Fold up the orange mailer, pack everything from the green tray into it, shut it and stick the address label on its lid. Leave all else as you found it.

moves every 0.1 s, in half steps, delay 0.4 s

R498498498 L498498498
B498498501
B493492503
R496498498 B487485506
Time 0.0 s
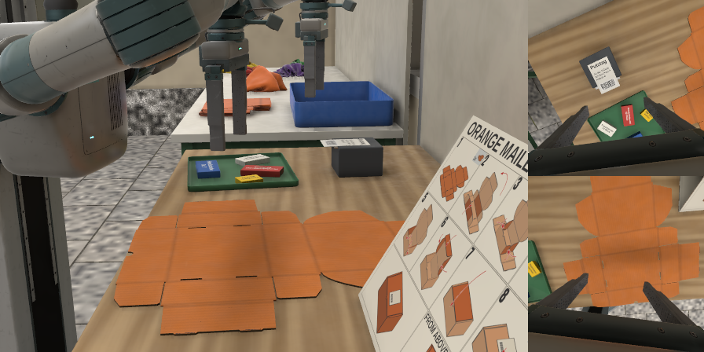C516 R484560526500600500478500403128e466504444 L529555636500600499477499403128e486501708

B480477509
B474469512
B468463515
L496496498 B464458517
B461453519
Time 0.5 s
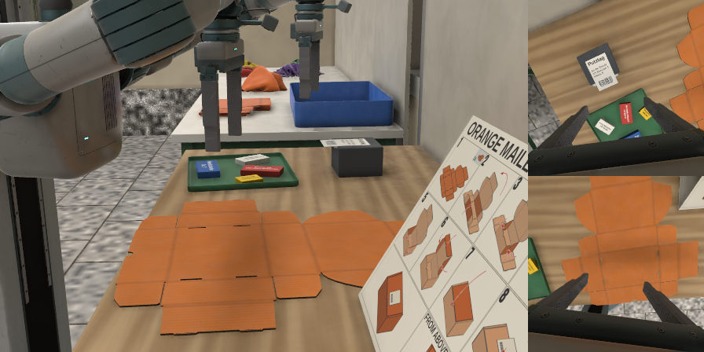C516 R479560523500600500479500402128e462504440 L523555634499600499479499402128e478501705

B458449520
B456448521
B455447521
B456447521
B457448521
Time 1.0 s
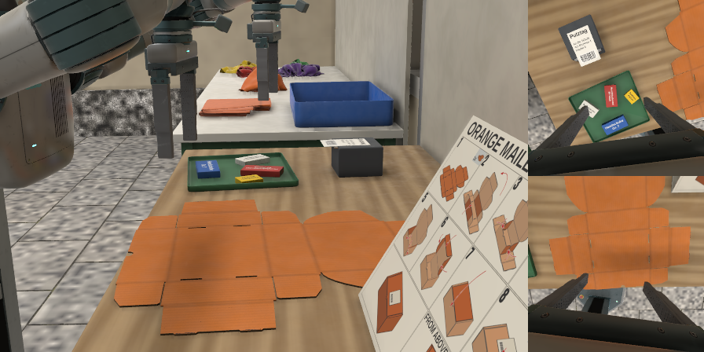C516 R458560511500600500485500401128e447504427 L495555624499600499485499401128e446501692

B458451520
B461454518
B465459516
B471465514
B476472512
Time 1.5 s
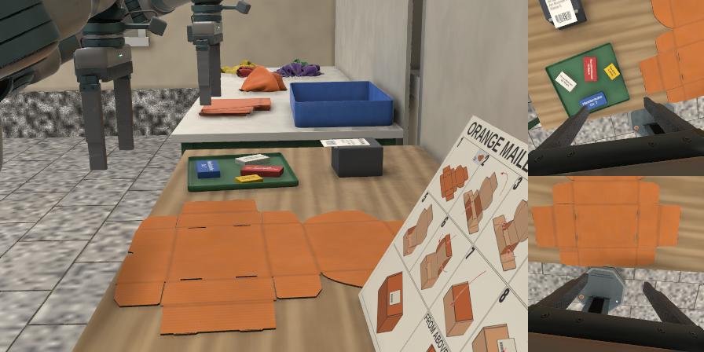C516 R435560494500600500493500400128e430504410 L462555610500600499493499400128e409501674

B482479509
B488486506
hold
hold
hold
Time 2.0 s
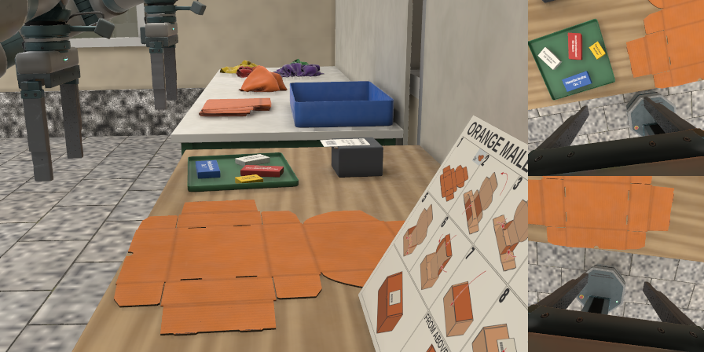C516 R421560482500600500498500400128e420505399 L442554599500600499498499400128e386501661

hold
hold
hold
hold
hold
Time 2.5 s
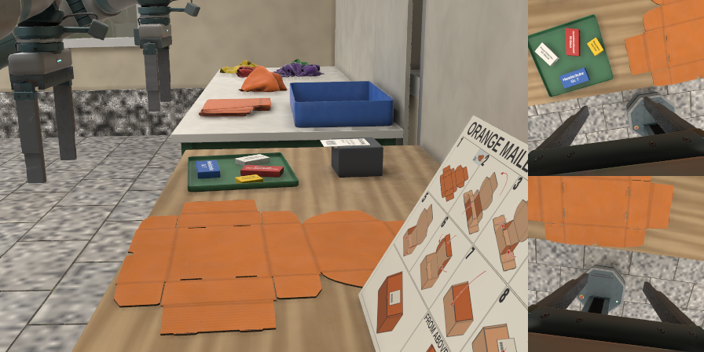C516 R420560482500600500498500400128e419504398 L441555599499600499498499400128e384501660

hold
R502510512500490500500 L510510476500500502472
R508524524502478500460 L523524450500498504500
R515540540502458502460 L543542415500498508500
R521550548504442504460 L556554391500498512500e607492416
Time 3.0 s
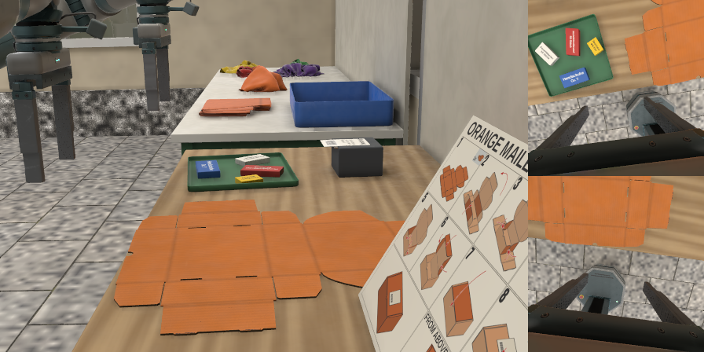C516 R420560481500600500498500400128e419504398 L441555599500600499498499400128e384501660

R521552552504432504460 L564562375500496516500e620496396
R519552552504426504460 L564564369498496518500e622502382
R515550548506424502460 L562564365498494518500
R513548546506424502460 L560564363498494520500
R513546544506424502482 L558564363498494520500
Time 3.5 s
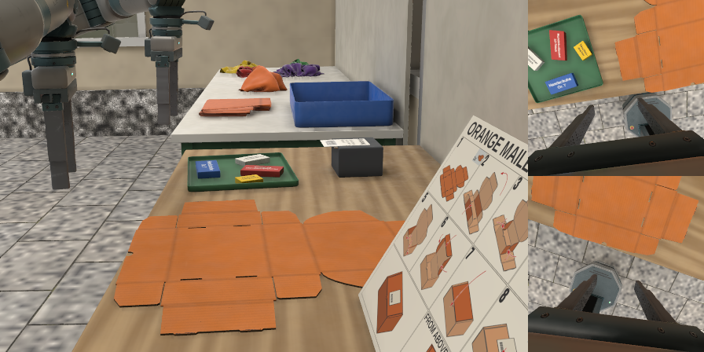C516 R422567488498600501524501403072e423509403 L448562585494600499499499400100e395500652

R515546544504424502500 L558564361498496520500
R515548544504424504500 L560564363500496518500e587550343
R517548544504424504500 L560564363500496518500e577554333
R517550546504424504500 L564564365500496516500e567562321
R519550548504424502500 L566566369500496514500e553572315
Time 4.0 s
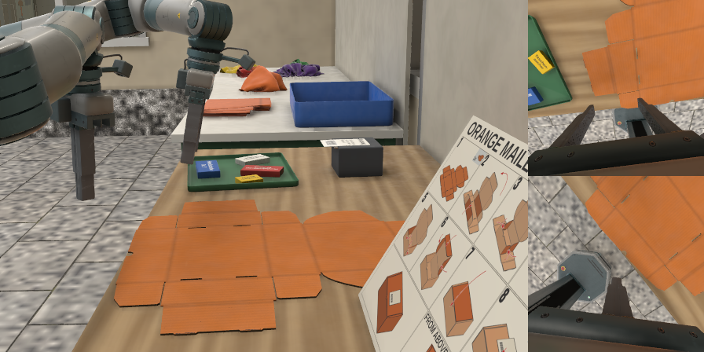C516 R427579500494600502575506435000e430523415 L464577554477597498504499400100e424506620

R519556548504428502500 L560574387500496510500e537578327
R519558544504434502500 L548580409500498506500
R513556532504452500500 L529580446
R506548518502472500500 L514568474
R502530506502488498500 L504544494
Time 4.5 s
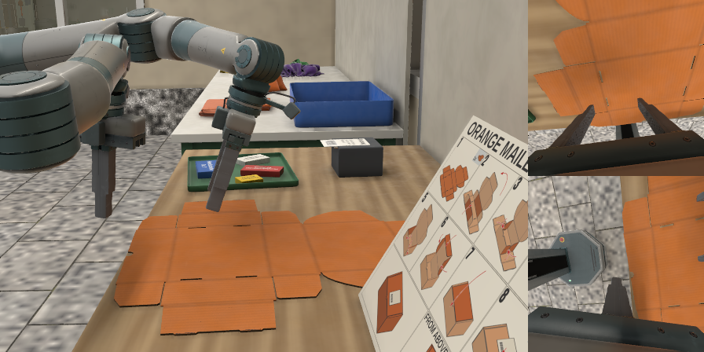C516 R431590510490600500598510485000e434532426 L477592526464593498507500400100e438519583

hold
hold
R500502500500500500500
hold
R500500500
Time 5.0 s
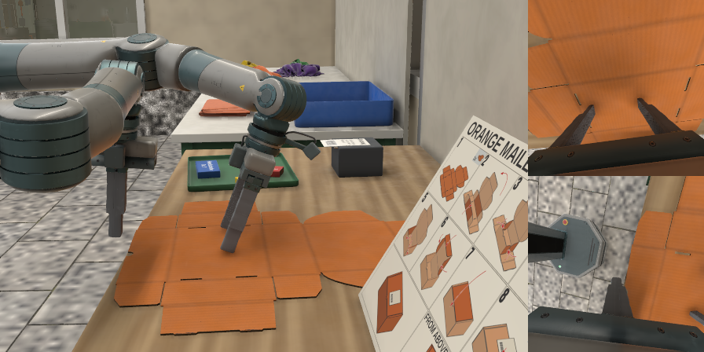C516 R432599514490599499599510507000e435539430 L481604519463593497507499400100e439528571

R504512500 L500512502
R512536502 L500514502
R518544504500502500500 L500514502502500500500
R518534504
R516510502
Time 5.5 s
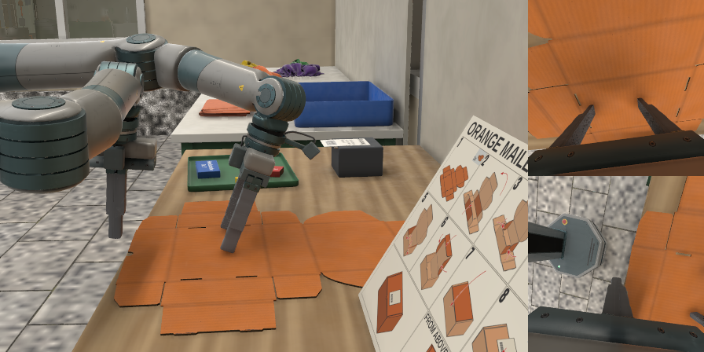C516 R433600514490599499599510507000e435539430 L481604519463593497507499400100e439528571

R510496502
R508488500
R510480500
R510470500
R514462500
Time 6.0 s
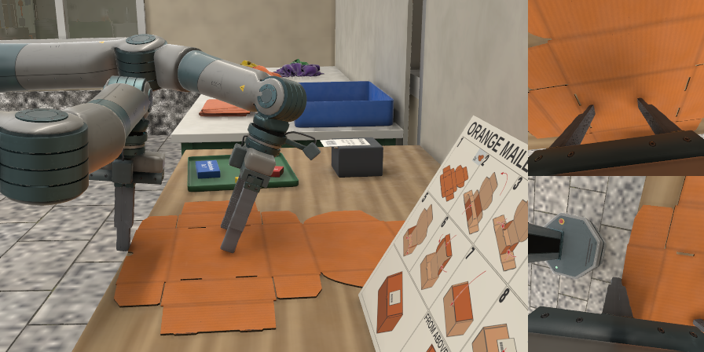C516 R435605514489599499599511507000e435543431 L481604519462593497507499400100e439528570

R512462502
R514460502500500496500
R516460502500500494500
R520462502
R524464502502500494500
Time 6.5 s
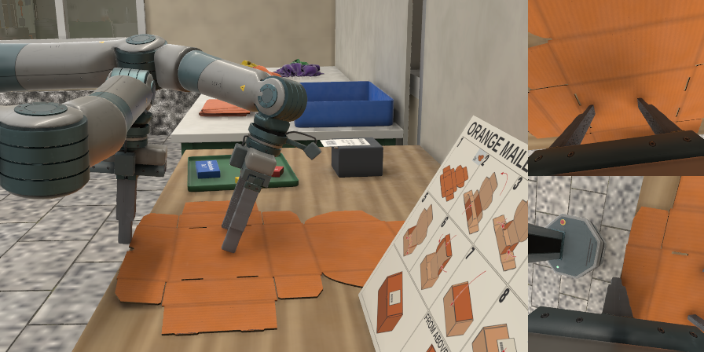C516 R437601514489599499599511507000e435540431 L482604518463593497507499400100e439528570

R526466502502500494500
R528470502502500492500
R530472502500500492500e502472506
R518474502500500486500
R496476500502500472500
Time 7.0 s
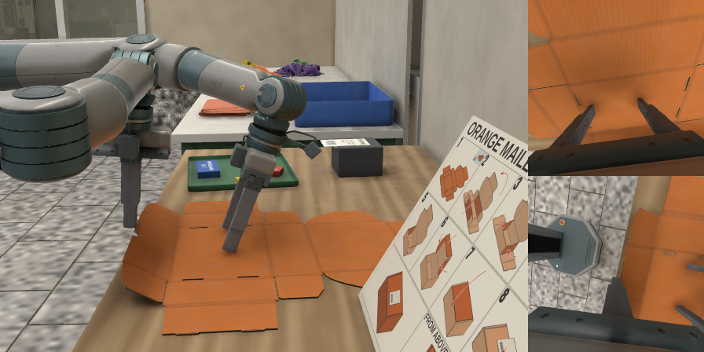C516 R440594515491600500599509507000e435535431 L482604518463593496507499400100e439528570

R468492499503500460500
R444520495503500452500
R442552495503500450500
R458574497503500448500
R484570500503500450500
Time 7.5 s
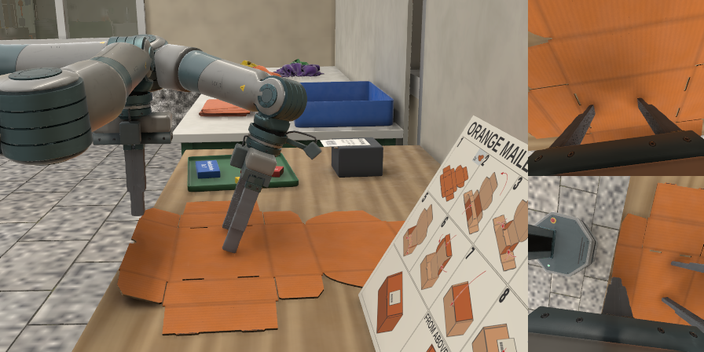C516 R442589515505600500600495507000e435530430 L482604518463593496507499400100e439528570

R510548504503500454500
R530514504503500462500
R538486503504500470500
R538470503502500480500
R540462503
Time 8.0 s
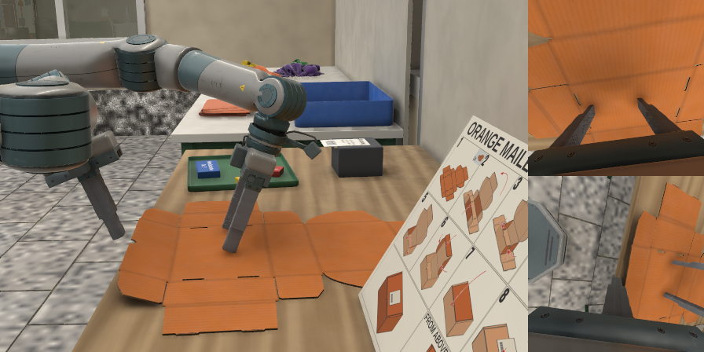C516 R435601514542591502591458506000e436535434 L482604518463593497507499400100e439528570

R548462503
R552462503500500498500
R554466501
R558472503
R564480503
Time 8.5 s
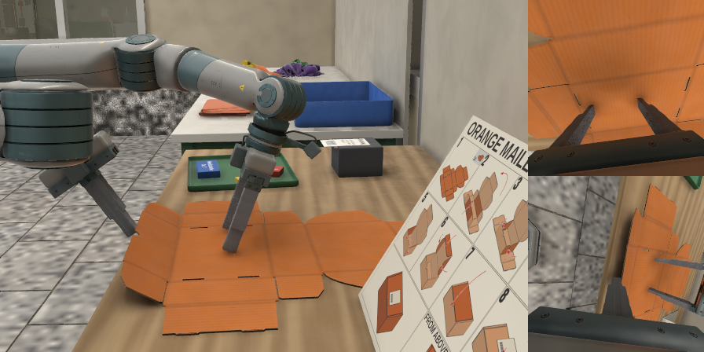C516 R443596515554584504584446506000e436532434 L482604518463593497507499400100e439528570

R568490503
R566504503
R564516503
R556526503
R550532501
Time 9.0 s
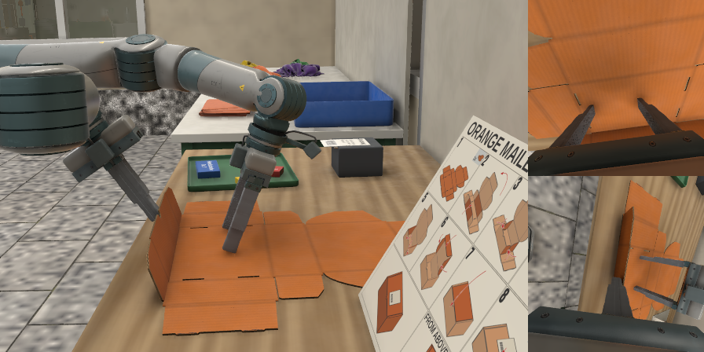C516 R454591516554584504584445506000e435528431 L482604518463593497507499400100e439528570

R536530501
R522520500
R500496496500500506500e500490496 Le500514492
R476466492498500516500
R452446471500500524500
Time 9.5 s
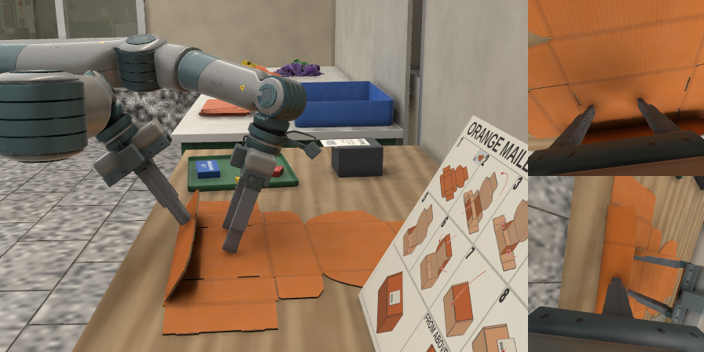C516 R465594516555584504583445506000e435530430 L482604518463593497507499400100e439528570

R433444437502498530500
R420454405504498530500
R416466385507496532500
R422484379508496528500
R436510377512494526500
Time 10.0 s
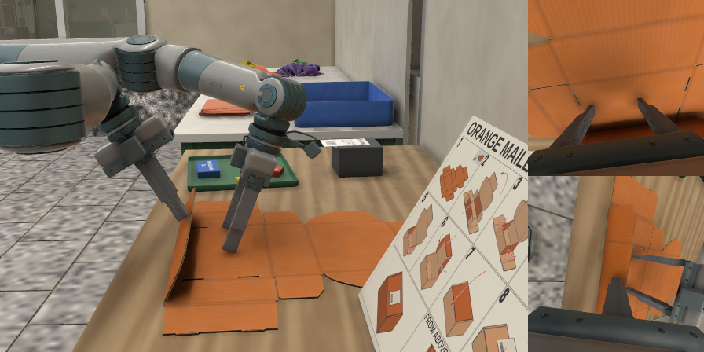C516 R460589513545589504589454506000e434526425 L482604518463593496507499400100e439528570

R456540379516494520500
R476564384520494514500
R490578394520494508500e394566364
R498578406520494504500e394558384
R501562430514496502500
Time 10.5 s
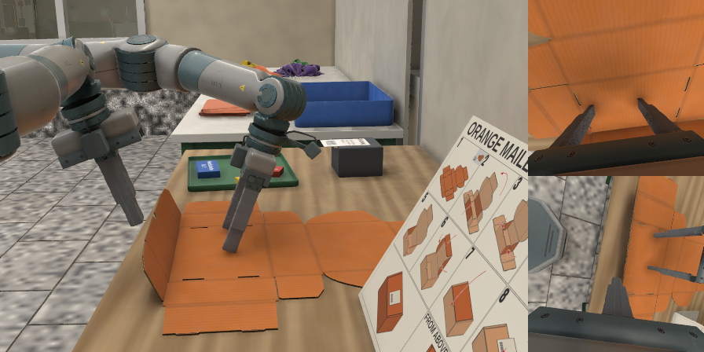C516 R446588488528595512596471507000e421528395 L482604518463593497507499400100e439528571

R499536460
hold
hold
R500500500500500500500
hold
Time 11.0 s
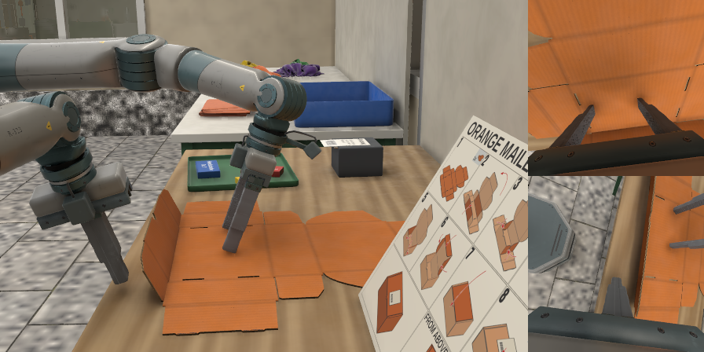C516 R445602469524594525596474506000e402539372 L482604518463593497507499400100e439528571

hold
R524490490
R548480477500504502500
R565476459506524510500
R565478453510548518500
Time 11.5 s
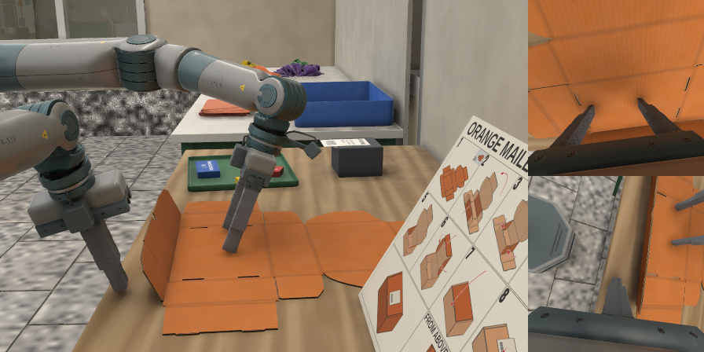C516 R445602469524594526596474506000e401540372 L482604518463593497507499400100e439528571

R562474473514566528500
R556470505513572534500
R564468529511574538500e563482559
R569470537509574538500e571480573
R555476543507574538500e565480571
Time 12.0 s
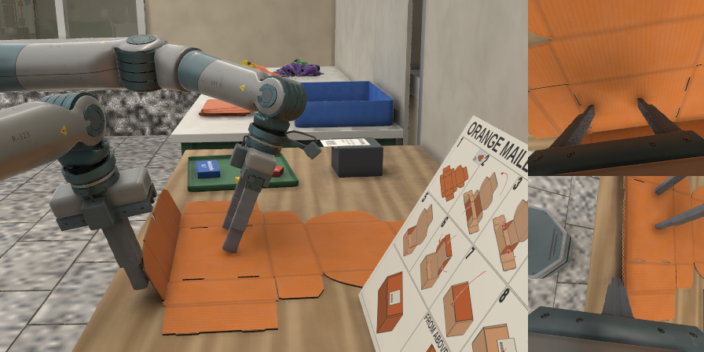C516 R455599462521594526598481489000e400538371 L482604518463593497507499400100e439528571

R531482553505572536500
R509490564503570536500
R499494572501568534500
R501498574500566528500
R501504572500564522500
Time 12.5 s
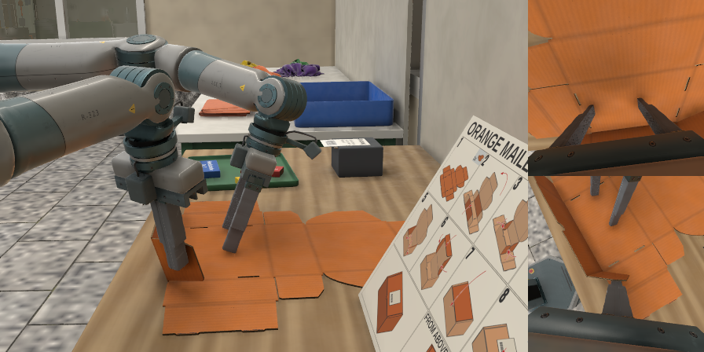C516 R468593469506597525575511435000e414534384 L482604518463593497507499400100e439528571

R491510558500562516500
R475516544500556514500
R463518531500548512500
R462518525500538510500e502504504
R468514521500524506500
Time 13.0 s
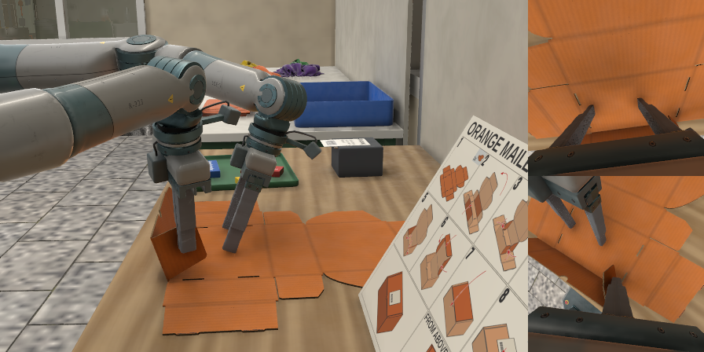C516 R469593483498597524533523408000e422534397 L482604518463593497507499400100e439528571

R478510518 L494514502502500500500
R486504512 L494516504502500492500
R498502506 L494516504504502484500
R532496497502500500500 L492518504504502478500
R568492493506500500500 L492518504504502476500e497478542
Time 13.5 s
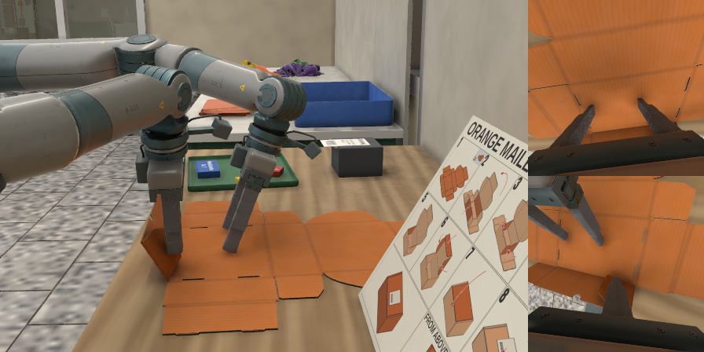C516 R462596489499597524507524403000e423534398 L482604518463593497507499400100e439528571

R608488484508500500500 L492518504504500476500e497474536
R628488476508500500500 L492518504504500476500e495478536
R633492454498500500500 L492518504504502476500e495482532
R629500428482500498500 L494518504504502476500
R618506402468500497500 L494518504504502478500
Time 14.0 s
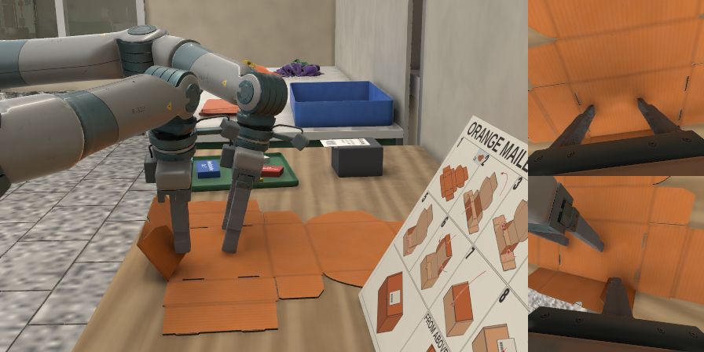C516 R471596488498596527506527404000e424535400 L482604518479598498507499400100e438522580

R608510386460500495500 L494518504504502478500
R600514380458500495500 L494516504504502478500
R594518386458500495500 L494514504502502478500
R571530415466502497500 L494514504502502486500
R545542447476502496500
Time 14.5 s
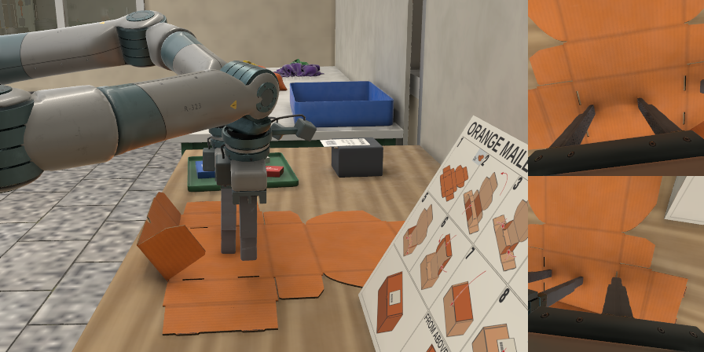C516 R497596473498599515507515401000e430532412 L482605518499600499507499400100e437516587

R522536476
hold
hold
hold
hold
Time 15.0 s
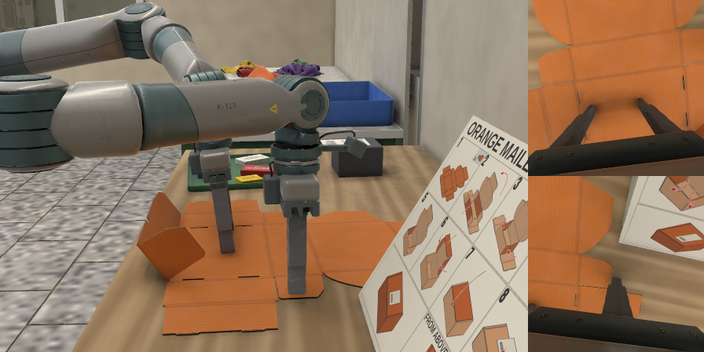C516 R511603456500600494506494400000e434532425 L482604518509600500507499400100e436513589

hold
R498498500e504496510
hold
hold
R498498502
hold
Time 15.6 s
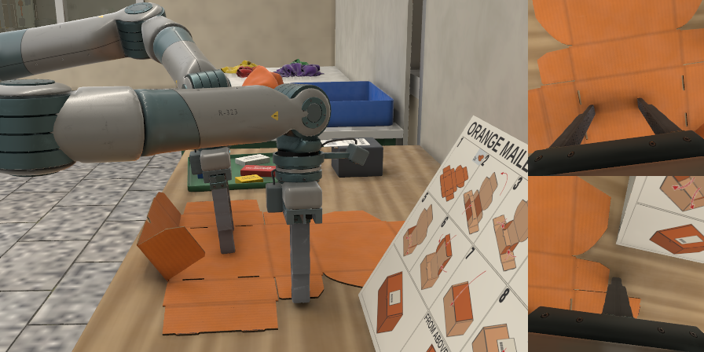C516 R512604456501600493506493400000e434532425 L482604518509600500507499400100e436513589

hold
R498508504500498500500
R500514506
R500514510
R500508512
R498504516
R496502518
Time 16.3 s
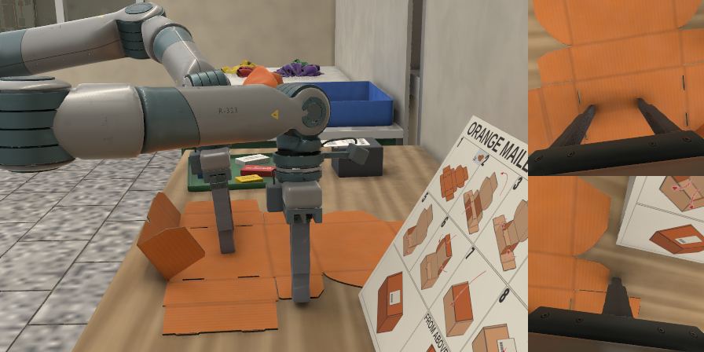C516 R512604456501600493506493400000e434532425 L482604518509600500507499400100e436513589

R496500518
R498496514 L494516502
R498488512
R498478514
R498470514
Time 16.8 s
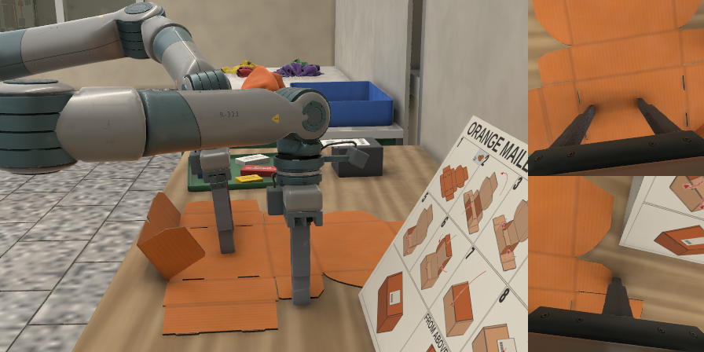C516 R512605458501600493507493400000e434533427 L482604518509600500507499400100e436513589

R496464516
R496464520
R496464522504498500500
R496466526
R496468528506498500500
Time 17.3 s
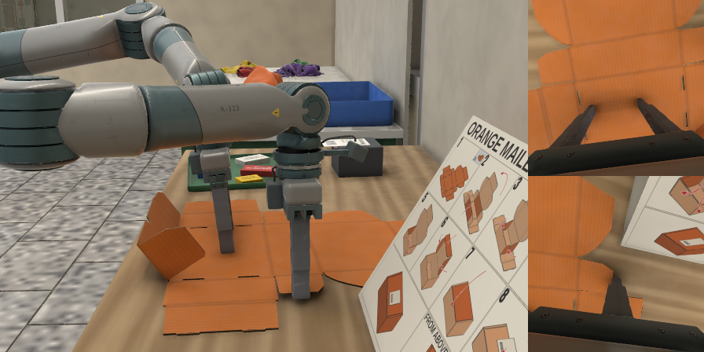C516 R512602459501600492507492401000e435531427 L482604518509600500507499400100e436513590

R497470532506500500500
R497474534506500500500
R495478534506500500500
R496482530506500502500
R496482512514500502500
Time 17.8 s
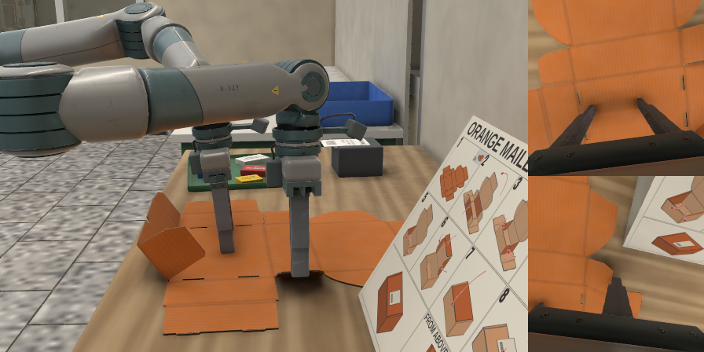C516 R512594462501600493507493400000e435527429 L482604518509600500507499400100e436513590

R500486488522500502500e494500472
R501508458528500502500e489516446
R503532440530500502500e483530438
R501560448532500501500e485554446 Le502514500
R500574470534500501500e489568460
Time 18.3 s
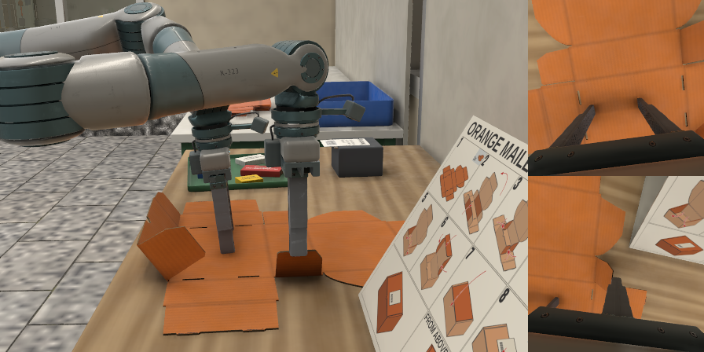C516 R511589466500600498507498400000e435526428 L482604518509600500507499400100e436513589

R498558502532500501500e494558480
R496532524526500502500
R495500536520500502500
R495478540514500502500
R495466540510500500500
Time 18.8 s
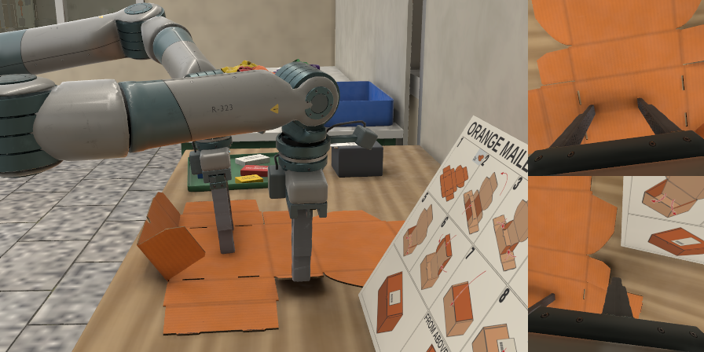C516 R512599457498598521507521403000e431535417 L482604518509600500507499400100e436513590

R495464546
R495470554
R495470554
R495476558
R495482560
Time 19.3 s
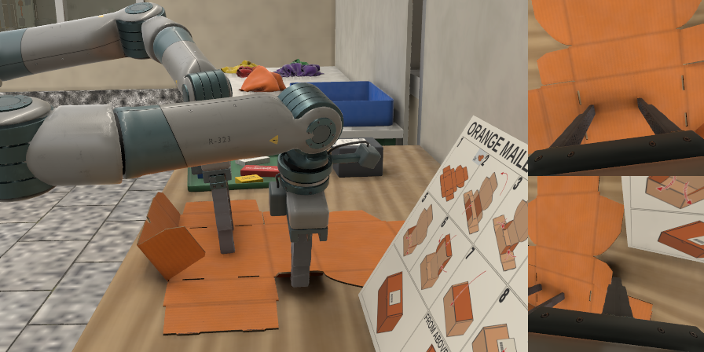C516 R511597464498594534507534406000e431536417 L482604518509600500507499400100e436513590

R495492560
R495500562e511494538
R495512560e513500540
R495522556e509510538 Le502510494
R495530548
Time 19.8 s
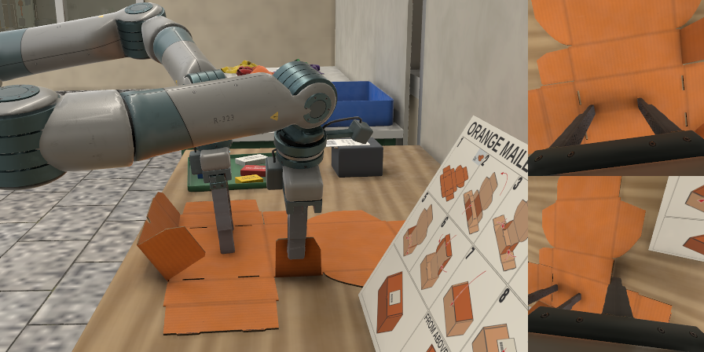C516 R511592475498594534507534406000e433534422 L482604518509600500507499400100e436513589

R495536542498500500500
R494536530490500500500
R496534522482500498500
R498524512478500498500
R498510508482500498500
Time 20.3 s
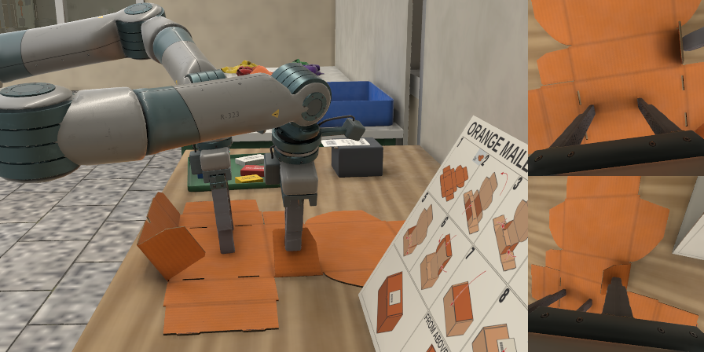C516 R510596487498594534507534406000e435536428 L482604518508600500507499400100e436513589

R496482512492500500500
R492456520504500500500
R481428530504500500500
R471418532498500500500
R474436526
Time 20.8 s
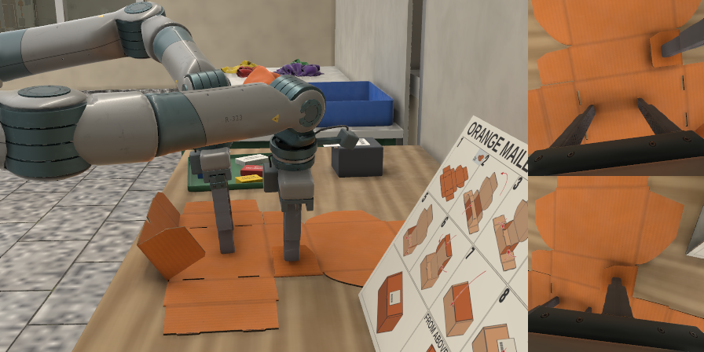C516 R510601491498597524507524403000e436536434 L482604518509600500507499400100e436513589

R484464514
Re500490508
hold
hold
hold
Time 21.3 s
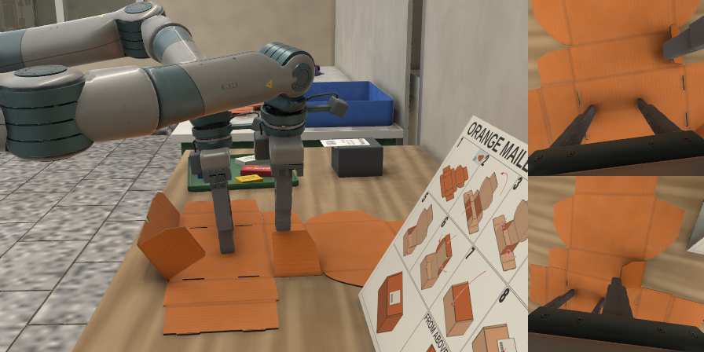C516 R506588497499597522507522403000e436529434 L482604518509600500507499400100e436513589

hold
hold
hold
R482504500496500498500 L486486510500502498500
R466508503490500494500 L474454520498502498500
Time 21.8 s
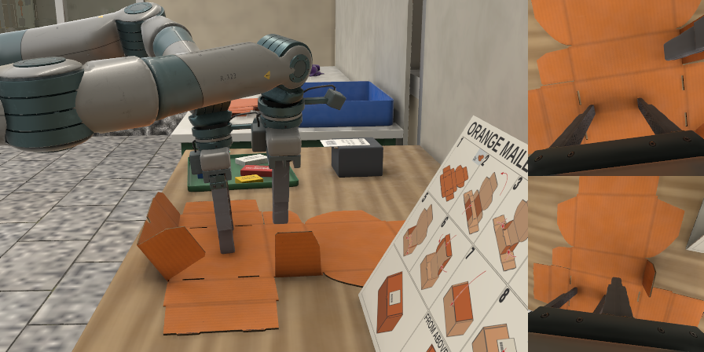C516 R505588497498597522507522403000e436528434 L482604518509600500507499400100e436513589

R446512503484500492500 L451424539494500496500
R432510501480500490540 L429406553488500494460
R424514501480500490540 L409408564484500492460e448444623
R424518501478500490540 L401418568482502492460e438452631
R432532503480500492540 L391438568482502490460e432466627
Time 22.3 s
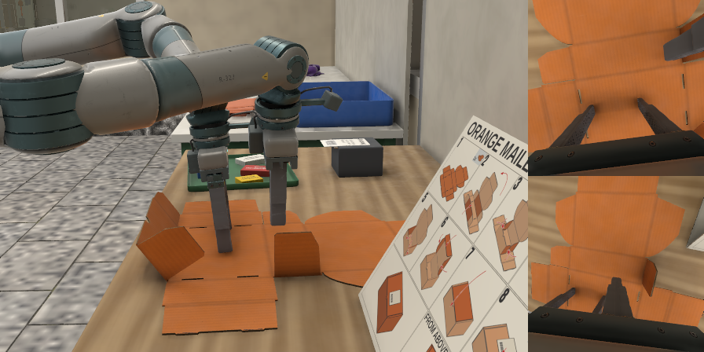C516 R503589497500598519507519402000e435528430 L480601520509600499506499400100e434509595

R444546501484500492540 L383460566484502488460e428480625
R462558501490500496522 L375486562486502484473
R478564500 L377510556488502484500
R488560498 L401550544490502486500
R496548500 L432586529492502490500
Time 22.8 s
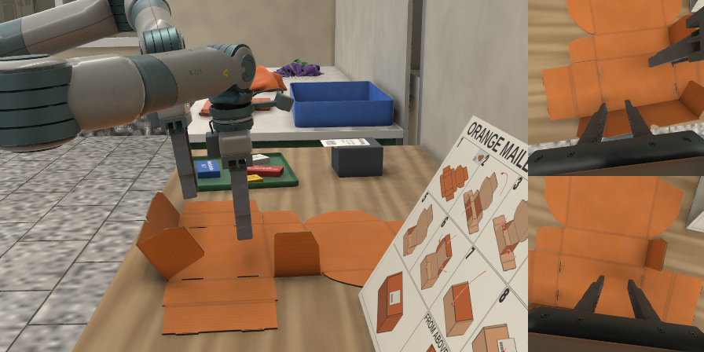C516 R488593497507600504508503400080e434526425 L460584533516598488505487401018e420499622

R498528498500500500500 L472608512494502494500e506578522
L500604504496502498500e514572508
L524564514
L538516529
L549480547500500502500
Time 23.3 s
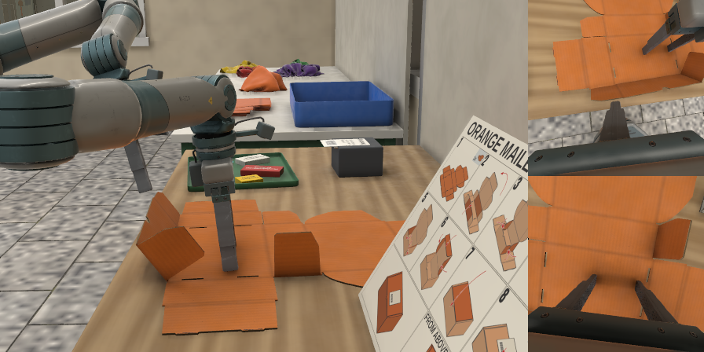C516 R484604497509600501508500400090e434532424 L440592543527594479502478402000e413508638

L553470555500500506500
L557466537498500510500
L556464511498500516500
L554462481498500518500
L549464461500500520500
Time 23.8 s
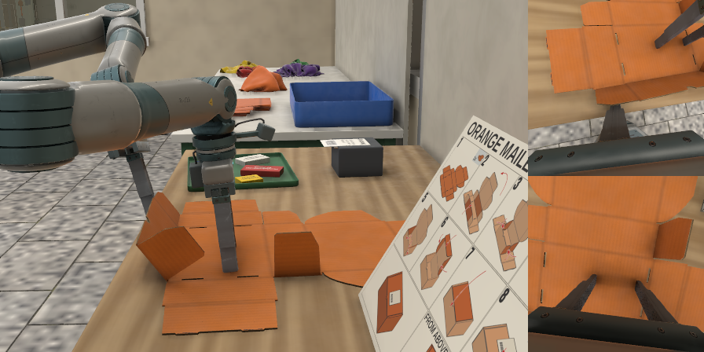C516 R484604497508600501508500400090e434532425 L445601547527594478501477403000e411512641

L545470447500500520500e551480431
L545476437498500520500e553486427
L545484435498500518500
L541494437498498516500
L523504440498498512500
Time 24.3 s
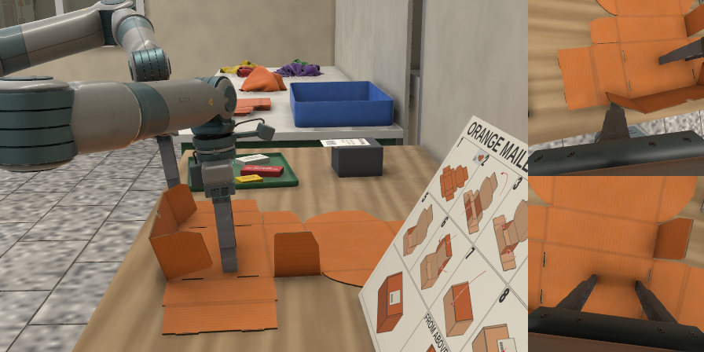C516 R484604497508600501508500400090e434532425 L457594549515596477504476403000e413508637

L501510442
L481516446
L473520454
L471520460
L473520466
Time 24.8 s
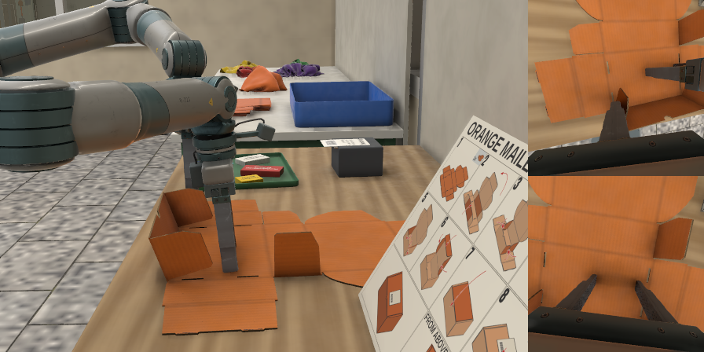C516 R484604497508600501508500400090e434532425 L465592536502597476508476403000e423508623

L478516472
L484510478
L490506486
L500502494e504500492
L530496506498502500500e502504498
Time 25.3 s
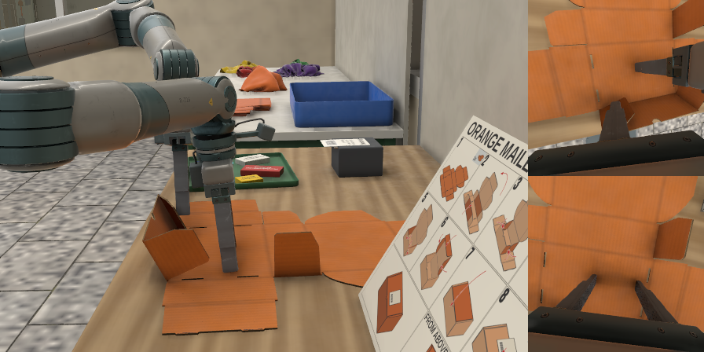C516 R484604497508600501508500400090e434532425 L460596527502597476508476403000e426509618

L566492517494500500500e502514502
L603488530492500500500e504528504
L625488542492500500500e508534498
L627492566504500500500e512522484
L619498588516500500500
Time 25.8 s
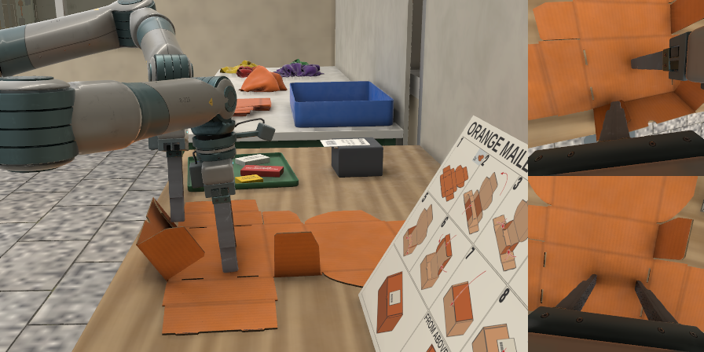C516 R484604497508600501508500400090e434532425 L461596525502597475507475403000e426509617

L604504612530500500500
L594508626540500501500
L584512631544500501500
L578516625544500501500
L560530595534500501500
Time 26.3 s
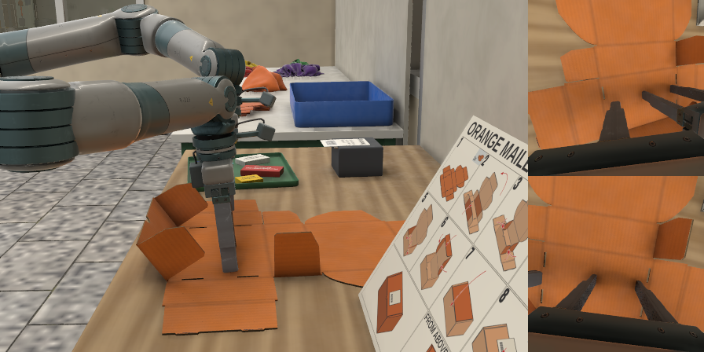C516 R484604497508600501508500400090e434532425 L486595538501597477508477403000e429514614

L539540559522500500500
L518536528
L508518512506500498500
hold
hold
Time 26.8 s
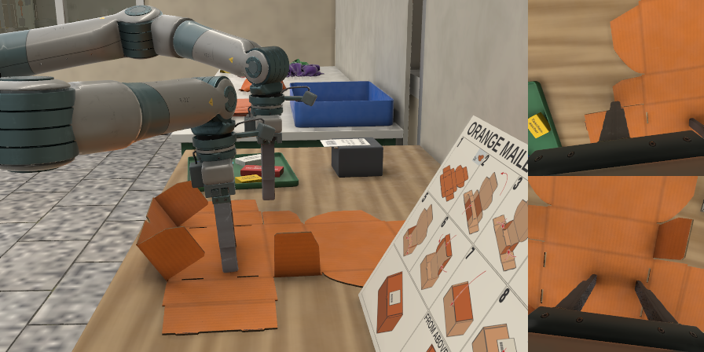C516 R484604497508600501508500400090e434532425 L502600563499600503507503400000e433516605

hold
L498508496
L498516494
L498516492
L500508490
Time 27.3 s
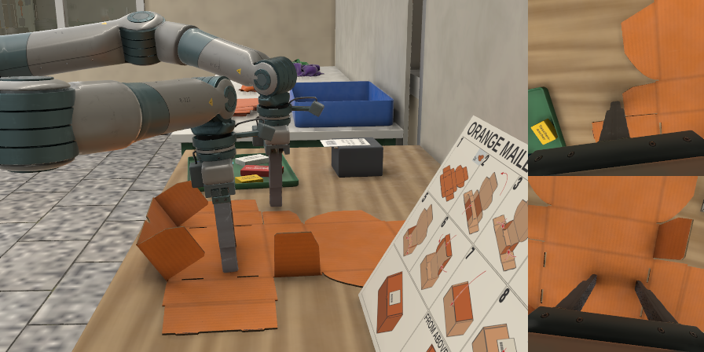C516 R484604497508600501508500400090e434532425 L504603565499600507507507400000e433517604

L502502486
L502500482
L500496484
L500492488e504496486
L500484488e502490488
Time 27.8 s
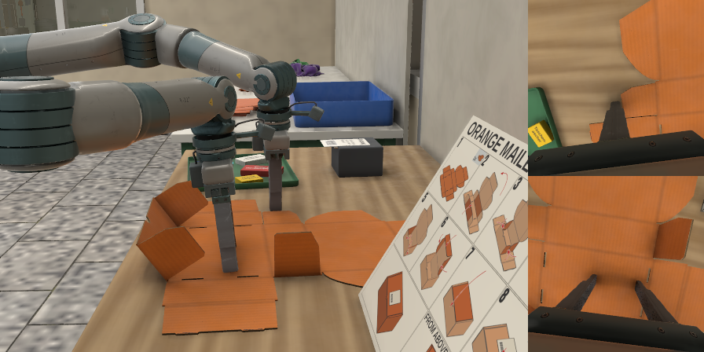C516 R484604497508600501508500400090e434532425 L504605564499600507507507401000e434519603

L500476488
L498470486
L498468484498502500500
L498464482
L498464478496502500500
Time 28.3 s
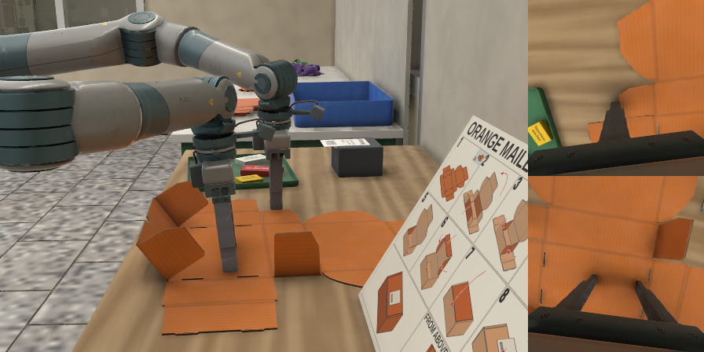C516 R484604497508600501508500400089e434532425 L504603563499600508508508401000e434517601

L498466476
L500468472494500500500
L500470470
L499472468494500500500
L499478466
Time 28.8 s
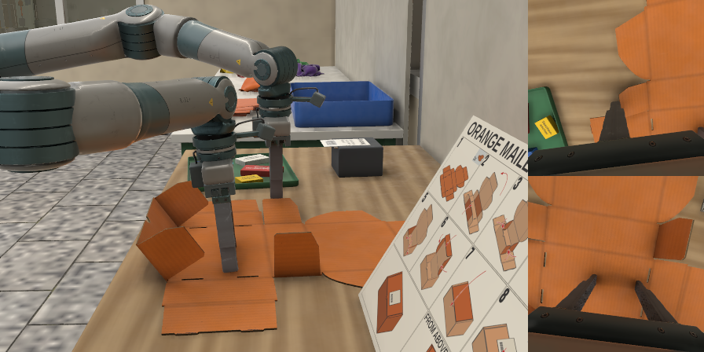C516 R484604497508600501508500400089e434532425 L504596561500600507507507400000e434513600

L500480470494500500500
L498480490486500498500
L496484514478500498500
L495508544472500498500
L493534558470500498500
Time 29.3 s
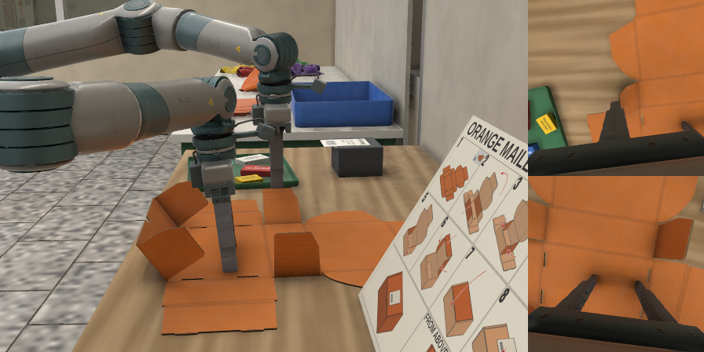C516 R484604497509600501508500400089e434532425 L505590556500600505507505400000e434511598

L495564550468502499500
L496574528466502499500
L498560498468500499500
L500532476472500498500e494538520
Re500504504 L501500462480500498500e500518502
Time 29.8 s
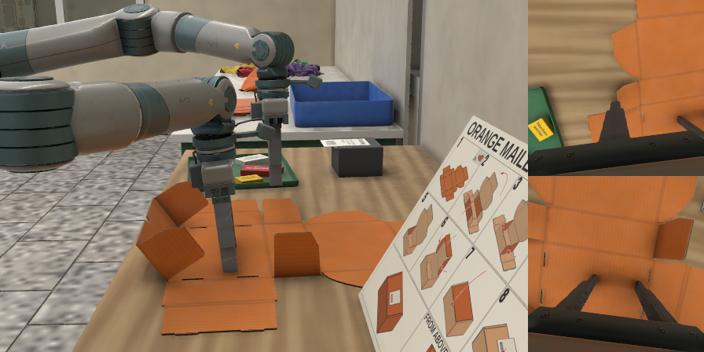C516 R484604497508600501508500400089e434532425 L504594563501599486507486401000e429516613

L501478460486500498500e506502492
L501466460
L501466454494498500500
L503470446498484506500
L503472446498464512500
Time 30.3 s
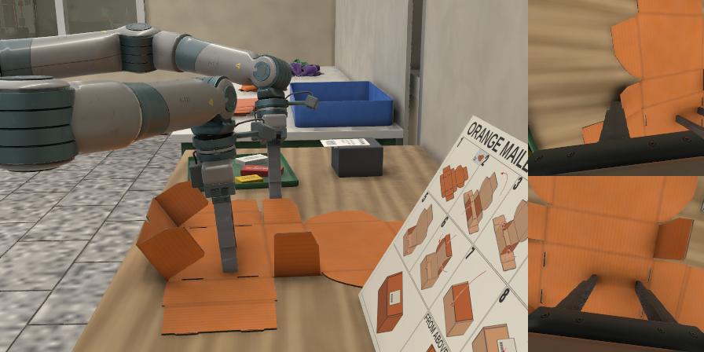C516 R484604497508600501508500400089e434531425 L504600560502595468507468406000e427524619

L503476442498438522500
L503482442498418528500
L503490440497404534500e519482450
L505500440497396536500e517480448
L505510442497390538500
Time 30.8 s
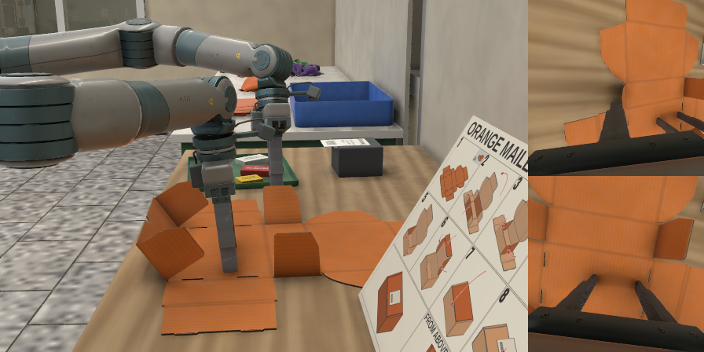C516 R484604497508600501508500400089e434531425 L505593550502594466525466409000e430520614

L503522444497390538500
L501532452497396536500
L501536460499406532500
L502536470508422526500
L502532478518442518500
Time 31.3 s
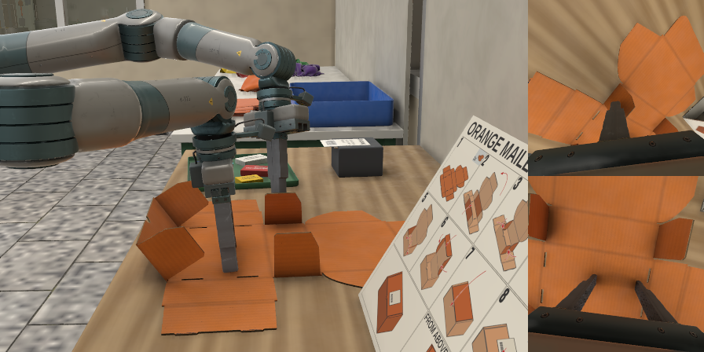C516 R484604497508600501508500400089e434531425 L506593539502594466582479447000e432516606

L502522486522466510500
R498518498 L500508494520484506500
R498524498 L498472504516496504500
R498532498 L496436512514500508540
L490402526516500512540
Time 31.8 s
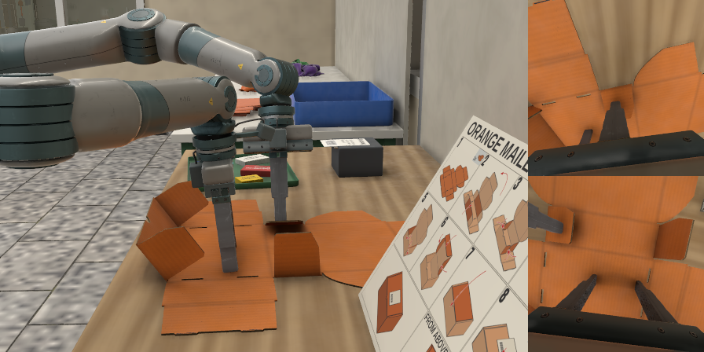C516 R484604497508600501508500400089e434531425 L506601531502596474600499505000e436516594

L485392538522502518540
L479410552526502524540
L475436554528502526540
L481468540520502520540
L488486522510502510540
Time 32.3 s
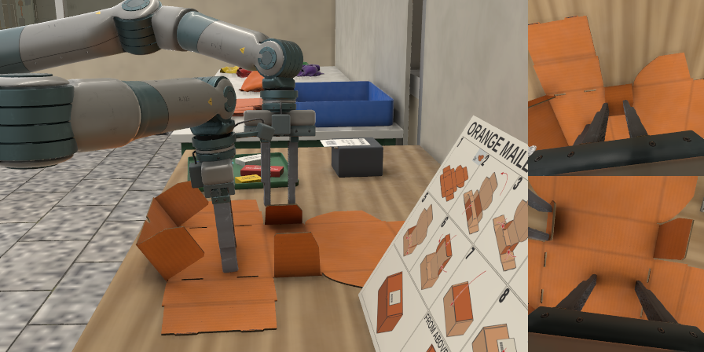C516 R484604497509600501508500400089e434531425 L505588534496599486600505507043e436508587

L496496510504500504512
hold
L500500500
hold
hold
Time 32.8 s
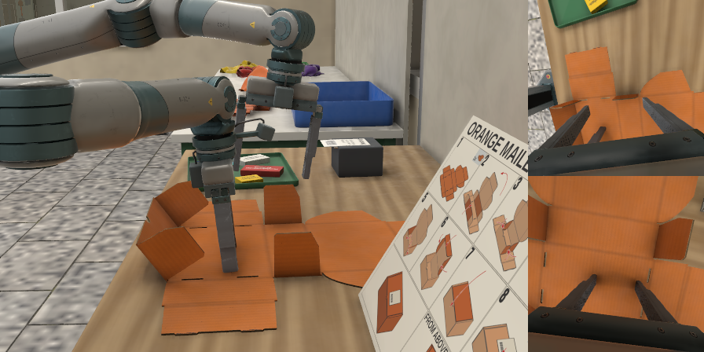C516 R484604497509600501508500400089e434531425 L501580542484599498598516507124e436506580

R496534498 L502528500500502500500e502514492
R496536498 L502556500
L502580500
L500582500
L494554500
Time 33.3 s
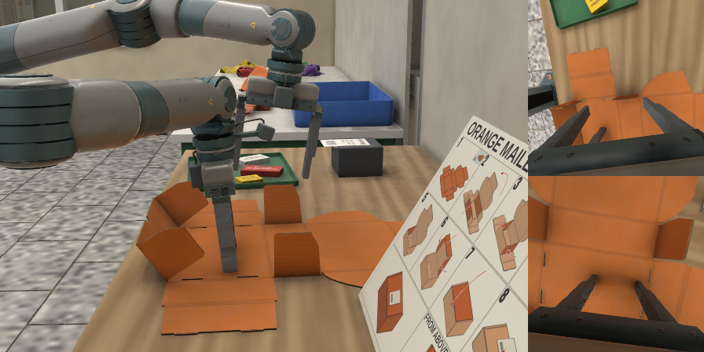C516 R484604497509600501508500400089e434531425 L502580542484599499598516507124e436506579

L490520500
L484490500
L480476498
L474470498
L466468497
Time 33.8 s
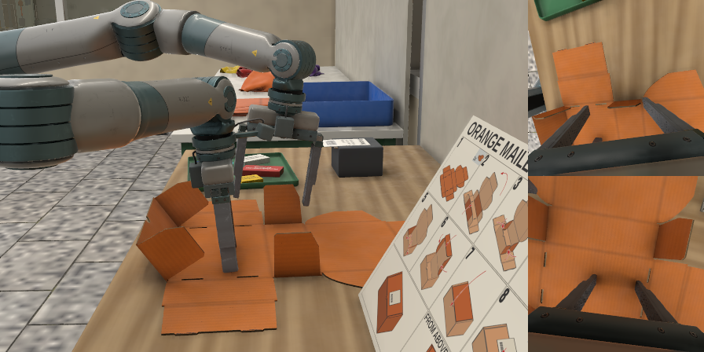C516 R484604497509600501508500400089e434531425 L501594542483599499598517506124e437512580

L458466497
L450470497
L444474497
L440480497e484466528
L438488497
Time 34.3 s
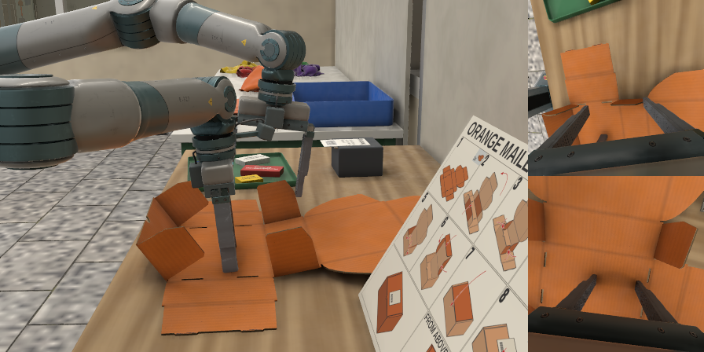C516 R484604497509600501508500400089e434531425 L496587542485599499599515506125e435505586

L438494497
L438502497
L440508497
L444514497
L450518499
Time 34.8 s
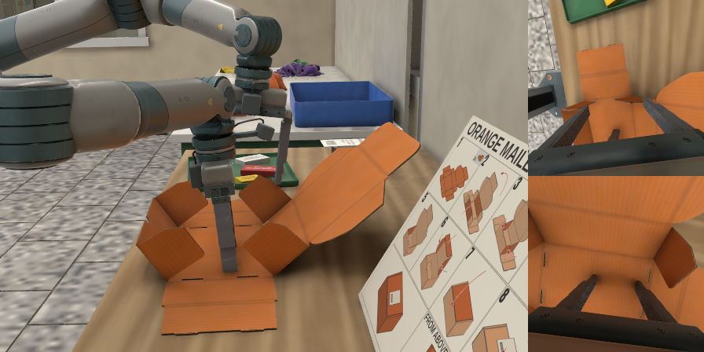C516 R484604497509600501508500400089e434531425 L486582541486599499599514506125e431496594

L458520499
L466520501500502504500
L474522500500500496500
L482524500500500490500
L492520500500500492500
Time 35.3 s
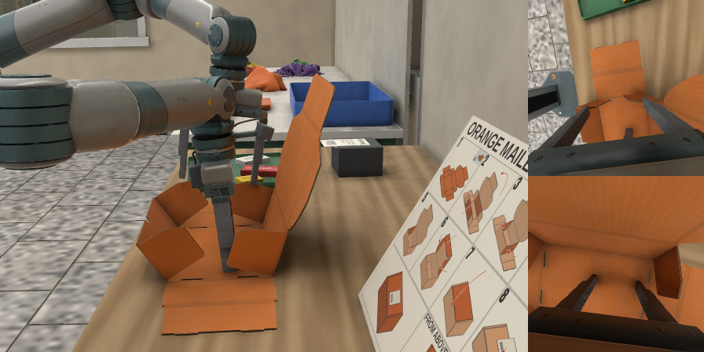C516 R484604497509600501508500400089e434531425 L475582540486599499599514506124e428493599

L502518502500500498492
R496532498 L512520502
R496528496 L516522502502500502477
R496524498 L520526502502500496500e510510486
R496520498 L520528502502500492485e506506492
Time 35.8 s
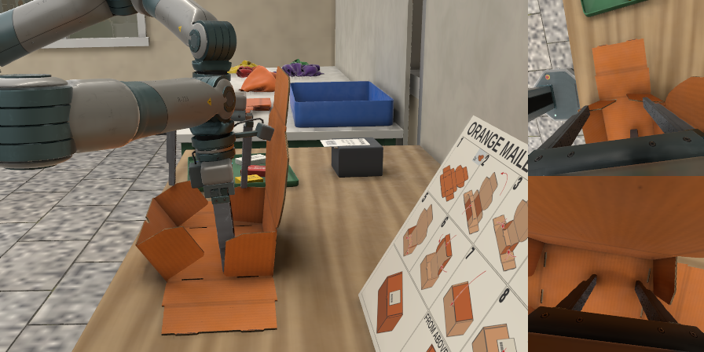C516 R484604497509600501508500400089e434531425 L472584540492600499599508506123e426491603

L520532502502500490500e504506496
L516528502500500488492e502504500
R496520498 L510528502500502492500
L506524502
hold
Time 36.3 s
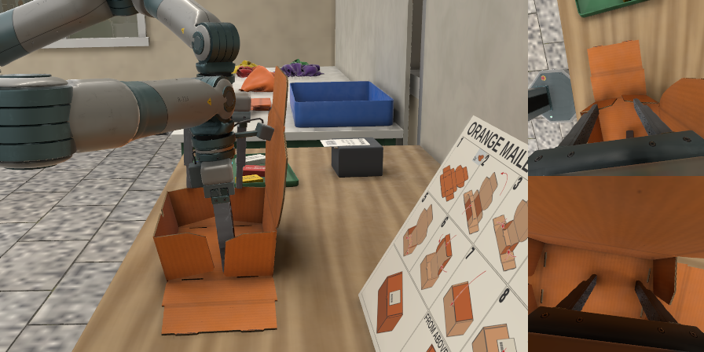C516 R484604497509600501508500400089e434531425 L475585540497600500600503506082e426490601

hold
R496494490 L500524502500500506500
R496466480504500502500 L496524502500500508500
R491428466516500506500 L494522502
R489392454528500506460 L494522502500500510500
R485384436534498507460e458466393 L492522502
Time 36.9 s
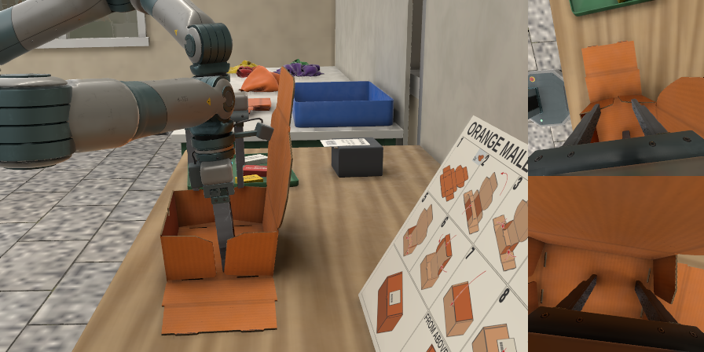C516 R484604497510600501508500400089e434531425 L477586540502600500600498506073e426489602

R485392418532498509460 L492522502498500510500
R490426392518498510460 L492522502
R500460370500500510460
R506494356488500508485
R508516350480500508500
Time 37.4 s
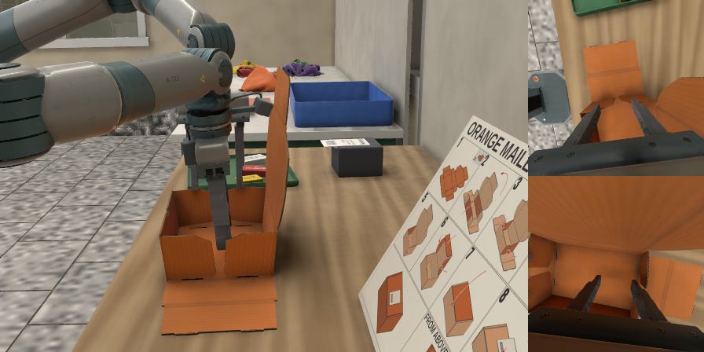C516 R482587488506599516508515401049e427525407 L476586540499600500600501506073e426489602

R508534350474500504500e473498458
R510550352466502501500e479500468
R510562362462500499500e484504476
R508570378462500499500e490516484
R505572414472500498500e494522490
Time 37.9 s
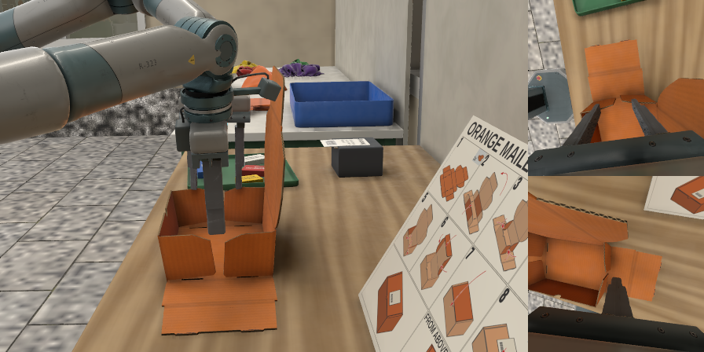C516 R482582460500599514507514401000e419524392 L476586540497600499600503506073e426490602

R501566452
R500546480
hold
R500506500
hold
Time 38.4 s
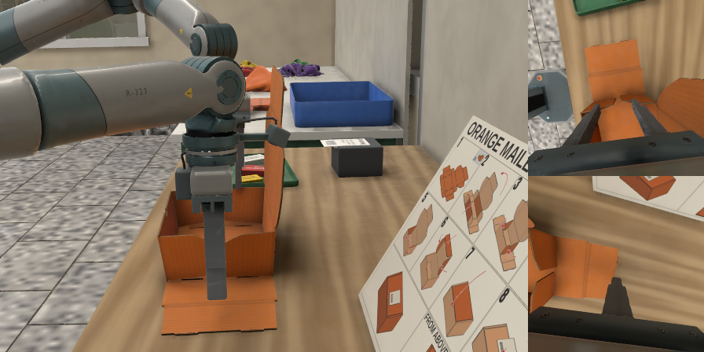C516 R484595434500600491507491401000e416527388 L476586540497600499600503506073e426490602

hold
hold
hold
hold
R502500504
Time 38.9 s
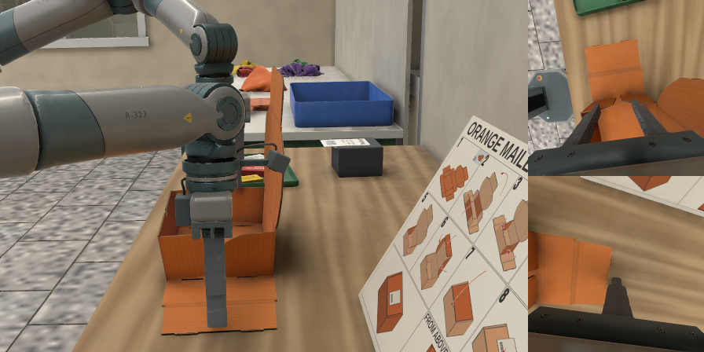C516 R484600432501599490507490401000e416528388 L476586540497600499600503506073e426490602

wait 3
R500514502 L498524502
R500528502 L498526502502500500500
R500534504 L498528502
R500526504
R500514508
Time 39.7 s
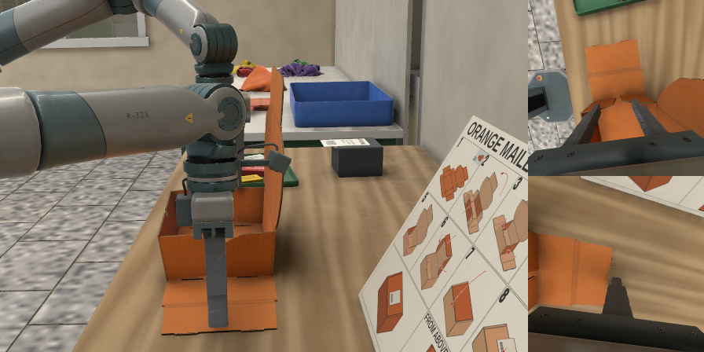C516 R484600433501599490507490401000e417529388 L476586540497600499600503506073e426490602

R500506510 L496530504
R500504514
R498502516
R498500516
R498492514
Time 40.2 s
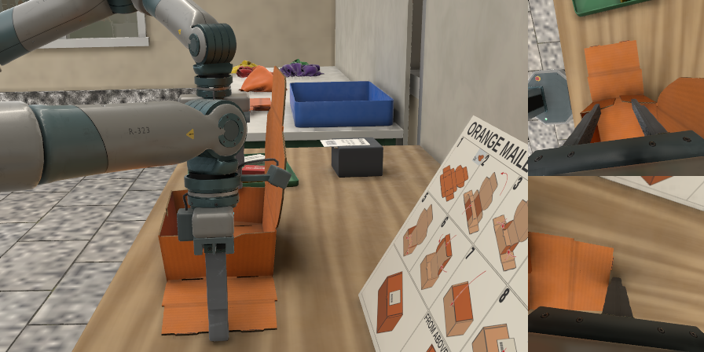C516 R484605433501599490507490401000e417531389 L476586540498600500600502506072e426490601

R500472512
R500446514
R498424520e504460508
R498412530e506450514 L496528502498502502500
R499406542e510450522
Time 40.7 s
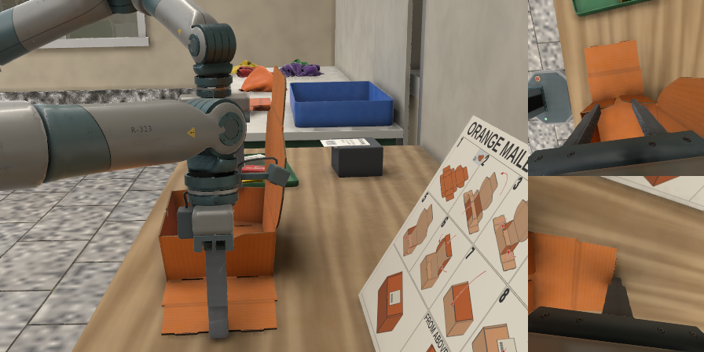C516 R484604435501599489507489401000e418531390 L476586540498600500600502506072e426490602

R497402554506500500500
R497404568508500500500 L496526504
R495412578512500500500 L496524504
R495424590514500500500
R495440584518500500500 L496522504
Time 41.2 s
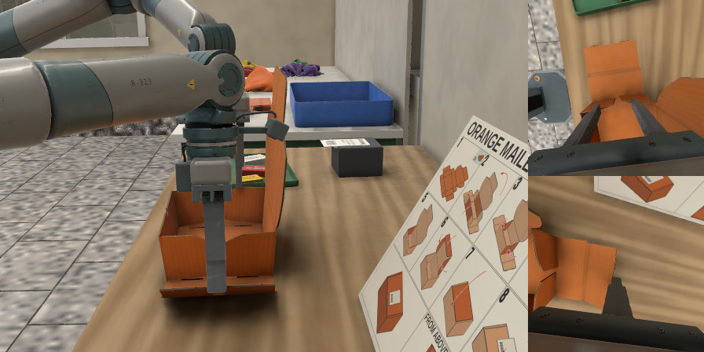C516 R484589439500599489507489401000e418523391 L476586540499600500600501506072e426490602

R498470520528500502500
R503504442538500503500e455530425
R508542382544500503500
R508570368544500501500
R506598394542500501500
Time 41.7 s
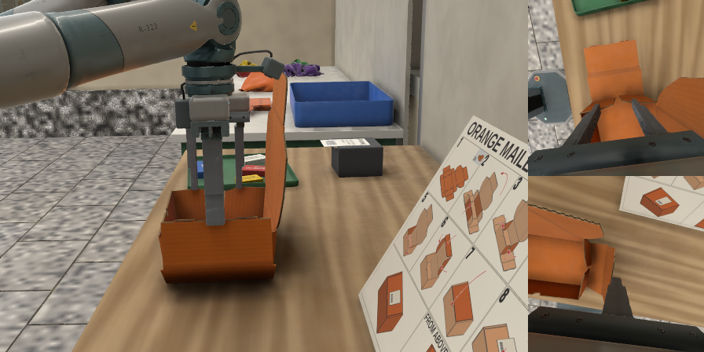C516 R483572455500600501507501400000e421516397 L476586540499600499600501506073e426490602

R505614428540500501500
R502616472538500503500
R500606508536500501500e482578486
R497576544532500501500e494560500
R495538564526500502500
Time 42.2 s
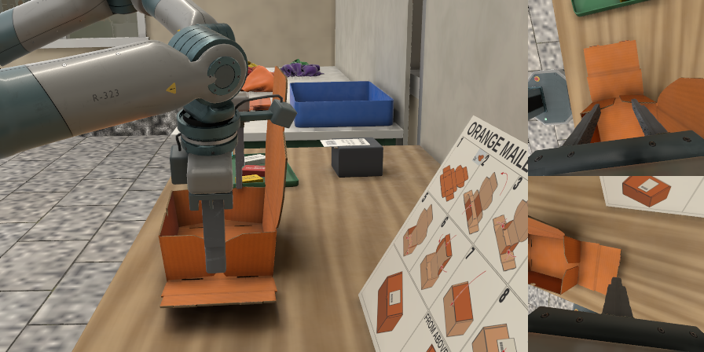C516 R484587433498595532507532405000e408531378 L476586540499600500600501506073e426490602

R495488560518500502500
R497446548512502500500
R497416544
R497400550502500500500
R495400566498500500500e528452524
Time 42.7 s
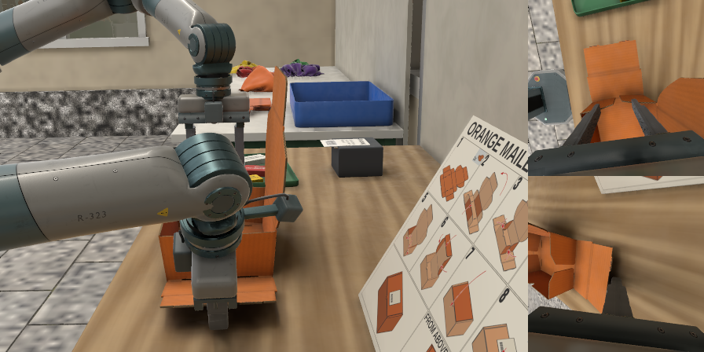C516 R484601439496585552506552415000e406543377 L476586540499600500600501506073e426489602

R495408582496500500500e530450529
R493432588494500500500
R493458586494500500525
R493488580492498500500
R495510574492500500540
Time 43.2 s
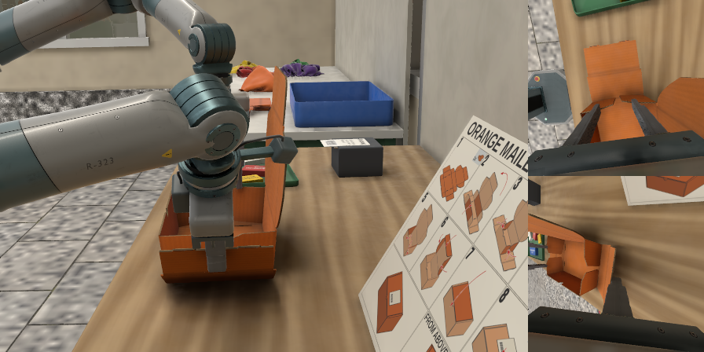C516 R483582451497584553506554416000e409535379 L476586540499600500600501506073e426489602

R495528570492500500530
R495536568492500500523
R495542562488500498500
R495544556482500498496e531496543
R497546544476500498500
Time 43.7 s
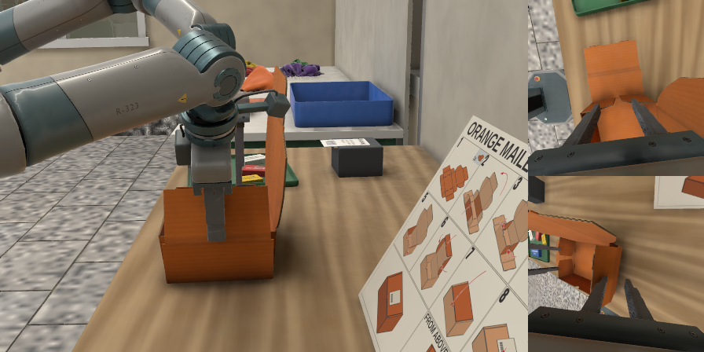C516 R482579467497587549506549413055e415532387 L476586540499600500600501506073e426489602

R497546534472498498486
R498542526470498498500
R498544518468500499491 L496522502
R498548512466500499500
R500550504464500497500
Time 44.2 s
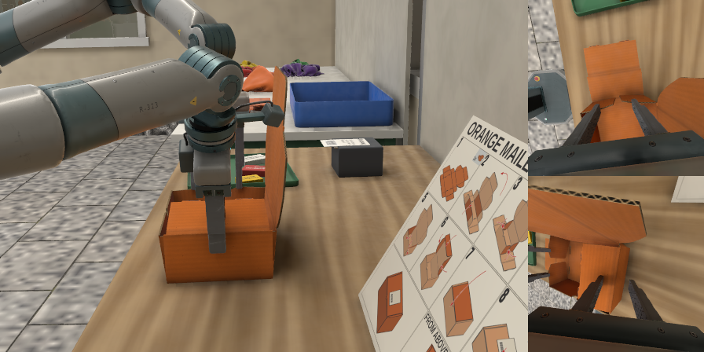C516 R481586478498592539506539408046e420532393 L476586540499600500600501506073e426490602

R502546500464500497500
R500546498464500497497
R500538498472500498500
R500532498480500498500
R500520498488500500500
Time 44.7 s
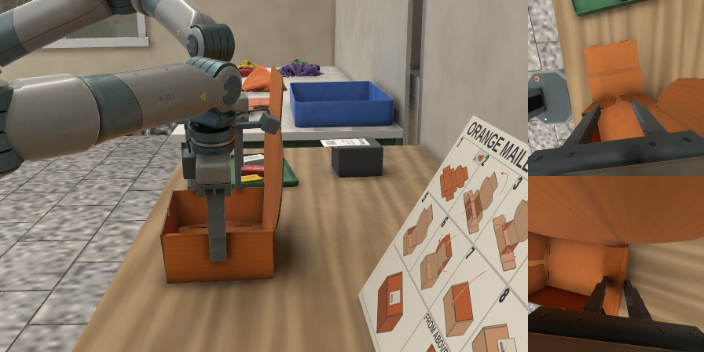C516 R481596481499599515507515401037e427529406 L476586540499600500600501506072e426490602

R500512496494500500466
R500502492500500500500
R500500494506500500500 L498522502500500502496
R500500496508498500500 L498524502
R500500494512498502500 L498524504500500502496
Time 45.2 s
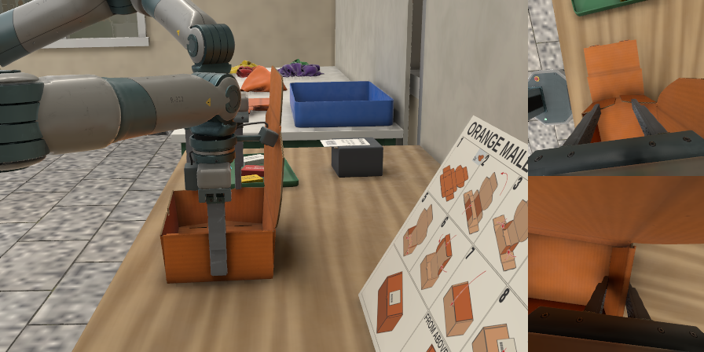C516 R481601480500600500507500400026e430529413 L476586540499600500600501506073e426490602

hold
R502500494510500502500 L498522504502500500495
R502502494504500500500
R502502494498500500500e500494502 L498522504
hold
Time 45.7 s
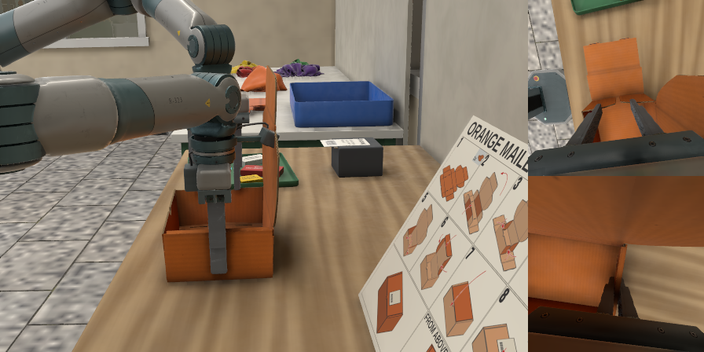C516 R481601479500600501507501400009e429529411 L476586540499600499600501506066e426490602

hold
hold
R500502494
hold
hold
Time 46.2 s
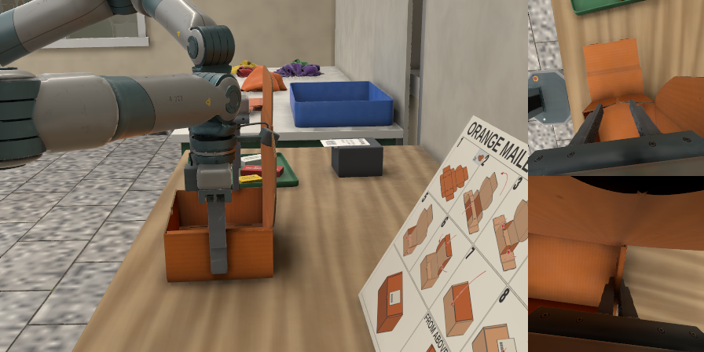C516 R481601479500600500507500400008e429528412 L476587540499600500600501506060e426490602

R500512498500500500504
R500524500
R500534502
R500542500
R500550500
R500552500500498500504
R498552500
R498544500500500504504 L496516502
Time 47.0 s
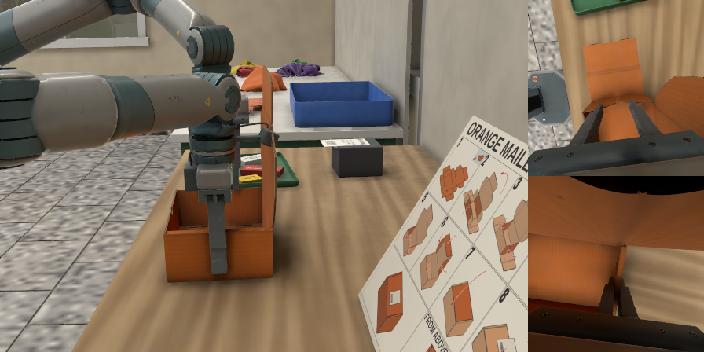C516 R481601479500600500507500400009e430528412 L476587540500600500600500506060e426490602

R496526500 L494494508500502502500
R496512500 L490472522500508502500
R498508500 L477464560500524500500
L470466599500542498495e456484593
L468488617500560500500e458504603
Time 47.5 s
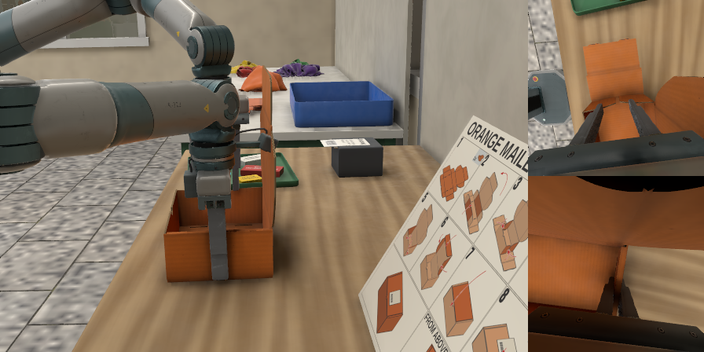C516 R481604479501600500507499400009e430530412 L476587540499600500600501506060e426490602

L478504610502574502495e467518587
L490516592504584506495e481532564
R496508500 L497522576506590506495e491536544
L503524568508592506495
L505526566508592506495
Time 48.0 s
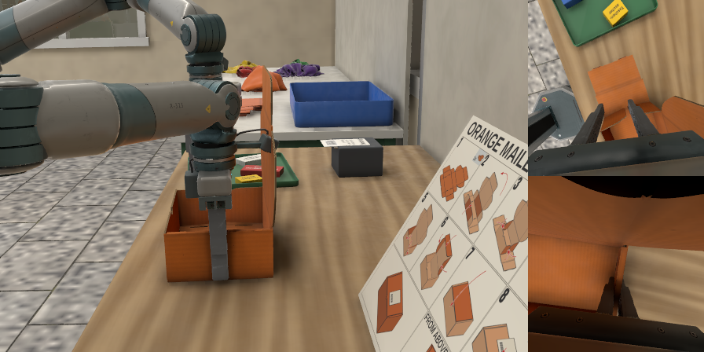C516 R482604479501600500506500400009e430529412 L471582556500600500598500480054e419488615

L509528566508592506495
L509530566508594506495e498534524
L509534560508594506495e498530520
L507540552506588506495e500530516
L507550538504564504495
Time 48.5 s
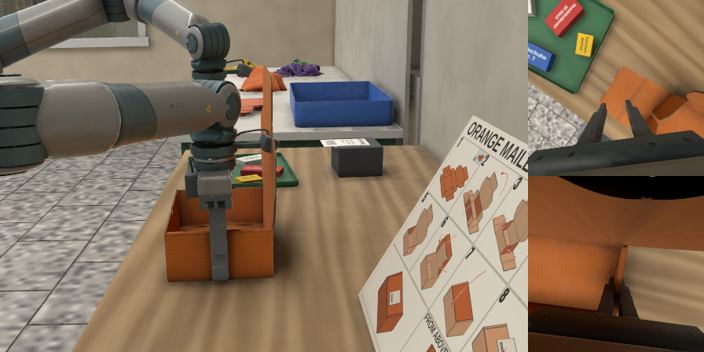C516 R482604479501600500506500400009e430529412 L472588574498600505559505420041e415496629

L504556528504536502495
L502542514502514500495
L500522506502504500495
L500506500500500500495
L500500498500498500495
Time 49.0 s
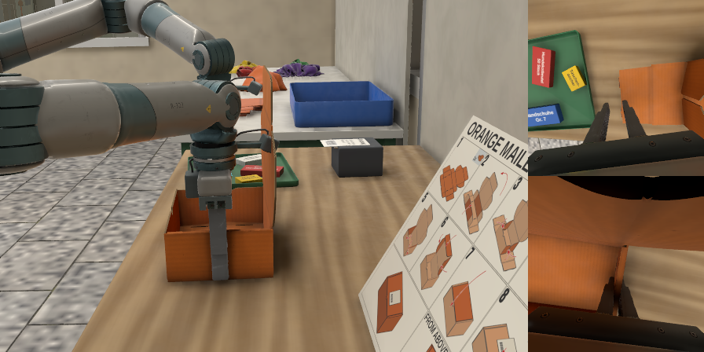C516 R482604479501600500506500400009e430529412 L473597585499600510508510401029e415503633

L498498498500498500495
L498498498500500500495
L498498498500500500495
L500498498500500500496
L498498498500500500497
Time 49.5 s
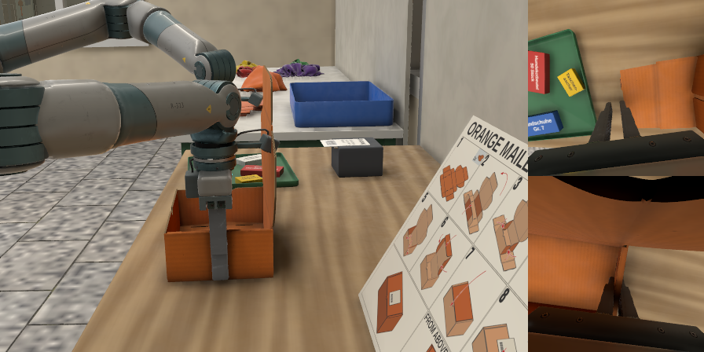C516 R482604479501600500506500400009e430529412 L474600586499599510507510401016e415504633

hold
L498498498500500500497
hold
hold
L502514498
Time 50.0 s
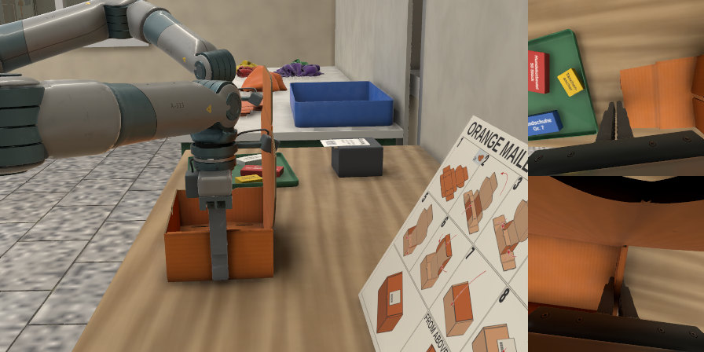C516 R482604479501600500506500400009e430529412 L474600585499599510507510401005e415504633

L504528498
L504532498
L502526498
L500514496
L500504492
L500500488
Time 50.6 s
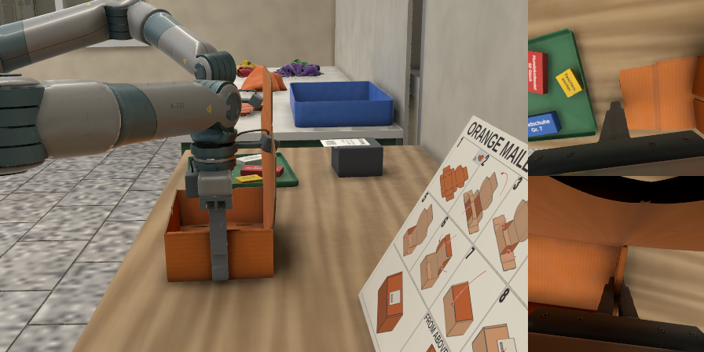C516 R482604479501600500506500400009e430529412 L474602585499599510507510401000e416505633

L500498486
L500496488
L500488490
L500468490
L500444488
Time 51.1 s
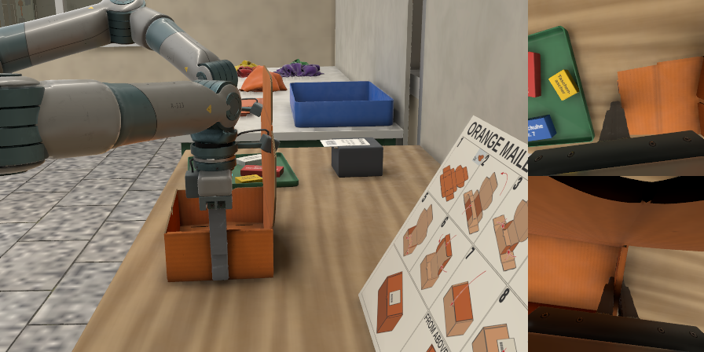C516 R482604479501600500506500400009e430529412 L474605584499599510507510401000e418507631

L500424480e494460490
L500412472
L501404458498500498500
L503402446494500498500
L503404434492500498500
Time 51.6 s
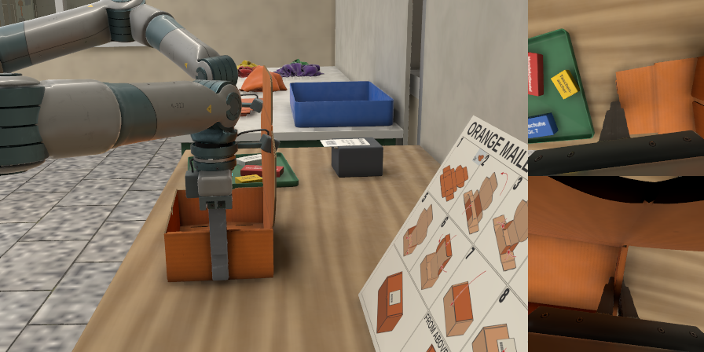C516 R482604479501600499506499400009e430529412 L474600583499599511507511401000e417504631

L503412424488500498500
L503424412486500498500e511468460
L505440418482500498500
L500470480472500498500
L495506560462500499500
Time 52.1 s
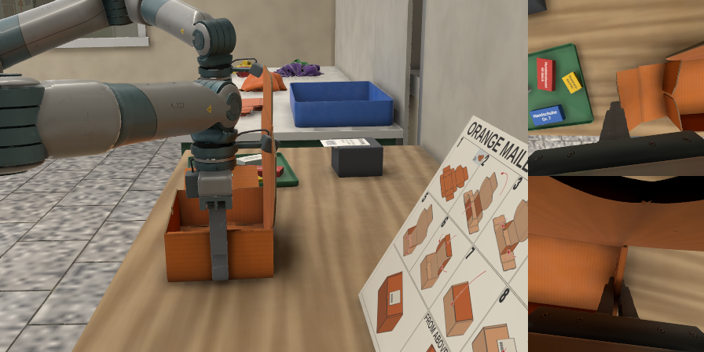C516 R482604479501600499506499400009e430529412 L475582575500600509507509401000e416496627

L490542620456500499500
L488570634456500497500e416596641
L490598606458500497500e430604611
L493614570460500497500e445602581
L496618528462500499500e469600551
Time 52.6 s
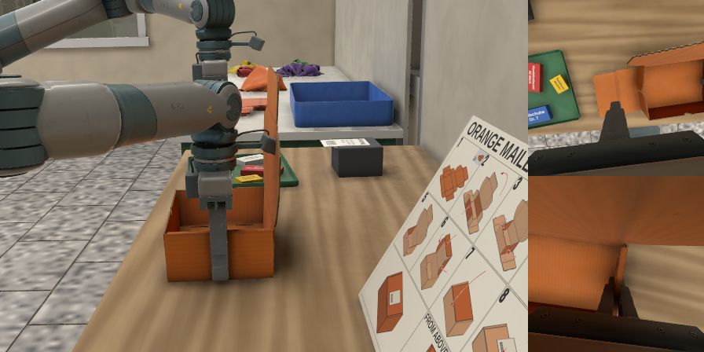C516 R482604479501600500507500400009e430529412 L475573569500599490507490401000e410498636

L500606492464500497500e484586528
L501574456468500497500
L503538436474500496500
L503488440482500498500
L501446452488500500500
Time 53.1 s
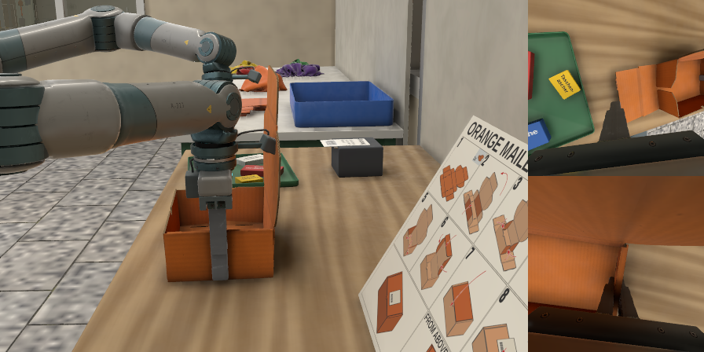C516 R482604479501600499506499400009e430529412 L474592587502593463506463407000e400515653

L501412446e510468488
L503400442e520454478
L503398432502500500500
L503408420504500500500
L503430412504500500500
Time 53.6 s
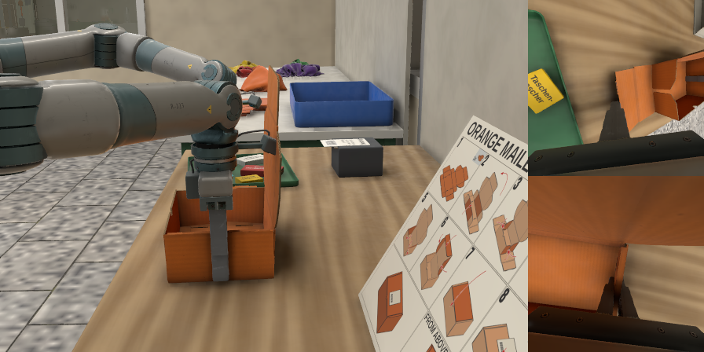C516 R482604479501600499506499400009e430529412 L475596577503584446506446416000e400522654

L505456416506500500525
L503486422508500500500e545474447
L503508426510500500540e545478445
L503526430508500500500e543488447
L503534432508500500509
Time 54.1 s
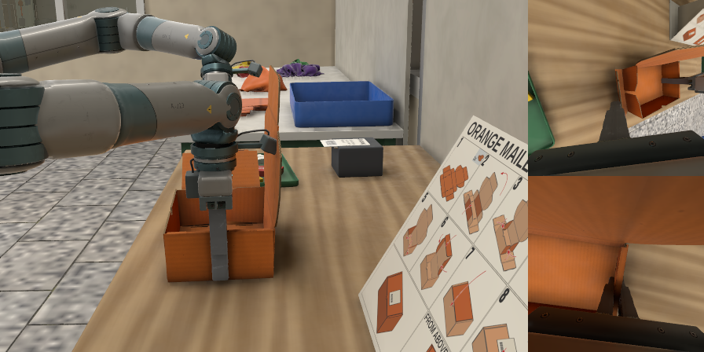C516 R482604479501600499506499400009e430529412 L476578562503585448506447415000e406512646

L503540438512500500500
L503544446518500500496
L501546458524500502500
L501546468528500502486
L500540474530500502500
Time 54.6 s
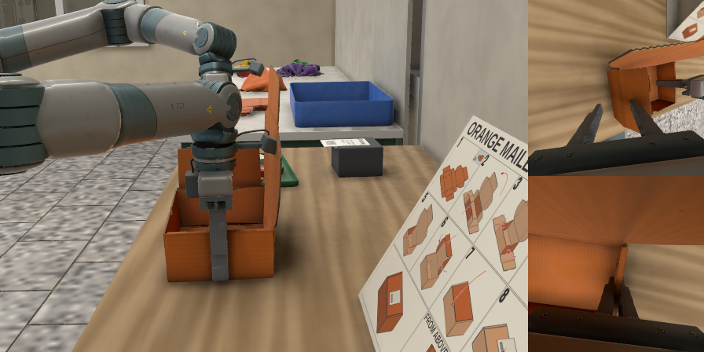C516 R482604479500600499506499400009e430529412 L477580548503588452506452412064e413509638

L500542482532500501491
L500542490532500501500e535478419
L500546498534500501500
L500548504536500501500
L500544504536500501497
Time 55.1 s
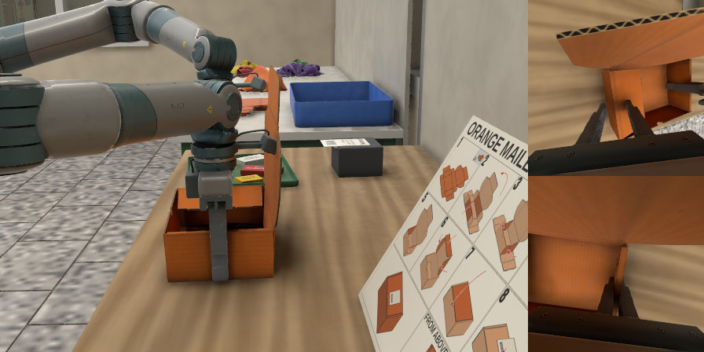C516 R482604479500600499506499400009e430529412 L477589538502595469506469405037e423505621

L500538504530500502500
L500530502522500502500
L498518504
L498508504504500500466
L498500508
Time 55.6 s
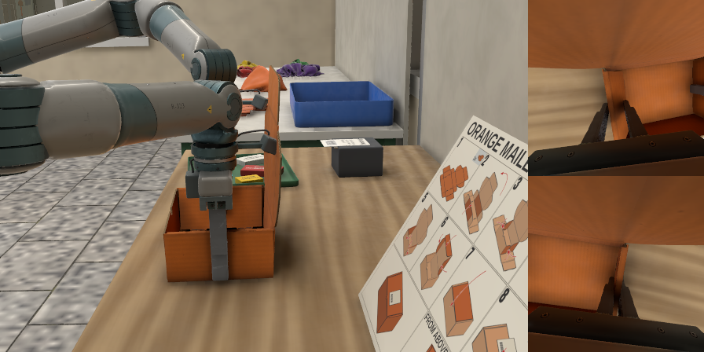C516 R482604479500600500506500400009e430529412 L478598537501600493506493400034e429502604

L498500508496500500500
L498498508494500500500
L498498502490500500500
L498498502
L498498502492500500500
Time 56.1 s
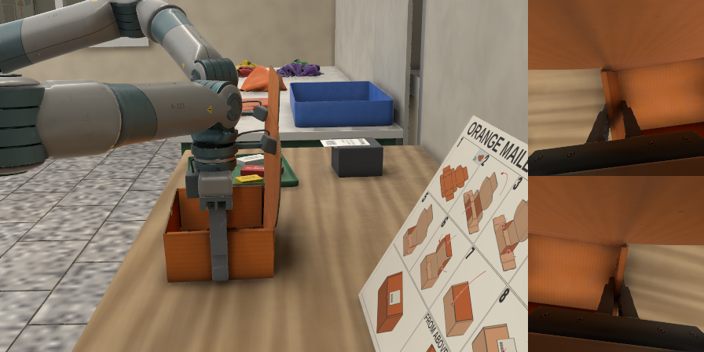C516 R482604479500600499506499400009e430530412 L477601539500600498506498400016e430502604

L498500502498500500500
L498500502502500500500
L498500502504498500500
hold
hold
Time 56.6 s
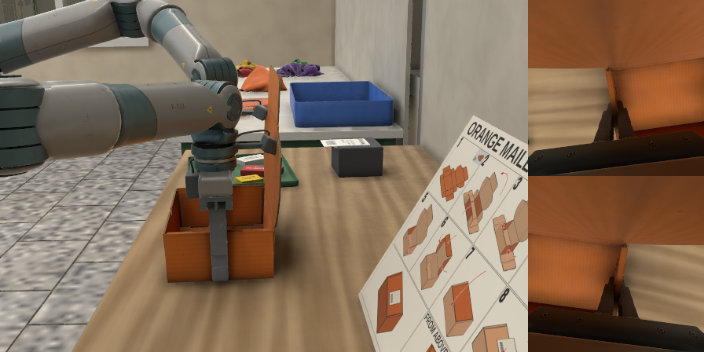C516 R482604479500600500506500400009e430529412 L477601540500600498506498400009e430502604

hold
L500510500502500500504
L500522498
L500532498
L500540498
L500548498
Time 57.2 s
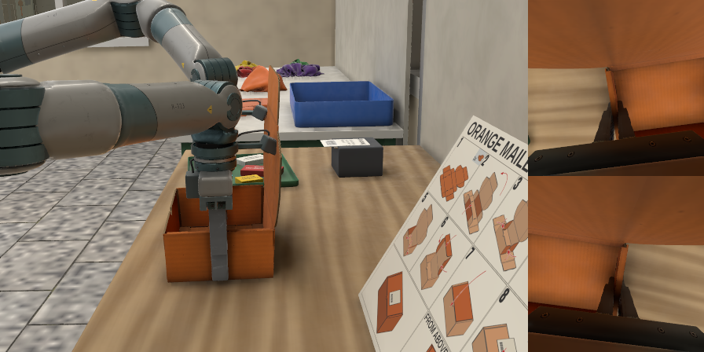C516 R481604479500600500507500400009e430529412 L477601540500600499506499400009e430502604

L500550500500500500504
L500550500
L498542500500498502504
R498506502 L496526498
L496510498e504502490
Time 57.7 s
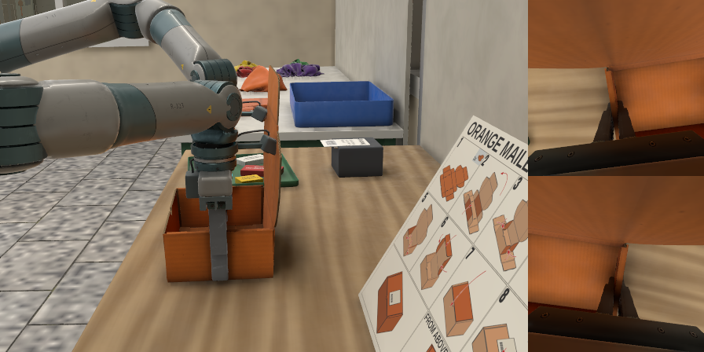C516 R481604479500600499506499400009e430530413 L478602540501600500506500400010e430503603

L496506498
L496506498500500502500
hold
hold
R500498500502500500518 L496498498500500502518
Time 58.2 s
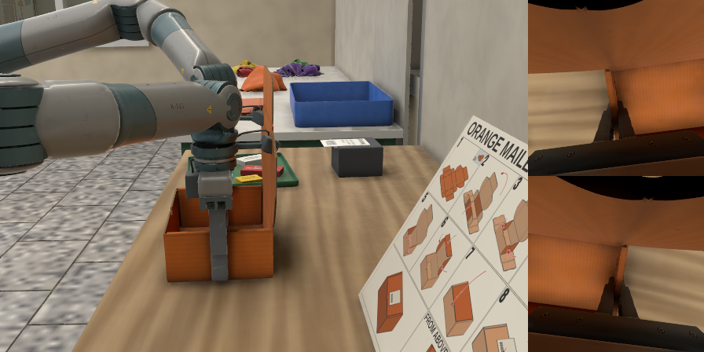C516 R481604479500600499506499400009e430530412 L478604540501600500507500400009e430503603

R500490500 L496490498
R502472500 L498472498
R498450500 L498450498
R496428500 L496428500
R496414500e500456506 L496414500
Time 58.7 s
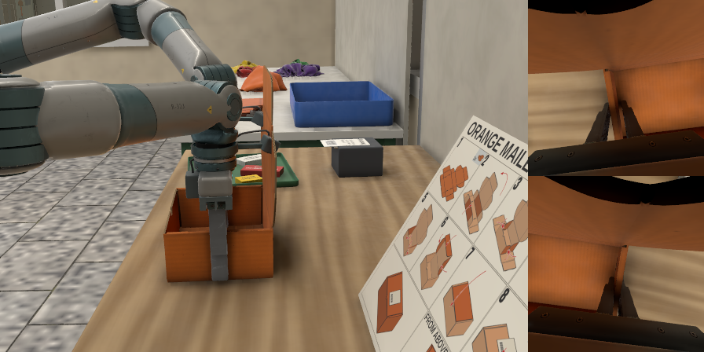C516 R482604479500600500506500400027e430530412 L477604540500600500506500400027e430503603

R500408500e500448510 L498408500
R498412502 L498412500
R498434504 L498434496
R498458510 L498460490
R496488522 L500488478e508496474
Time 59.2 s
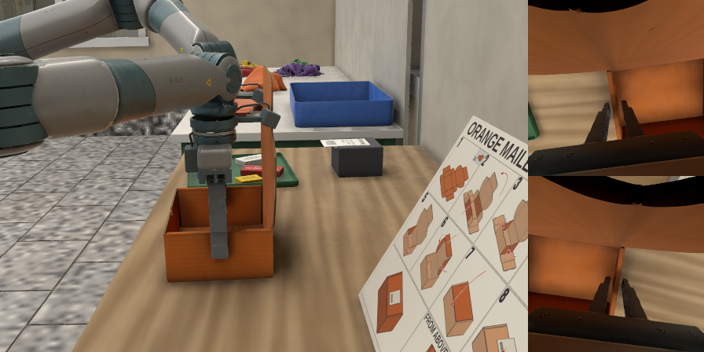C516 R482590479500600500506500400027e429522411 L477590540500600500506500400027e428496604

R497508532 L501508468e513504464
R496522530 L500522470
R496528518 L500530480
R496528508 L500528492
R496526504 L498524498
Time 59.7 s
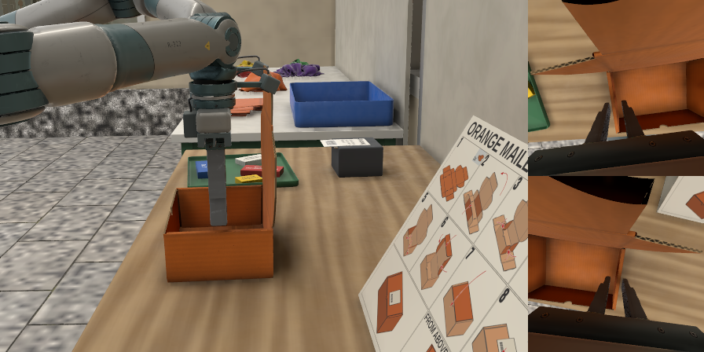C516 R482582482500600500507500400027e430517414 L478581537500600500506500400027e427492602

L498518500
R498522500
hold
R498520500 L498516500
hold
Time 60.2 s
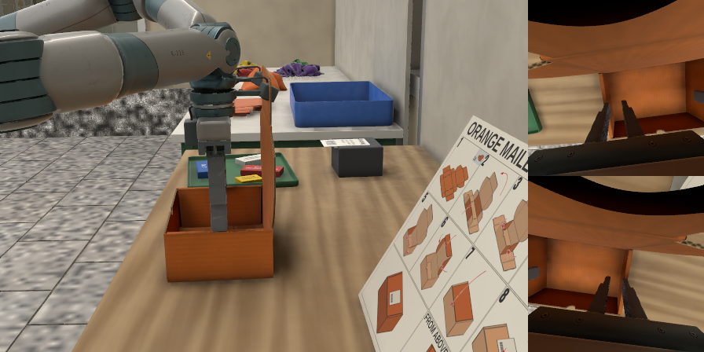C516 R482585485501600500506500400027e431519416 L478585534501600500506500400027e428493599

hold
R498492500 L498488500
R498466496502494502500 L496462510498496502500
R500436474502470502500 L493450550498480500500
R501414446502440500509e481462464 L486450596498462500500e461468577
R507420422504416498500e477470450 L478470636500444500500e452474599
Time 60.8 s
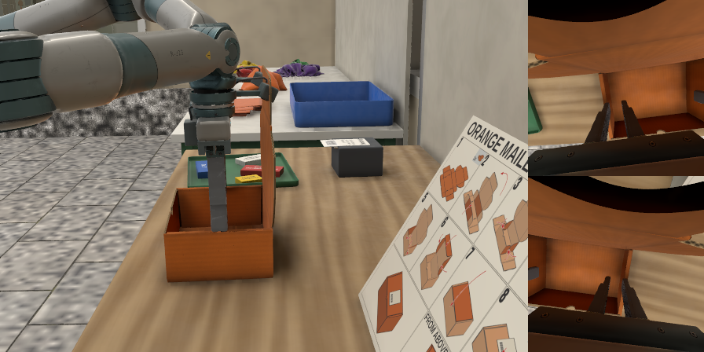C516 R482585485501600499506499400027e431519417 L478585534501600501506501400027e429494598

R515440414502404498500e477482450 L479490654500430500540e448486605
R529460410502400498500e481496460 L481508660500422500540e446506611
R537466413500400498500e488496474 L483514660500416500521e446526615
R547464421500398498500 L479518660502412500500e444540613
R551462425498398498500 L477518658502408500500e442552611
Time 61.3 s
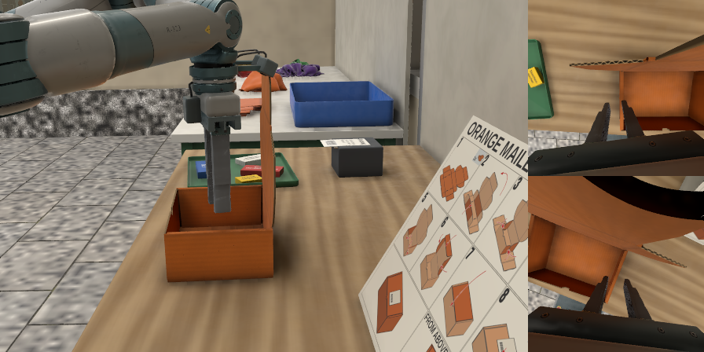C516 R483572476500600501540501409036e427513409 L476578550500600500529500404032e420488614

R561462427496400498500 L475522658502408500500e438554605
R567462427496404500500 L473524658502410500500e434558599
R565466435496422500500 L471522659502414500500
R555472445498442500500 L469518657500418498500e425554585
R535480465498466498500 L468512651500426498500e425552577
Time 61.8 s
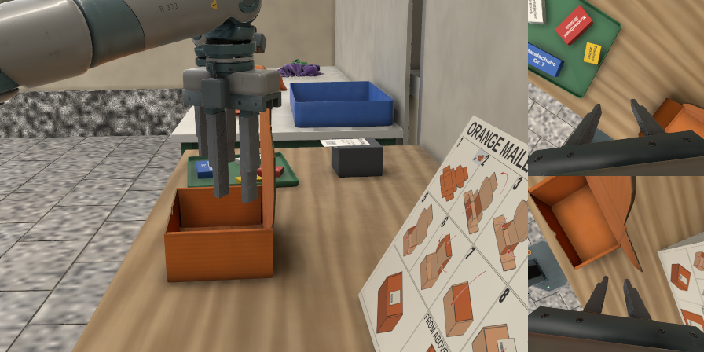C516 R492565458500600502592501460036e425512406 L472581584500600500581500441069e407495639

L468512643500436498500
L474514618500452500500
R498500498 L481516590500470500500
L489512550502486500500
L494504522
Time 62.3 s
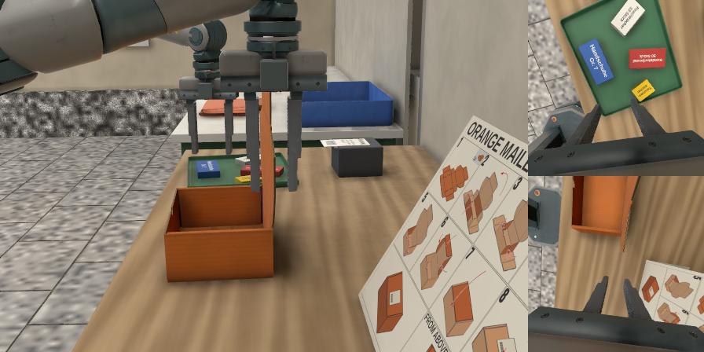C516 R504559446499600501600501506036e428509413 L466586618500600500600500498069e390506658

L498498504502498500500
hold
L498498498
hold
hold
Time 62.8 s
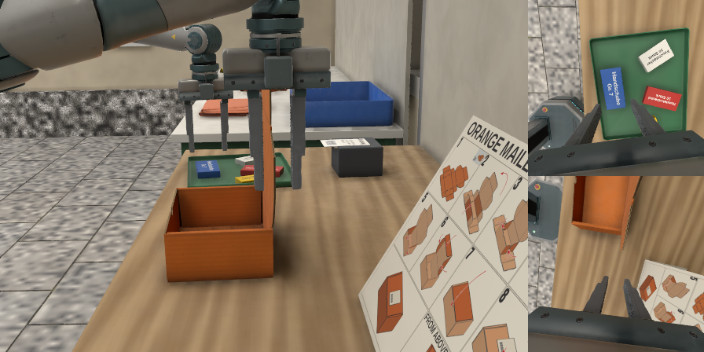C516 R504559446500600500600500507036e428509413 L463589633500600500599500516069e384510663

hold
R496498496
R494498494
hold
R496498496
hold
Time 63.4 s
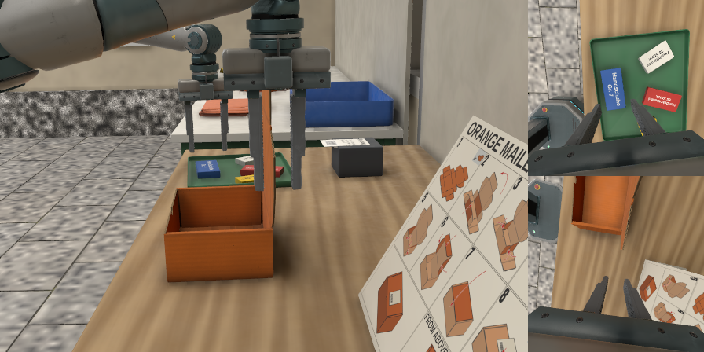C516 R504559446500600500600500507036e428509413 L463589633500600500599500516069e384510663

hold
L498516498
L498536498500502500500
L498556498
L498562498
L498558498e516516494
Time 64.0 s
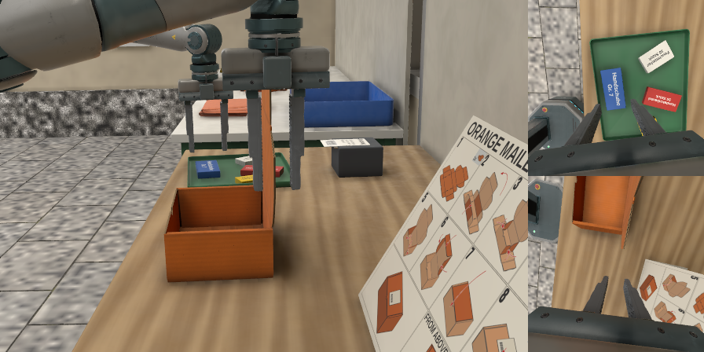C516 R504559446500600500600500507036e427509412 L463589633500600500599500516069e384510663

L496548498500500498497
L498530498
L498514498500500498497
hold
L498498500500500500497
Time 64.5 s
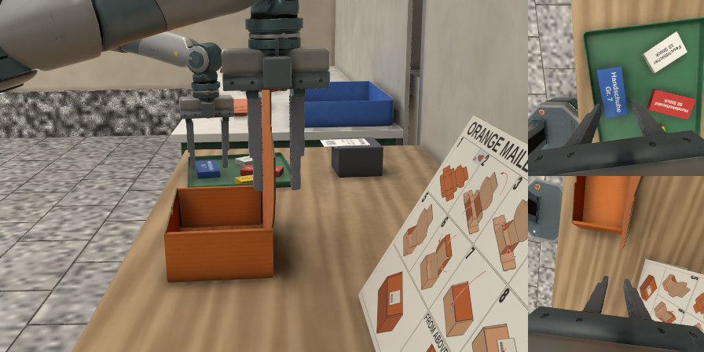C516 R504559446500600500600500507036e427509412 L463602633500600500599500515066e386514662

hold
L498496498500500500497
hold
L498498498500500500497
hold
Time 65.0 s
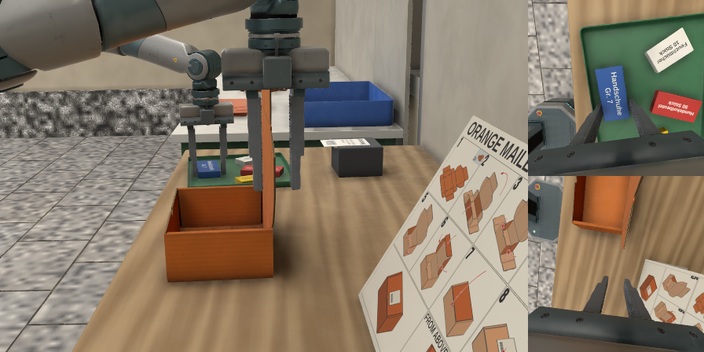C516 R504559446500600500600500507036e427509412 L463604633500600500599500515060e386515663

L498492498
L498468498
L498442492500502500500
L501426456502514500500
L505428414502530502500
L506446372502546502500e557460453
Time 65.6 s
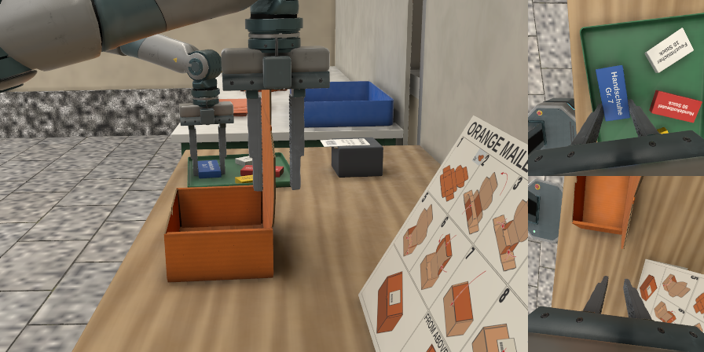C516 R504559446500600500600500507036e427509412 L463603633500600500599500515055e386514663

L508466352502556504500e573462439
L507478340500564504500e581470431
L505484338500570504500e585474423
L505484338500574502500e585478417
L503480338500578502500e583480411
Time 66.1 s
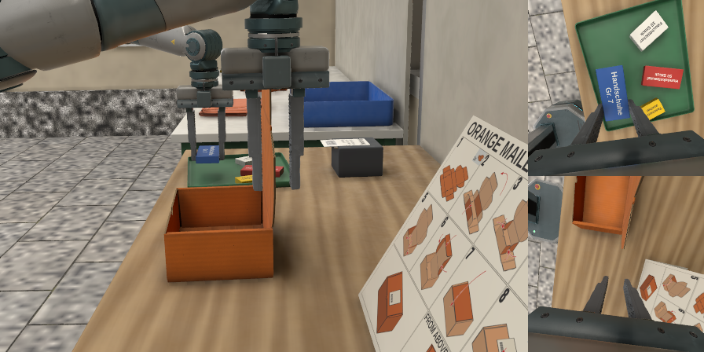C516 R504559446500600500600500507036e427509412 L464591618500600500600500497055e389509659

L505474338498578502500e580482405
L505470340498580502500e576484401
L507468340496578500500e572484395
L511464342496578500500e568486391
L513464342496574498500e564488385
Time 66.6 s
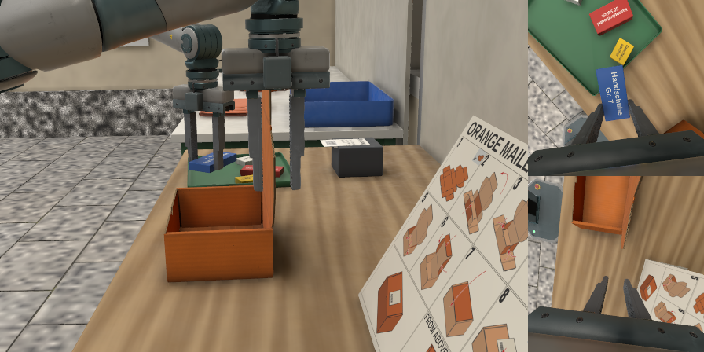C516 R504559446500600500600500507036e427509412 L466586581498600502581503442055e409502639

L513466342498570498500e562494379
L515472344498562498500e556498375
L516478352498556498500e548500377
L512490378498542498500
L508500408498530498500
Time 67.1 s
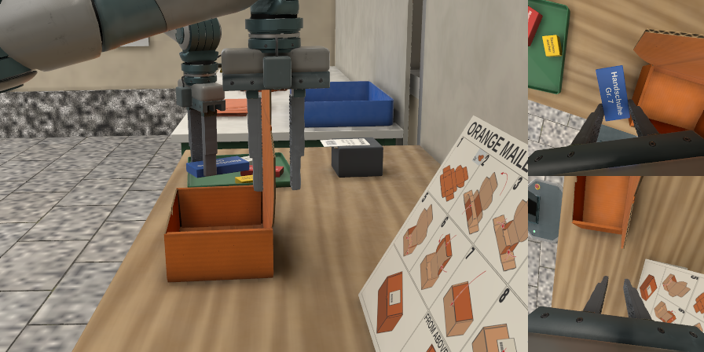C516 R504559446500600500600500507036e427509412 L469580550499600501542502409055e421498621

L503504446498516498500
hold
hold
hold
hold
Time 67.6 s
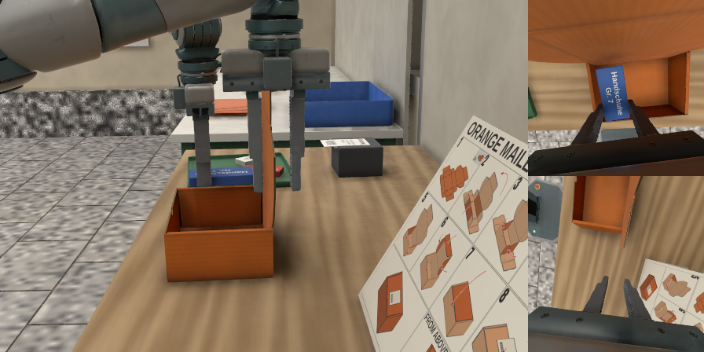C516 R504559445500600500600500507036e427509412 L472578522500600501508501400055e431498596

hold
hold
hold
L498498504
hold
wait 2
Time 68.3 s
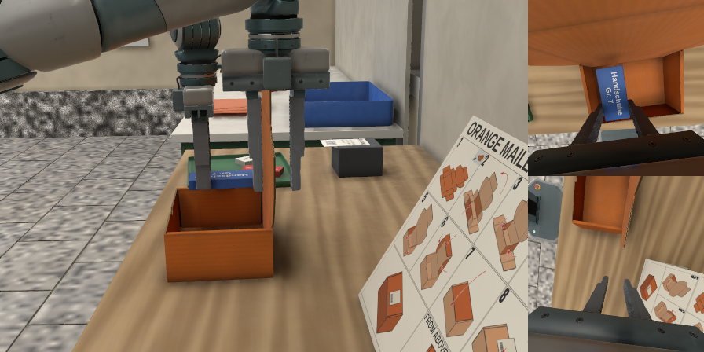C516 R504559445500600500600500507036e427509412 L472578521500600500507500400055e431499595

hold
L496522502500502500500
L496546502
L496570502
L498580500
L496586500
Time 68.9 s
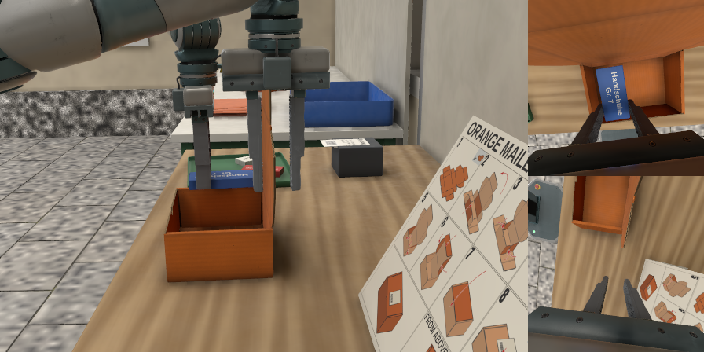C516 R504559445500600500600500507036e427509412 L472579522500600500507500400055e431499596

L496586500
L498574502e512542490
L498558500
L498534500
L498516500500500500512
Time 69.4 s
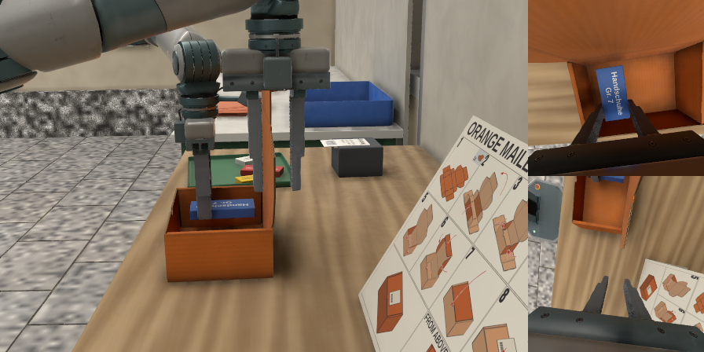C516 R504559446500600500600500507036e427509412 L472596522500600500506500400055e434509596

L498502502
hold
hold
hold
hold
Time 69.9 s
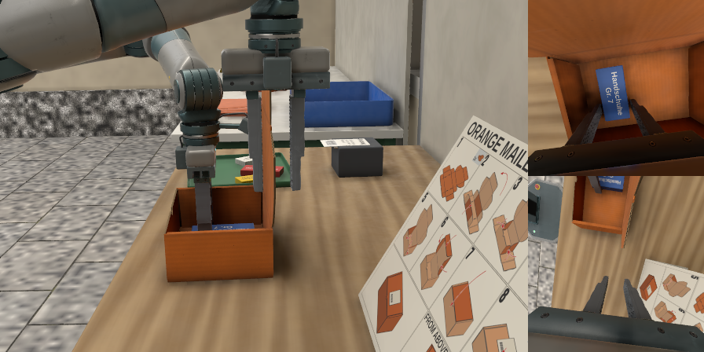C516 R504559445500600500600500507036e427509412 L472604522500600500506500400067e435513595

L498470500
L498438500
L498396500
L498376506500498500500
L501378536500486500500e476438526
L503400574500470500500e469446555
L508436616500444500500e461462583
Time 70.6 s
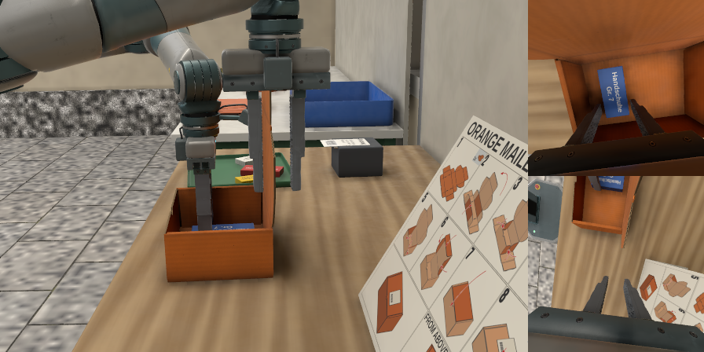C516 R504559446500600500600500507036e427509412 L472596522500600500506500400067e434508595

L508468638500422500505e458480597
L510492646500408500500e458492597
L510502642500400498500e458498591
L510506634500398498500e459500581
L510508628500398498500e461504573
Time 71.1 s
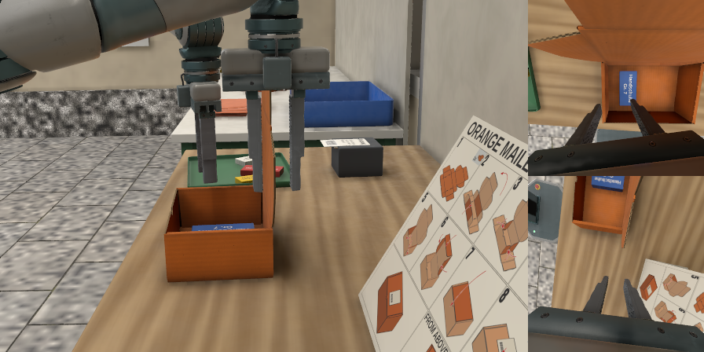C516 R504559445500600500600500507036e427509412 L473577538500600500533500406073e427497608

L510510622500398500500e463504563
L510514618500398500500
L514514616500398500500
L516514614500398498500
L520516614500396498500
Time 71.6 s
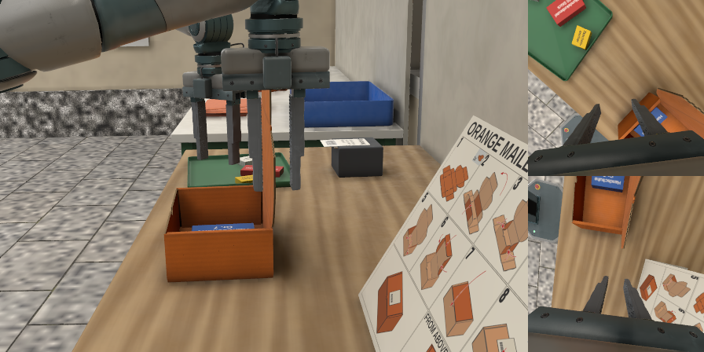C516 R504559446500600500600500507036e427509412 L476578566500600500588500453072e417497627

L522516614502396498500e479512532
L528514616500398500500e484512524
L532512617500398500500e488510518
L540510623500398498500e496530518
L546510627502398498500e504540512
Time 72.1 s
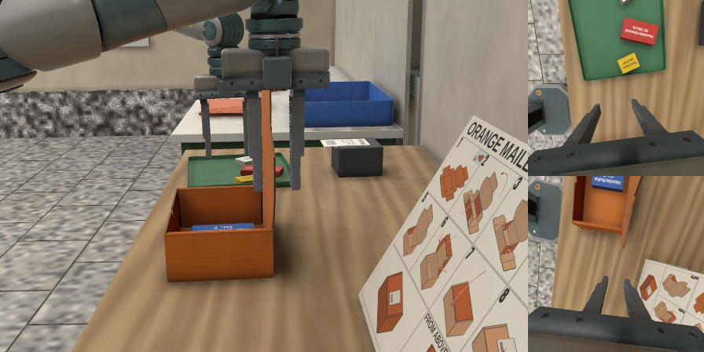C516 R504559446500600500600500507036e427509412 L480582591500600500596500528072e410499638

L550512631502404498500e514540502
L554512625502414498500
L546514605502438498500
L535516577502462498500
L521512544
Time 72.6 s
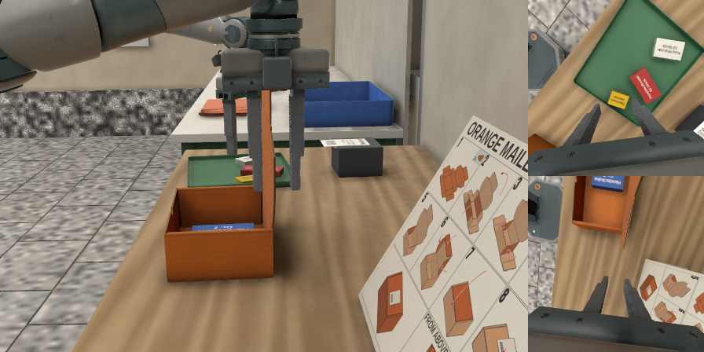C516 R504559446500600500600500507036e427509412 L489585618500600499551501586072e408504642

L508506518502494500500
L502498504
hold
hold
hold
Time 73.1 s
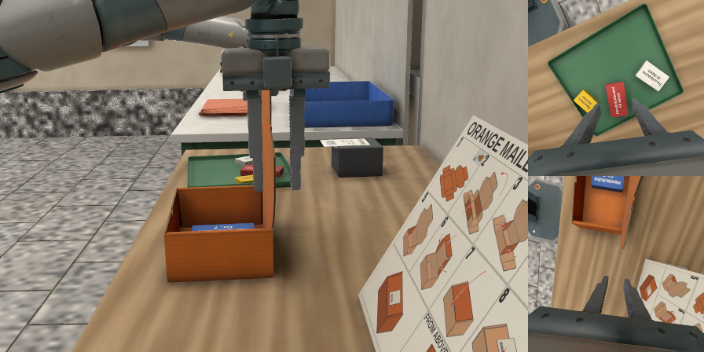C516 R504559446500600500600500507036e427509412 L496589634500600500523500597072e411509640

hold
hold
L496496494
hold
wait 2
L498516498500500500497
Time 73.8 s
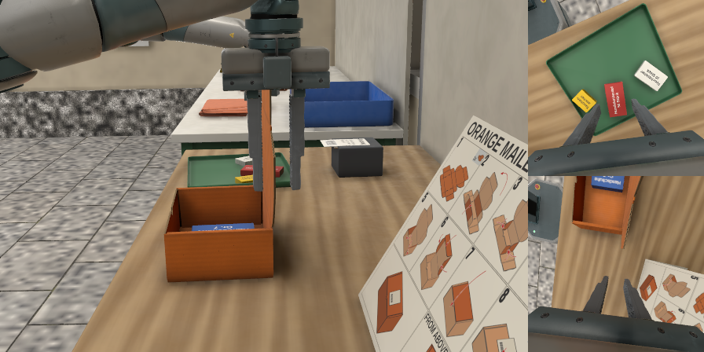C516 R504559446500600500600500507036e427509412 L496588634500600500523500597072e412509640

L498536498
L498556498500500500497
L498564500
L498558500500500498497
L498550500
L498530498500500498497
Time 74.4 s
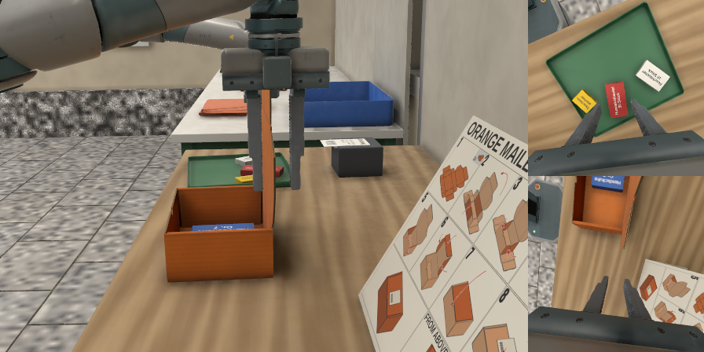C516 R504559446500600500600500507036e427509412 L496592633499600500523500597066e412511640

hold
L498500496500500500497
hold
L496496498500500500497
hold
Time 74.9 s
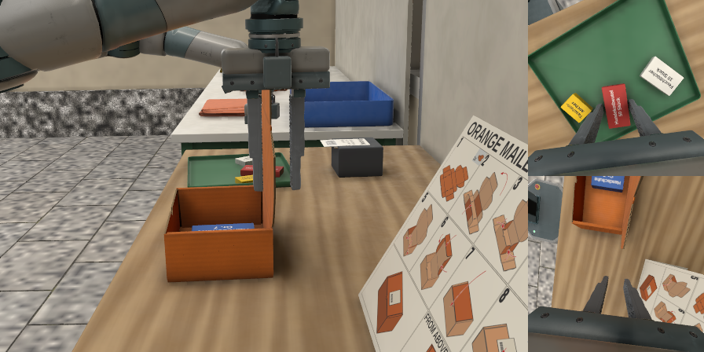C516 R504559446500600500600500507036e427509412 L496603634500600500523500597060e413516640

L498498500500500500497
hold
L498498498500500500497
hold
hold
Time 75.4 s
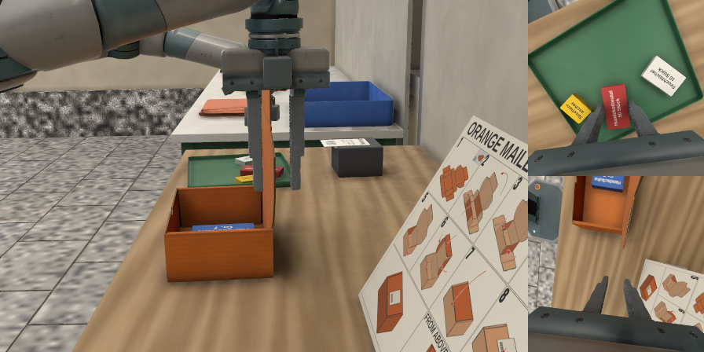C516 R504559446500600500600500507036e427509412 L496603633500600500523500597052e413516640

L498492498
L498470498
L496442492500502500500
L487422462500520500500
L479416424500540500500e496448490
L470426386502564500500
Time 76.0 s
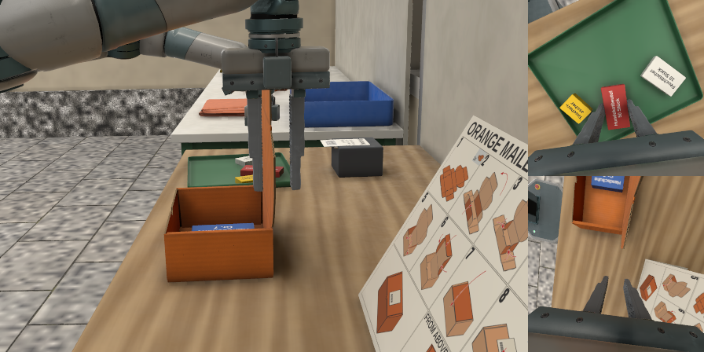C516 R504559446500600500600500507036e427509412 L496602633500600500523500597051e413516640

L464440365502578500500
L460454357502588502500
L458460357500594502500
L456462359500600502500
L454466361500602502500e521478464
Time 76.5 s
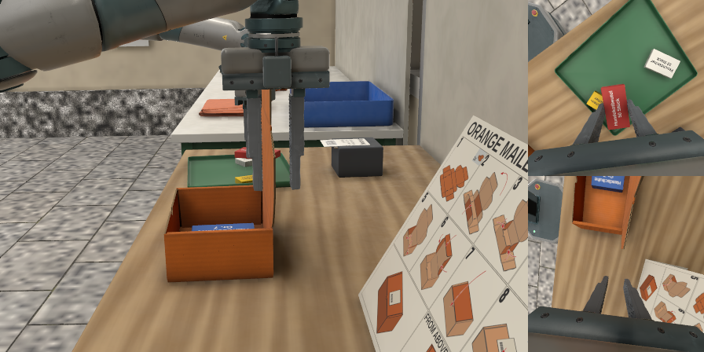C516 R504559446500600500600500507036e427509412 L492587617501600501552499585051e411506640

L454468365500602502500e523478460
L454470369500602502500e527480454
L454474371500602502500
L458478371500602502500
L464482367500602504500
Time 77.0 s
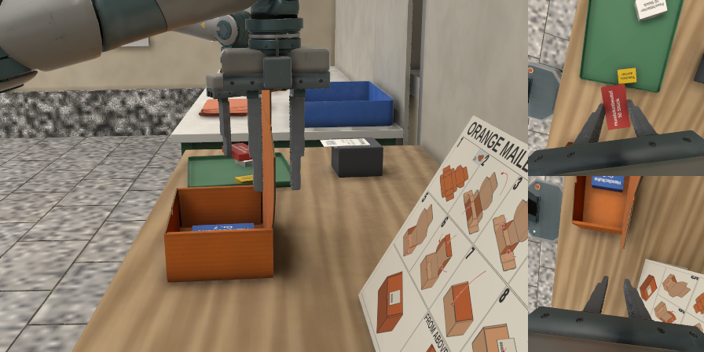C516 R504559446500600500600500507036e427509412 L483580588501600501596499529051e413500634

L472486362500602504500
L482490356500602504500e550502407
L490492354500600502500e552504397
L500494350500598502500e552510385
L505498346498596502500e552518375
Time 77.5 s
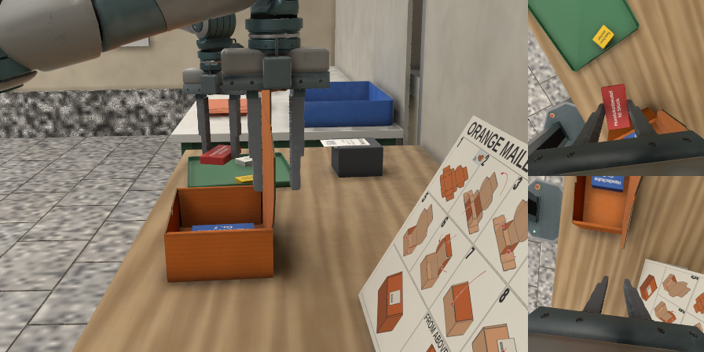C516 R504559446500600500600500507036e427509412 L475576559500600501589500455051e420498622

L513500344498590502500e548524365
L517502344498582500500e544528357
L519504348498564500500e534526355
L520508358498542500500
L516512382498522498500
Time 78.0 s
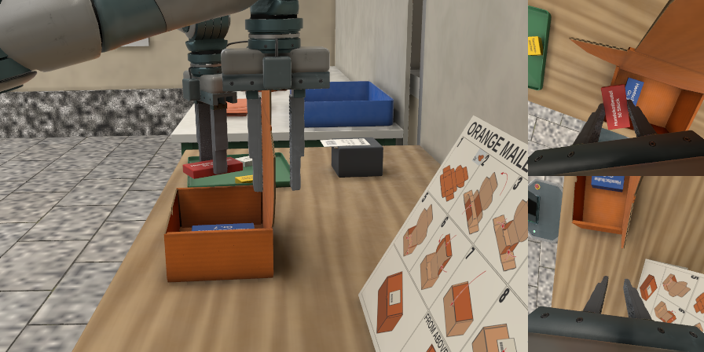C516 R504559446500600500600500507036e427509412 L476575527500600501537501407051e431499598

L513514412
L507510450
hold
hold
hold
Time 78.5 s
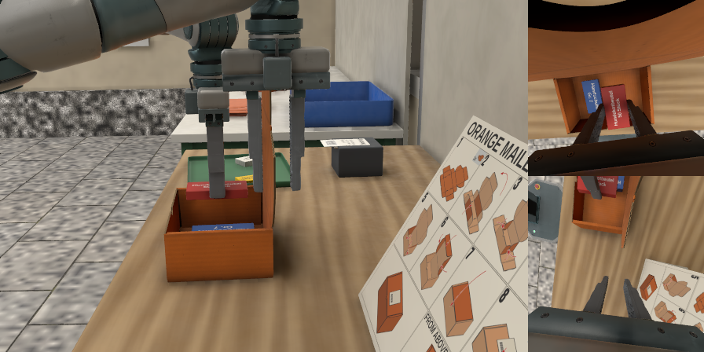C516 R504559445500600500600500507036e427509412 L480577499499600500506500400051e436504571

hold
hold
hold
hold
L498498506
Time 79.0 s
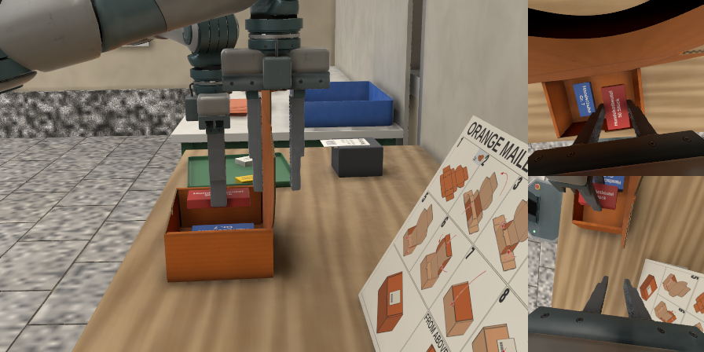C516 R504559445500600500600500507036e427509412 L481578496500600500506500400051e436505568

hold
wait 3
L498520502
L498544502500502500500
L498570502
L498582502
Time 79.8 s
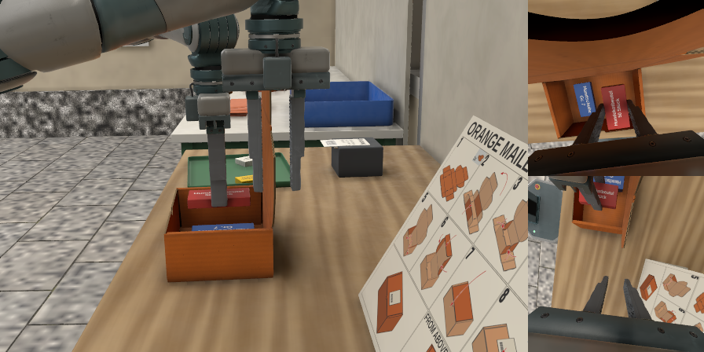C516 R504559445500600500600500507036e427509412 L481578496500600500506500400051e436505569

L498586502
L498584502
L498574502
L498558502
L498536502
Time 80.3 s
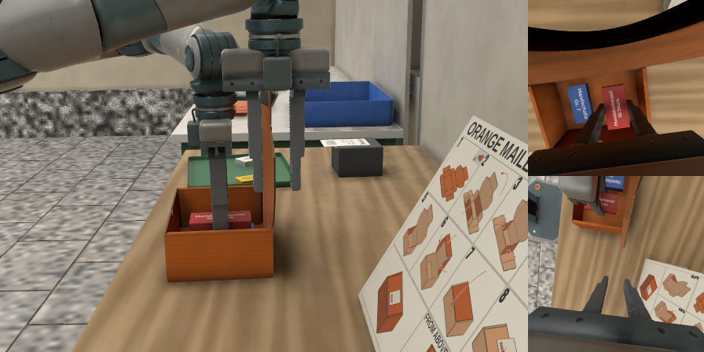C516 R504559445500600500600500507036e427509412 L481592496500600500506500400051e437512569

L498514502500500500512
hold
hold
hold
hold
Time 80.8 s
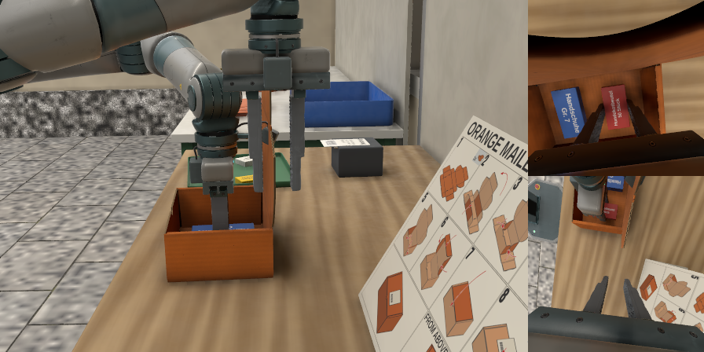C516 R504559445500600500600500507036e427509412 L481603496500600500506500400051e438519569

hold
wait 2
L498468500
L498436500
L498394502e492442496
L494370510e488428504
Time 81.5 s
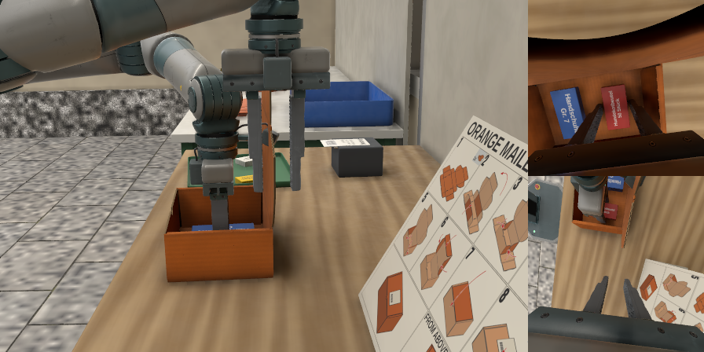C516 R504559445500600500600500507036e427509412 L481604496500600500506500400063e438520568

L487374540e485426538
L475398578500498500500
L468436621500494500500
L462464647500492500500
L461484659500488500500
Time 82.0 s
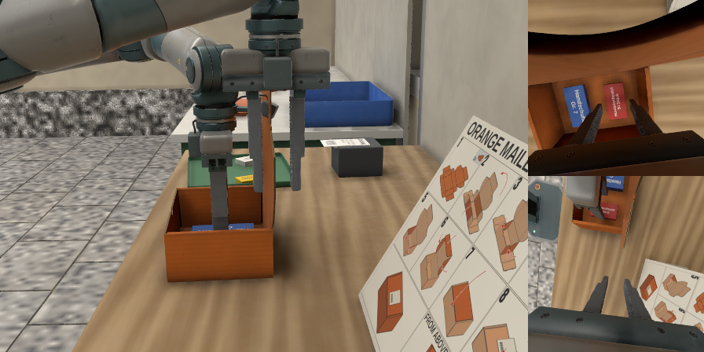C516 R504559445500600500600500507036e427509412 L481586497500600500506500400063e437507571

L463494663500486502506e460492649
L467500663500484502500
L471504665500484502500
L477506664500484502500
L485510664502482502500e440518621
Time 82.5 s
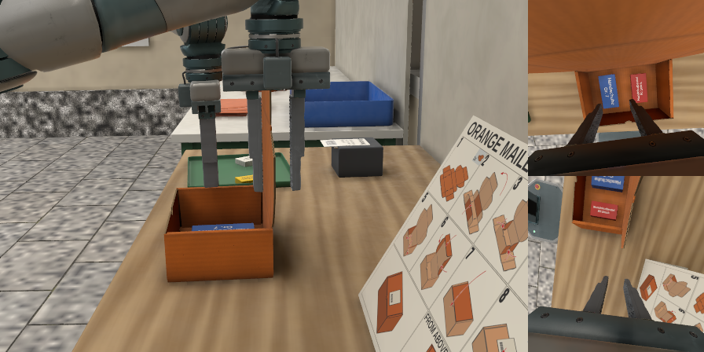C516 R504559446500600500600500507036e427509412 L474575523501600500511500401063e430500600

L497514664502482502500e440518607
L507516662502480500500e442522595
L517518660502480500500e443526585
L527520660502480500500e451530571
L535522657500482500500e461534557
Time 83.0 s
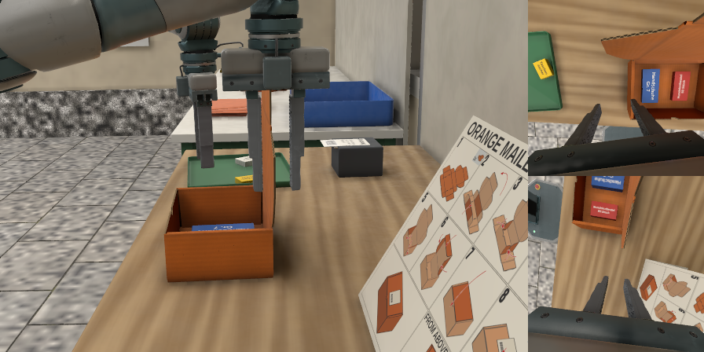C516 R504559446500600500600500507036e427509412 L470576558501600500523499403069e418502629

L541522655500482500500e465530547
L543520655500482500500e473528536
L543516655502480500500e478522526
L539512657502482500500
L533510657502482500500
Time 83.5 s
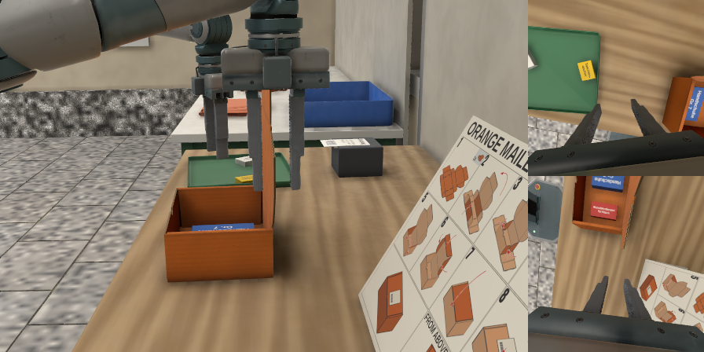C516 R504559446500600500600500507036e427509412 L475581592500600499536499407069e406508645

L527506660502484498500
L523504658502484498500
L519504656502488498500
L516506646502490500500
L512510620
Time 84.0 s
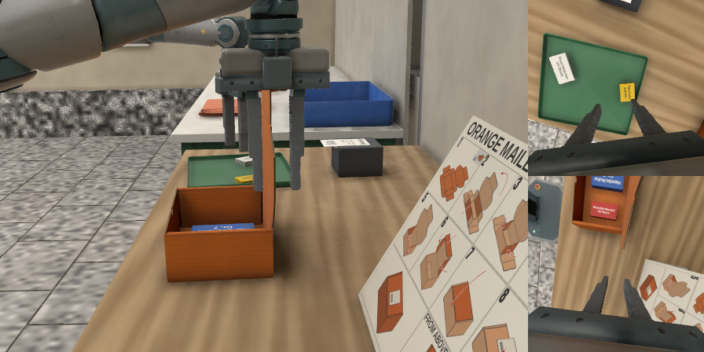C516 R504559446500600500600500507036e427509412 L483585626499600499548499413069e401513651

L507514588502496500500
L503510550
L500504522
hold
hold
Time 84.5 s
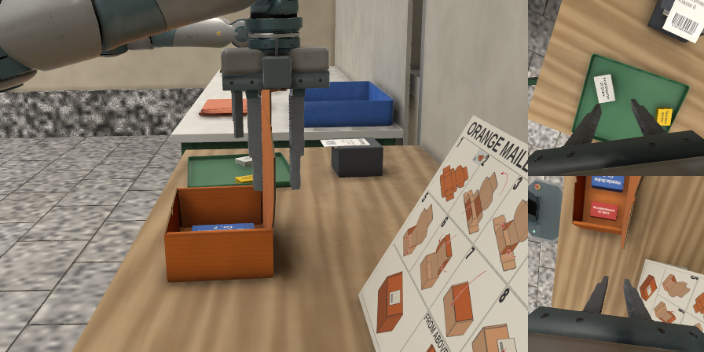C516 R504559446500600500600500507036e427509412 L487587657499600499555499417069e402518651

hold
hold
hold
L498496494
L498496492e506496492
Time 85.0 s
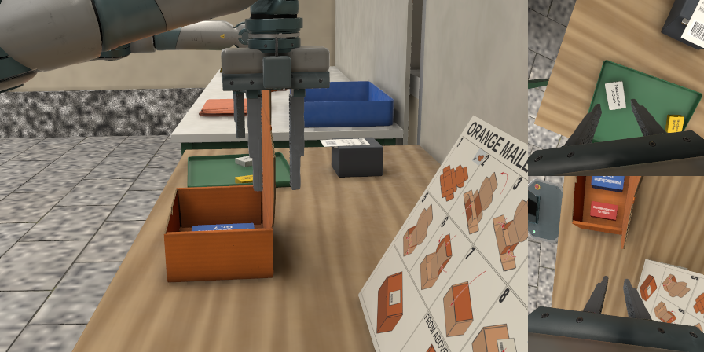C516 R504559446500600500600500507036e427509412 L487589662500600499556500417069e403518651

Le506496492
hold
hold
L498500498500500500497
L498516498
L498536498
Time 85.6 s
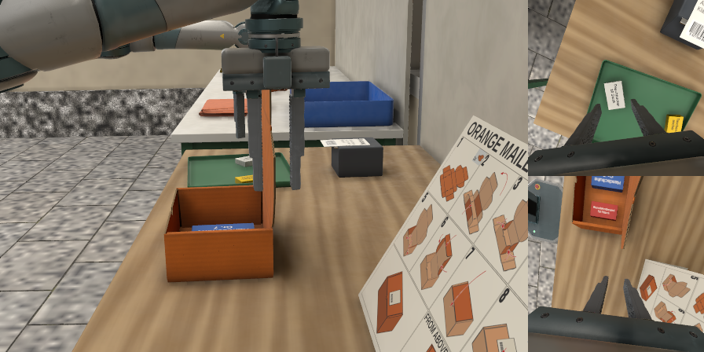C516 R504559446500600500600500507036e427509412 L487588661500600500556500417069e402517651

L496554498502500500497
L496562500
L496558498500500498497
L496548498
L498530498500498498497
hold
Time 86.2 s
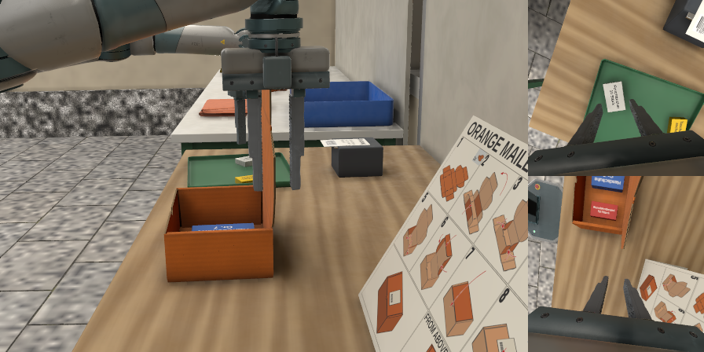C516 R504559446500600500600500507036e427509412 L487595661500600500556500417063e403521651

L498500498500500500497
hold
L498496498500500500497
hold
L498498498500500500497
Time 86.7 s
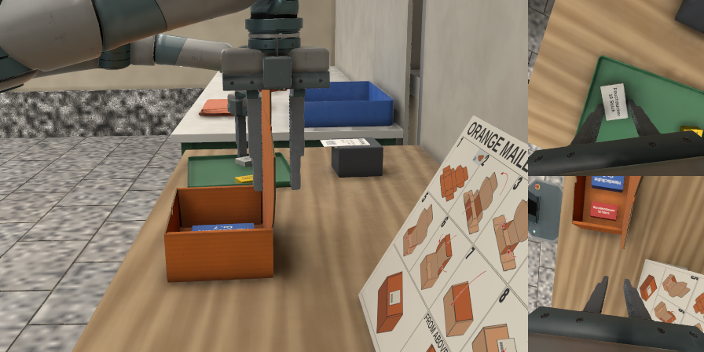C516 R504559446500600500600500507036e427509412 L487603661500600500556500417054e403524651

hold
hold
L496492498500500500497
L496468498
L496442492
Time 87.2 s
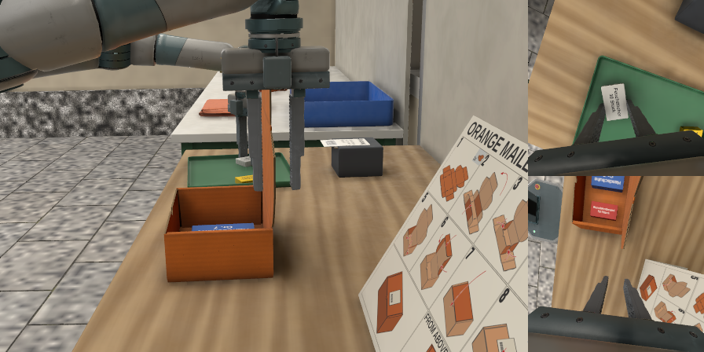C516 R504559446500600500600500507036e427509412 L487603661500600500556500417049e403524651

L493428454500504500500
L491430410502508500500e500458496
L486448370502512502500
L484462350502514502500
L481474340500516502500
L481478338500516502500
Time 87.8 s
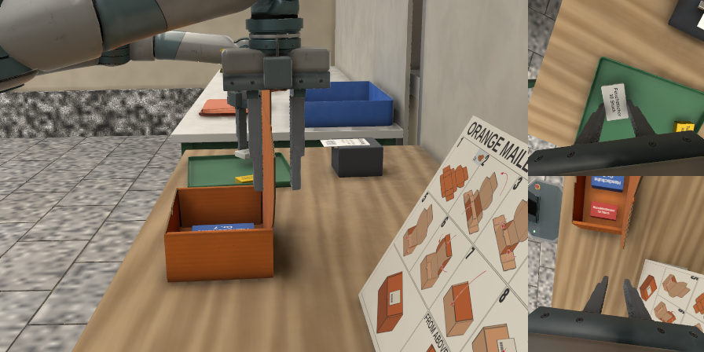C516 R504559446500600500600500507036e427509412 L487595658500600500555500417049e401519652

L479480338500518502500e531478465
L477482336500520502500e539478457
L475482336498520502500e543478451
L473484336498520504500e547482445
L471480338498520502500e549478439
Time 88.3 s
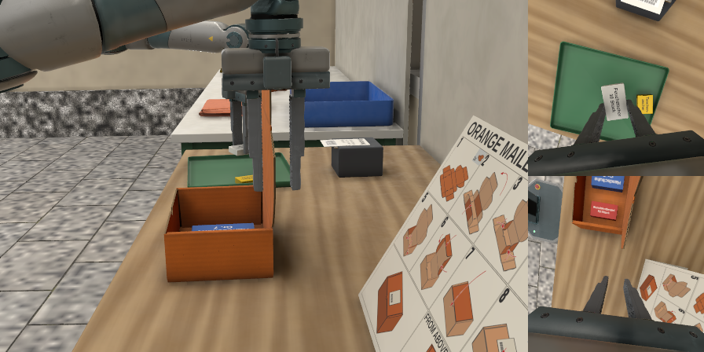C516 R504559446500600500600500507036e427509412 L484588626499600501546502411049e404514649

L473478340498522502500
L477476340498522500500
L481474340498520500500
L487472338498520498500
L491472338498520498500e556478397
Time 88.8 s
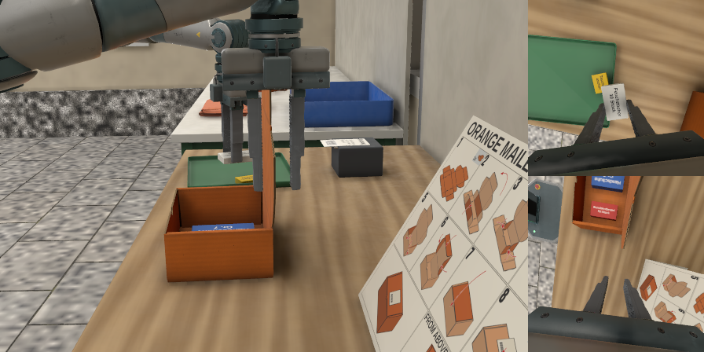C516 R504559446500600500600500507036e427509412 L479585592498600502532502405049e412508638

L495474338498518498500e554480389
L499476340498516498500e552482381
L499480344498516498500e548490379
L500486352498514498500e542496381
L498498376498512498500e532504399
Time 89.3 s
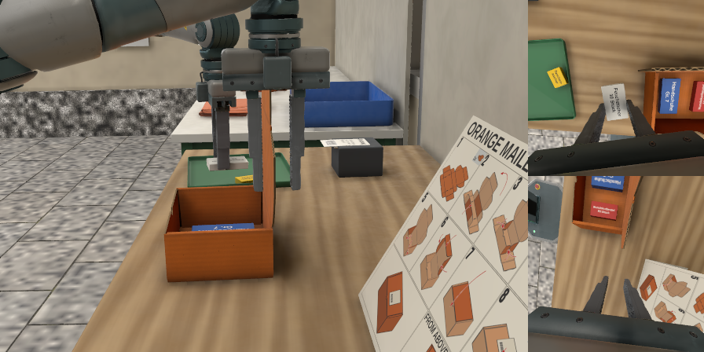C516 R504559446500600500600500507036e427509412 L477580561499600501519502402049e422505624

L496508406
L497508446
hold
hold
hold
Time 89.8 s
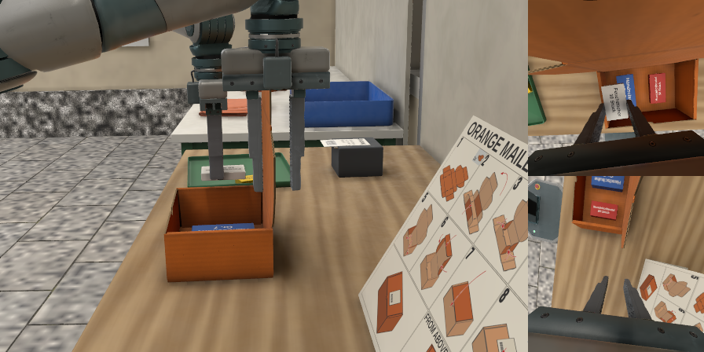C516 R504559445500600500600500507036e427509412 L477577526500600501507501400049e432502596

hold
hold
hold
hold
L498498504
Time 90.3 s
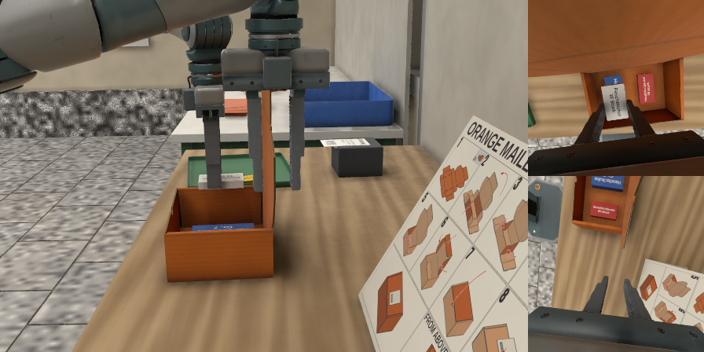C516 R504559446500600500600500507036e427509412 L477578522500600500506500400049e433502594

L498498506
hold
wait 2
L500526502
L502556502
L502586502
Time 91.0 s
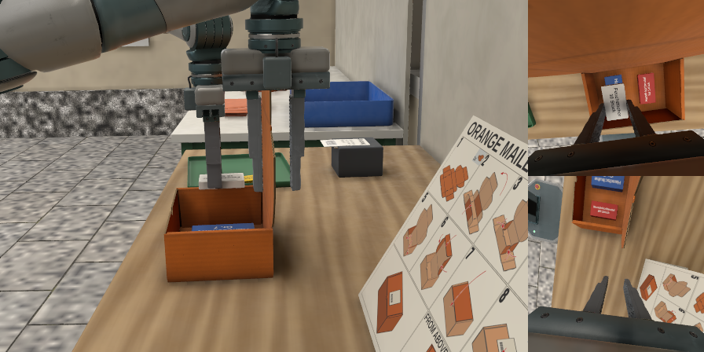C516 R504559446500600500600500507036e427509412 L477578522500600500506500400049e433502594

L502594502
L498586502
L498570502
L498542500
L498520500500502500512
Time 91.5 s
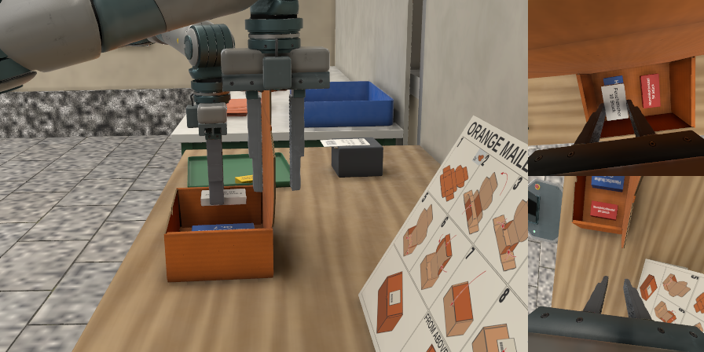C516 R504559446500600500600500507036e427509412 L478590522500600500506500400049e434509594

L498504500
hold
hold
hold
hold
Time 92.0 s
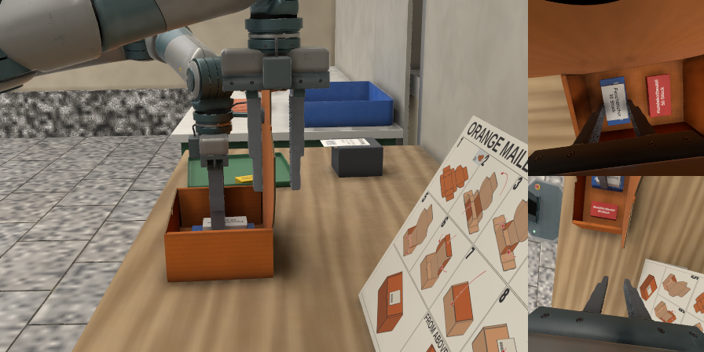C516 R504559446500600500600500507036e427509412 L477600522500600500506500400061e435515594

L498470502e498482496
L498438502
L498398502
L496380512500496500500
L497396554500484498500
L496432602500466498515
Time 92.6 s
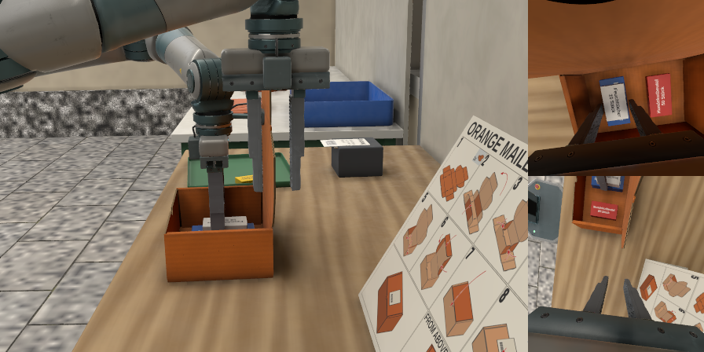C516 R504559446500600500600500507036e427509412 L478598522500600500506500400061e435512594

L496470642498442498500e460480609
L497492656498422498500e452488617
L497502654498408498500e450492609
L494508646498400498500
L496512636498398498500
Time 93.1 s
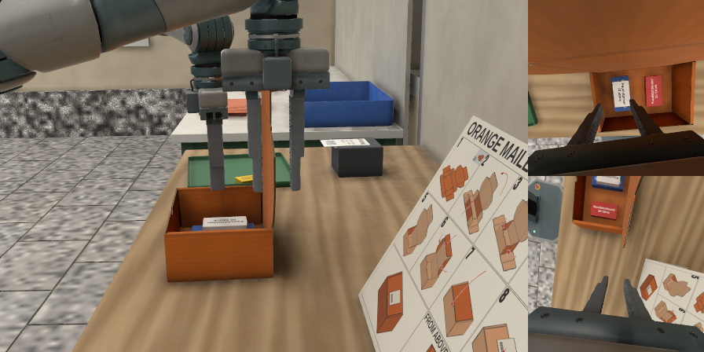C516 R504559445500600500600500507036e427509412 L477579529501600501514500401076e431503601

L498518632498398498500
L504522632498398500500
L512522632498398500500e461516561
L522520634498398502500e467514549
L532516635500400502500e475514536
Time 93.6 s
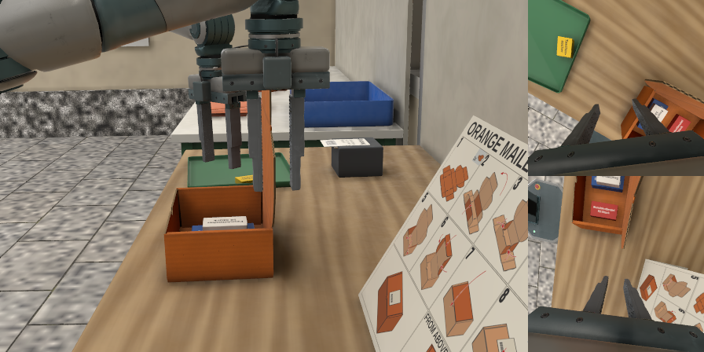C516 R504559446500600500600500507036e427509412 L477579564502600500576498435076e418502629

L540514637500406502500e484520526
L542514631500418502500e492520516
L536518609502440500500
L527520580502464500500
L515516544502482500500
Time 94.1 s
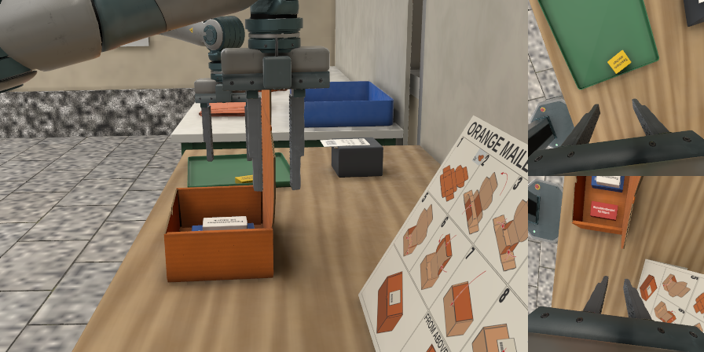C516 R504559446500600500600500507036e427509412 L481584593501600499600499505076e410505640

L506508520
hold
hold
hold
hold
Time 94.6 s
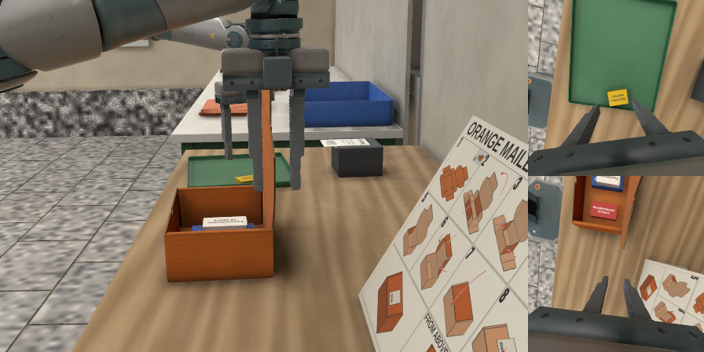C516 R504559446500600500600500507036e427509412 L488588611500600499592501539076e409508642

hold
L498496494
hold
hold
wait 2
L498516500500500500497
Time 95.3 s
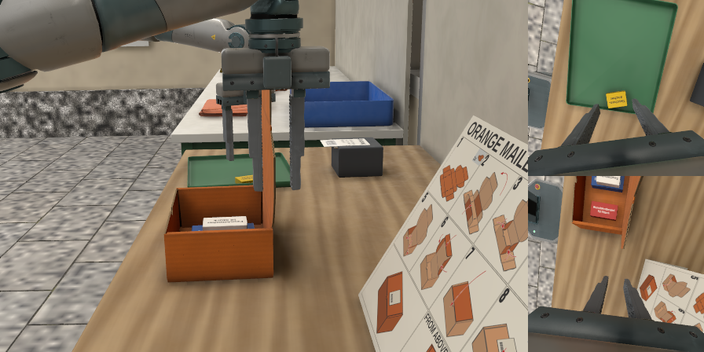C516 R504559446500600500600500507036e427509412 L488588612500600500592500540076e409508642

L500536500
L500556500500500500497
L500564498
L498560498500500498497
L498550498
L498530500500500500497
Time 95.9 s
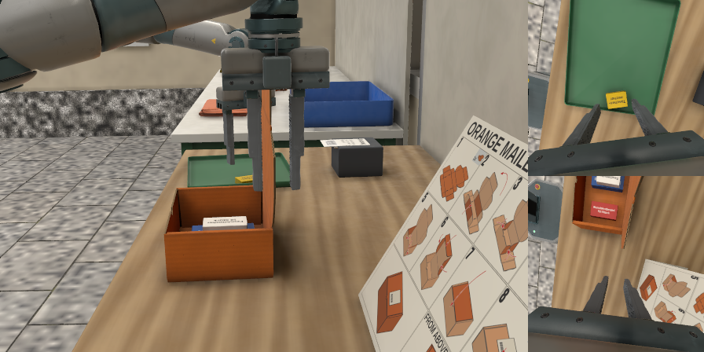C516 R504559446500600500600500507036e427509412 L489593612500600500592500540070e410511642

hold
L498502498500500500497
hold
L498496498500500498497
L498496500
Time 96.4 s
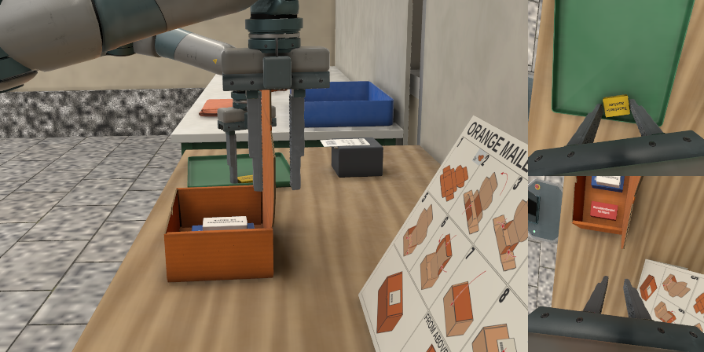C516 R504559446500600500600500507036e427509412 L489603612500600500592500540064e411515642

L498496500500500500497
hold
L498498498500500500497
hold
hold
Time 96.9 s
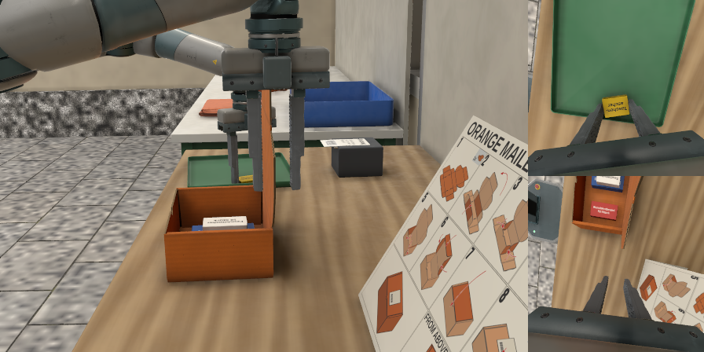C516 R504559446500600500600500507036e427509412 L489603612500600500592500540056e411515642

L498492500
L498470500
L496444494500502500500
L491426462500514500500e504464486
L483424426502530500500e512456474
L476436388502548498500e521460464
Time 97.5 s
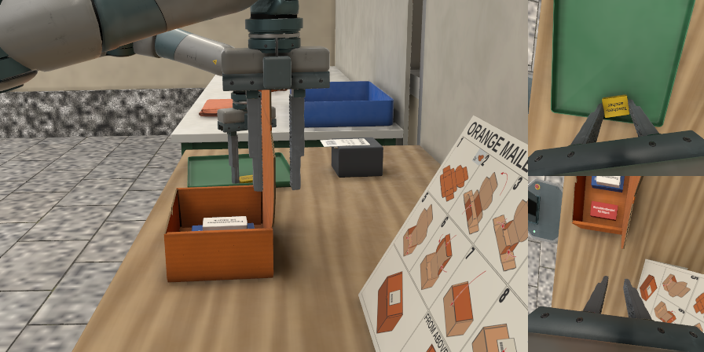C516 R504559446500600500600500507036e427509412 L489602612500600500592500540055e411515642

L470452364502560498500e525466458
L466464355500572498500
L464466351500578500500
L460464353500584500500
L458462353502588500500
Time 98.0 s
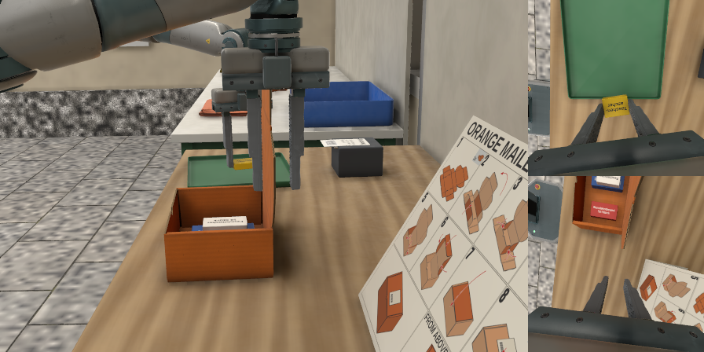C516 R504559446500600500600500507036e427509412 L486589596501600500598499517055e412507638

L460460355502590500500e539478427
L466460353502590500500e543480417
L476464352500590502500e546482403
L485468348500590502500
L497476348502586502500
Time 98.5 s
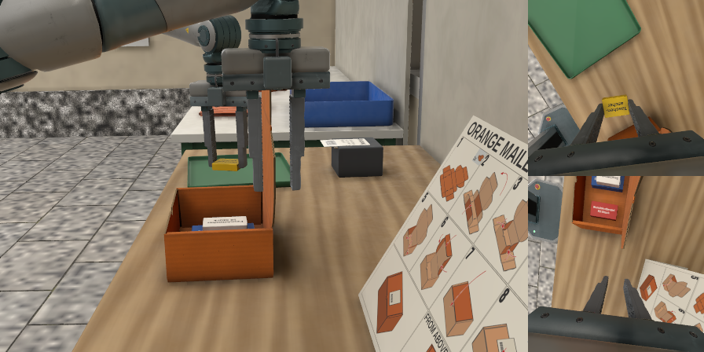C516 R504559446500600500600500507036e427509412 L478581565503600500590498457055e419502626

L507482348502582502500
L515488348502576502500
L519492348500570502500
L522500354500556502500e532522351
L522506364500542502500e522524358
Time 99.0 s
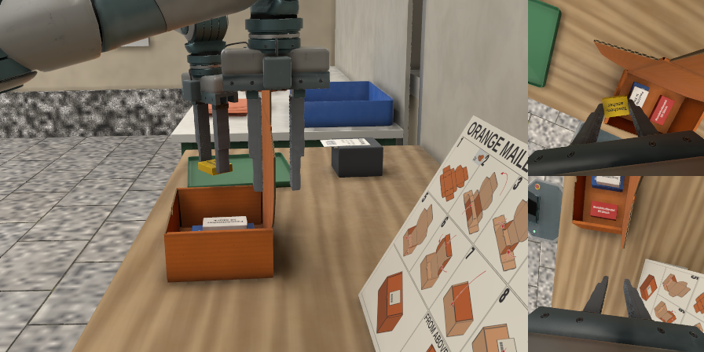C516 R504559446500600500600500507036e427509412 L476575533502600500545500411055e429499604

L518514388500524500500e514524378
L513520416
L505516454
L502508482498500498500
hold
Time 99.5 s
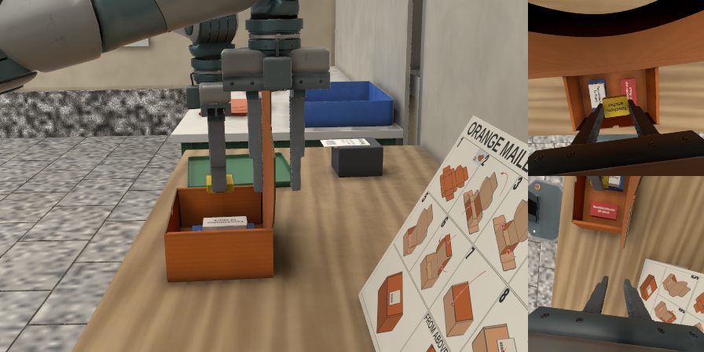C516 R504559445500600500600500507036e427509412 L481576502499600501507501400055e435503574

L498498502
hold
hold
hold
hold
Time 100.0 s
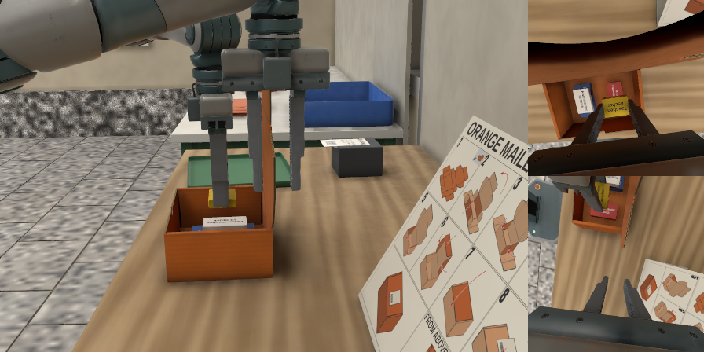C516 R504559446500600500600500507036e427509412 L482578496500600500506500400055e436505568

L498498506
hold
L498498506
hold
hold
hold
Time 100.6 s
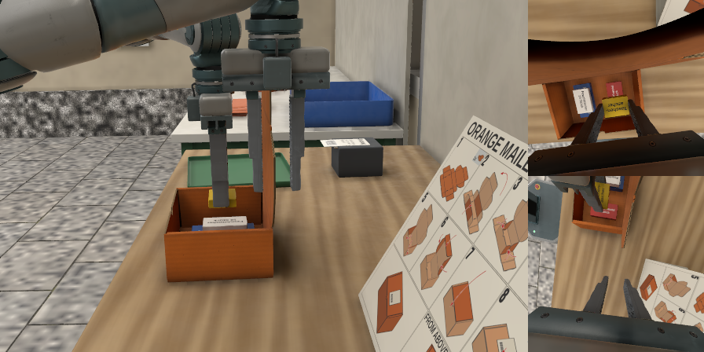C516 R504559445500600500600500507036e427509412 L482578496500600500506500400055e436505568

L494526502
L492556500
L492584500
L496592502
L498586502
L498570502
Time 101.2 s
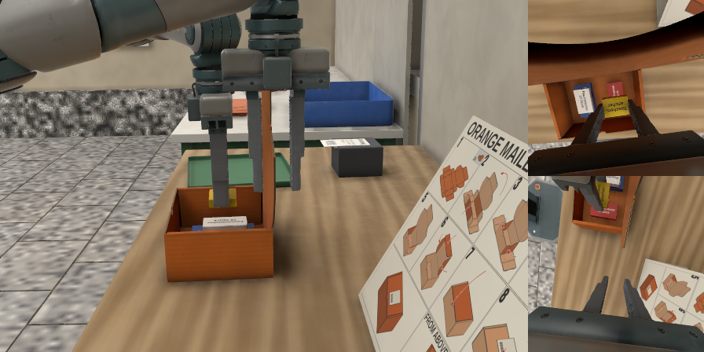C516 R504559445500600500600500507036e427509412 L481580496500600500506500400055e436507569

L498544502
L496520502500500500512
hold
hold
hold
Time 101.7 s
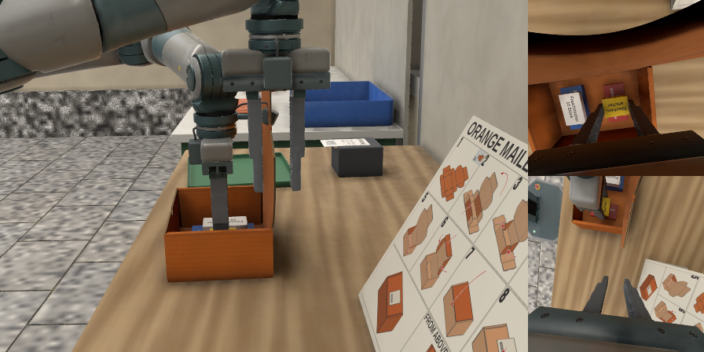C516 R504559445500600500600500507036e427509412 L481598496500600500506500400055e438517569

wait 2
R498478518 L498470502
R501456538500500498500 L498438502
R497428564500500496500 L498396502e490444498
R491412584500502496500 L496372512500494500500e486430502
R486410600 L495368544500472498500e483424534
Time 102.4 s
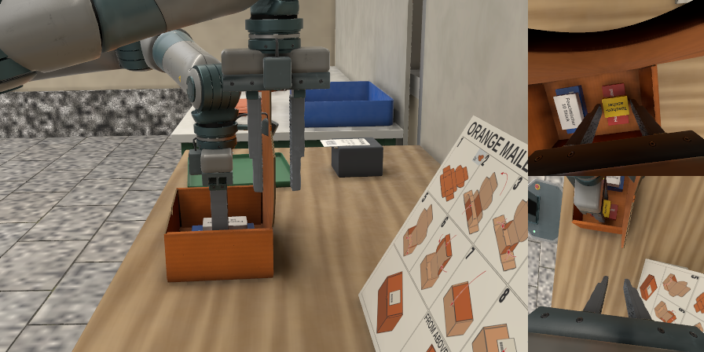C516 R504559445500600500600500507036e427509412 L481600496500600500506500400067e438517569

R484426604500502502500 L491380582500446498469e479426568
R487470582 L486400616500422498500e476434598
R491508554 L482412630498408498500e468436613
R494524522 L474422630498400498500e462440613
L470424625498398500500e456440607
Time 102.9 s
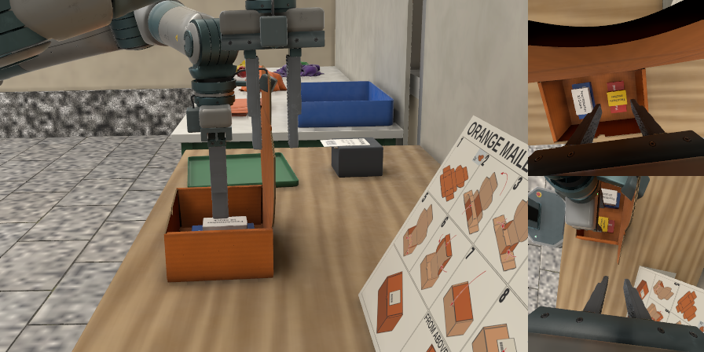C516 R503544460502600500600498506036e429500425 L481577500501600500515500401067e435502574

R496504500500500500500 L474420620500396500500
L490418620500396500500
L526416612500400500500
L564420599498406502500
L597428578498422502500
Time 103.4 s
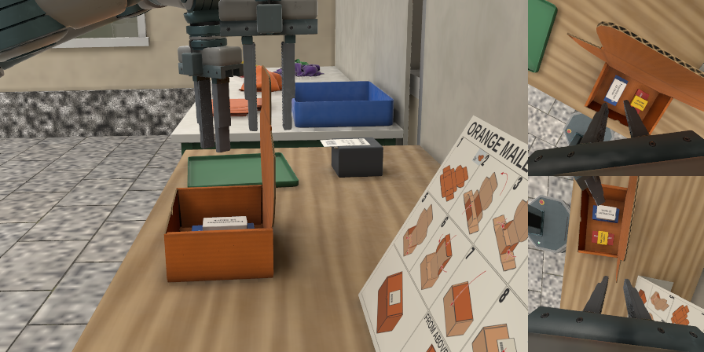C516 R502544469500600500600500506036e430500429 L477559526502600500574499433036e426487599

L609446560500440502500
L587480539500464500500
L556510521
L526522510
hold
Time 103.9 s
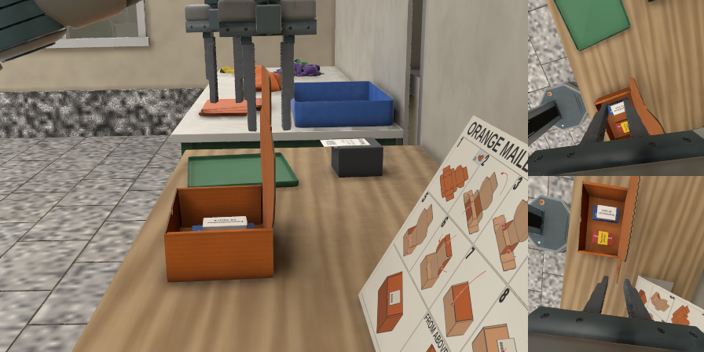C516 R502544470500600500600500506036e430500429 L487543548500600499600500495036e423483602

L500504500
hold
hold
hold
hold
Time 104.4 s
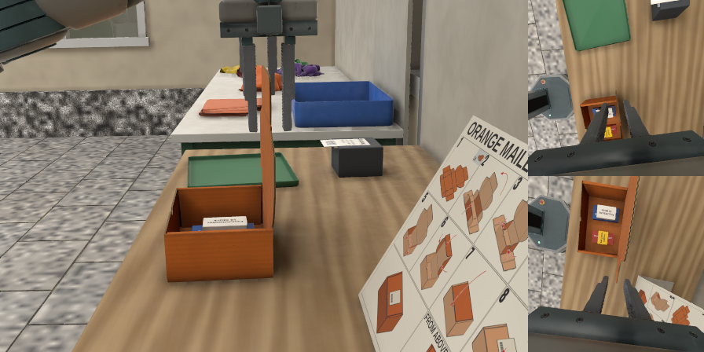C516 R502544469500600500600500506036e430500429 L497544552500600499600500506036e425486598

hold
L496498498
hold
hold
L498498498
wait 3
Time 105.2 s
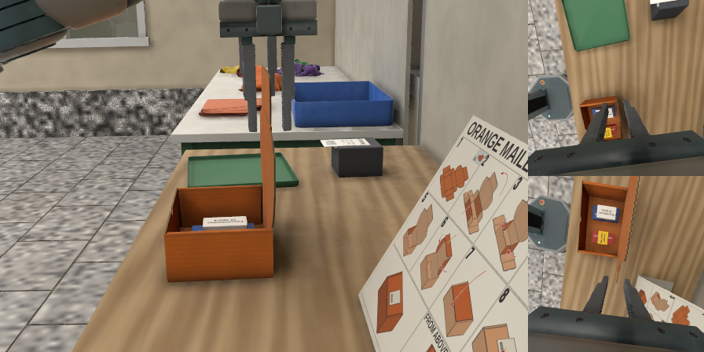C516 R502544469500600500600500506036e430500429 L497544552500600500600500506036e425486598

R498526500500500502500 L500526500500502502500e510514488
R498554500500502506500 L502554502500502506500
R498576500 L502574502
R498574500 L500574500
R496550500 L498550500
R494522500500500498464 L494524500500500500464
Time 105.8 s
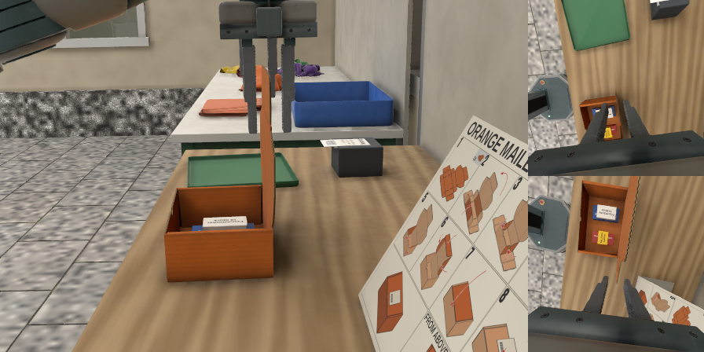C516 R502548469499600500600501506036e431503429 L497548552499600500600501505036e426487597

hold
R496498498500500500500
hold
R496498500500504500500 L498498500500498500500
R488498500500520500500e498494498 L490498500500482500500
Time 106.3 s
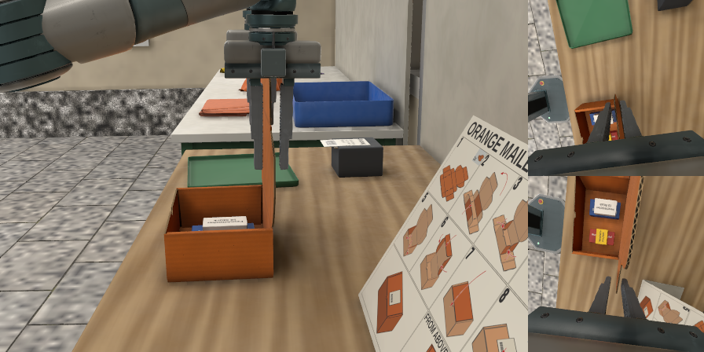C516 R502558470498600500600502505009e432509427 L498558552497600500600503505007e428492599

R480498500500540500500 L480498498502460498500
R470496504498562500500 L470498492502436498500
R464496509498580500500 L464498489502418498500
R458496515498594500500 L462498483502406500500e488474500
R456496521498602500500 L462498475502398498500e488468492
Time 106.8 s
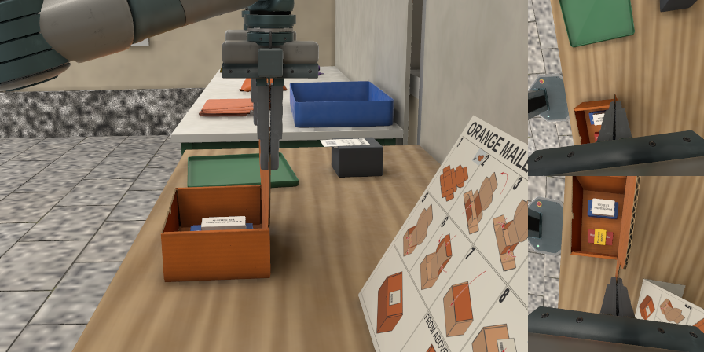C516 R501558469498600500600502499002e432508426 L497558551497600500599503510002e428491599

R456498527500606498500 L461500469502396496500e486466490
R457500533500606494500 L459500465500394492500e482460490
R461500535502602492500 L465502463500398490500
R467502537502596492500e496490496 L471502462498402490500
R471504534506586490500 L475504464498414486500
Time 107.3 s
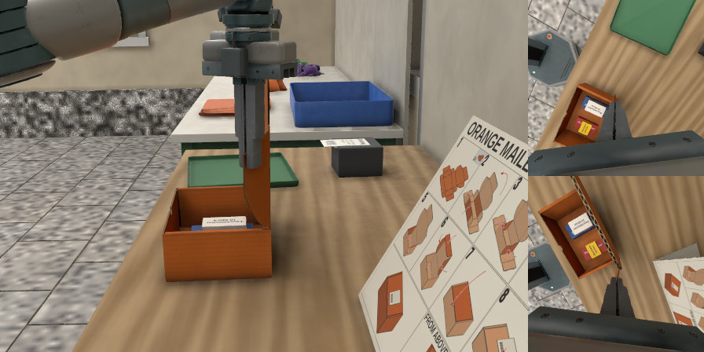C516 R493558472499600500576500434002e429507419 L489558548499600500569501573002e424484601

R472508528506574484500 L475508468498426480500
R468514521508554474500 L470514477498448470500
R462520511507534464500 L464522487497466460500e470468524
R456528505505518454500 L458530493499482450500e471474534
R454534499503508448500 L456538499501492446500e481492536
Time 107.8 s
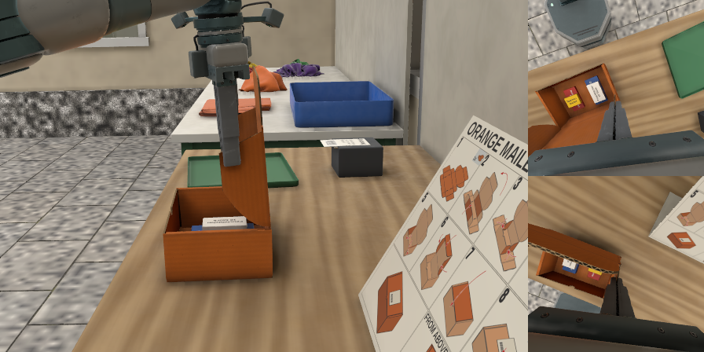C516 R486559480508600500517499402002e427505414 L483559540507600500507500600002e419475599

R454540497503504446500 L456542501503498444500e494510530
R458546497503502446500 L458548501503500442500e510522514
R464550497503500444500 L464552501505500442500e528538498
R468552495501498446500 L468552501505500444500e548564487
R474546494499496452500 L476546498505502450500
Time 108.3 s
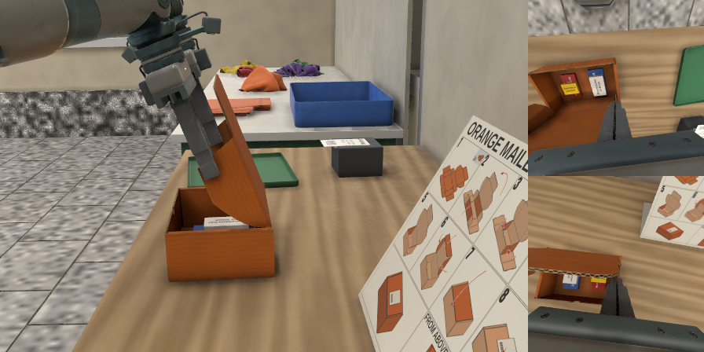C516 R478566481542591502502501400002e421507400 L475565538541591502493501600002e412469606

R480536496499496460520 L482538500503502458500
R488522498500498474500 L490524500502502474500
hold
L498502500500500496500
R494496502
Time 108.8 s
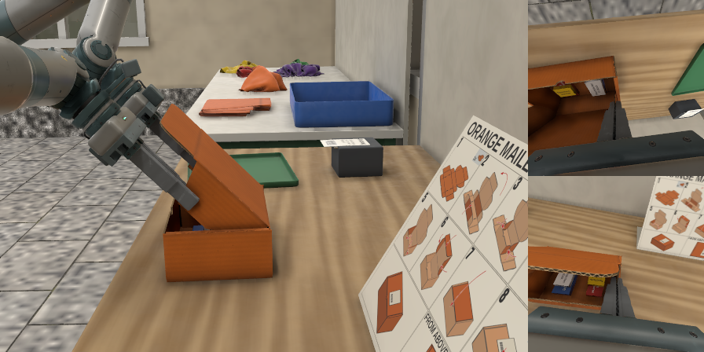C516 R472576480573568504505500400010e420518394 L469575537572569504495500600002e420480604

R476482500
R458464493e492474496
R445452465e469464463
R451452435500500504500e445464433
R485464424504496522500
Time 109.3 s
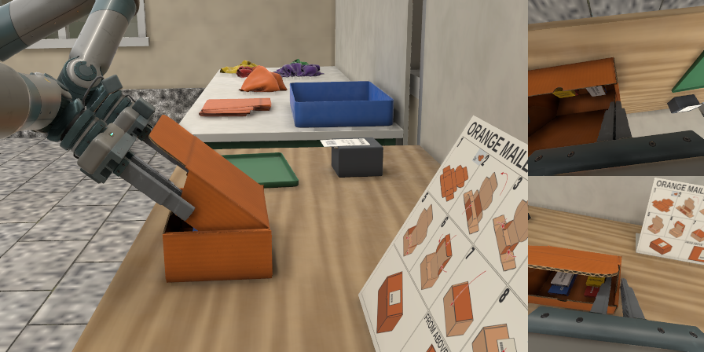C516 R470577480577564504505500400022e420520394 L468577537576565504495500600002e422483603

R525476436513492544500
R557482467521490562500e453498449
R570480497525488572500e494506492
R568478517527486574500
R562478527525486570500 L500498502
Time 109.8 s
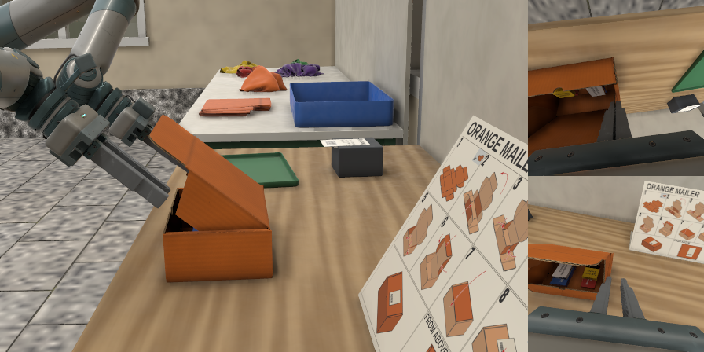C516 R465569469569572507507503400022e409513381 L468577537576565504495500600002e423483603

R554480529525488566500
R549482537521490560478
R543486569517492544500
R536492605510494528500
R524500636e566498621
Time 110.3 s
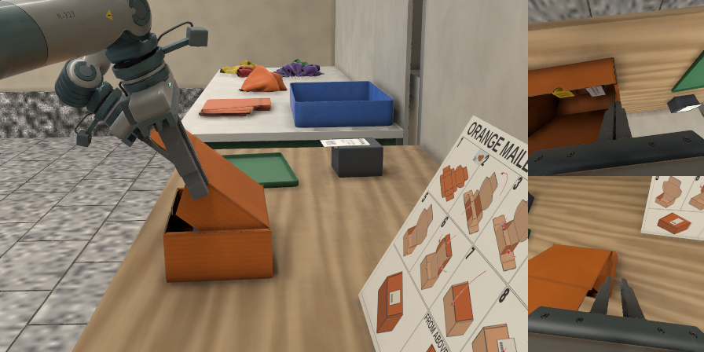C516 R479565470523594526508525403022e413513385 L468577537576565504495500600002e422483603

R514506648e554494615
R508512646500500500500e546498611
R506520632e538508601
R504534594e527518574
R501544554 L498498500500500498520
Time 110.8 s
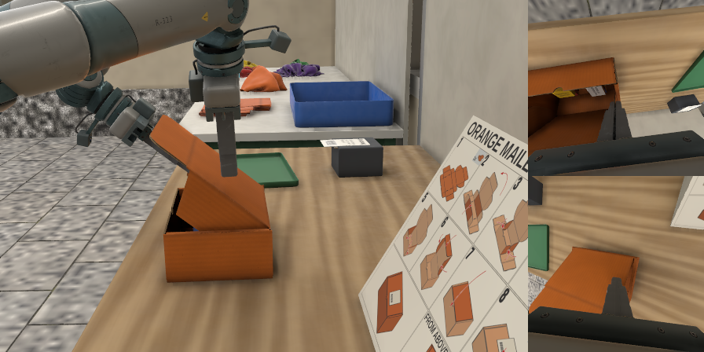C516 R487564492501594534506534406000e427514409 L468577537576565504495500600002e422483602

R498534520
hold
hold
L494494500
L476480500
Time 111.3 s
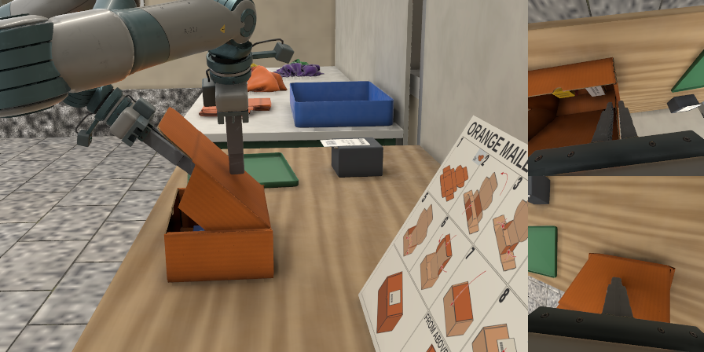C516 R488571510501594534506534406000e432516423 L468577538576564504495500600022e423483602

L456464499494502502500e478472514
L442458503480506514500
L444464507462510527500
L456480513445514539500e415528683
L468492515435516545500
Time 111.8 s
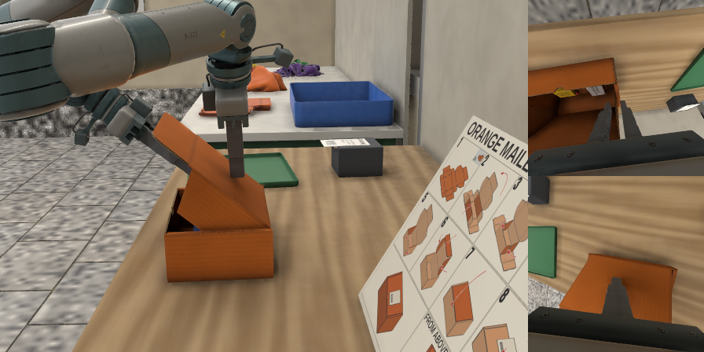C516 R488571511501594534506534406000e432517423 L465575537576564504495500600022e421481603

L476496512433518547500
L480494510435518545500
L482492508439516541500
R496504498 L486490508441514539500e436586595
R496508498 L488488506443514537500e451608581
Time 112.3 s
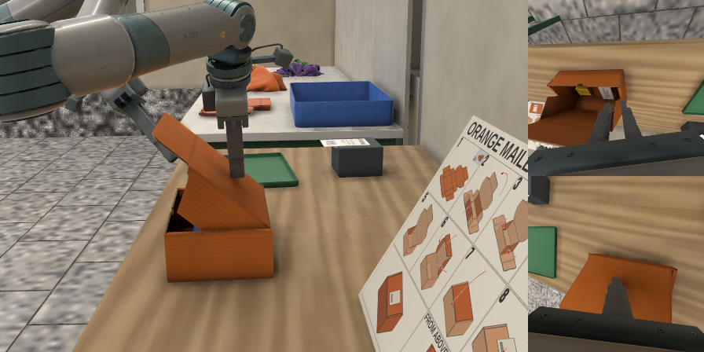C516 R488571511501594534506534406000e432517423 L456571540556577471499535594022e405486636

R496510498 L490488506445514535500e463626569
R496514498 L490486506447514535512e473624552
R496514496 L492486504445514537500
R496514496 L494482502443516539500
R496512496 L498478500439516541500
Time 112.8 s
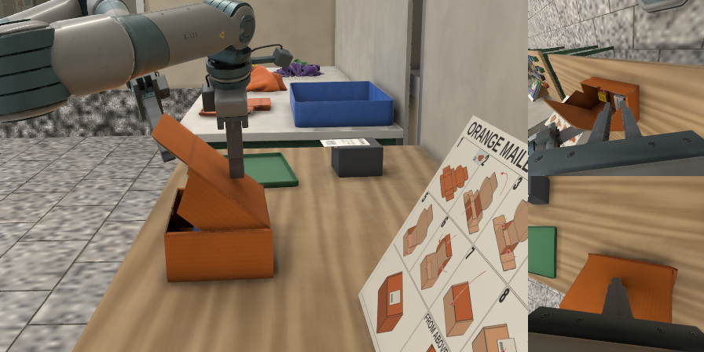C516 R488572511501594534506534406000e432517422 L454569542529569434493570571022e391505657

R498512496 L502472500433518543500
L508466498427518547500
L516460498421520553500
L522458500417520555500
L520466500435516543500
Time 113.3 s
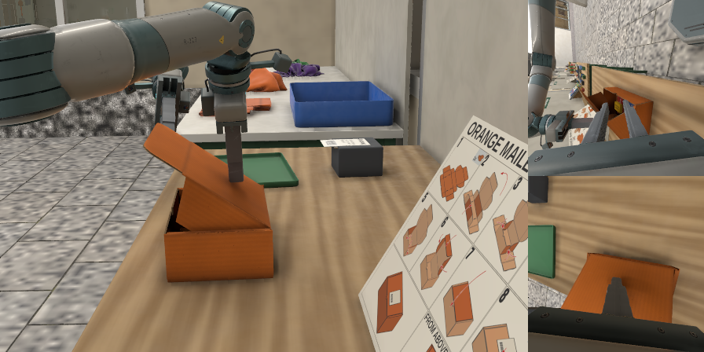C516 R487573511501594534506534406000e432518422 L453566543507545411477588542034e388525662

hold
hold
hold
hold
hold
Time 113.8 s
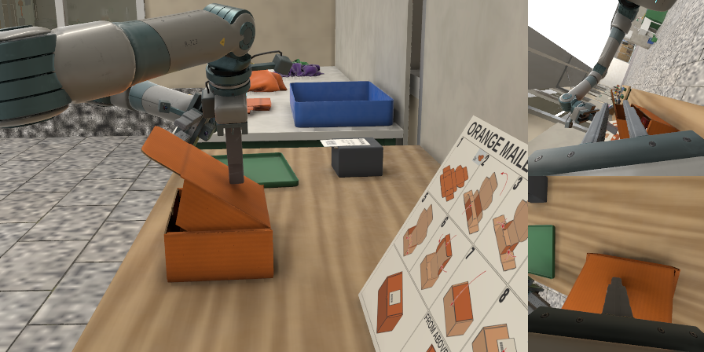C516 R487574511501594534506534406000e432518422 L458559544488491401448585498034e395551656

L498498498
hold
L498498496
hold
hold
L498498496
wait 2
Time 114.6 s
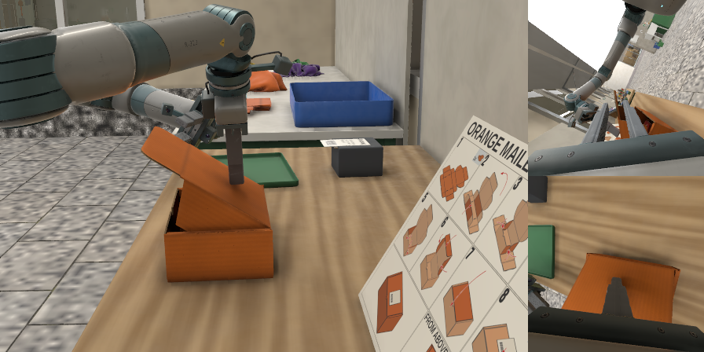C516 R487574511501594534506534406000e432518422 L458559544488489401447585497034e395551655

hold
L496494476500498500500
L493492454
L491490434e524502480
L491490426500498500500e530500476
L491490430
L491492440
L493494460
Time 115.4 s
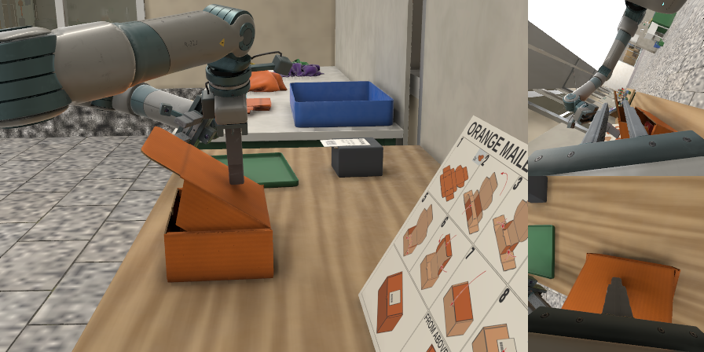C516 R487574511501594534506534406000e432518422 L457558540488489401447585497034e397552654

L496496480500500500466
hold
hold
hold
L498498498500500498500
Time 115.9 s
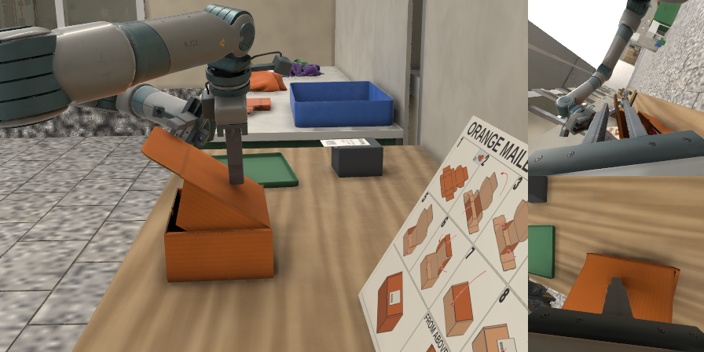C516 R487574511501594534506534406000e432518422 L456557527489489401447585496034e401552650

L498502498502500484500
L494508498501500466500
L492516498503500442500
L492524498505500424500
L494530498505500410500
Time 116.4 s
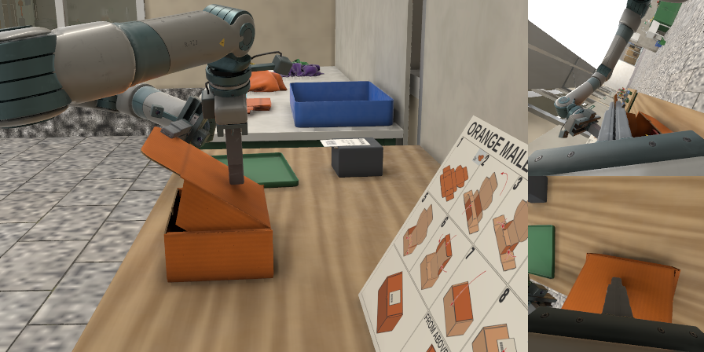C516 R487574511501594534506534406000e432518422 L456557527489489401448586497002e401552650

L498534498506500402500
L502534498506500398500e500512496
L508534498506498396500e500512496
L512530498506498400500e498510498
L516528498504500406500e498514498
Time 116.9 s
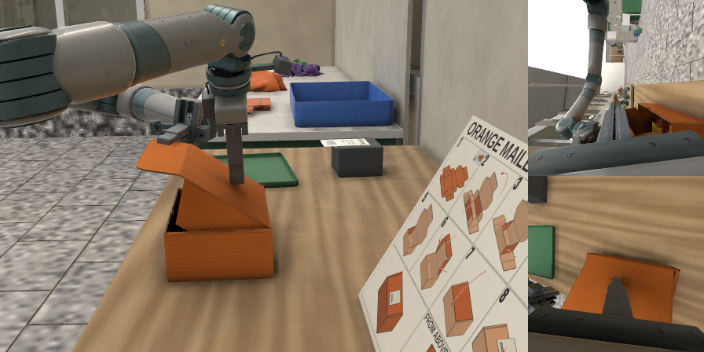C516 R488574511502594534506534406000e432518422 L454563527485499401498600500002e401555650

L516522500505500418500
L516516500505500430500
L510508500503500452500
L504502498502500476500
L494492498500500512500
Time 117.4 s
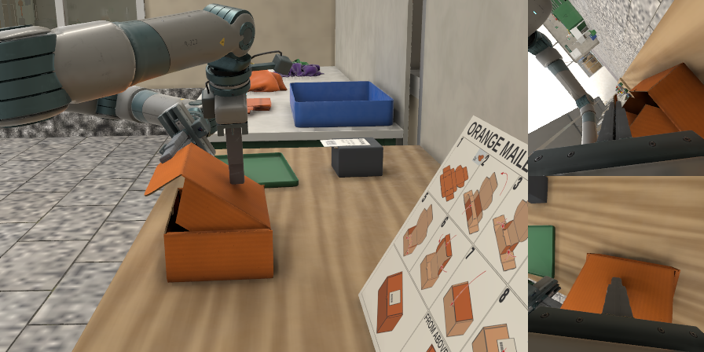C516 R488574511502594534506534406000e432518422 L457570527490513401562578504002e400557650

L486482498499500544500
L480474500497500568500
L480470504495500580528
L486470514495500578500
L492474528497500570500
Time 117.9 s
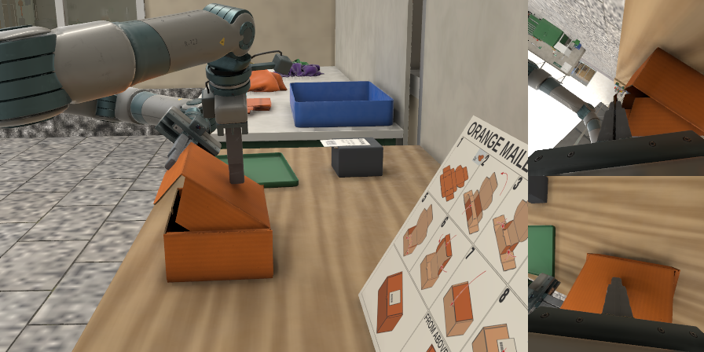C516 R487574511501594534506534406000e432518422 L458570527492514401569572504002e400558650

L499480542497500554500e492480512
L503482556499500540500e484482518
L505488566498500528500e478488520
L503490564502500518470e478486520
L478498528522498514500
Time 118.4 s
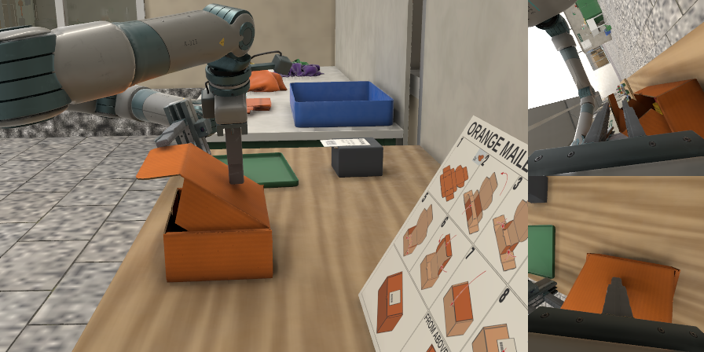C516 R487574511501594534506534406000e432518422 L455565531486505401523597501030e399555651

L450500489546498513500
L425504457564498515500
L415504447572496515500
L421506445576494515500
L439508439578494515500
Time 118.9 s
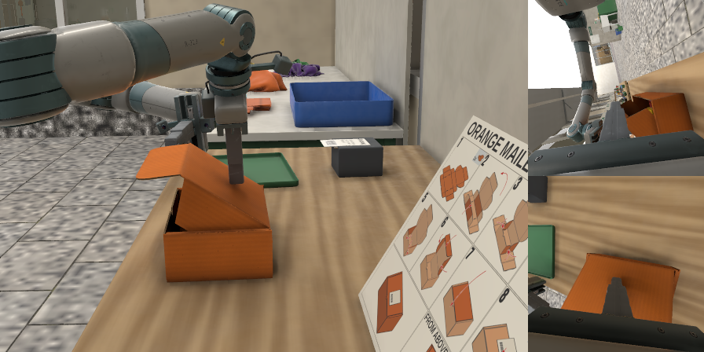C516 R487574511501594534506534406000e432518422 L453564540486512402507599511000e395547657

L459508431580494517500
L485510420582494517500e610348360
L505510414584494517500e621370322
L519510418578494515500e613402310
L519506428566494513500e589426320
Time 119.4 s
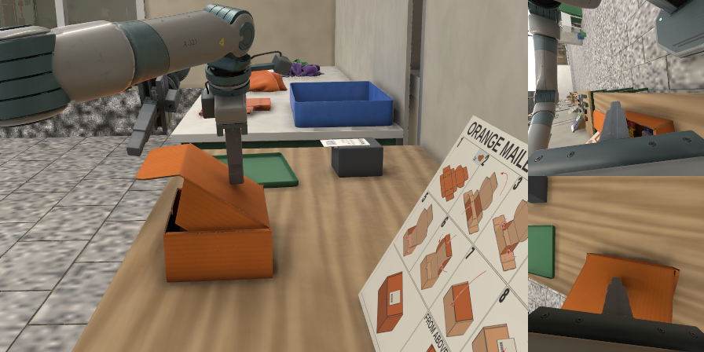C516 R487574511501594534506534406000e432518422 L438565528484559421494579561000e403519651

L513502450546496509500
hold
hold
hold
L498498500
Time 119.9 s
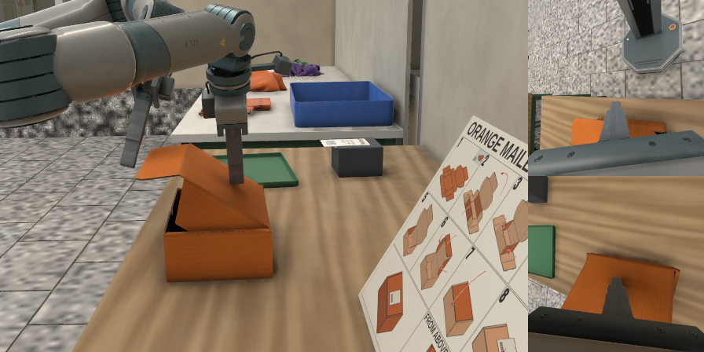C516 R487574511501594535506534406000e432518422 L440567513478588458486539591000e421499622

hold
L500500498
L508502502500502500500
L516508506
L522520506502502486500
L524532506502502470500
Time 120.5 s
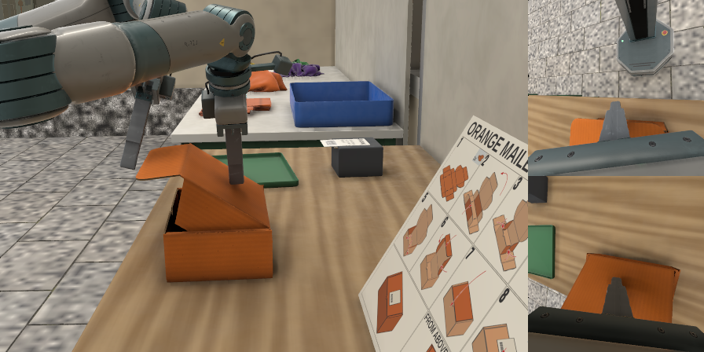C516 R487574511501594535506534406000e432518422 L441567510477590464485533593000e424496612

L522536504503502456500
L524536504503500454500
L526534504501500456500
L528532504501500460500
L530528504501500464500
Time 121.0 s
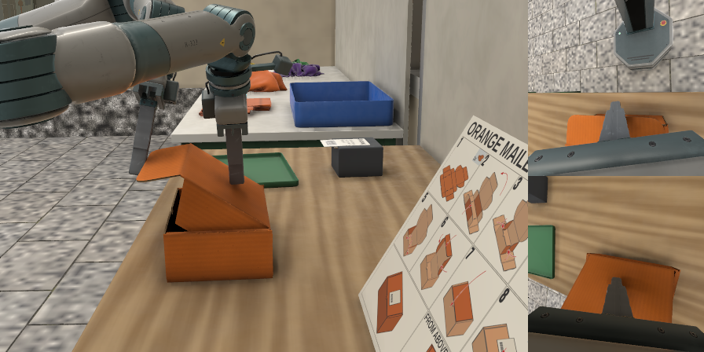C516 R488574511501594535506534406000e432518422 L445572512488593465491534594000e424495613

L534524503501500468500
L536522503501500468500e500490490
L540520503502500470500e502494490
L542514503502500470500e504498490
L540510503502498474500e506504492
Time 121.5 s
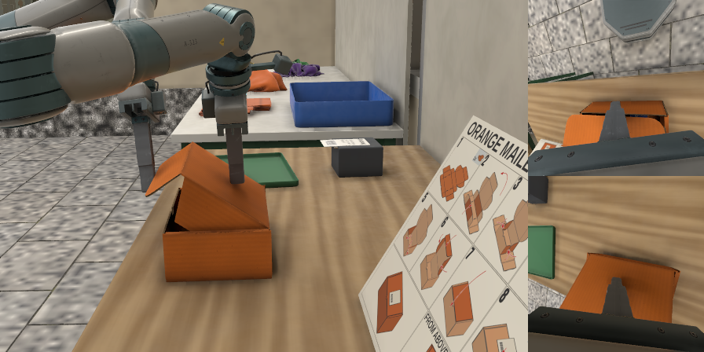C516 R488574511502594535506534406000e432518422 L451580512515593467500534594000e422491613

R492510496 L530504504500498482500e504504496
R490514496
R486518494
R486524494
R484528494
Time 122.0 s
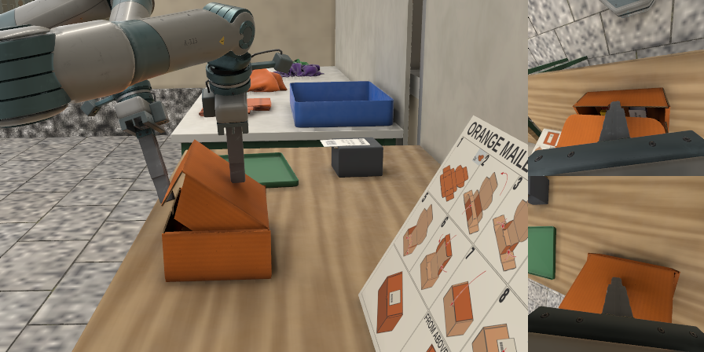C516 R488573511502594535506535406000e432518422 L458584513532589467507532594000e423490611

R482532496
R482536496
R480540496
R480544496 L504490502
R478550496
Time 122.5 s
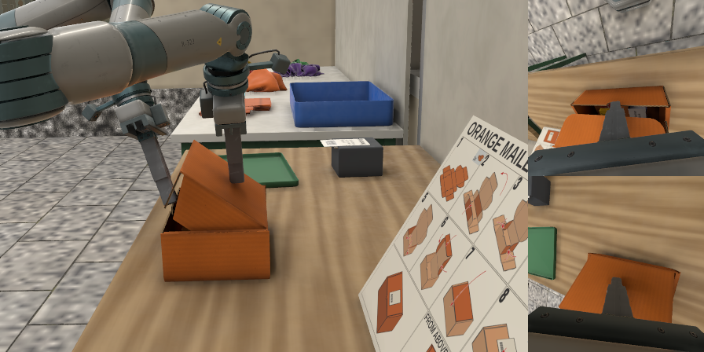C516 R487574511503593536506535407000e432518420 L458584513533589467507532594000e423490611

R480552496 L500490500
R484552496 L498488500
R492534498 L486486500
R492522496 L476478500
R492520496 L456466499
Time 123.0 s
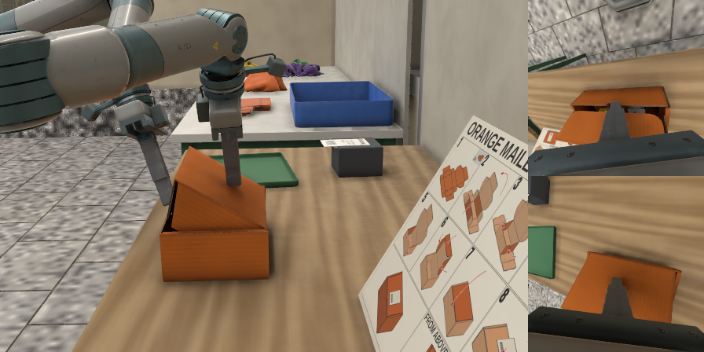C516 R485578510502594535506535406000e432521419 L458584513533589467507532594000e423490611

R492518496 L440456497
R494516496 L434446495e478456500
R494514498 L440448495
R496510498 L460462497
hold
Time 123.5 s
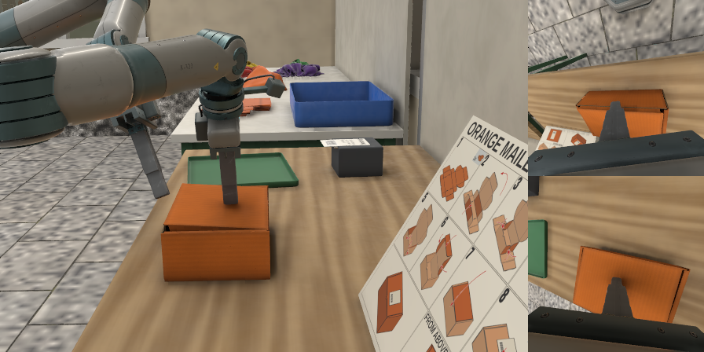C516 R484583510502594535506534406000e432523419 L453580513534588467507533594000e421488612

hold
L498500500
hold
hold
hold
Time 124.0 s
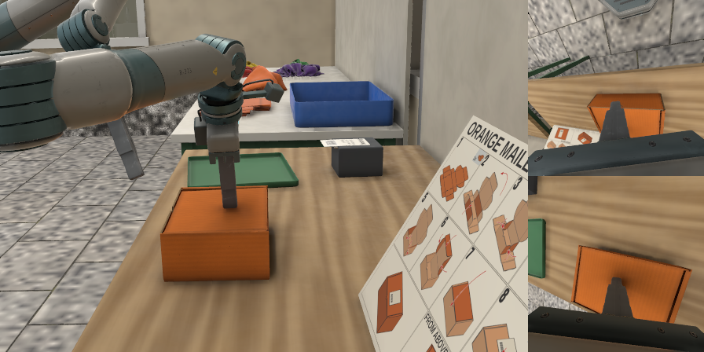C516 R484585510502594534506534406000e432524419 L444572512534588467507532594000e417480612

hold
hold
L498498502
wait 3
R496502498 L502500504
R496478496500496500500 L512502524504502498500
R496454490498488496500e500474504 L527506550510504498500
R494444474496460488500e496472494 L543508583522508496500
R491452456492430478500e492476484 L558510609532512493500
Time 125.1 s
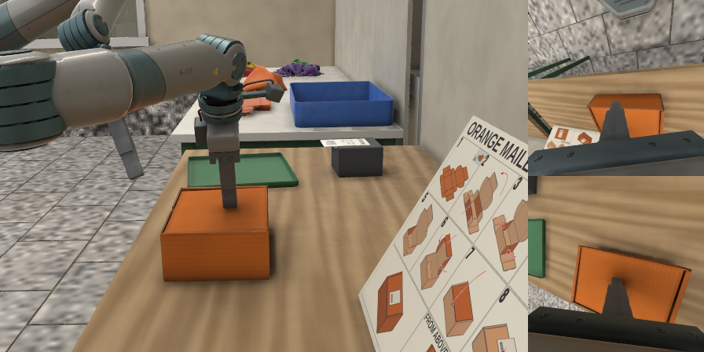C516 R484585510502594534506534406000e432524419 L444572513534588467507532594000e417481613

R489468446490410472500e492488480 L568512629542516491500
R491476444490402470500e494494482 L574514637548518491540
R493476446488400470500e496492488 L578514643554520491540
R491474450488398472500e494490488 L580512645558520489540e498504508
R489474450488398472500e494488486 L580510645562522487519e508518506
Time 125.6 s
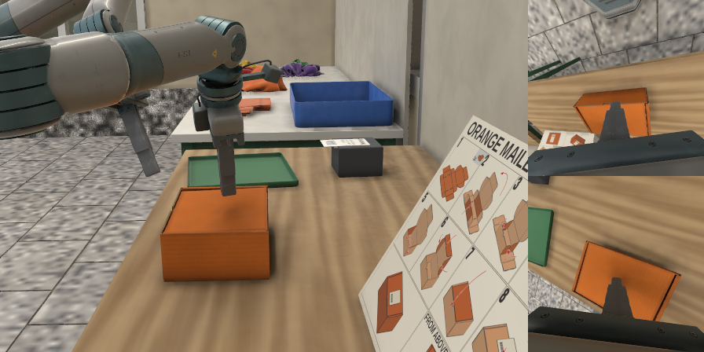C516 R483577506500595532533530410000e431520416 L452574527535591477513520597000e413481620

R489474448488400472500 L580508645564522487500e516540512
R489474446488406474500 L582508643566524487500e522558518
R487474448490418476500 L584508643568524487500e522562518
R491480462492444484500 L586506641568524485500e522568520
L586502639568524485500e518574524
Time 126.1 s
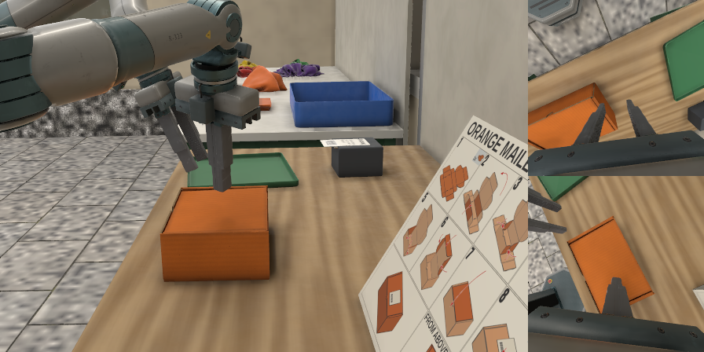C516 R482572495500597524589510456000e429517412 L469577557540591508528480594050e412482624

L586502637566524485500e515586532
L586504637566524487500e510576528
L586504635562522487500e505576532
R496498500 L584502633560522487500e500564528
L582504631556522489500e498556524
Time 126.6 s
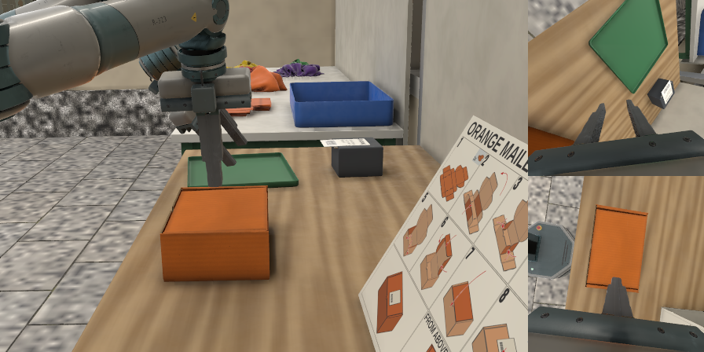C516 R480568486504598519600496501000e427516407 L488579588552575540539437567050e415497630

L584506629554520489500e494562528
L582508621548518491500e496564524
L580512611540516491500e498558518
L569514589528512494500e504538504
L555514561516508496500e510528494
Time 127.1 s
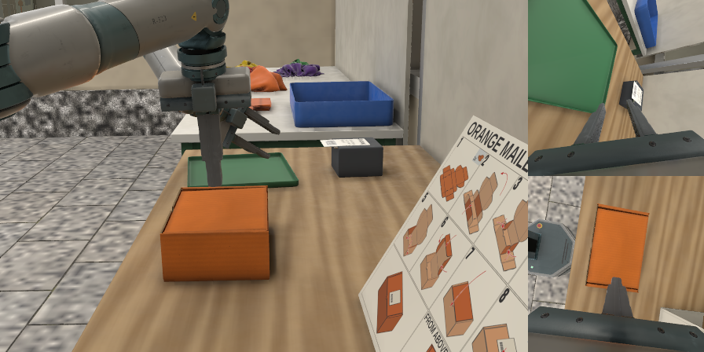C516 R480568487503598518600496501000e427515407 L506581617565549558542413527050e414509637

L535508531
hold
hold
hold
hold
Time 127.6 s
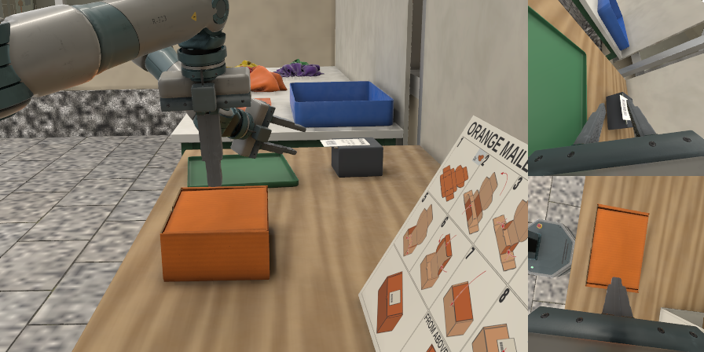C516 R480568487503598518600496501000e427515407 L521585638572533562540408503050e414517639

L500498498
L502498498
L518498498
L536498499
L552496501
L558494501
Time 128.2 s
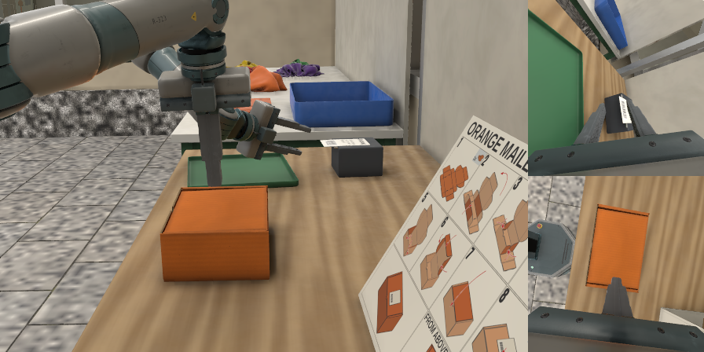C516 R480568487503598518600496501000e427515407 L522585638572532561539408502050e414518639

L556492501
L548492501
L532492499
L516494498500502500460
L502496498500502500460
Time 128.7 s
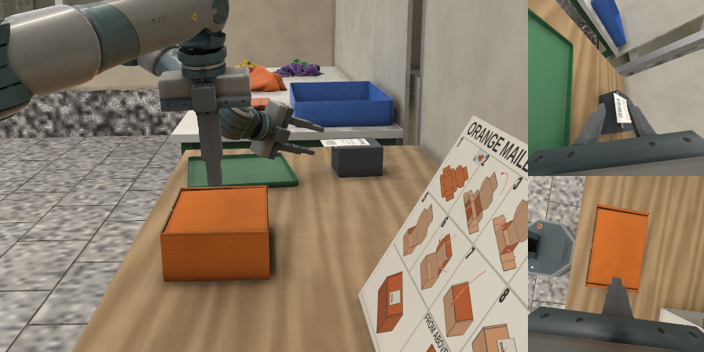C516 R480568487503598518600496501000e427515407 L533585639572532562539408502050e419520633

L498496500500500500465
hold
hold
L502490500
L506484500
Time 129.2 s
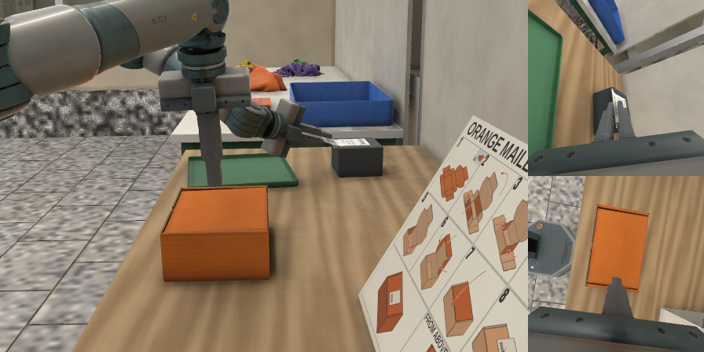C516 R480568487503598518600496501000e427515407 L537584639572532561539408502000e421521630

L508472500
L512464500
L512458500
L512450500e506476486
L514442500
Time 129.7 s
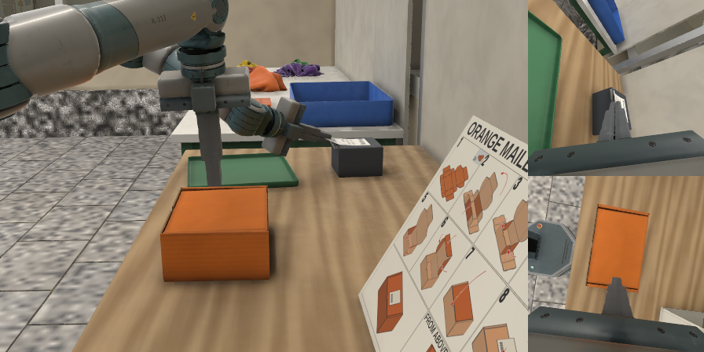C516 R480568487503598518600496501000e427515407 L538582639572533561539408502000e421520630

L516434498
L510422496
L500412484
L475426448
L452450409
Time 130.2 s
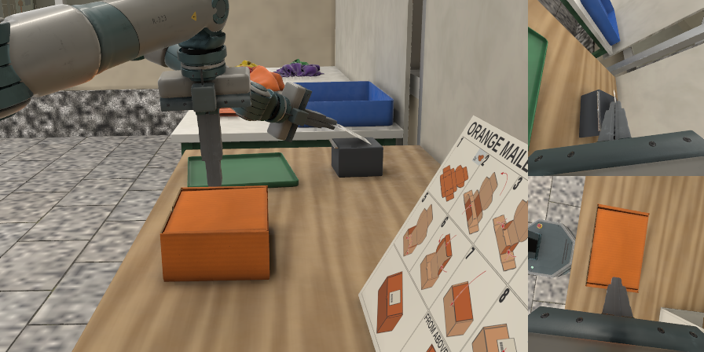C516 R480568487503598518600496501000e427515407 L541572639572532561539408502000e421515629

L438476379e510470472
L432486367502500502500e515470460
L430492365e519474454
L428494365502502502500e523478448
L426496365e525482444
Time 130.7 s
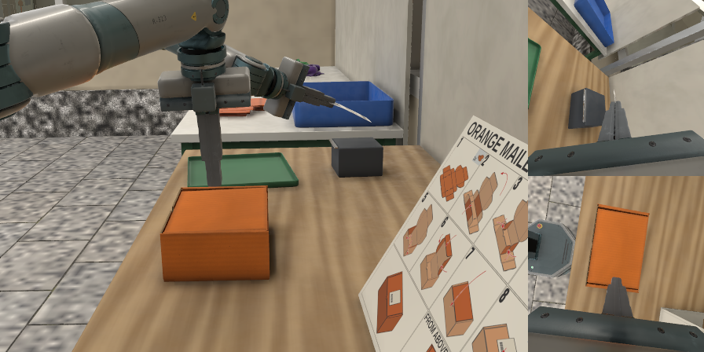C516 R480568487503598518600496501000e427515407 L536559627572533561539408502000e420506628

L422496367e527484438
L420498369500500502500e529486432
L420498369
L418498371500500502500
L418498371
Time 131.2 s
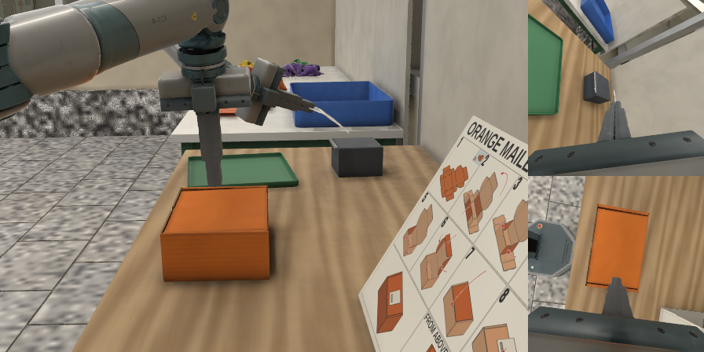C516 R480568487503598518600496501000e427515407 L522558599573533560540409501000e423500618

L416498371500502500500
L418498369e524482394
L420496369e516462372
L424494367500500498500e508450356
L424496367500500498500e497448346
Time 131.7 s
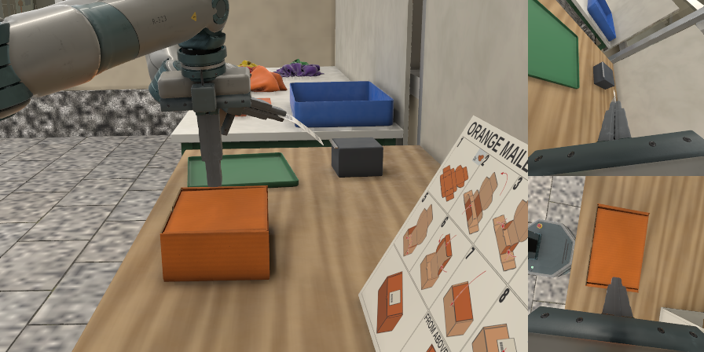C516 R480568486503598518600496501000e427515407 L505558571573533560541409500000e429498602

L428498367e485448338
L430500367498500498500e473450332
L432500367e465460335
L434502369498502498500e468482353
L440504375e474506372
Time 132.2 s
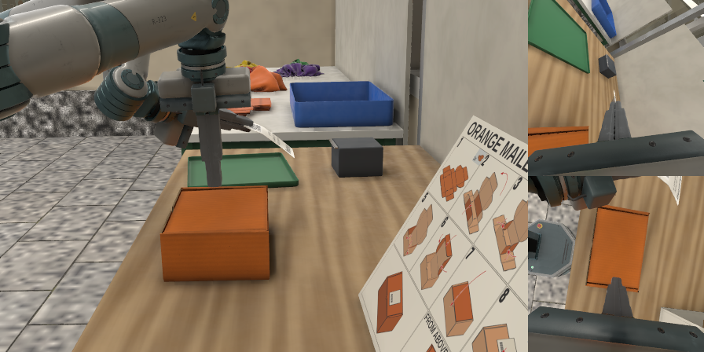C516 R480568486503598518600497501000e427515407 L489557543574532559540408500000e430488573

L450512395
L463514421
L475510452
hold
L494500496
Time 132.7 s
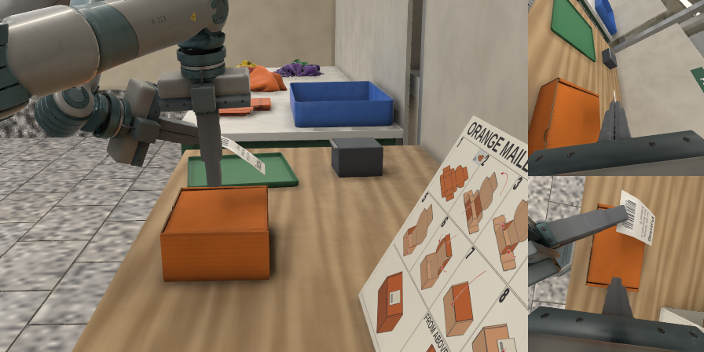C516 R480568486503598519600496501000e427515407 L477558517575532558539408500000e424483547

hold
hold
hold
hold
hold
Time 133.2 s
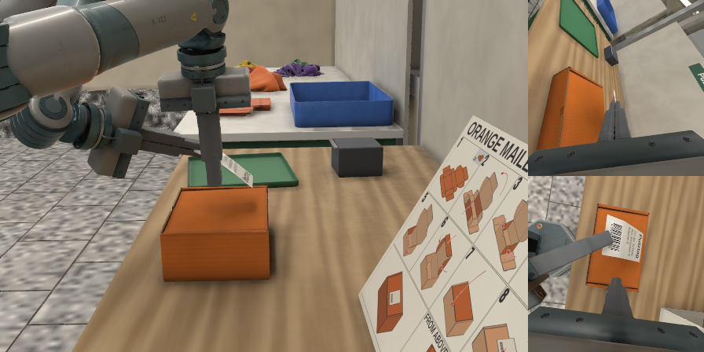C516 R480568486503598518600496501000e427515408 L473560509575532558539408500000e423486537

L498498506
hold
hold
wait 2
L498518502
L496538502500498498500
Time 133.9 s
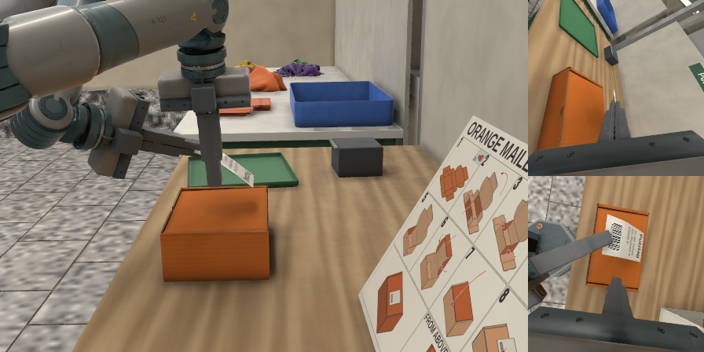C516 R480568486503598519600496501000e427516408 L473560509575532558539408500000e423486537

L496554502
L496556500
L490548500
L484538502
L482530502
R498498506 L482530502
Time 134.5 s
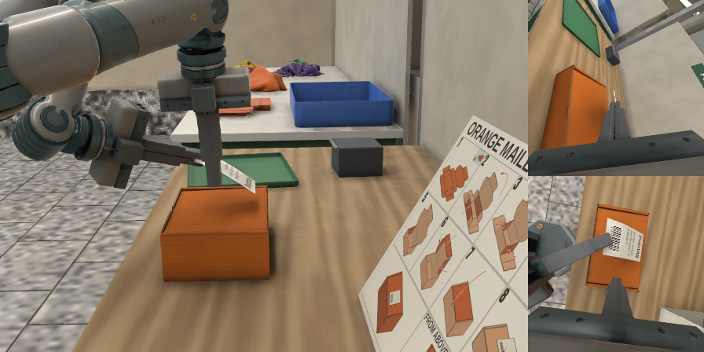C516 R480568486503598519600496501000e427516408 L473567509575532559539408500000e425492534

R498508524494500500500 L484532502
R499518548490500500500 L486532502
R497528574482498500500 L488530502
R497534588480498498500 L490528502
R496542594476500498500 L492526502
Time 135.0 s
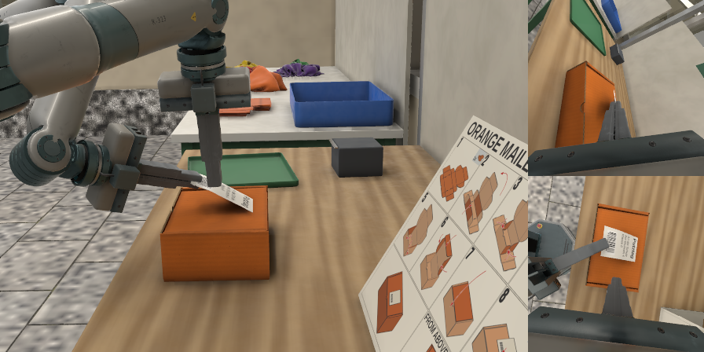C516 R480568486503598519600496501000e427515408 L470574509575531559539408500000e426496533

R495548588478500498500 L494520502
R495554564484500500500e519512586 L496514500
R497558538
R498548516
R498536506500500498500 L498496500
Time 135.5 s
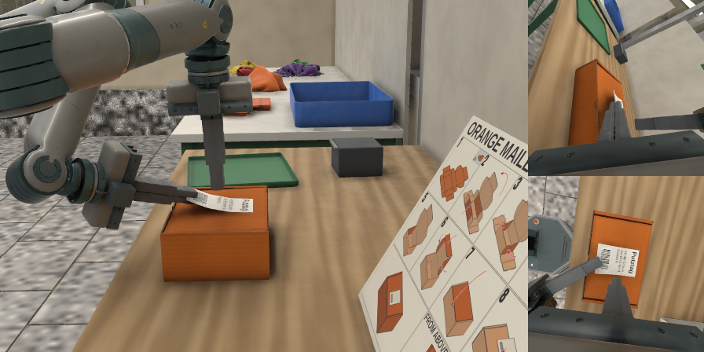C516 R480574500503600507600497502000e433515424 L468581509575532559539408501000e426501531

R498520502 L500490500
L500484502500500500516
L498480502
L488490500
L476492500
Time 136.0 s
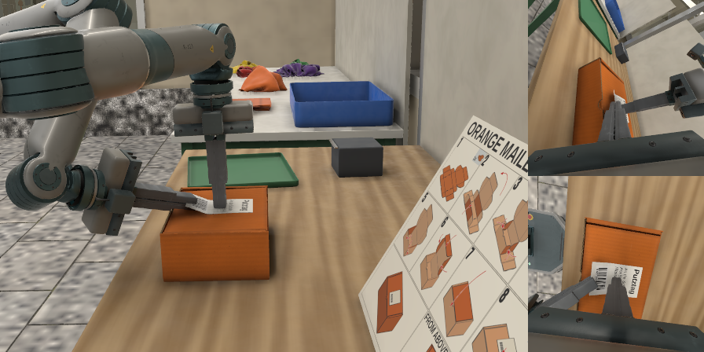C516 R480585509503600500600497502000e435519435 L468583509575532559539408500000e427503530

L468494503
L456494509498502500500
R500506502 L444490515498504500500
R500494502 L434478527496508500500e492462510
R500480502 L429462541496512500500e478430510
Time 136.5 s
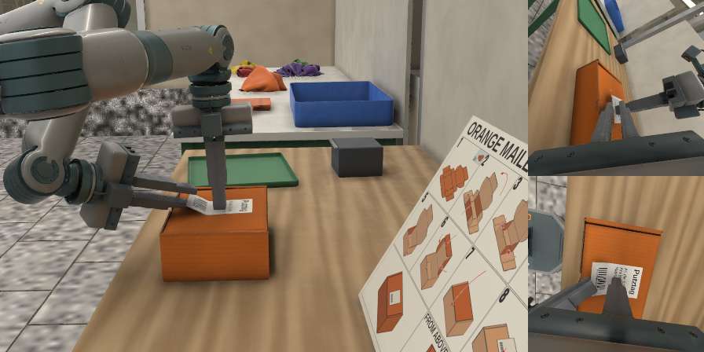C516 R480585509504600500600496502000e435519435 L466580509575532559539408500016e426501530

R498476502 L431444559494516500500e477408532
R496478500500500500540 L437430571492518500534e471394550
R496488500500500500540 L449420577490518500500e459378561
R498498502500500500540 L463422573492518500500e449376561
R498516502500500500540 L477444552494512500500e459410547
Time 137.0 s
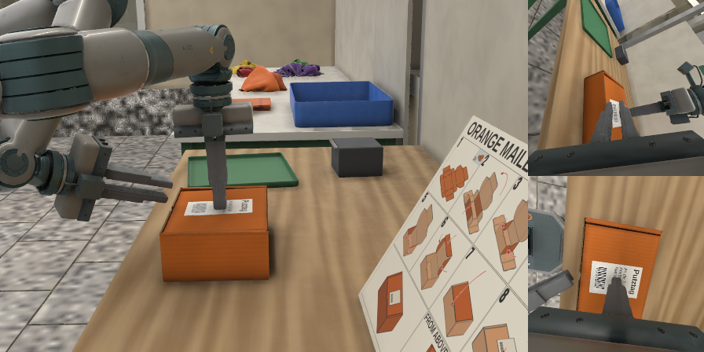C516 R480584509503600500600497502000e435518436 L454576513578533553539408500016e423491532

R498530502500500500540 L488470528
R498528500500500500540 L496490510
R500516500500500500540
R498510498500500500524
hold
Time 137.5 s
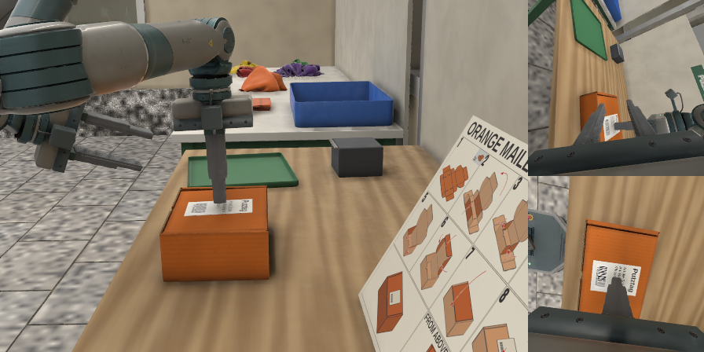C516 R480584509503600500600497502000e435519435 L445562527584536540539408501050e415470543

hold
R496482500
R494450496
R486414474504500496500
R473392446508500494500e477444426 L496496502500500500500
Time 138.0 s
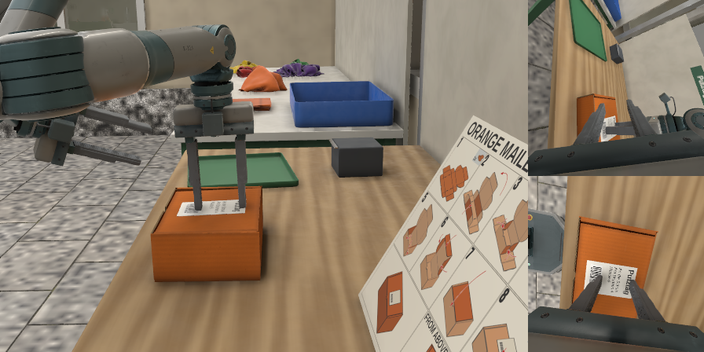C516 R480585509503600500600497502064e435519436 L445562528584536541539408501050e415470543

R457400413514498492500
R448414391518498490500
R442430381518498490500
R444436383518498492500
R450446403514498494500
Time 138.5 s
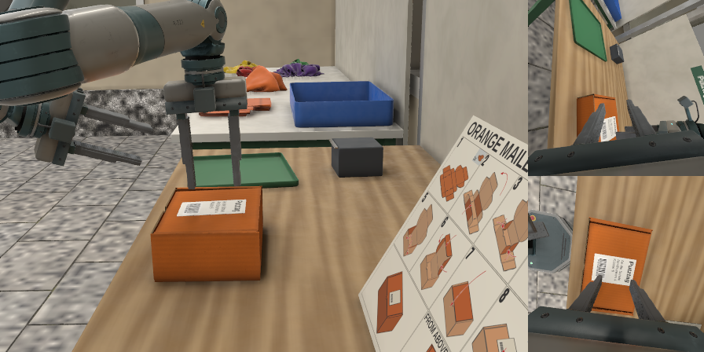C516 R477570502506600504600494502064e432511425 L446562528584536541539408501050e415469543

R461456425512498496500e447496411 L498498502
R475474456
hold
R494496496500500500500
hold
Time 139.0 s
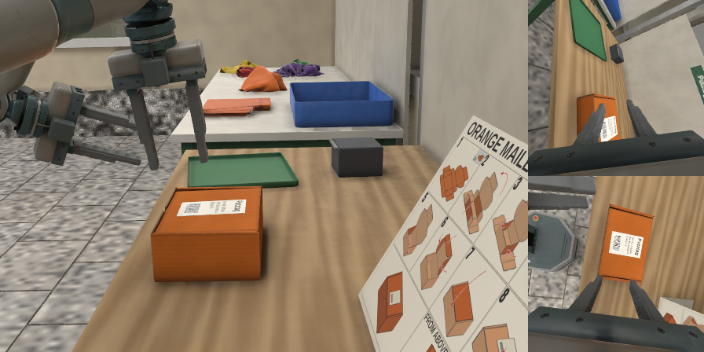C516 R466557479513598516599487502064e419509395 L445562527584536541539408501050e415469543

hold
hold
R498498502
hold
R500498506
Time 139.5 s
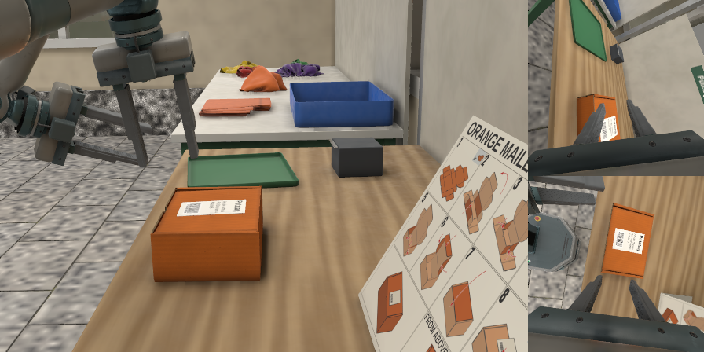C516 R465556476513597518599486502064e416509392 L446562527584536541539408501050e415469543

R500498506
hold
hold
hold
hold
hold
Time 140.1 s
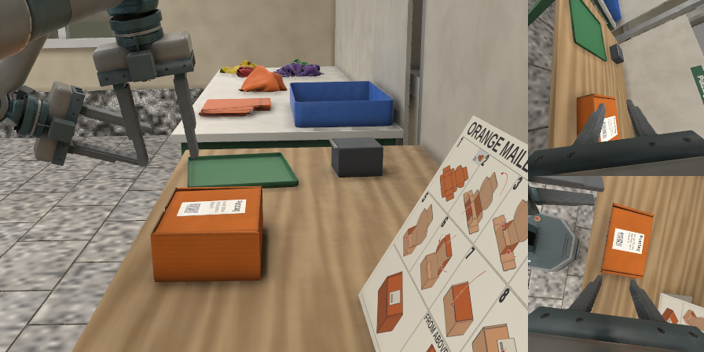C516 R465556476513598518599486502064e417509392 L446562527584536541539408501050e415469543

hold
hold
hold
hold
hold
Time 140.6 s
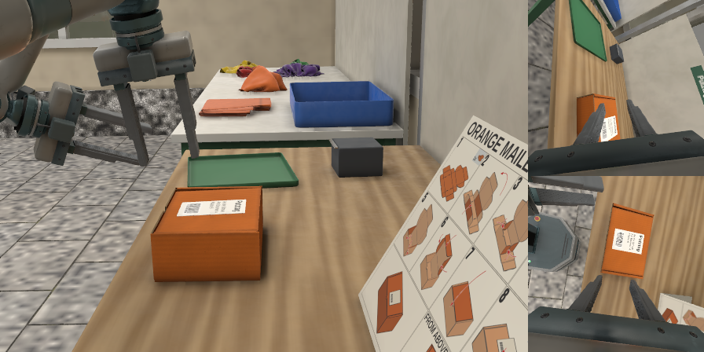C516 R465556476513598518599486502064e417509392 L446562527584536541539408501050e415469543

hold
hold
hold
hold
hold
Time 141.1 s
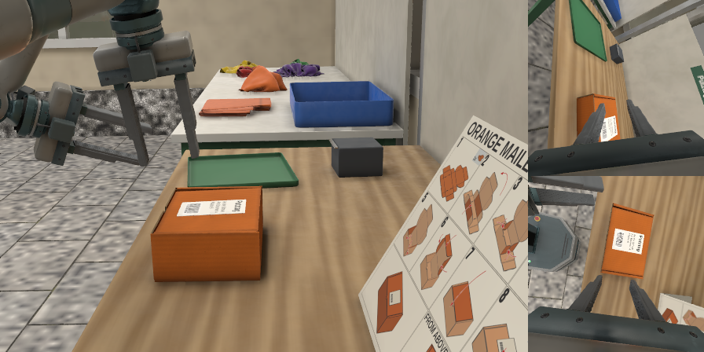C516 R465556477513598518599486502064e417509392 L446562527584536541539408501050e415469543

done
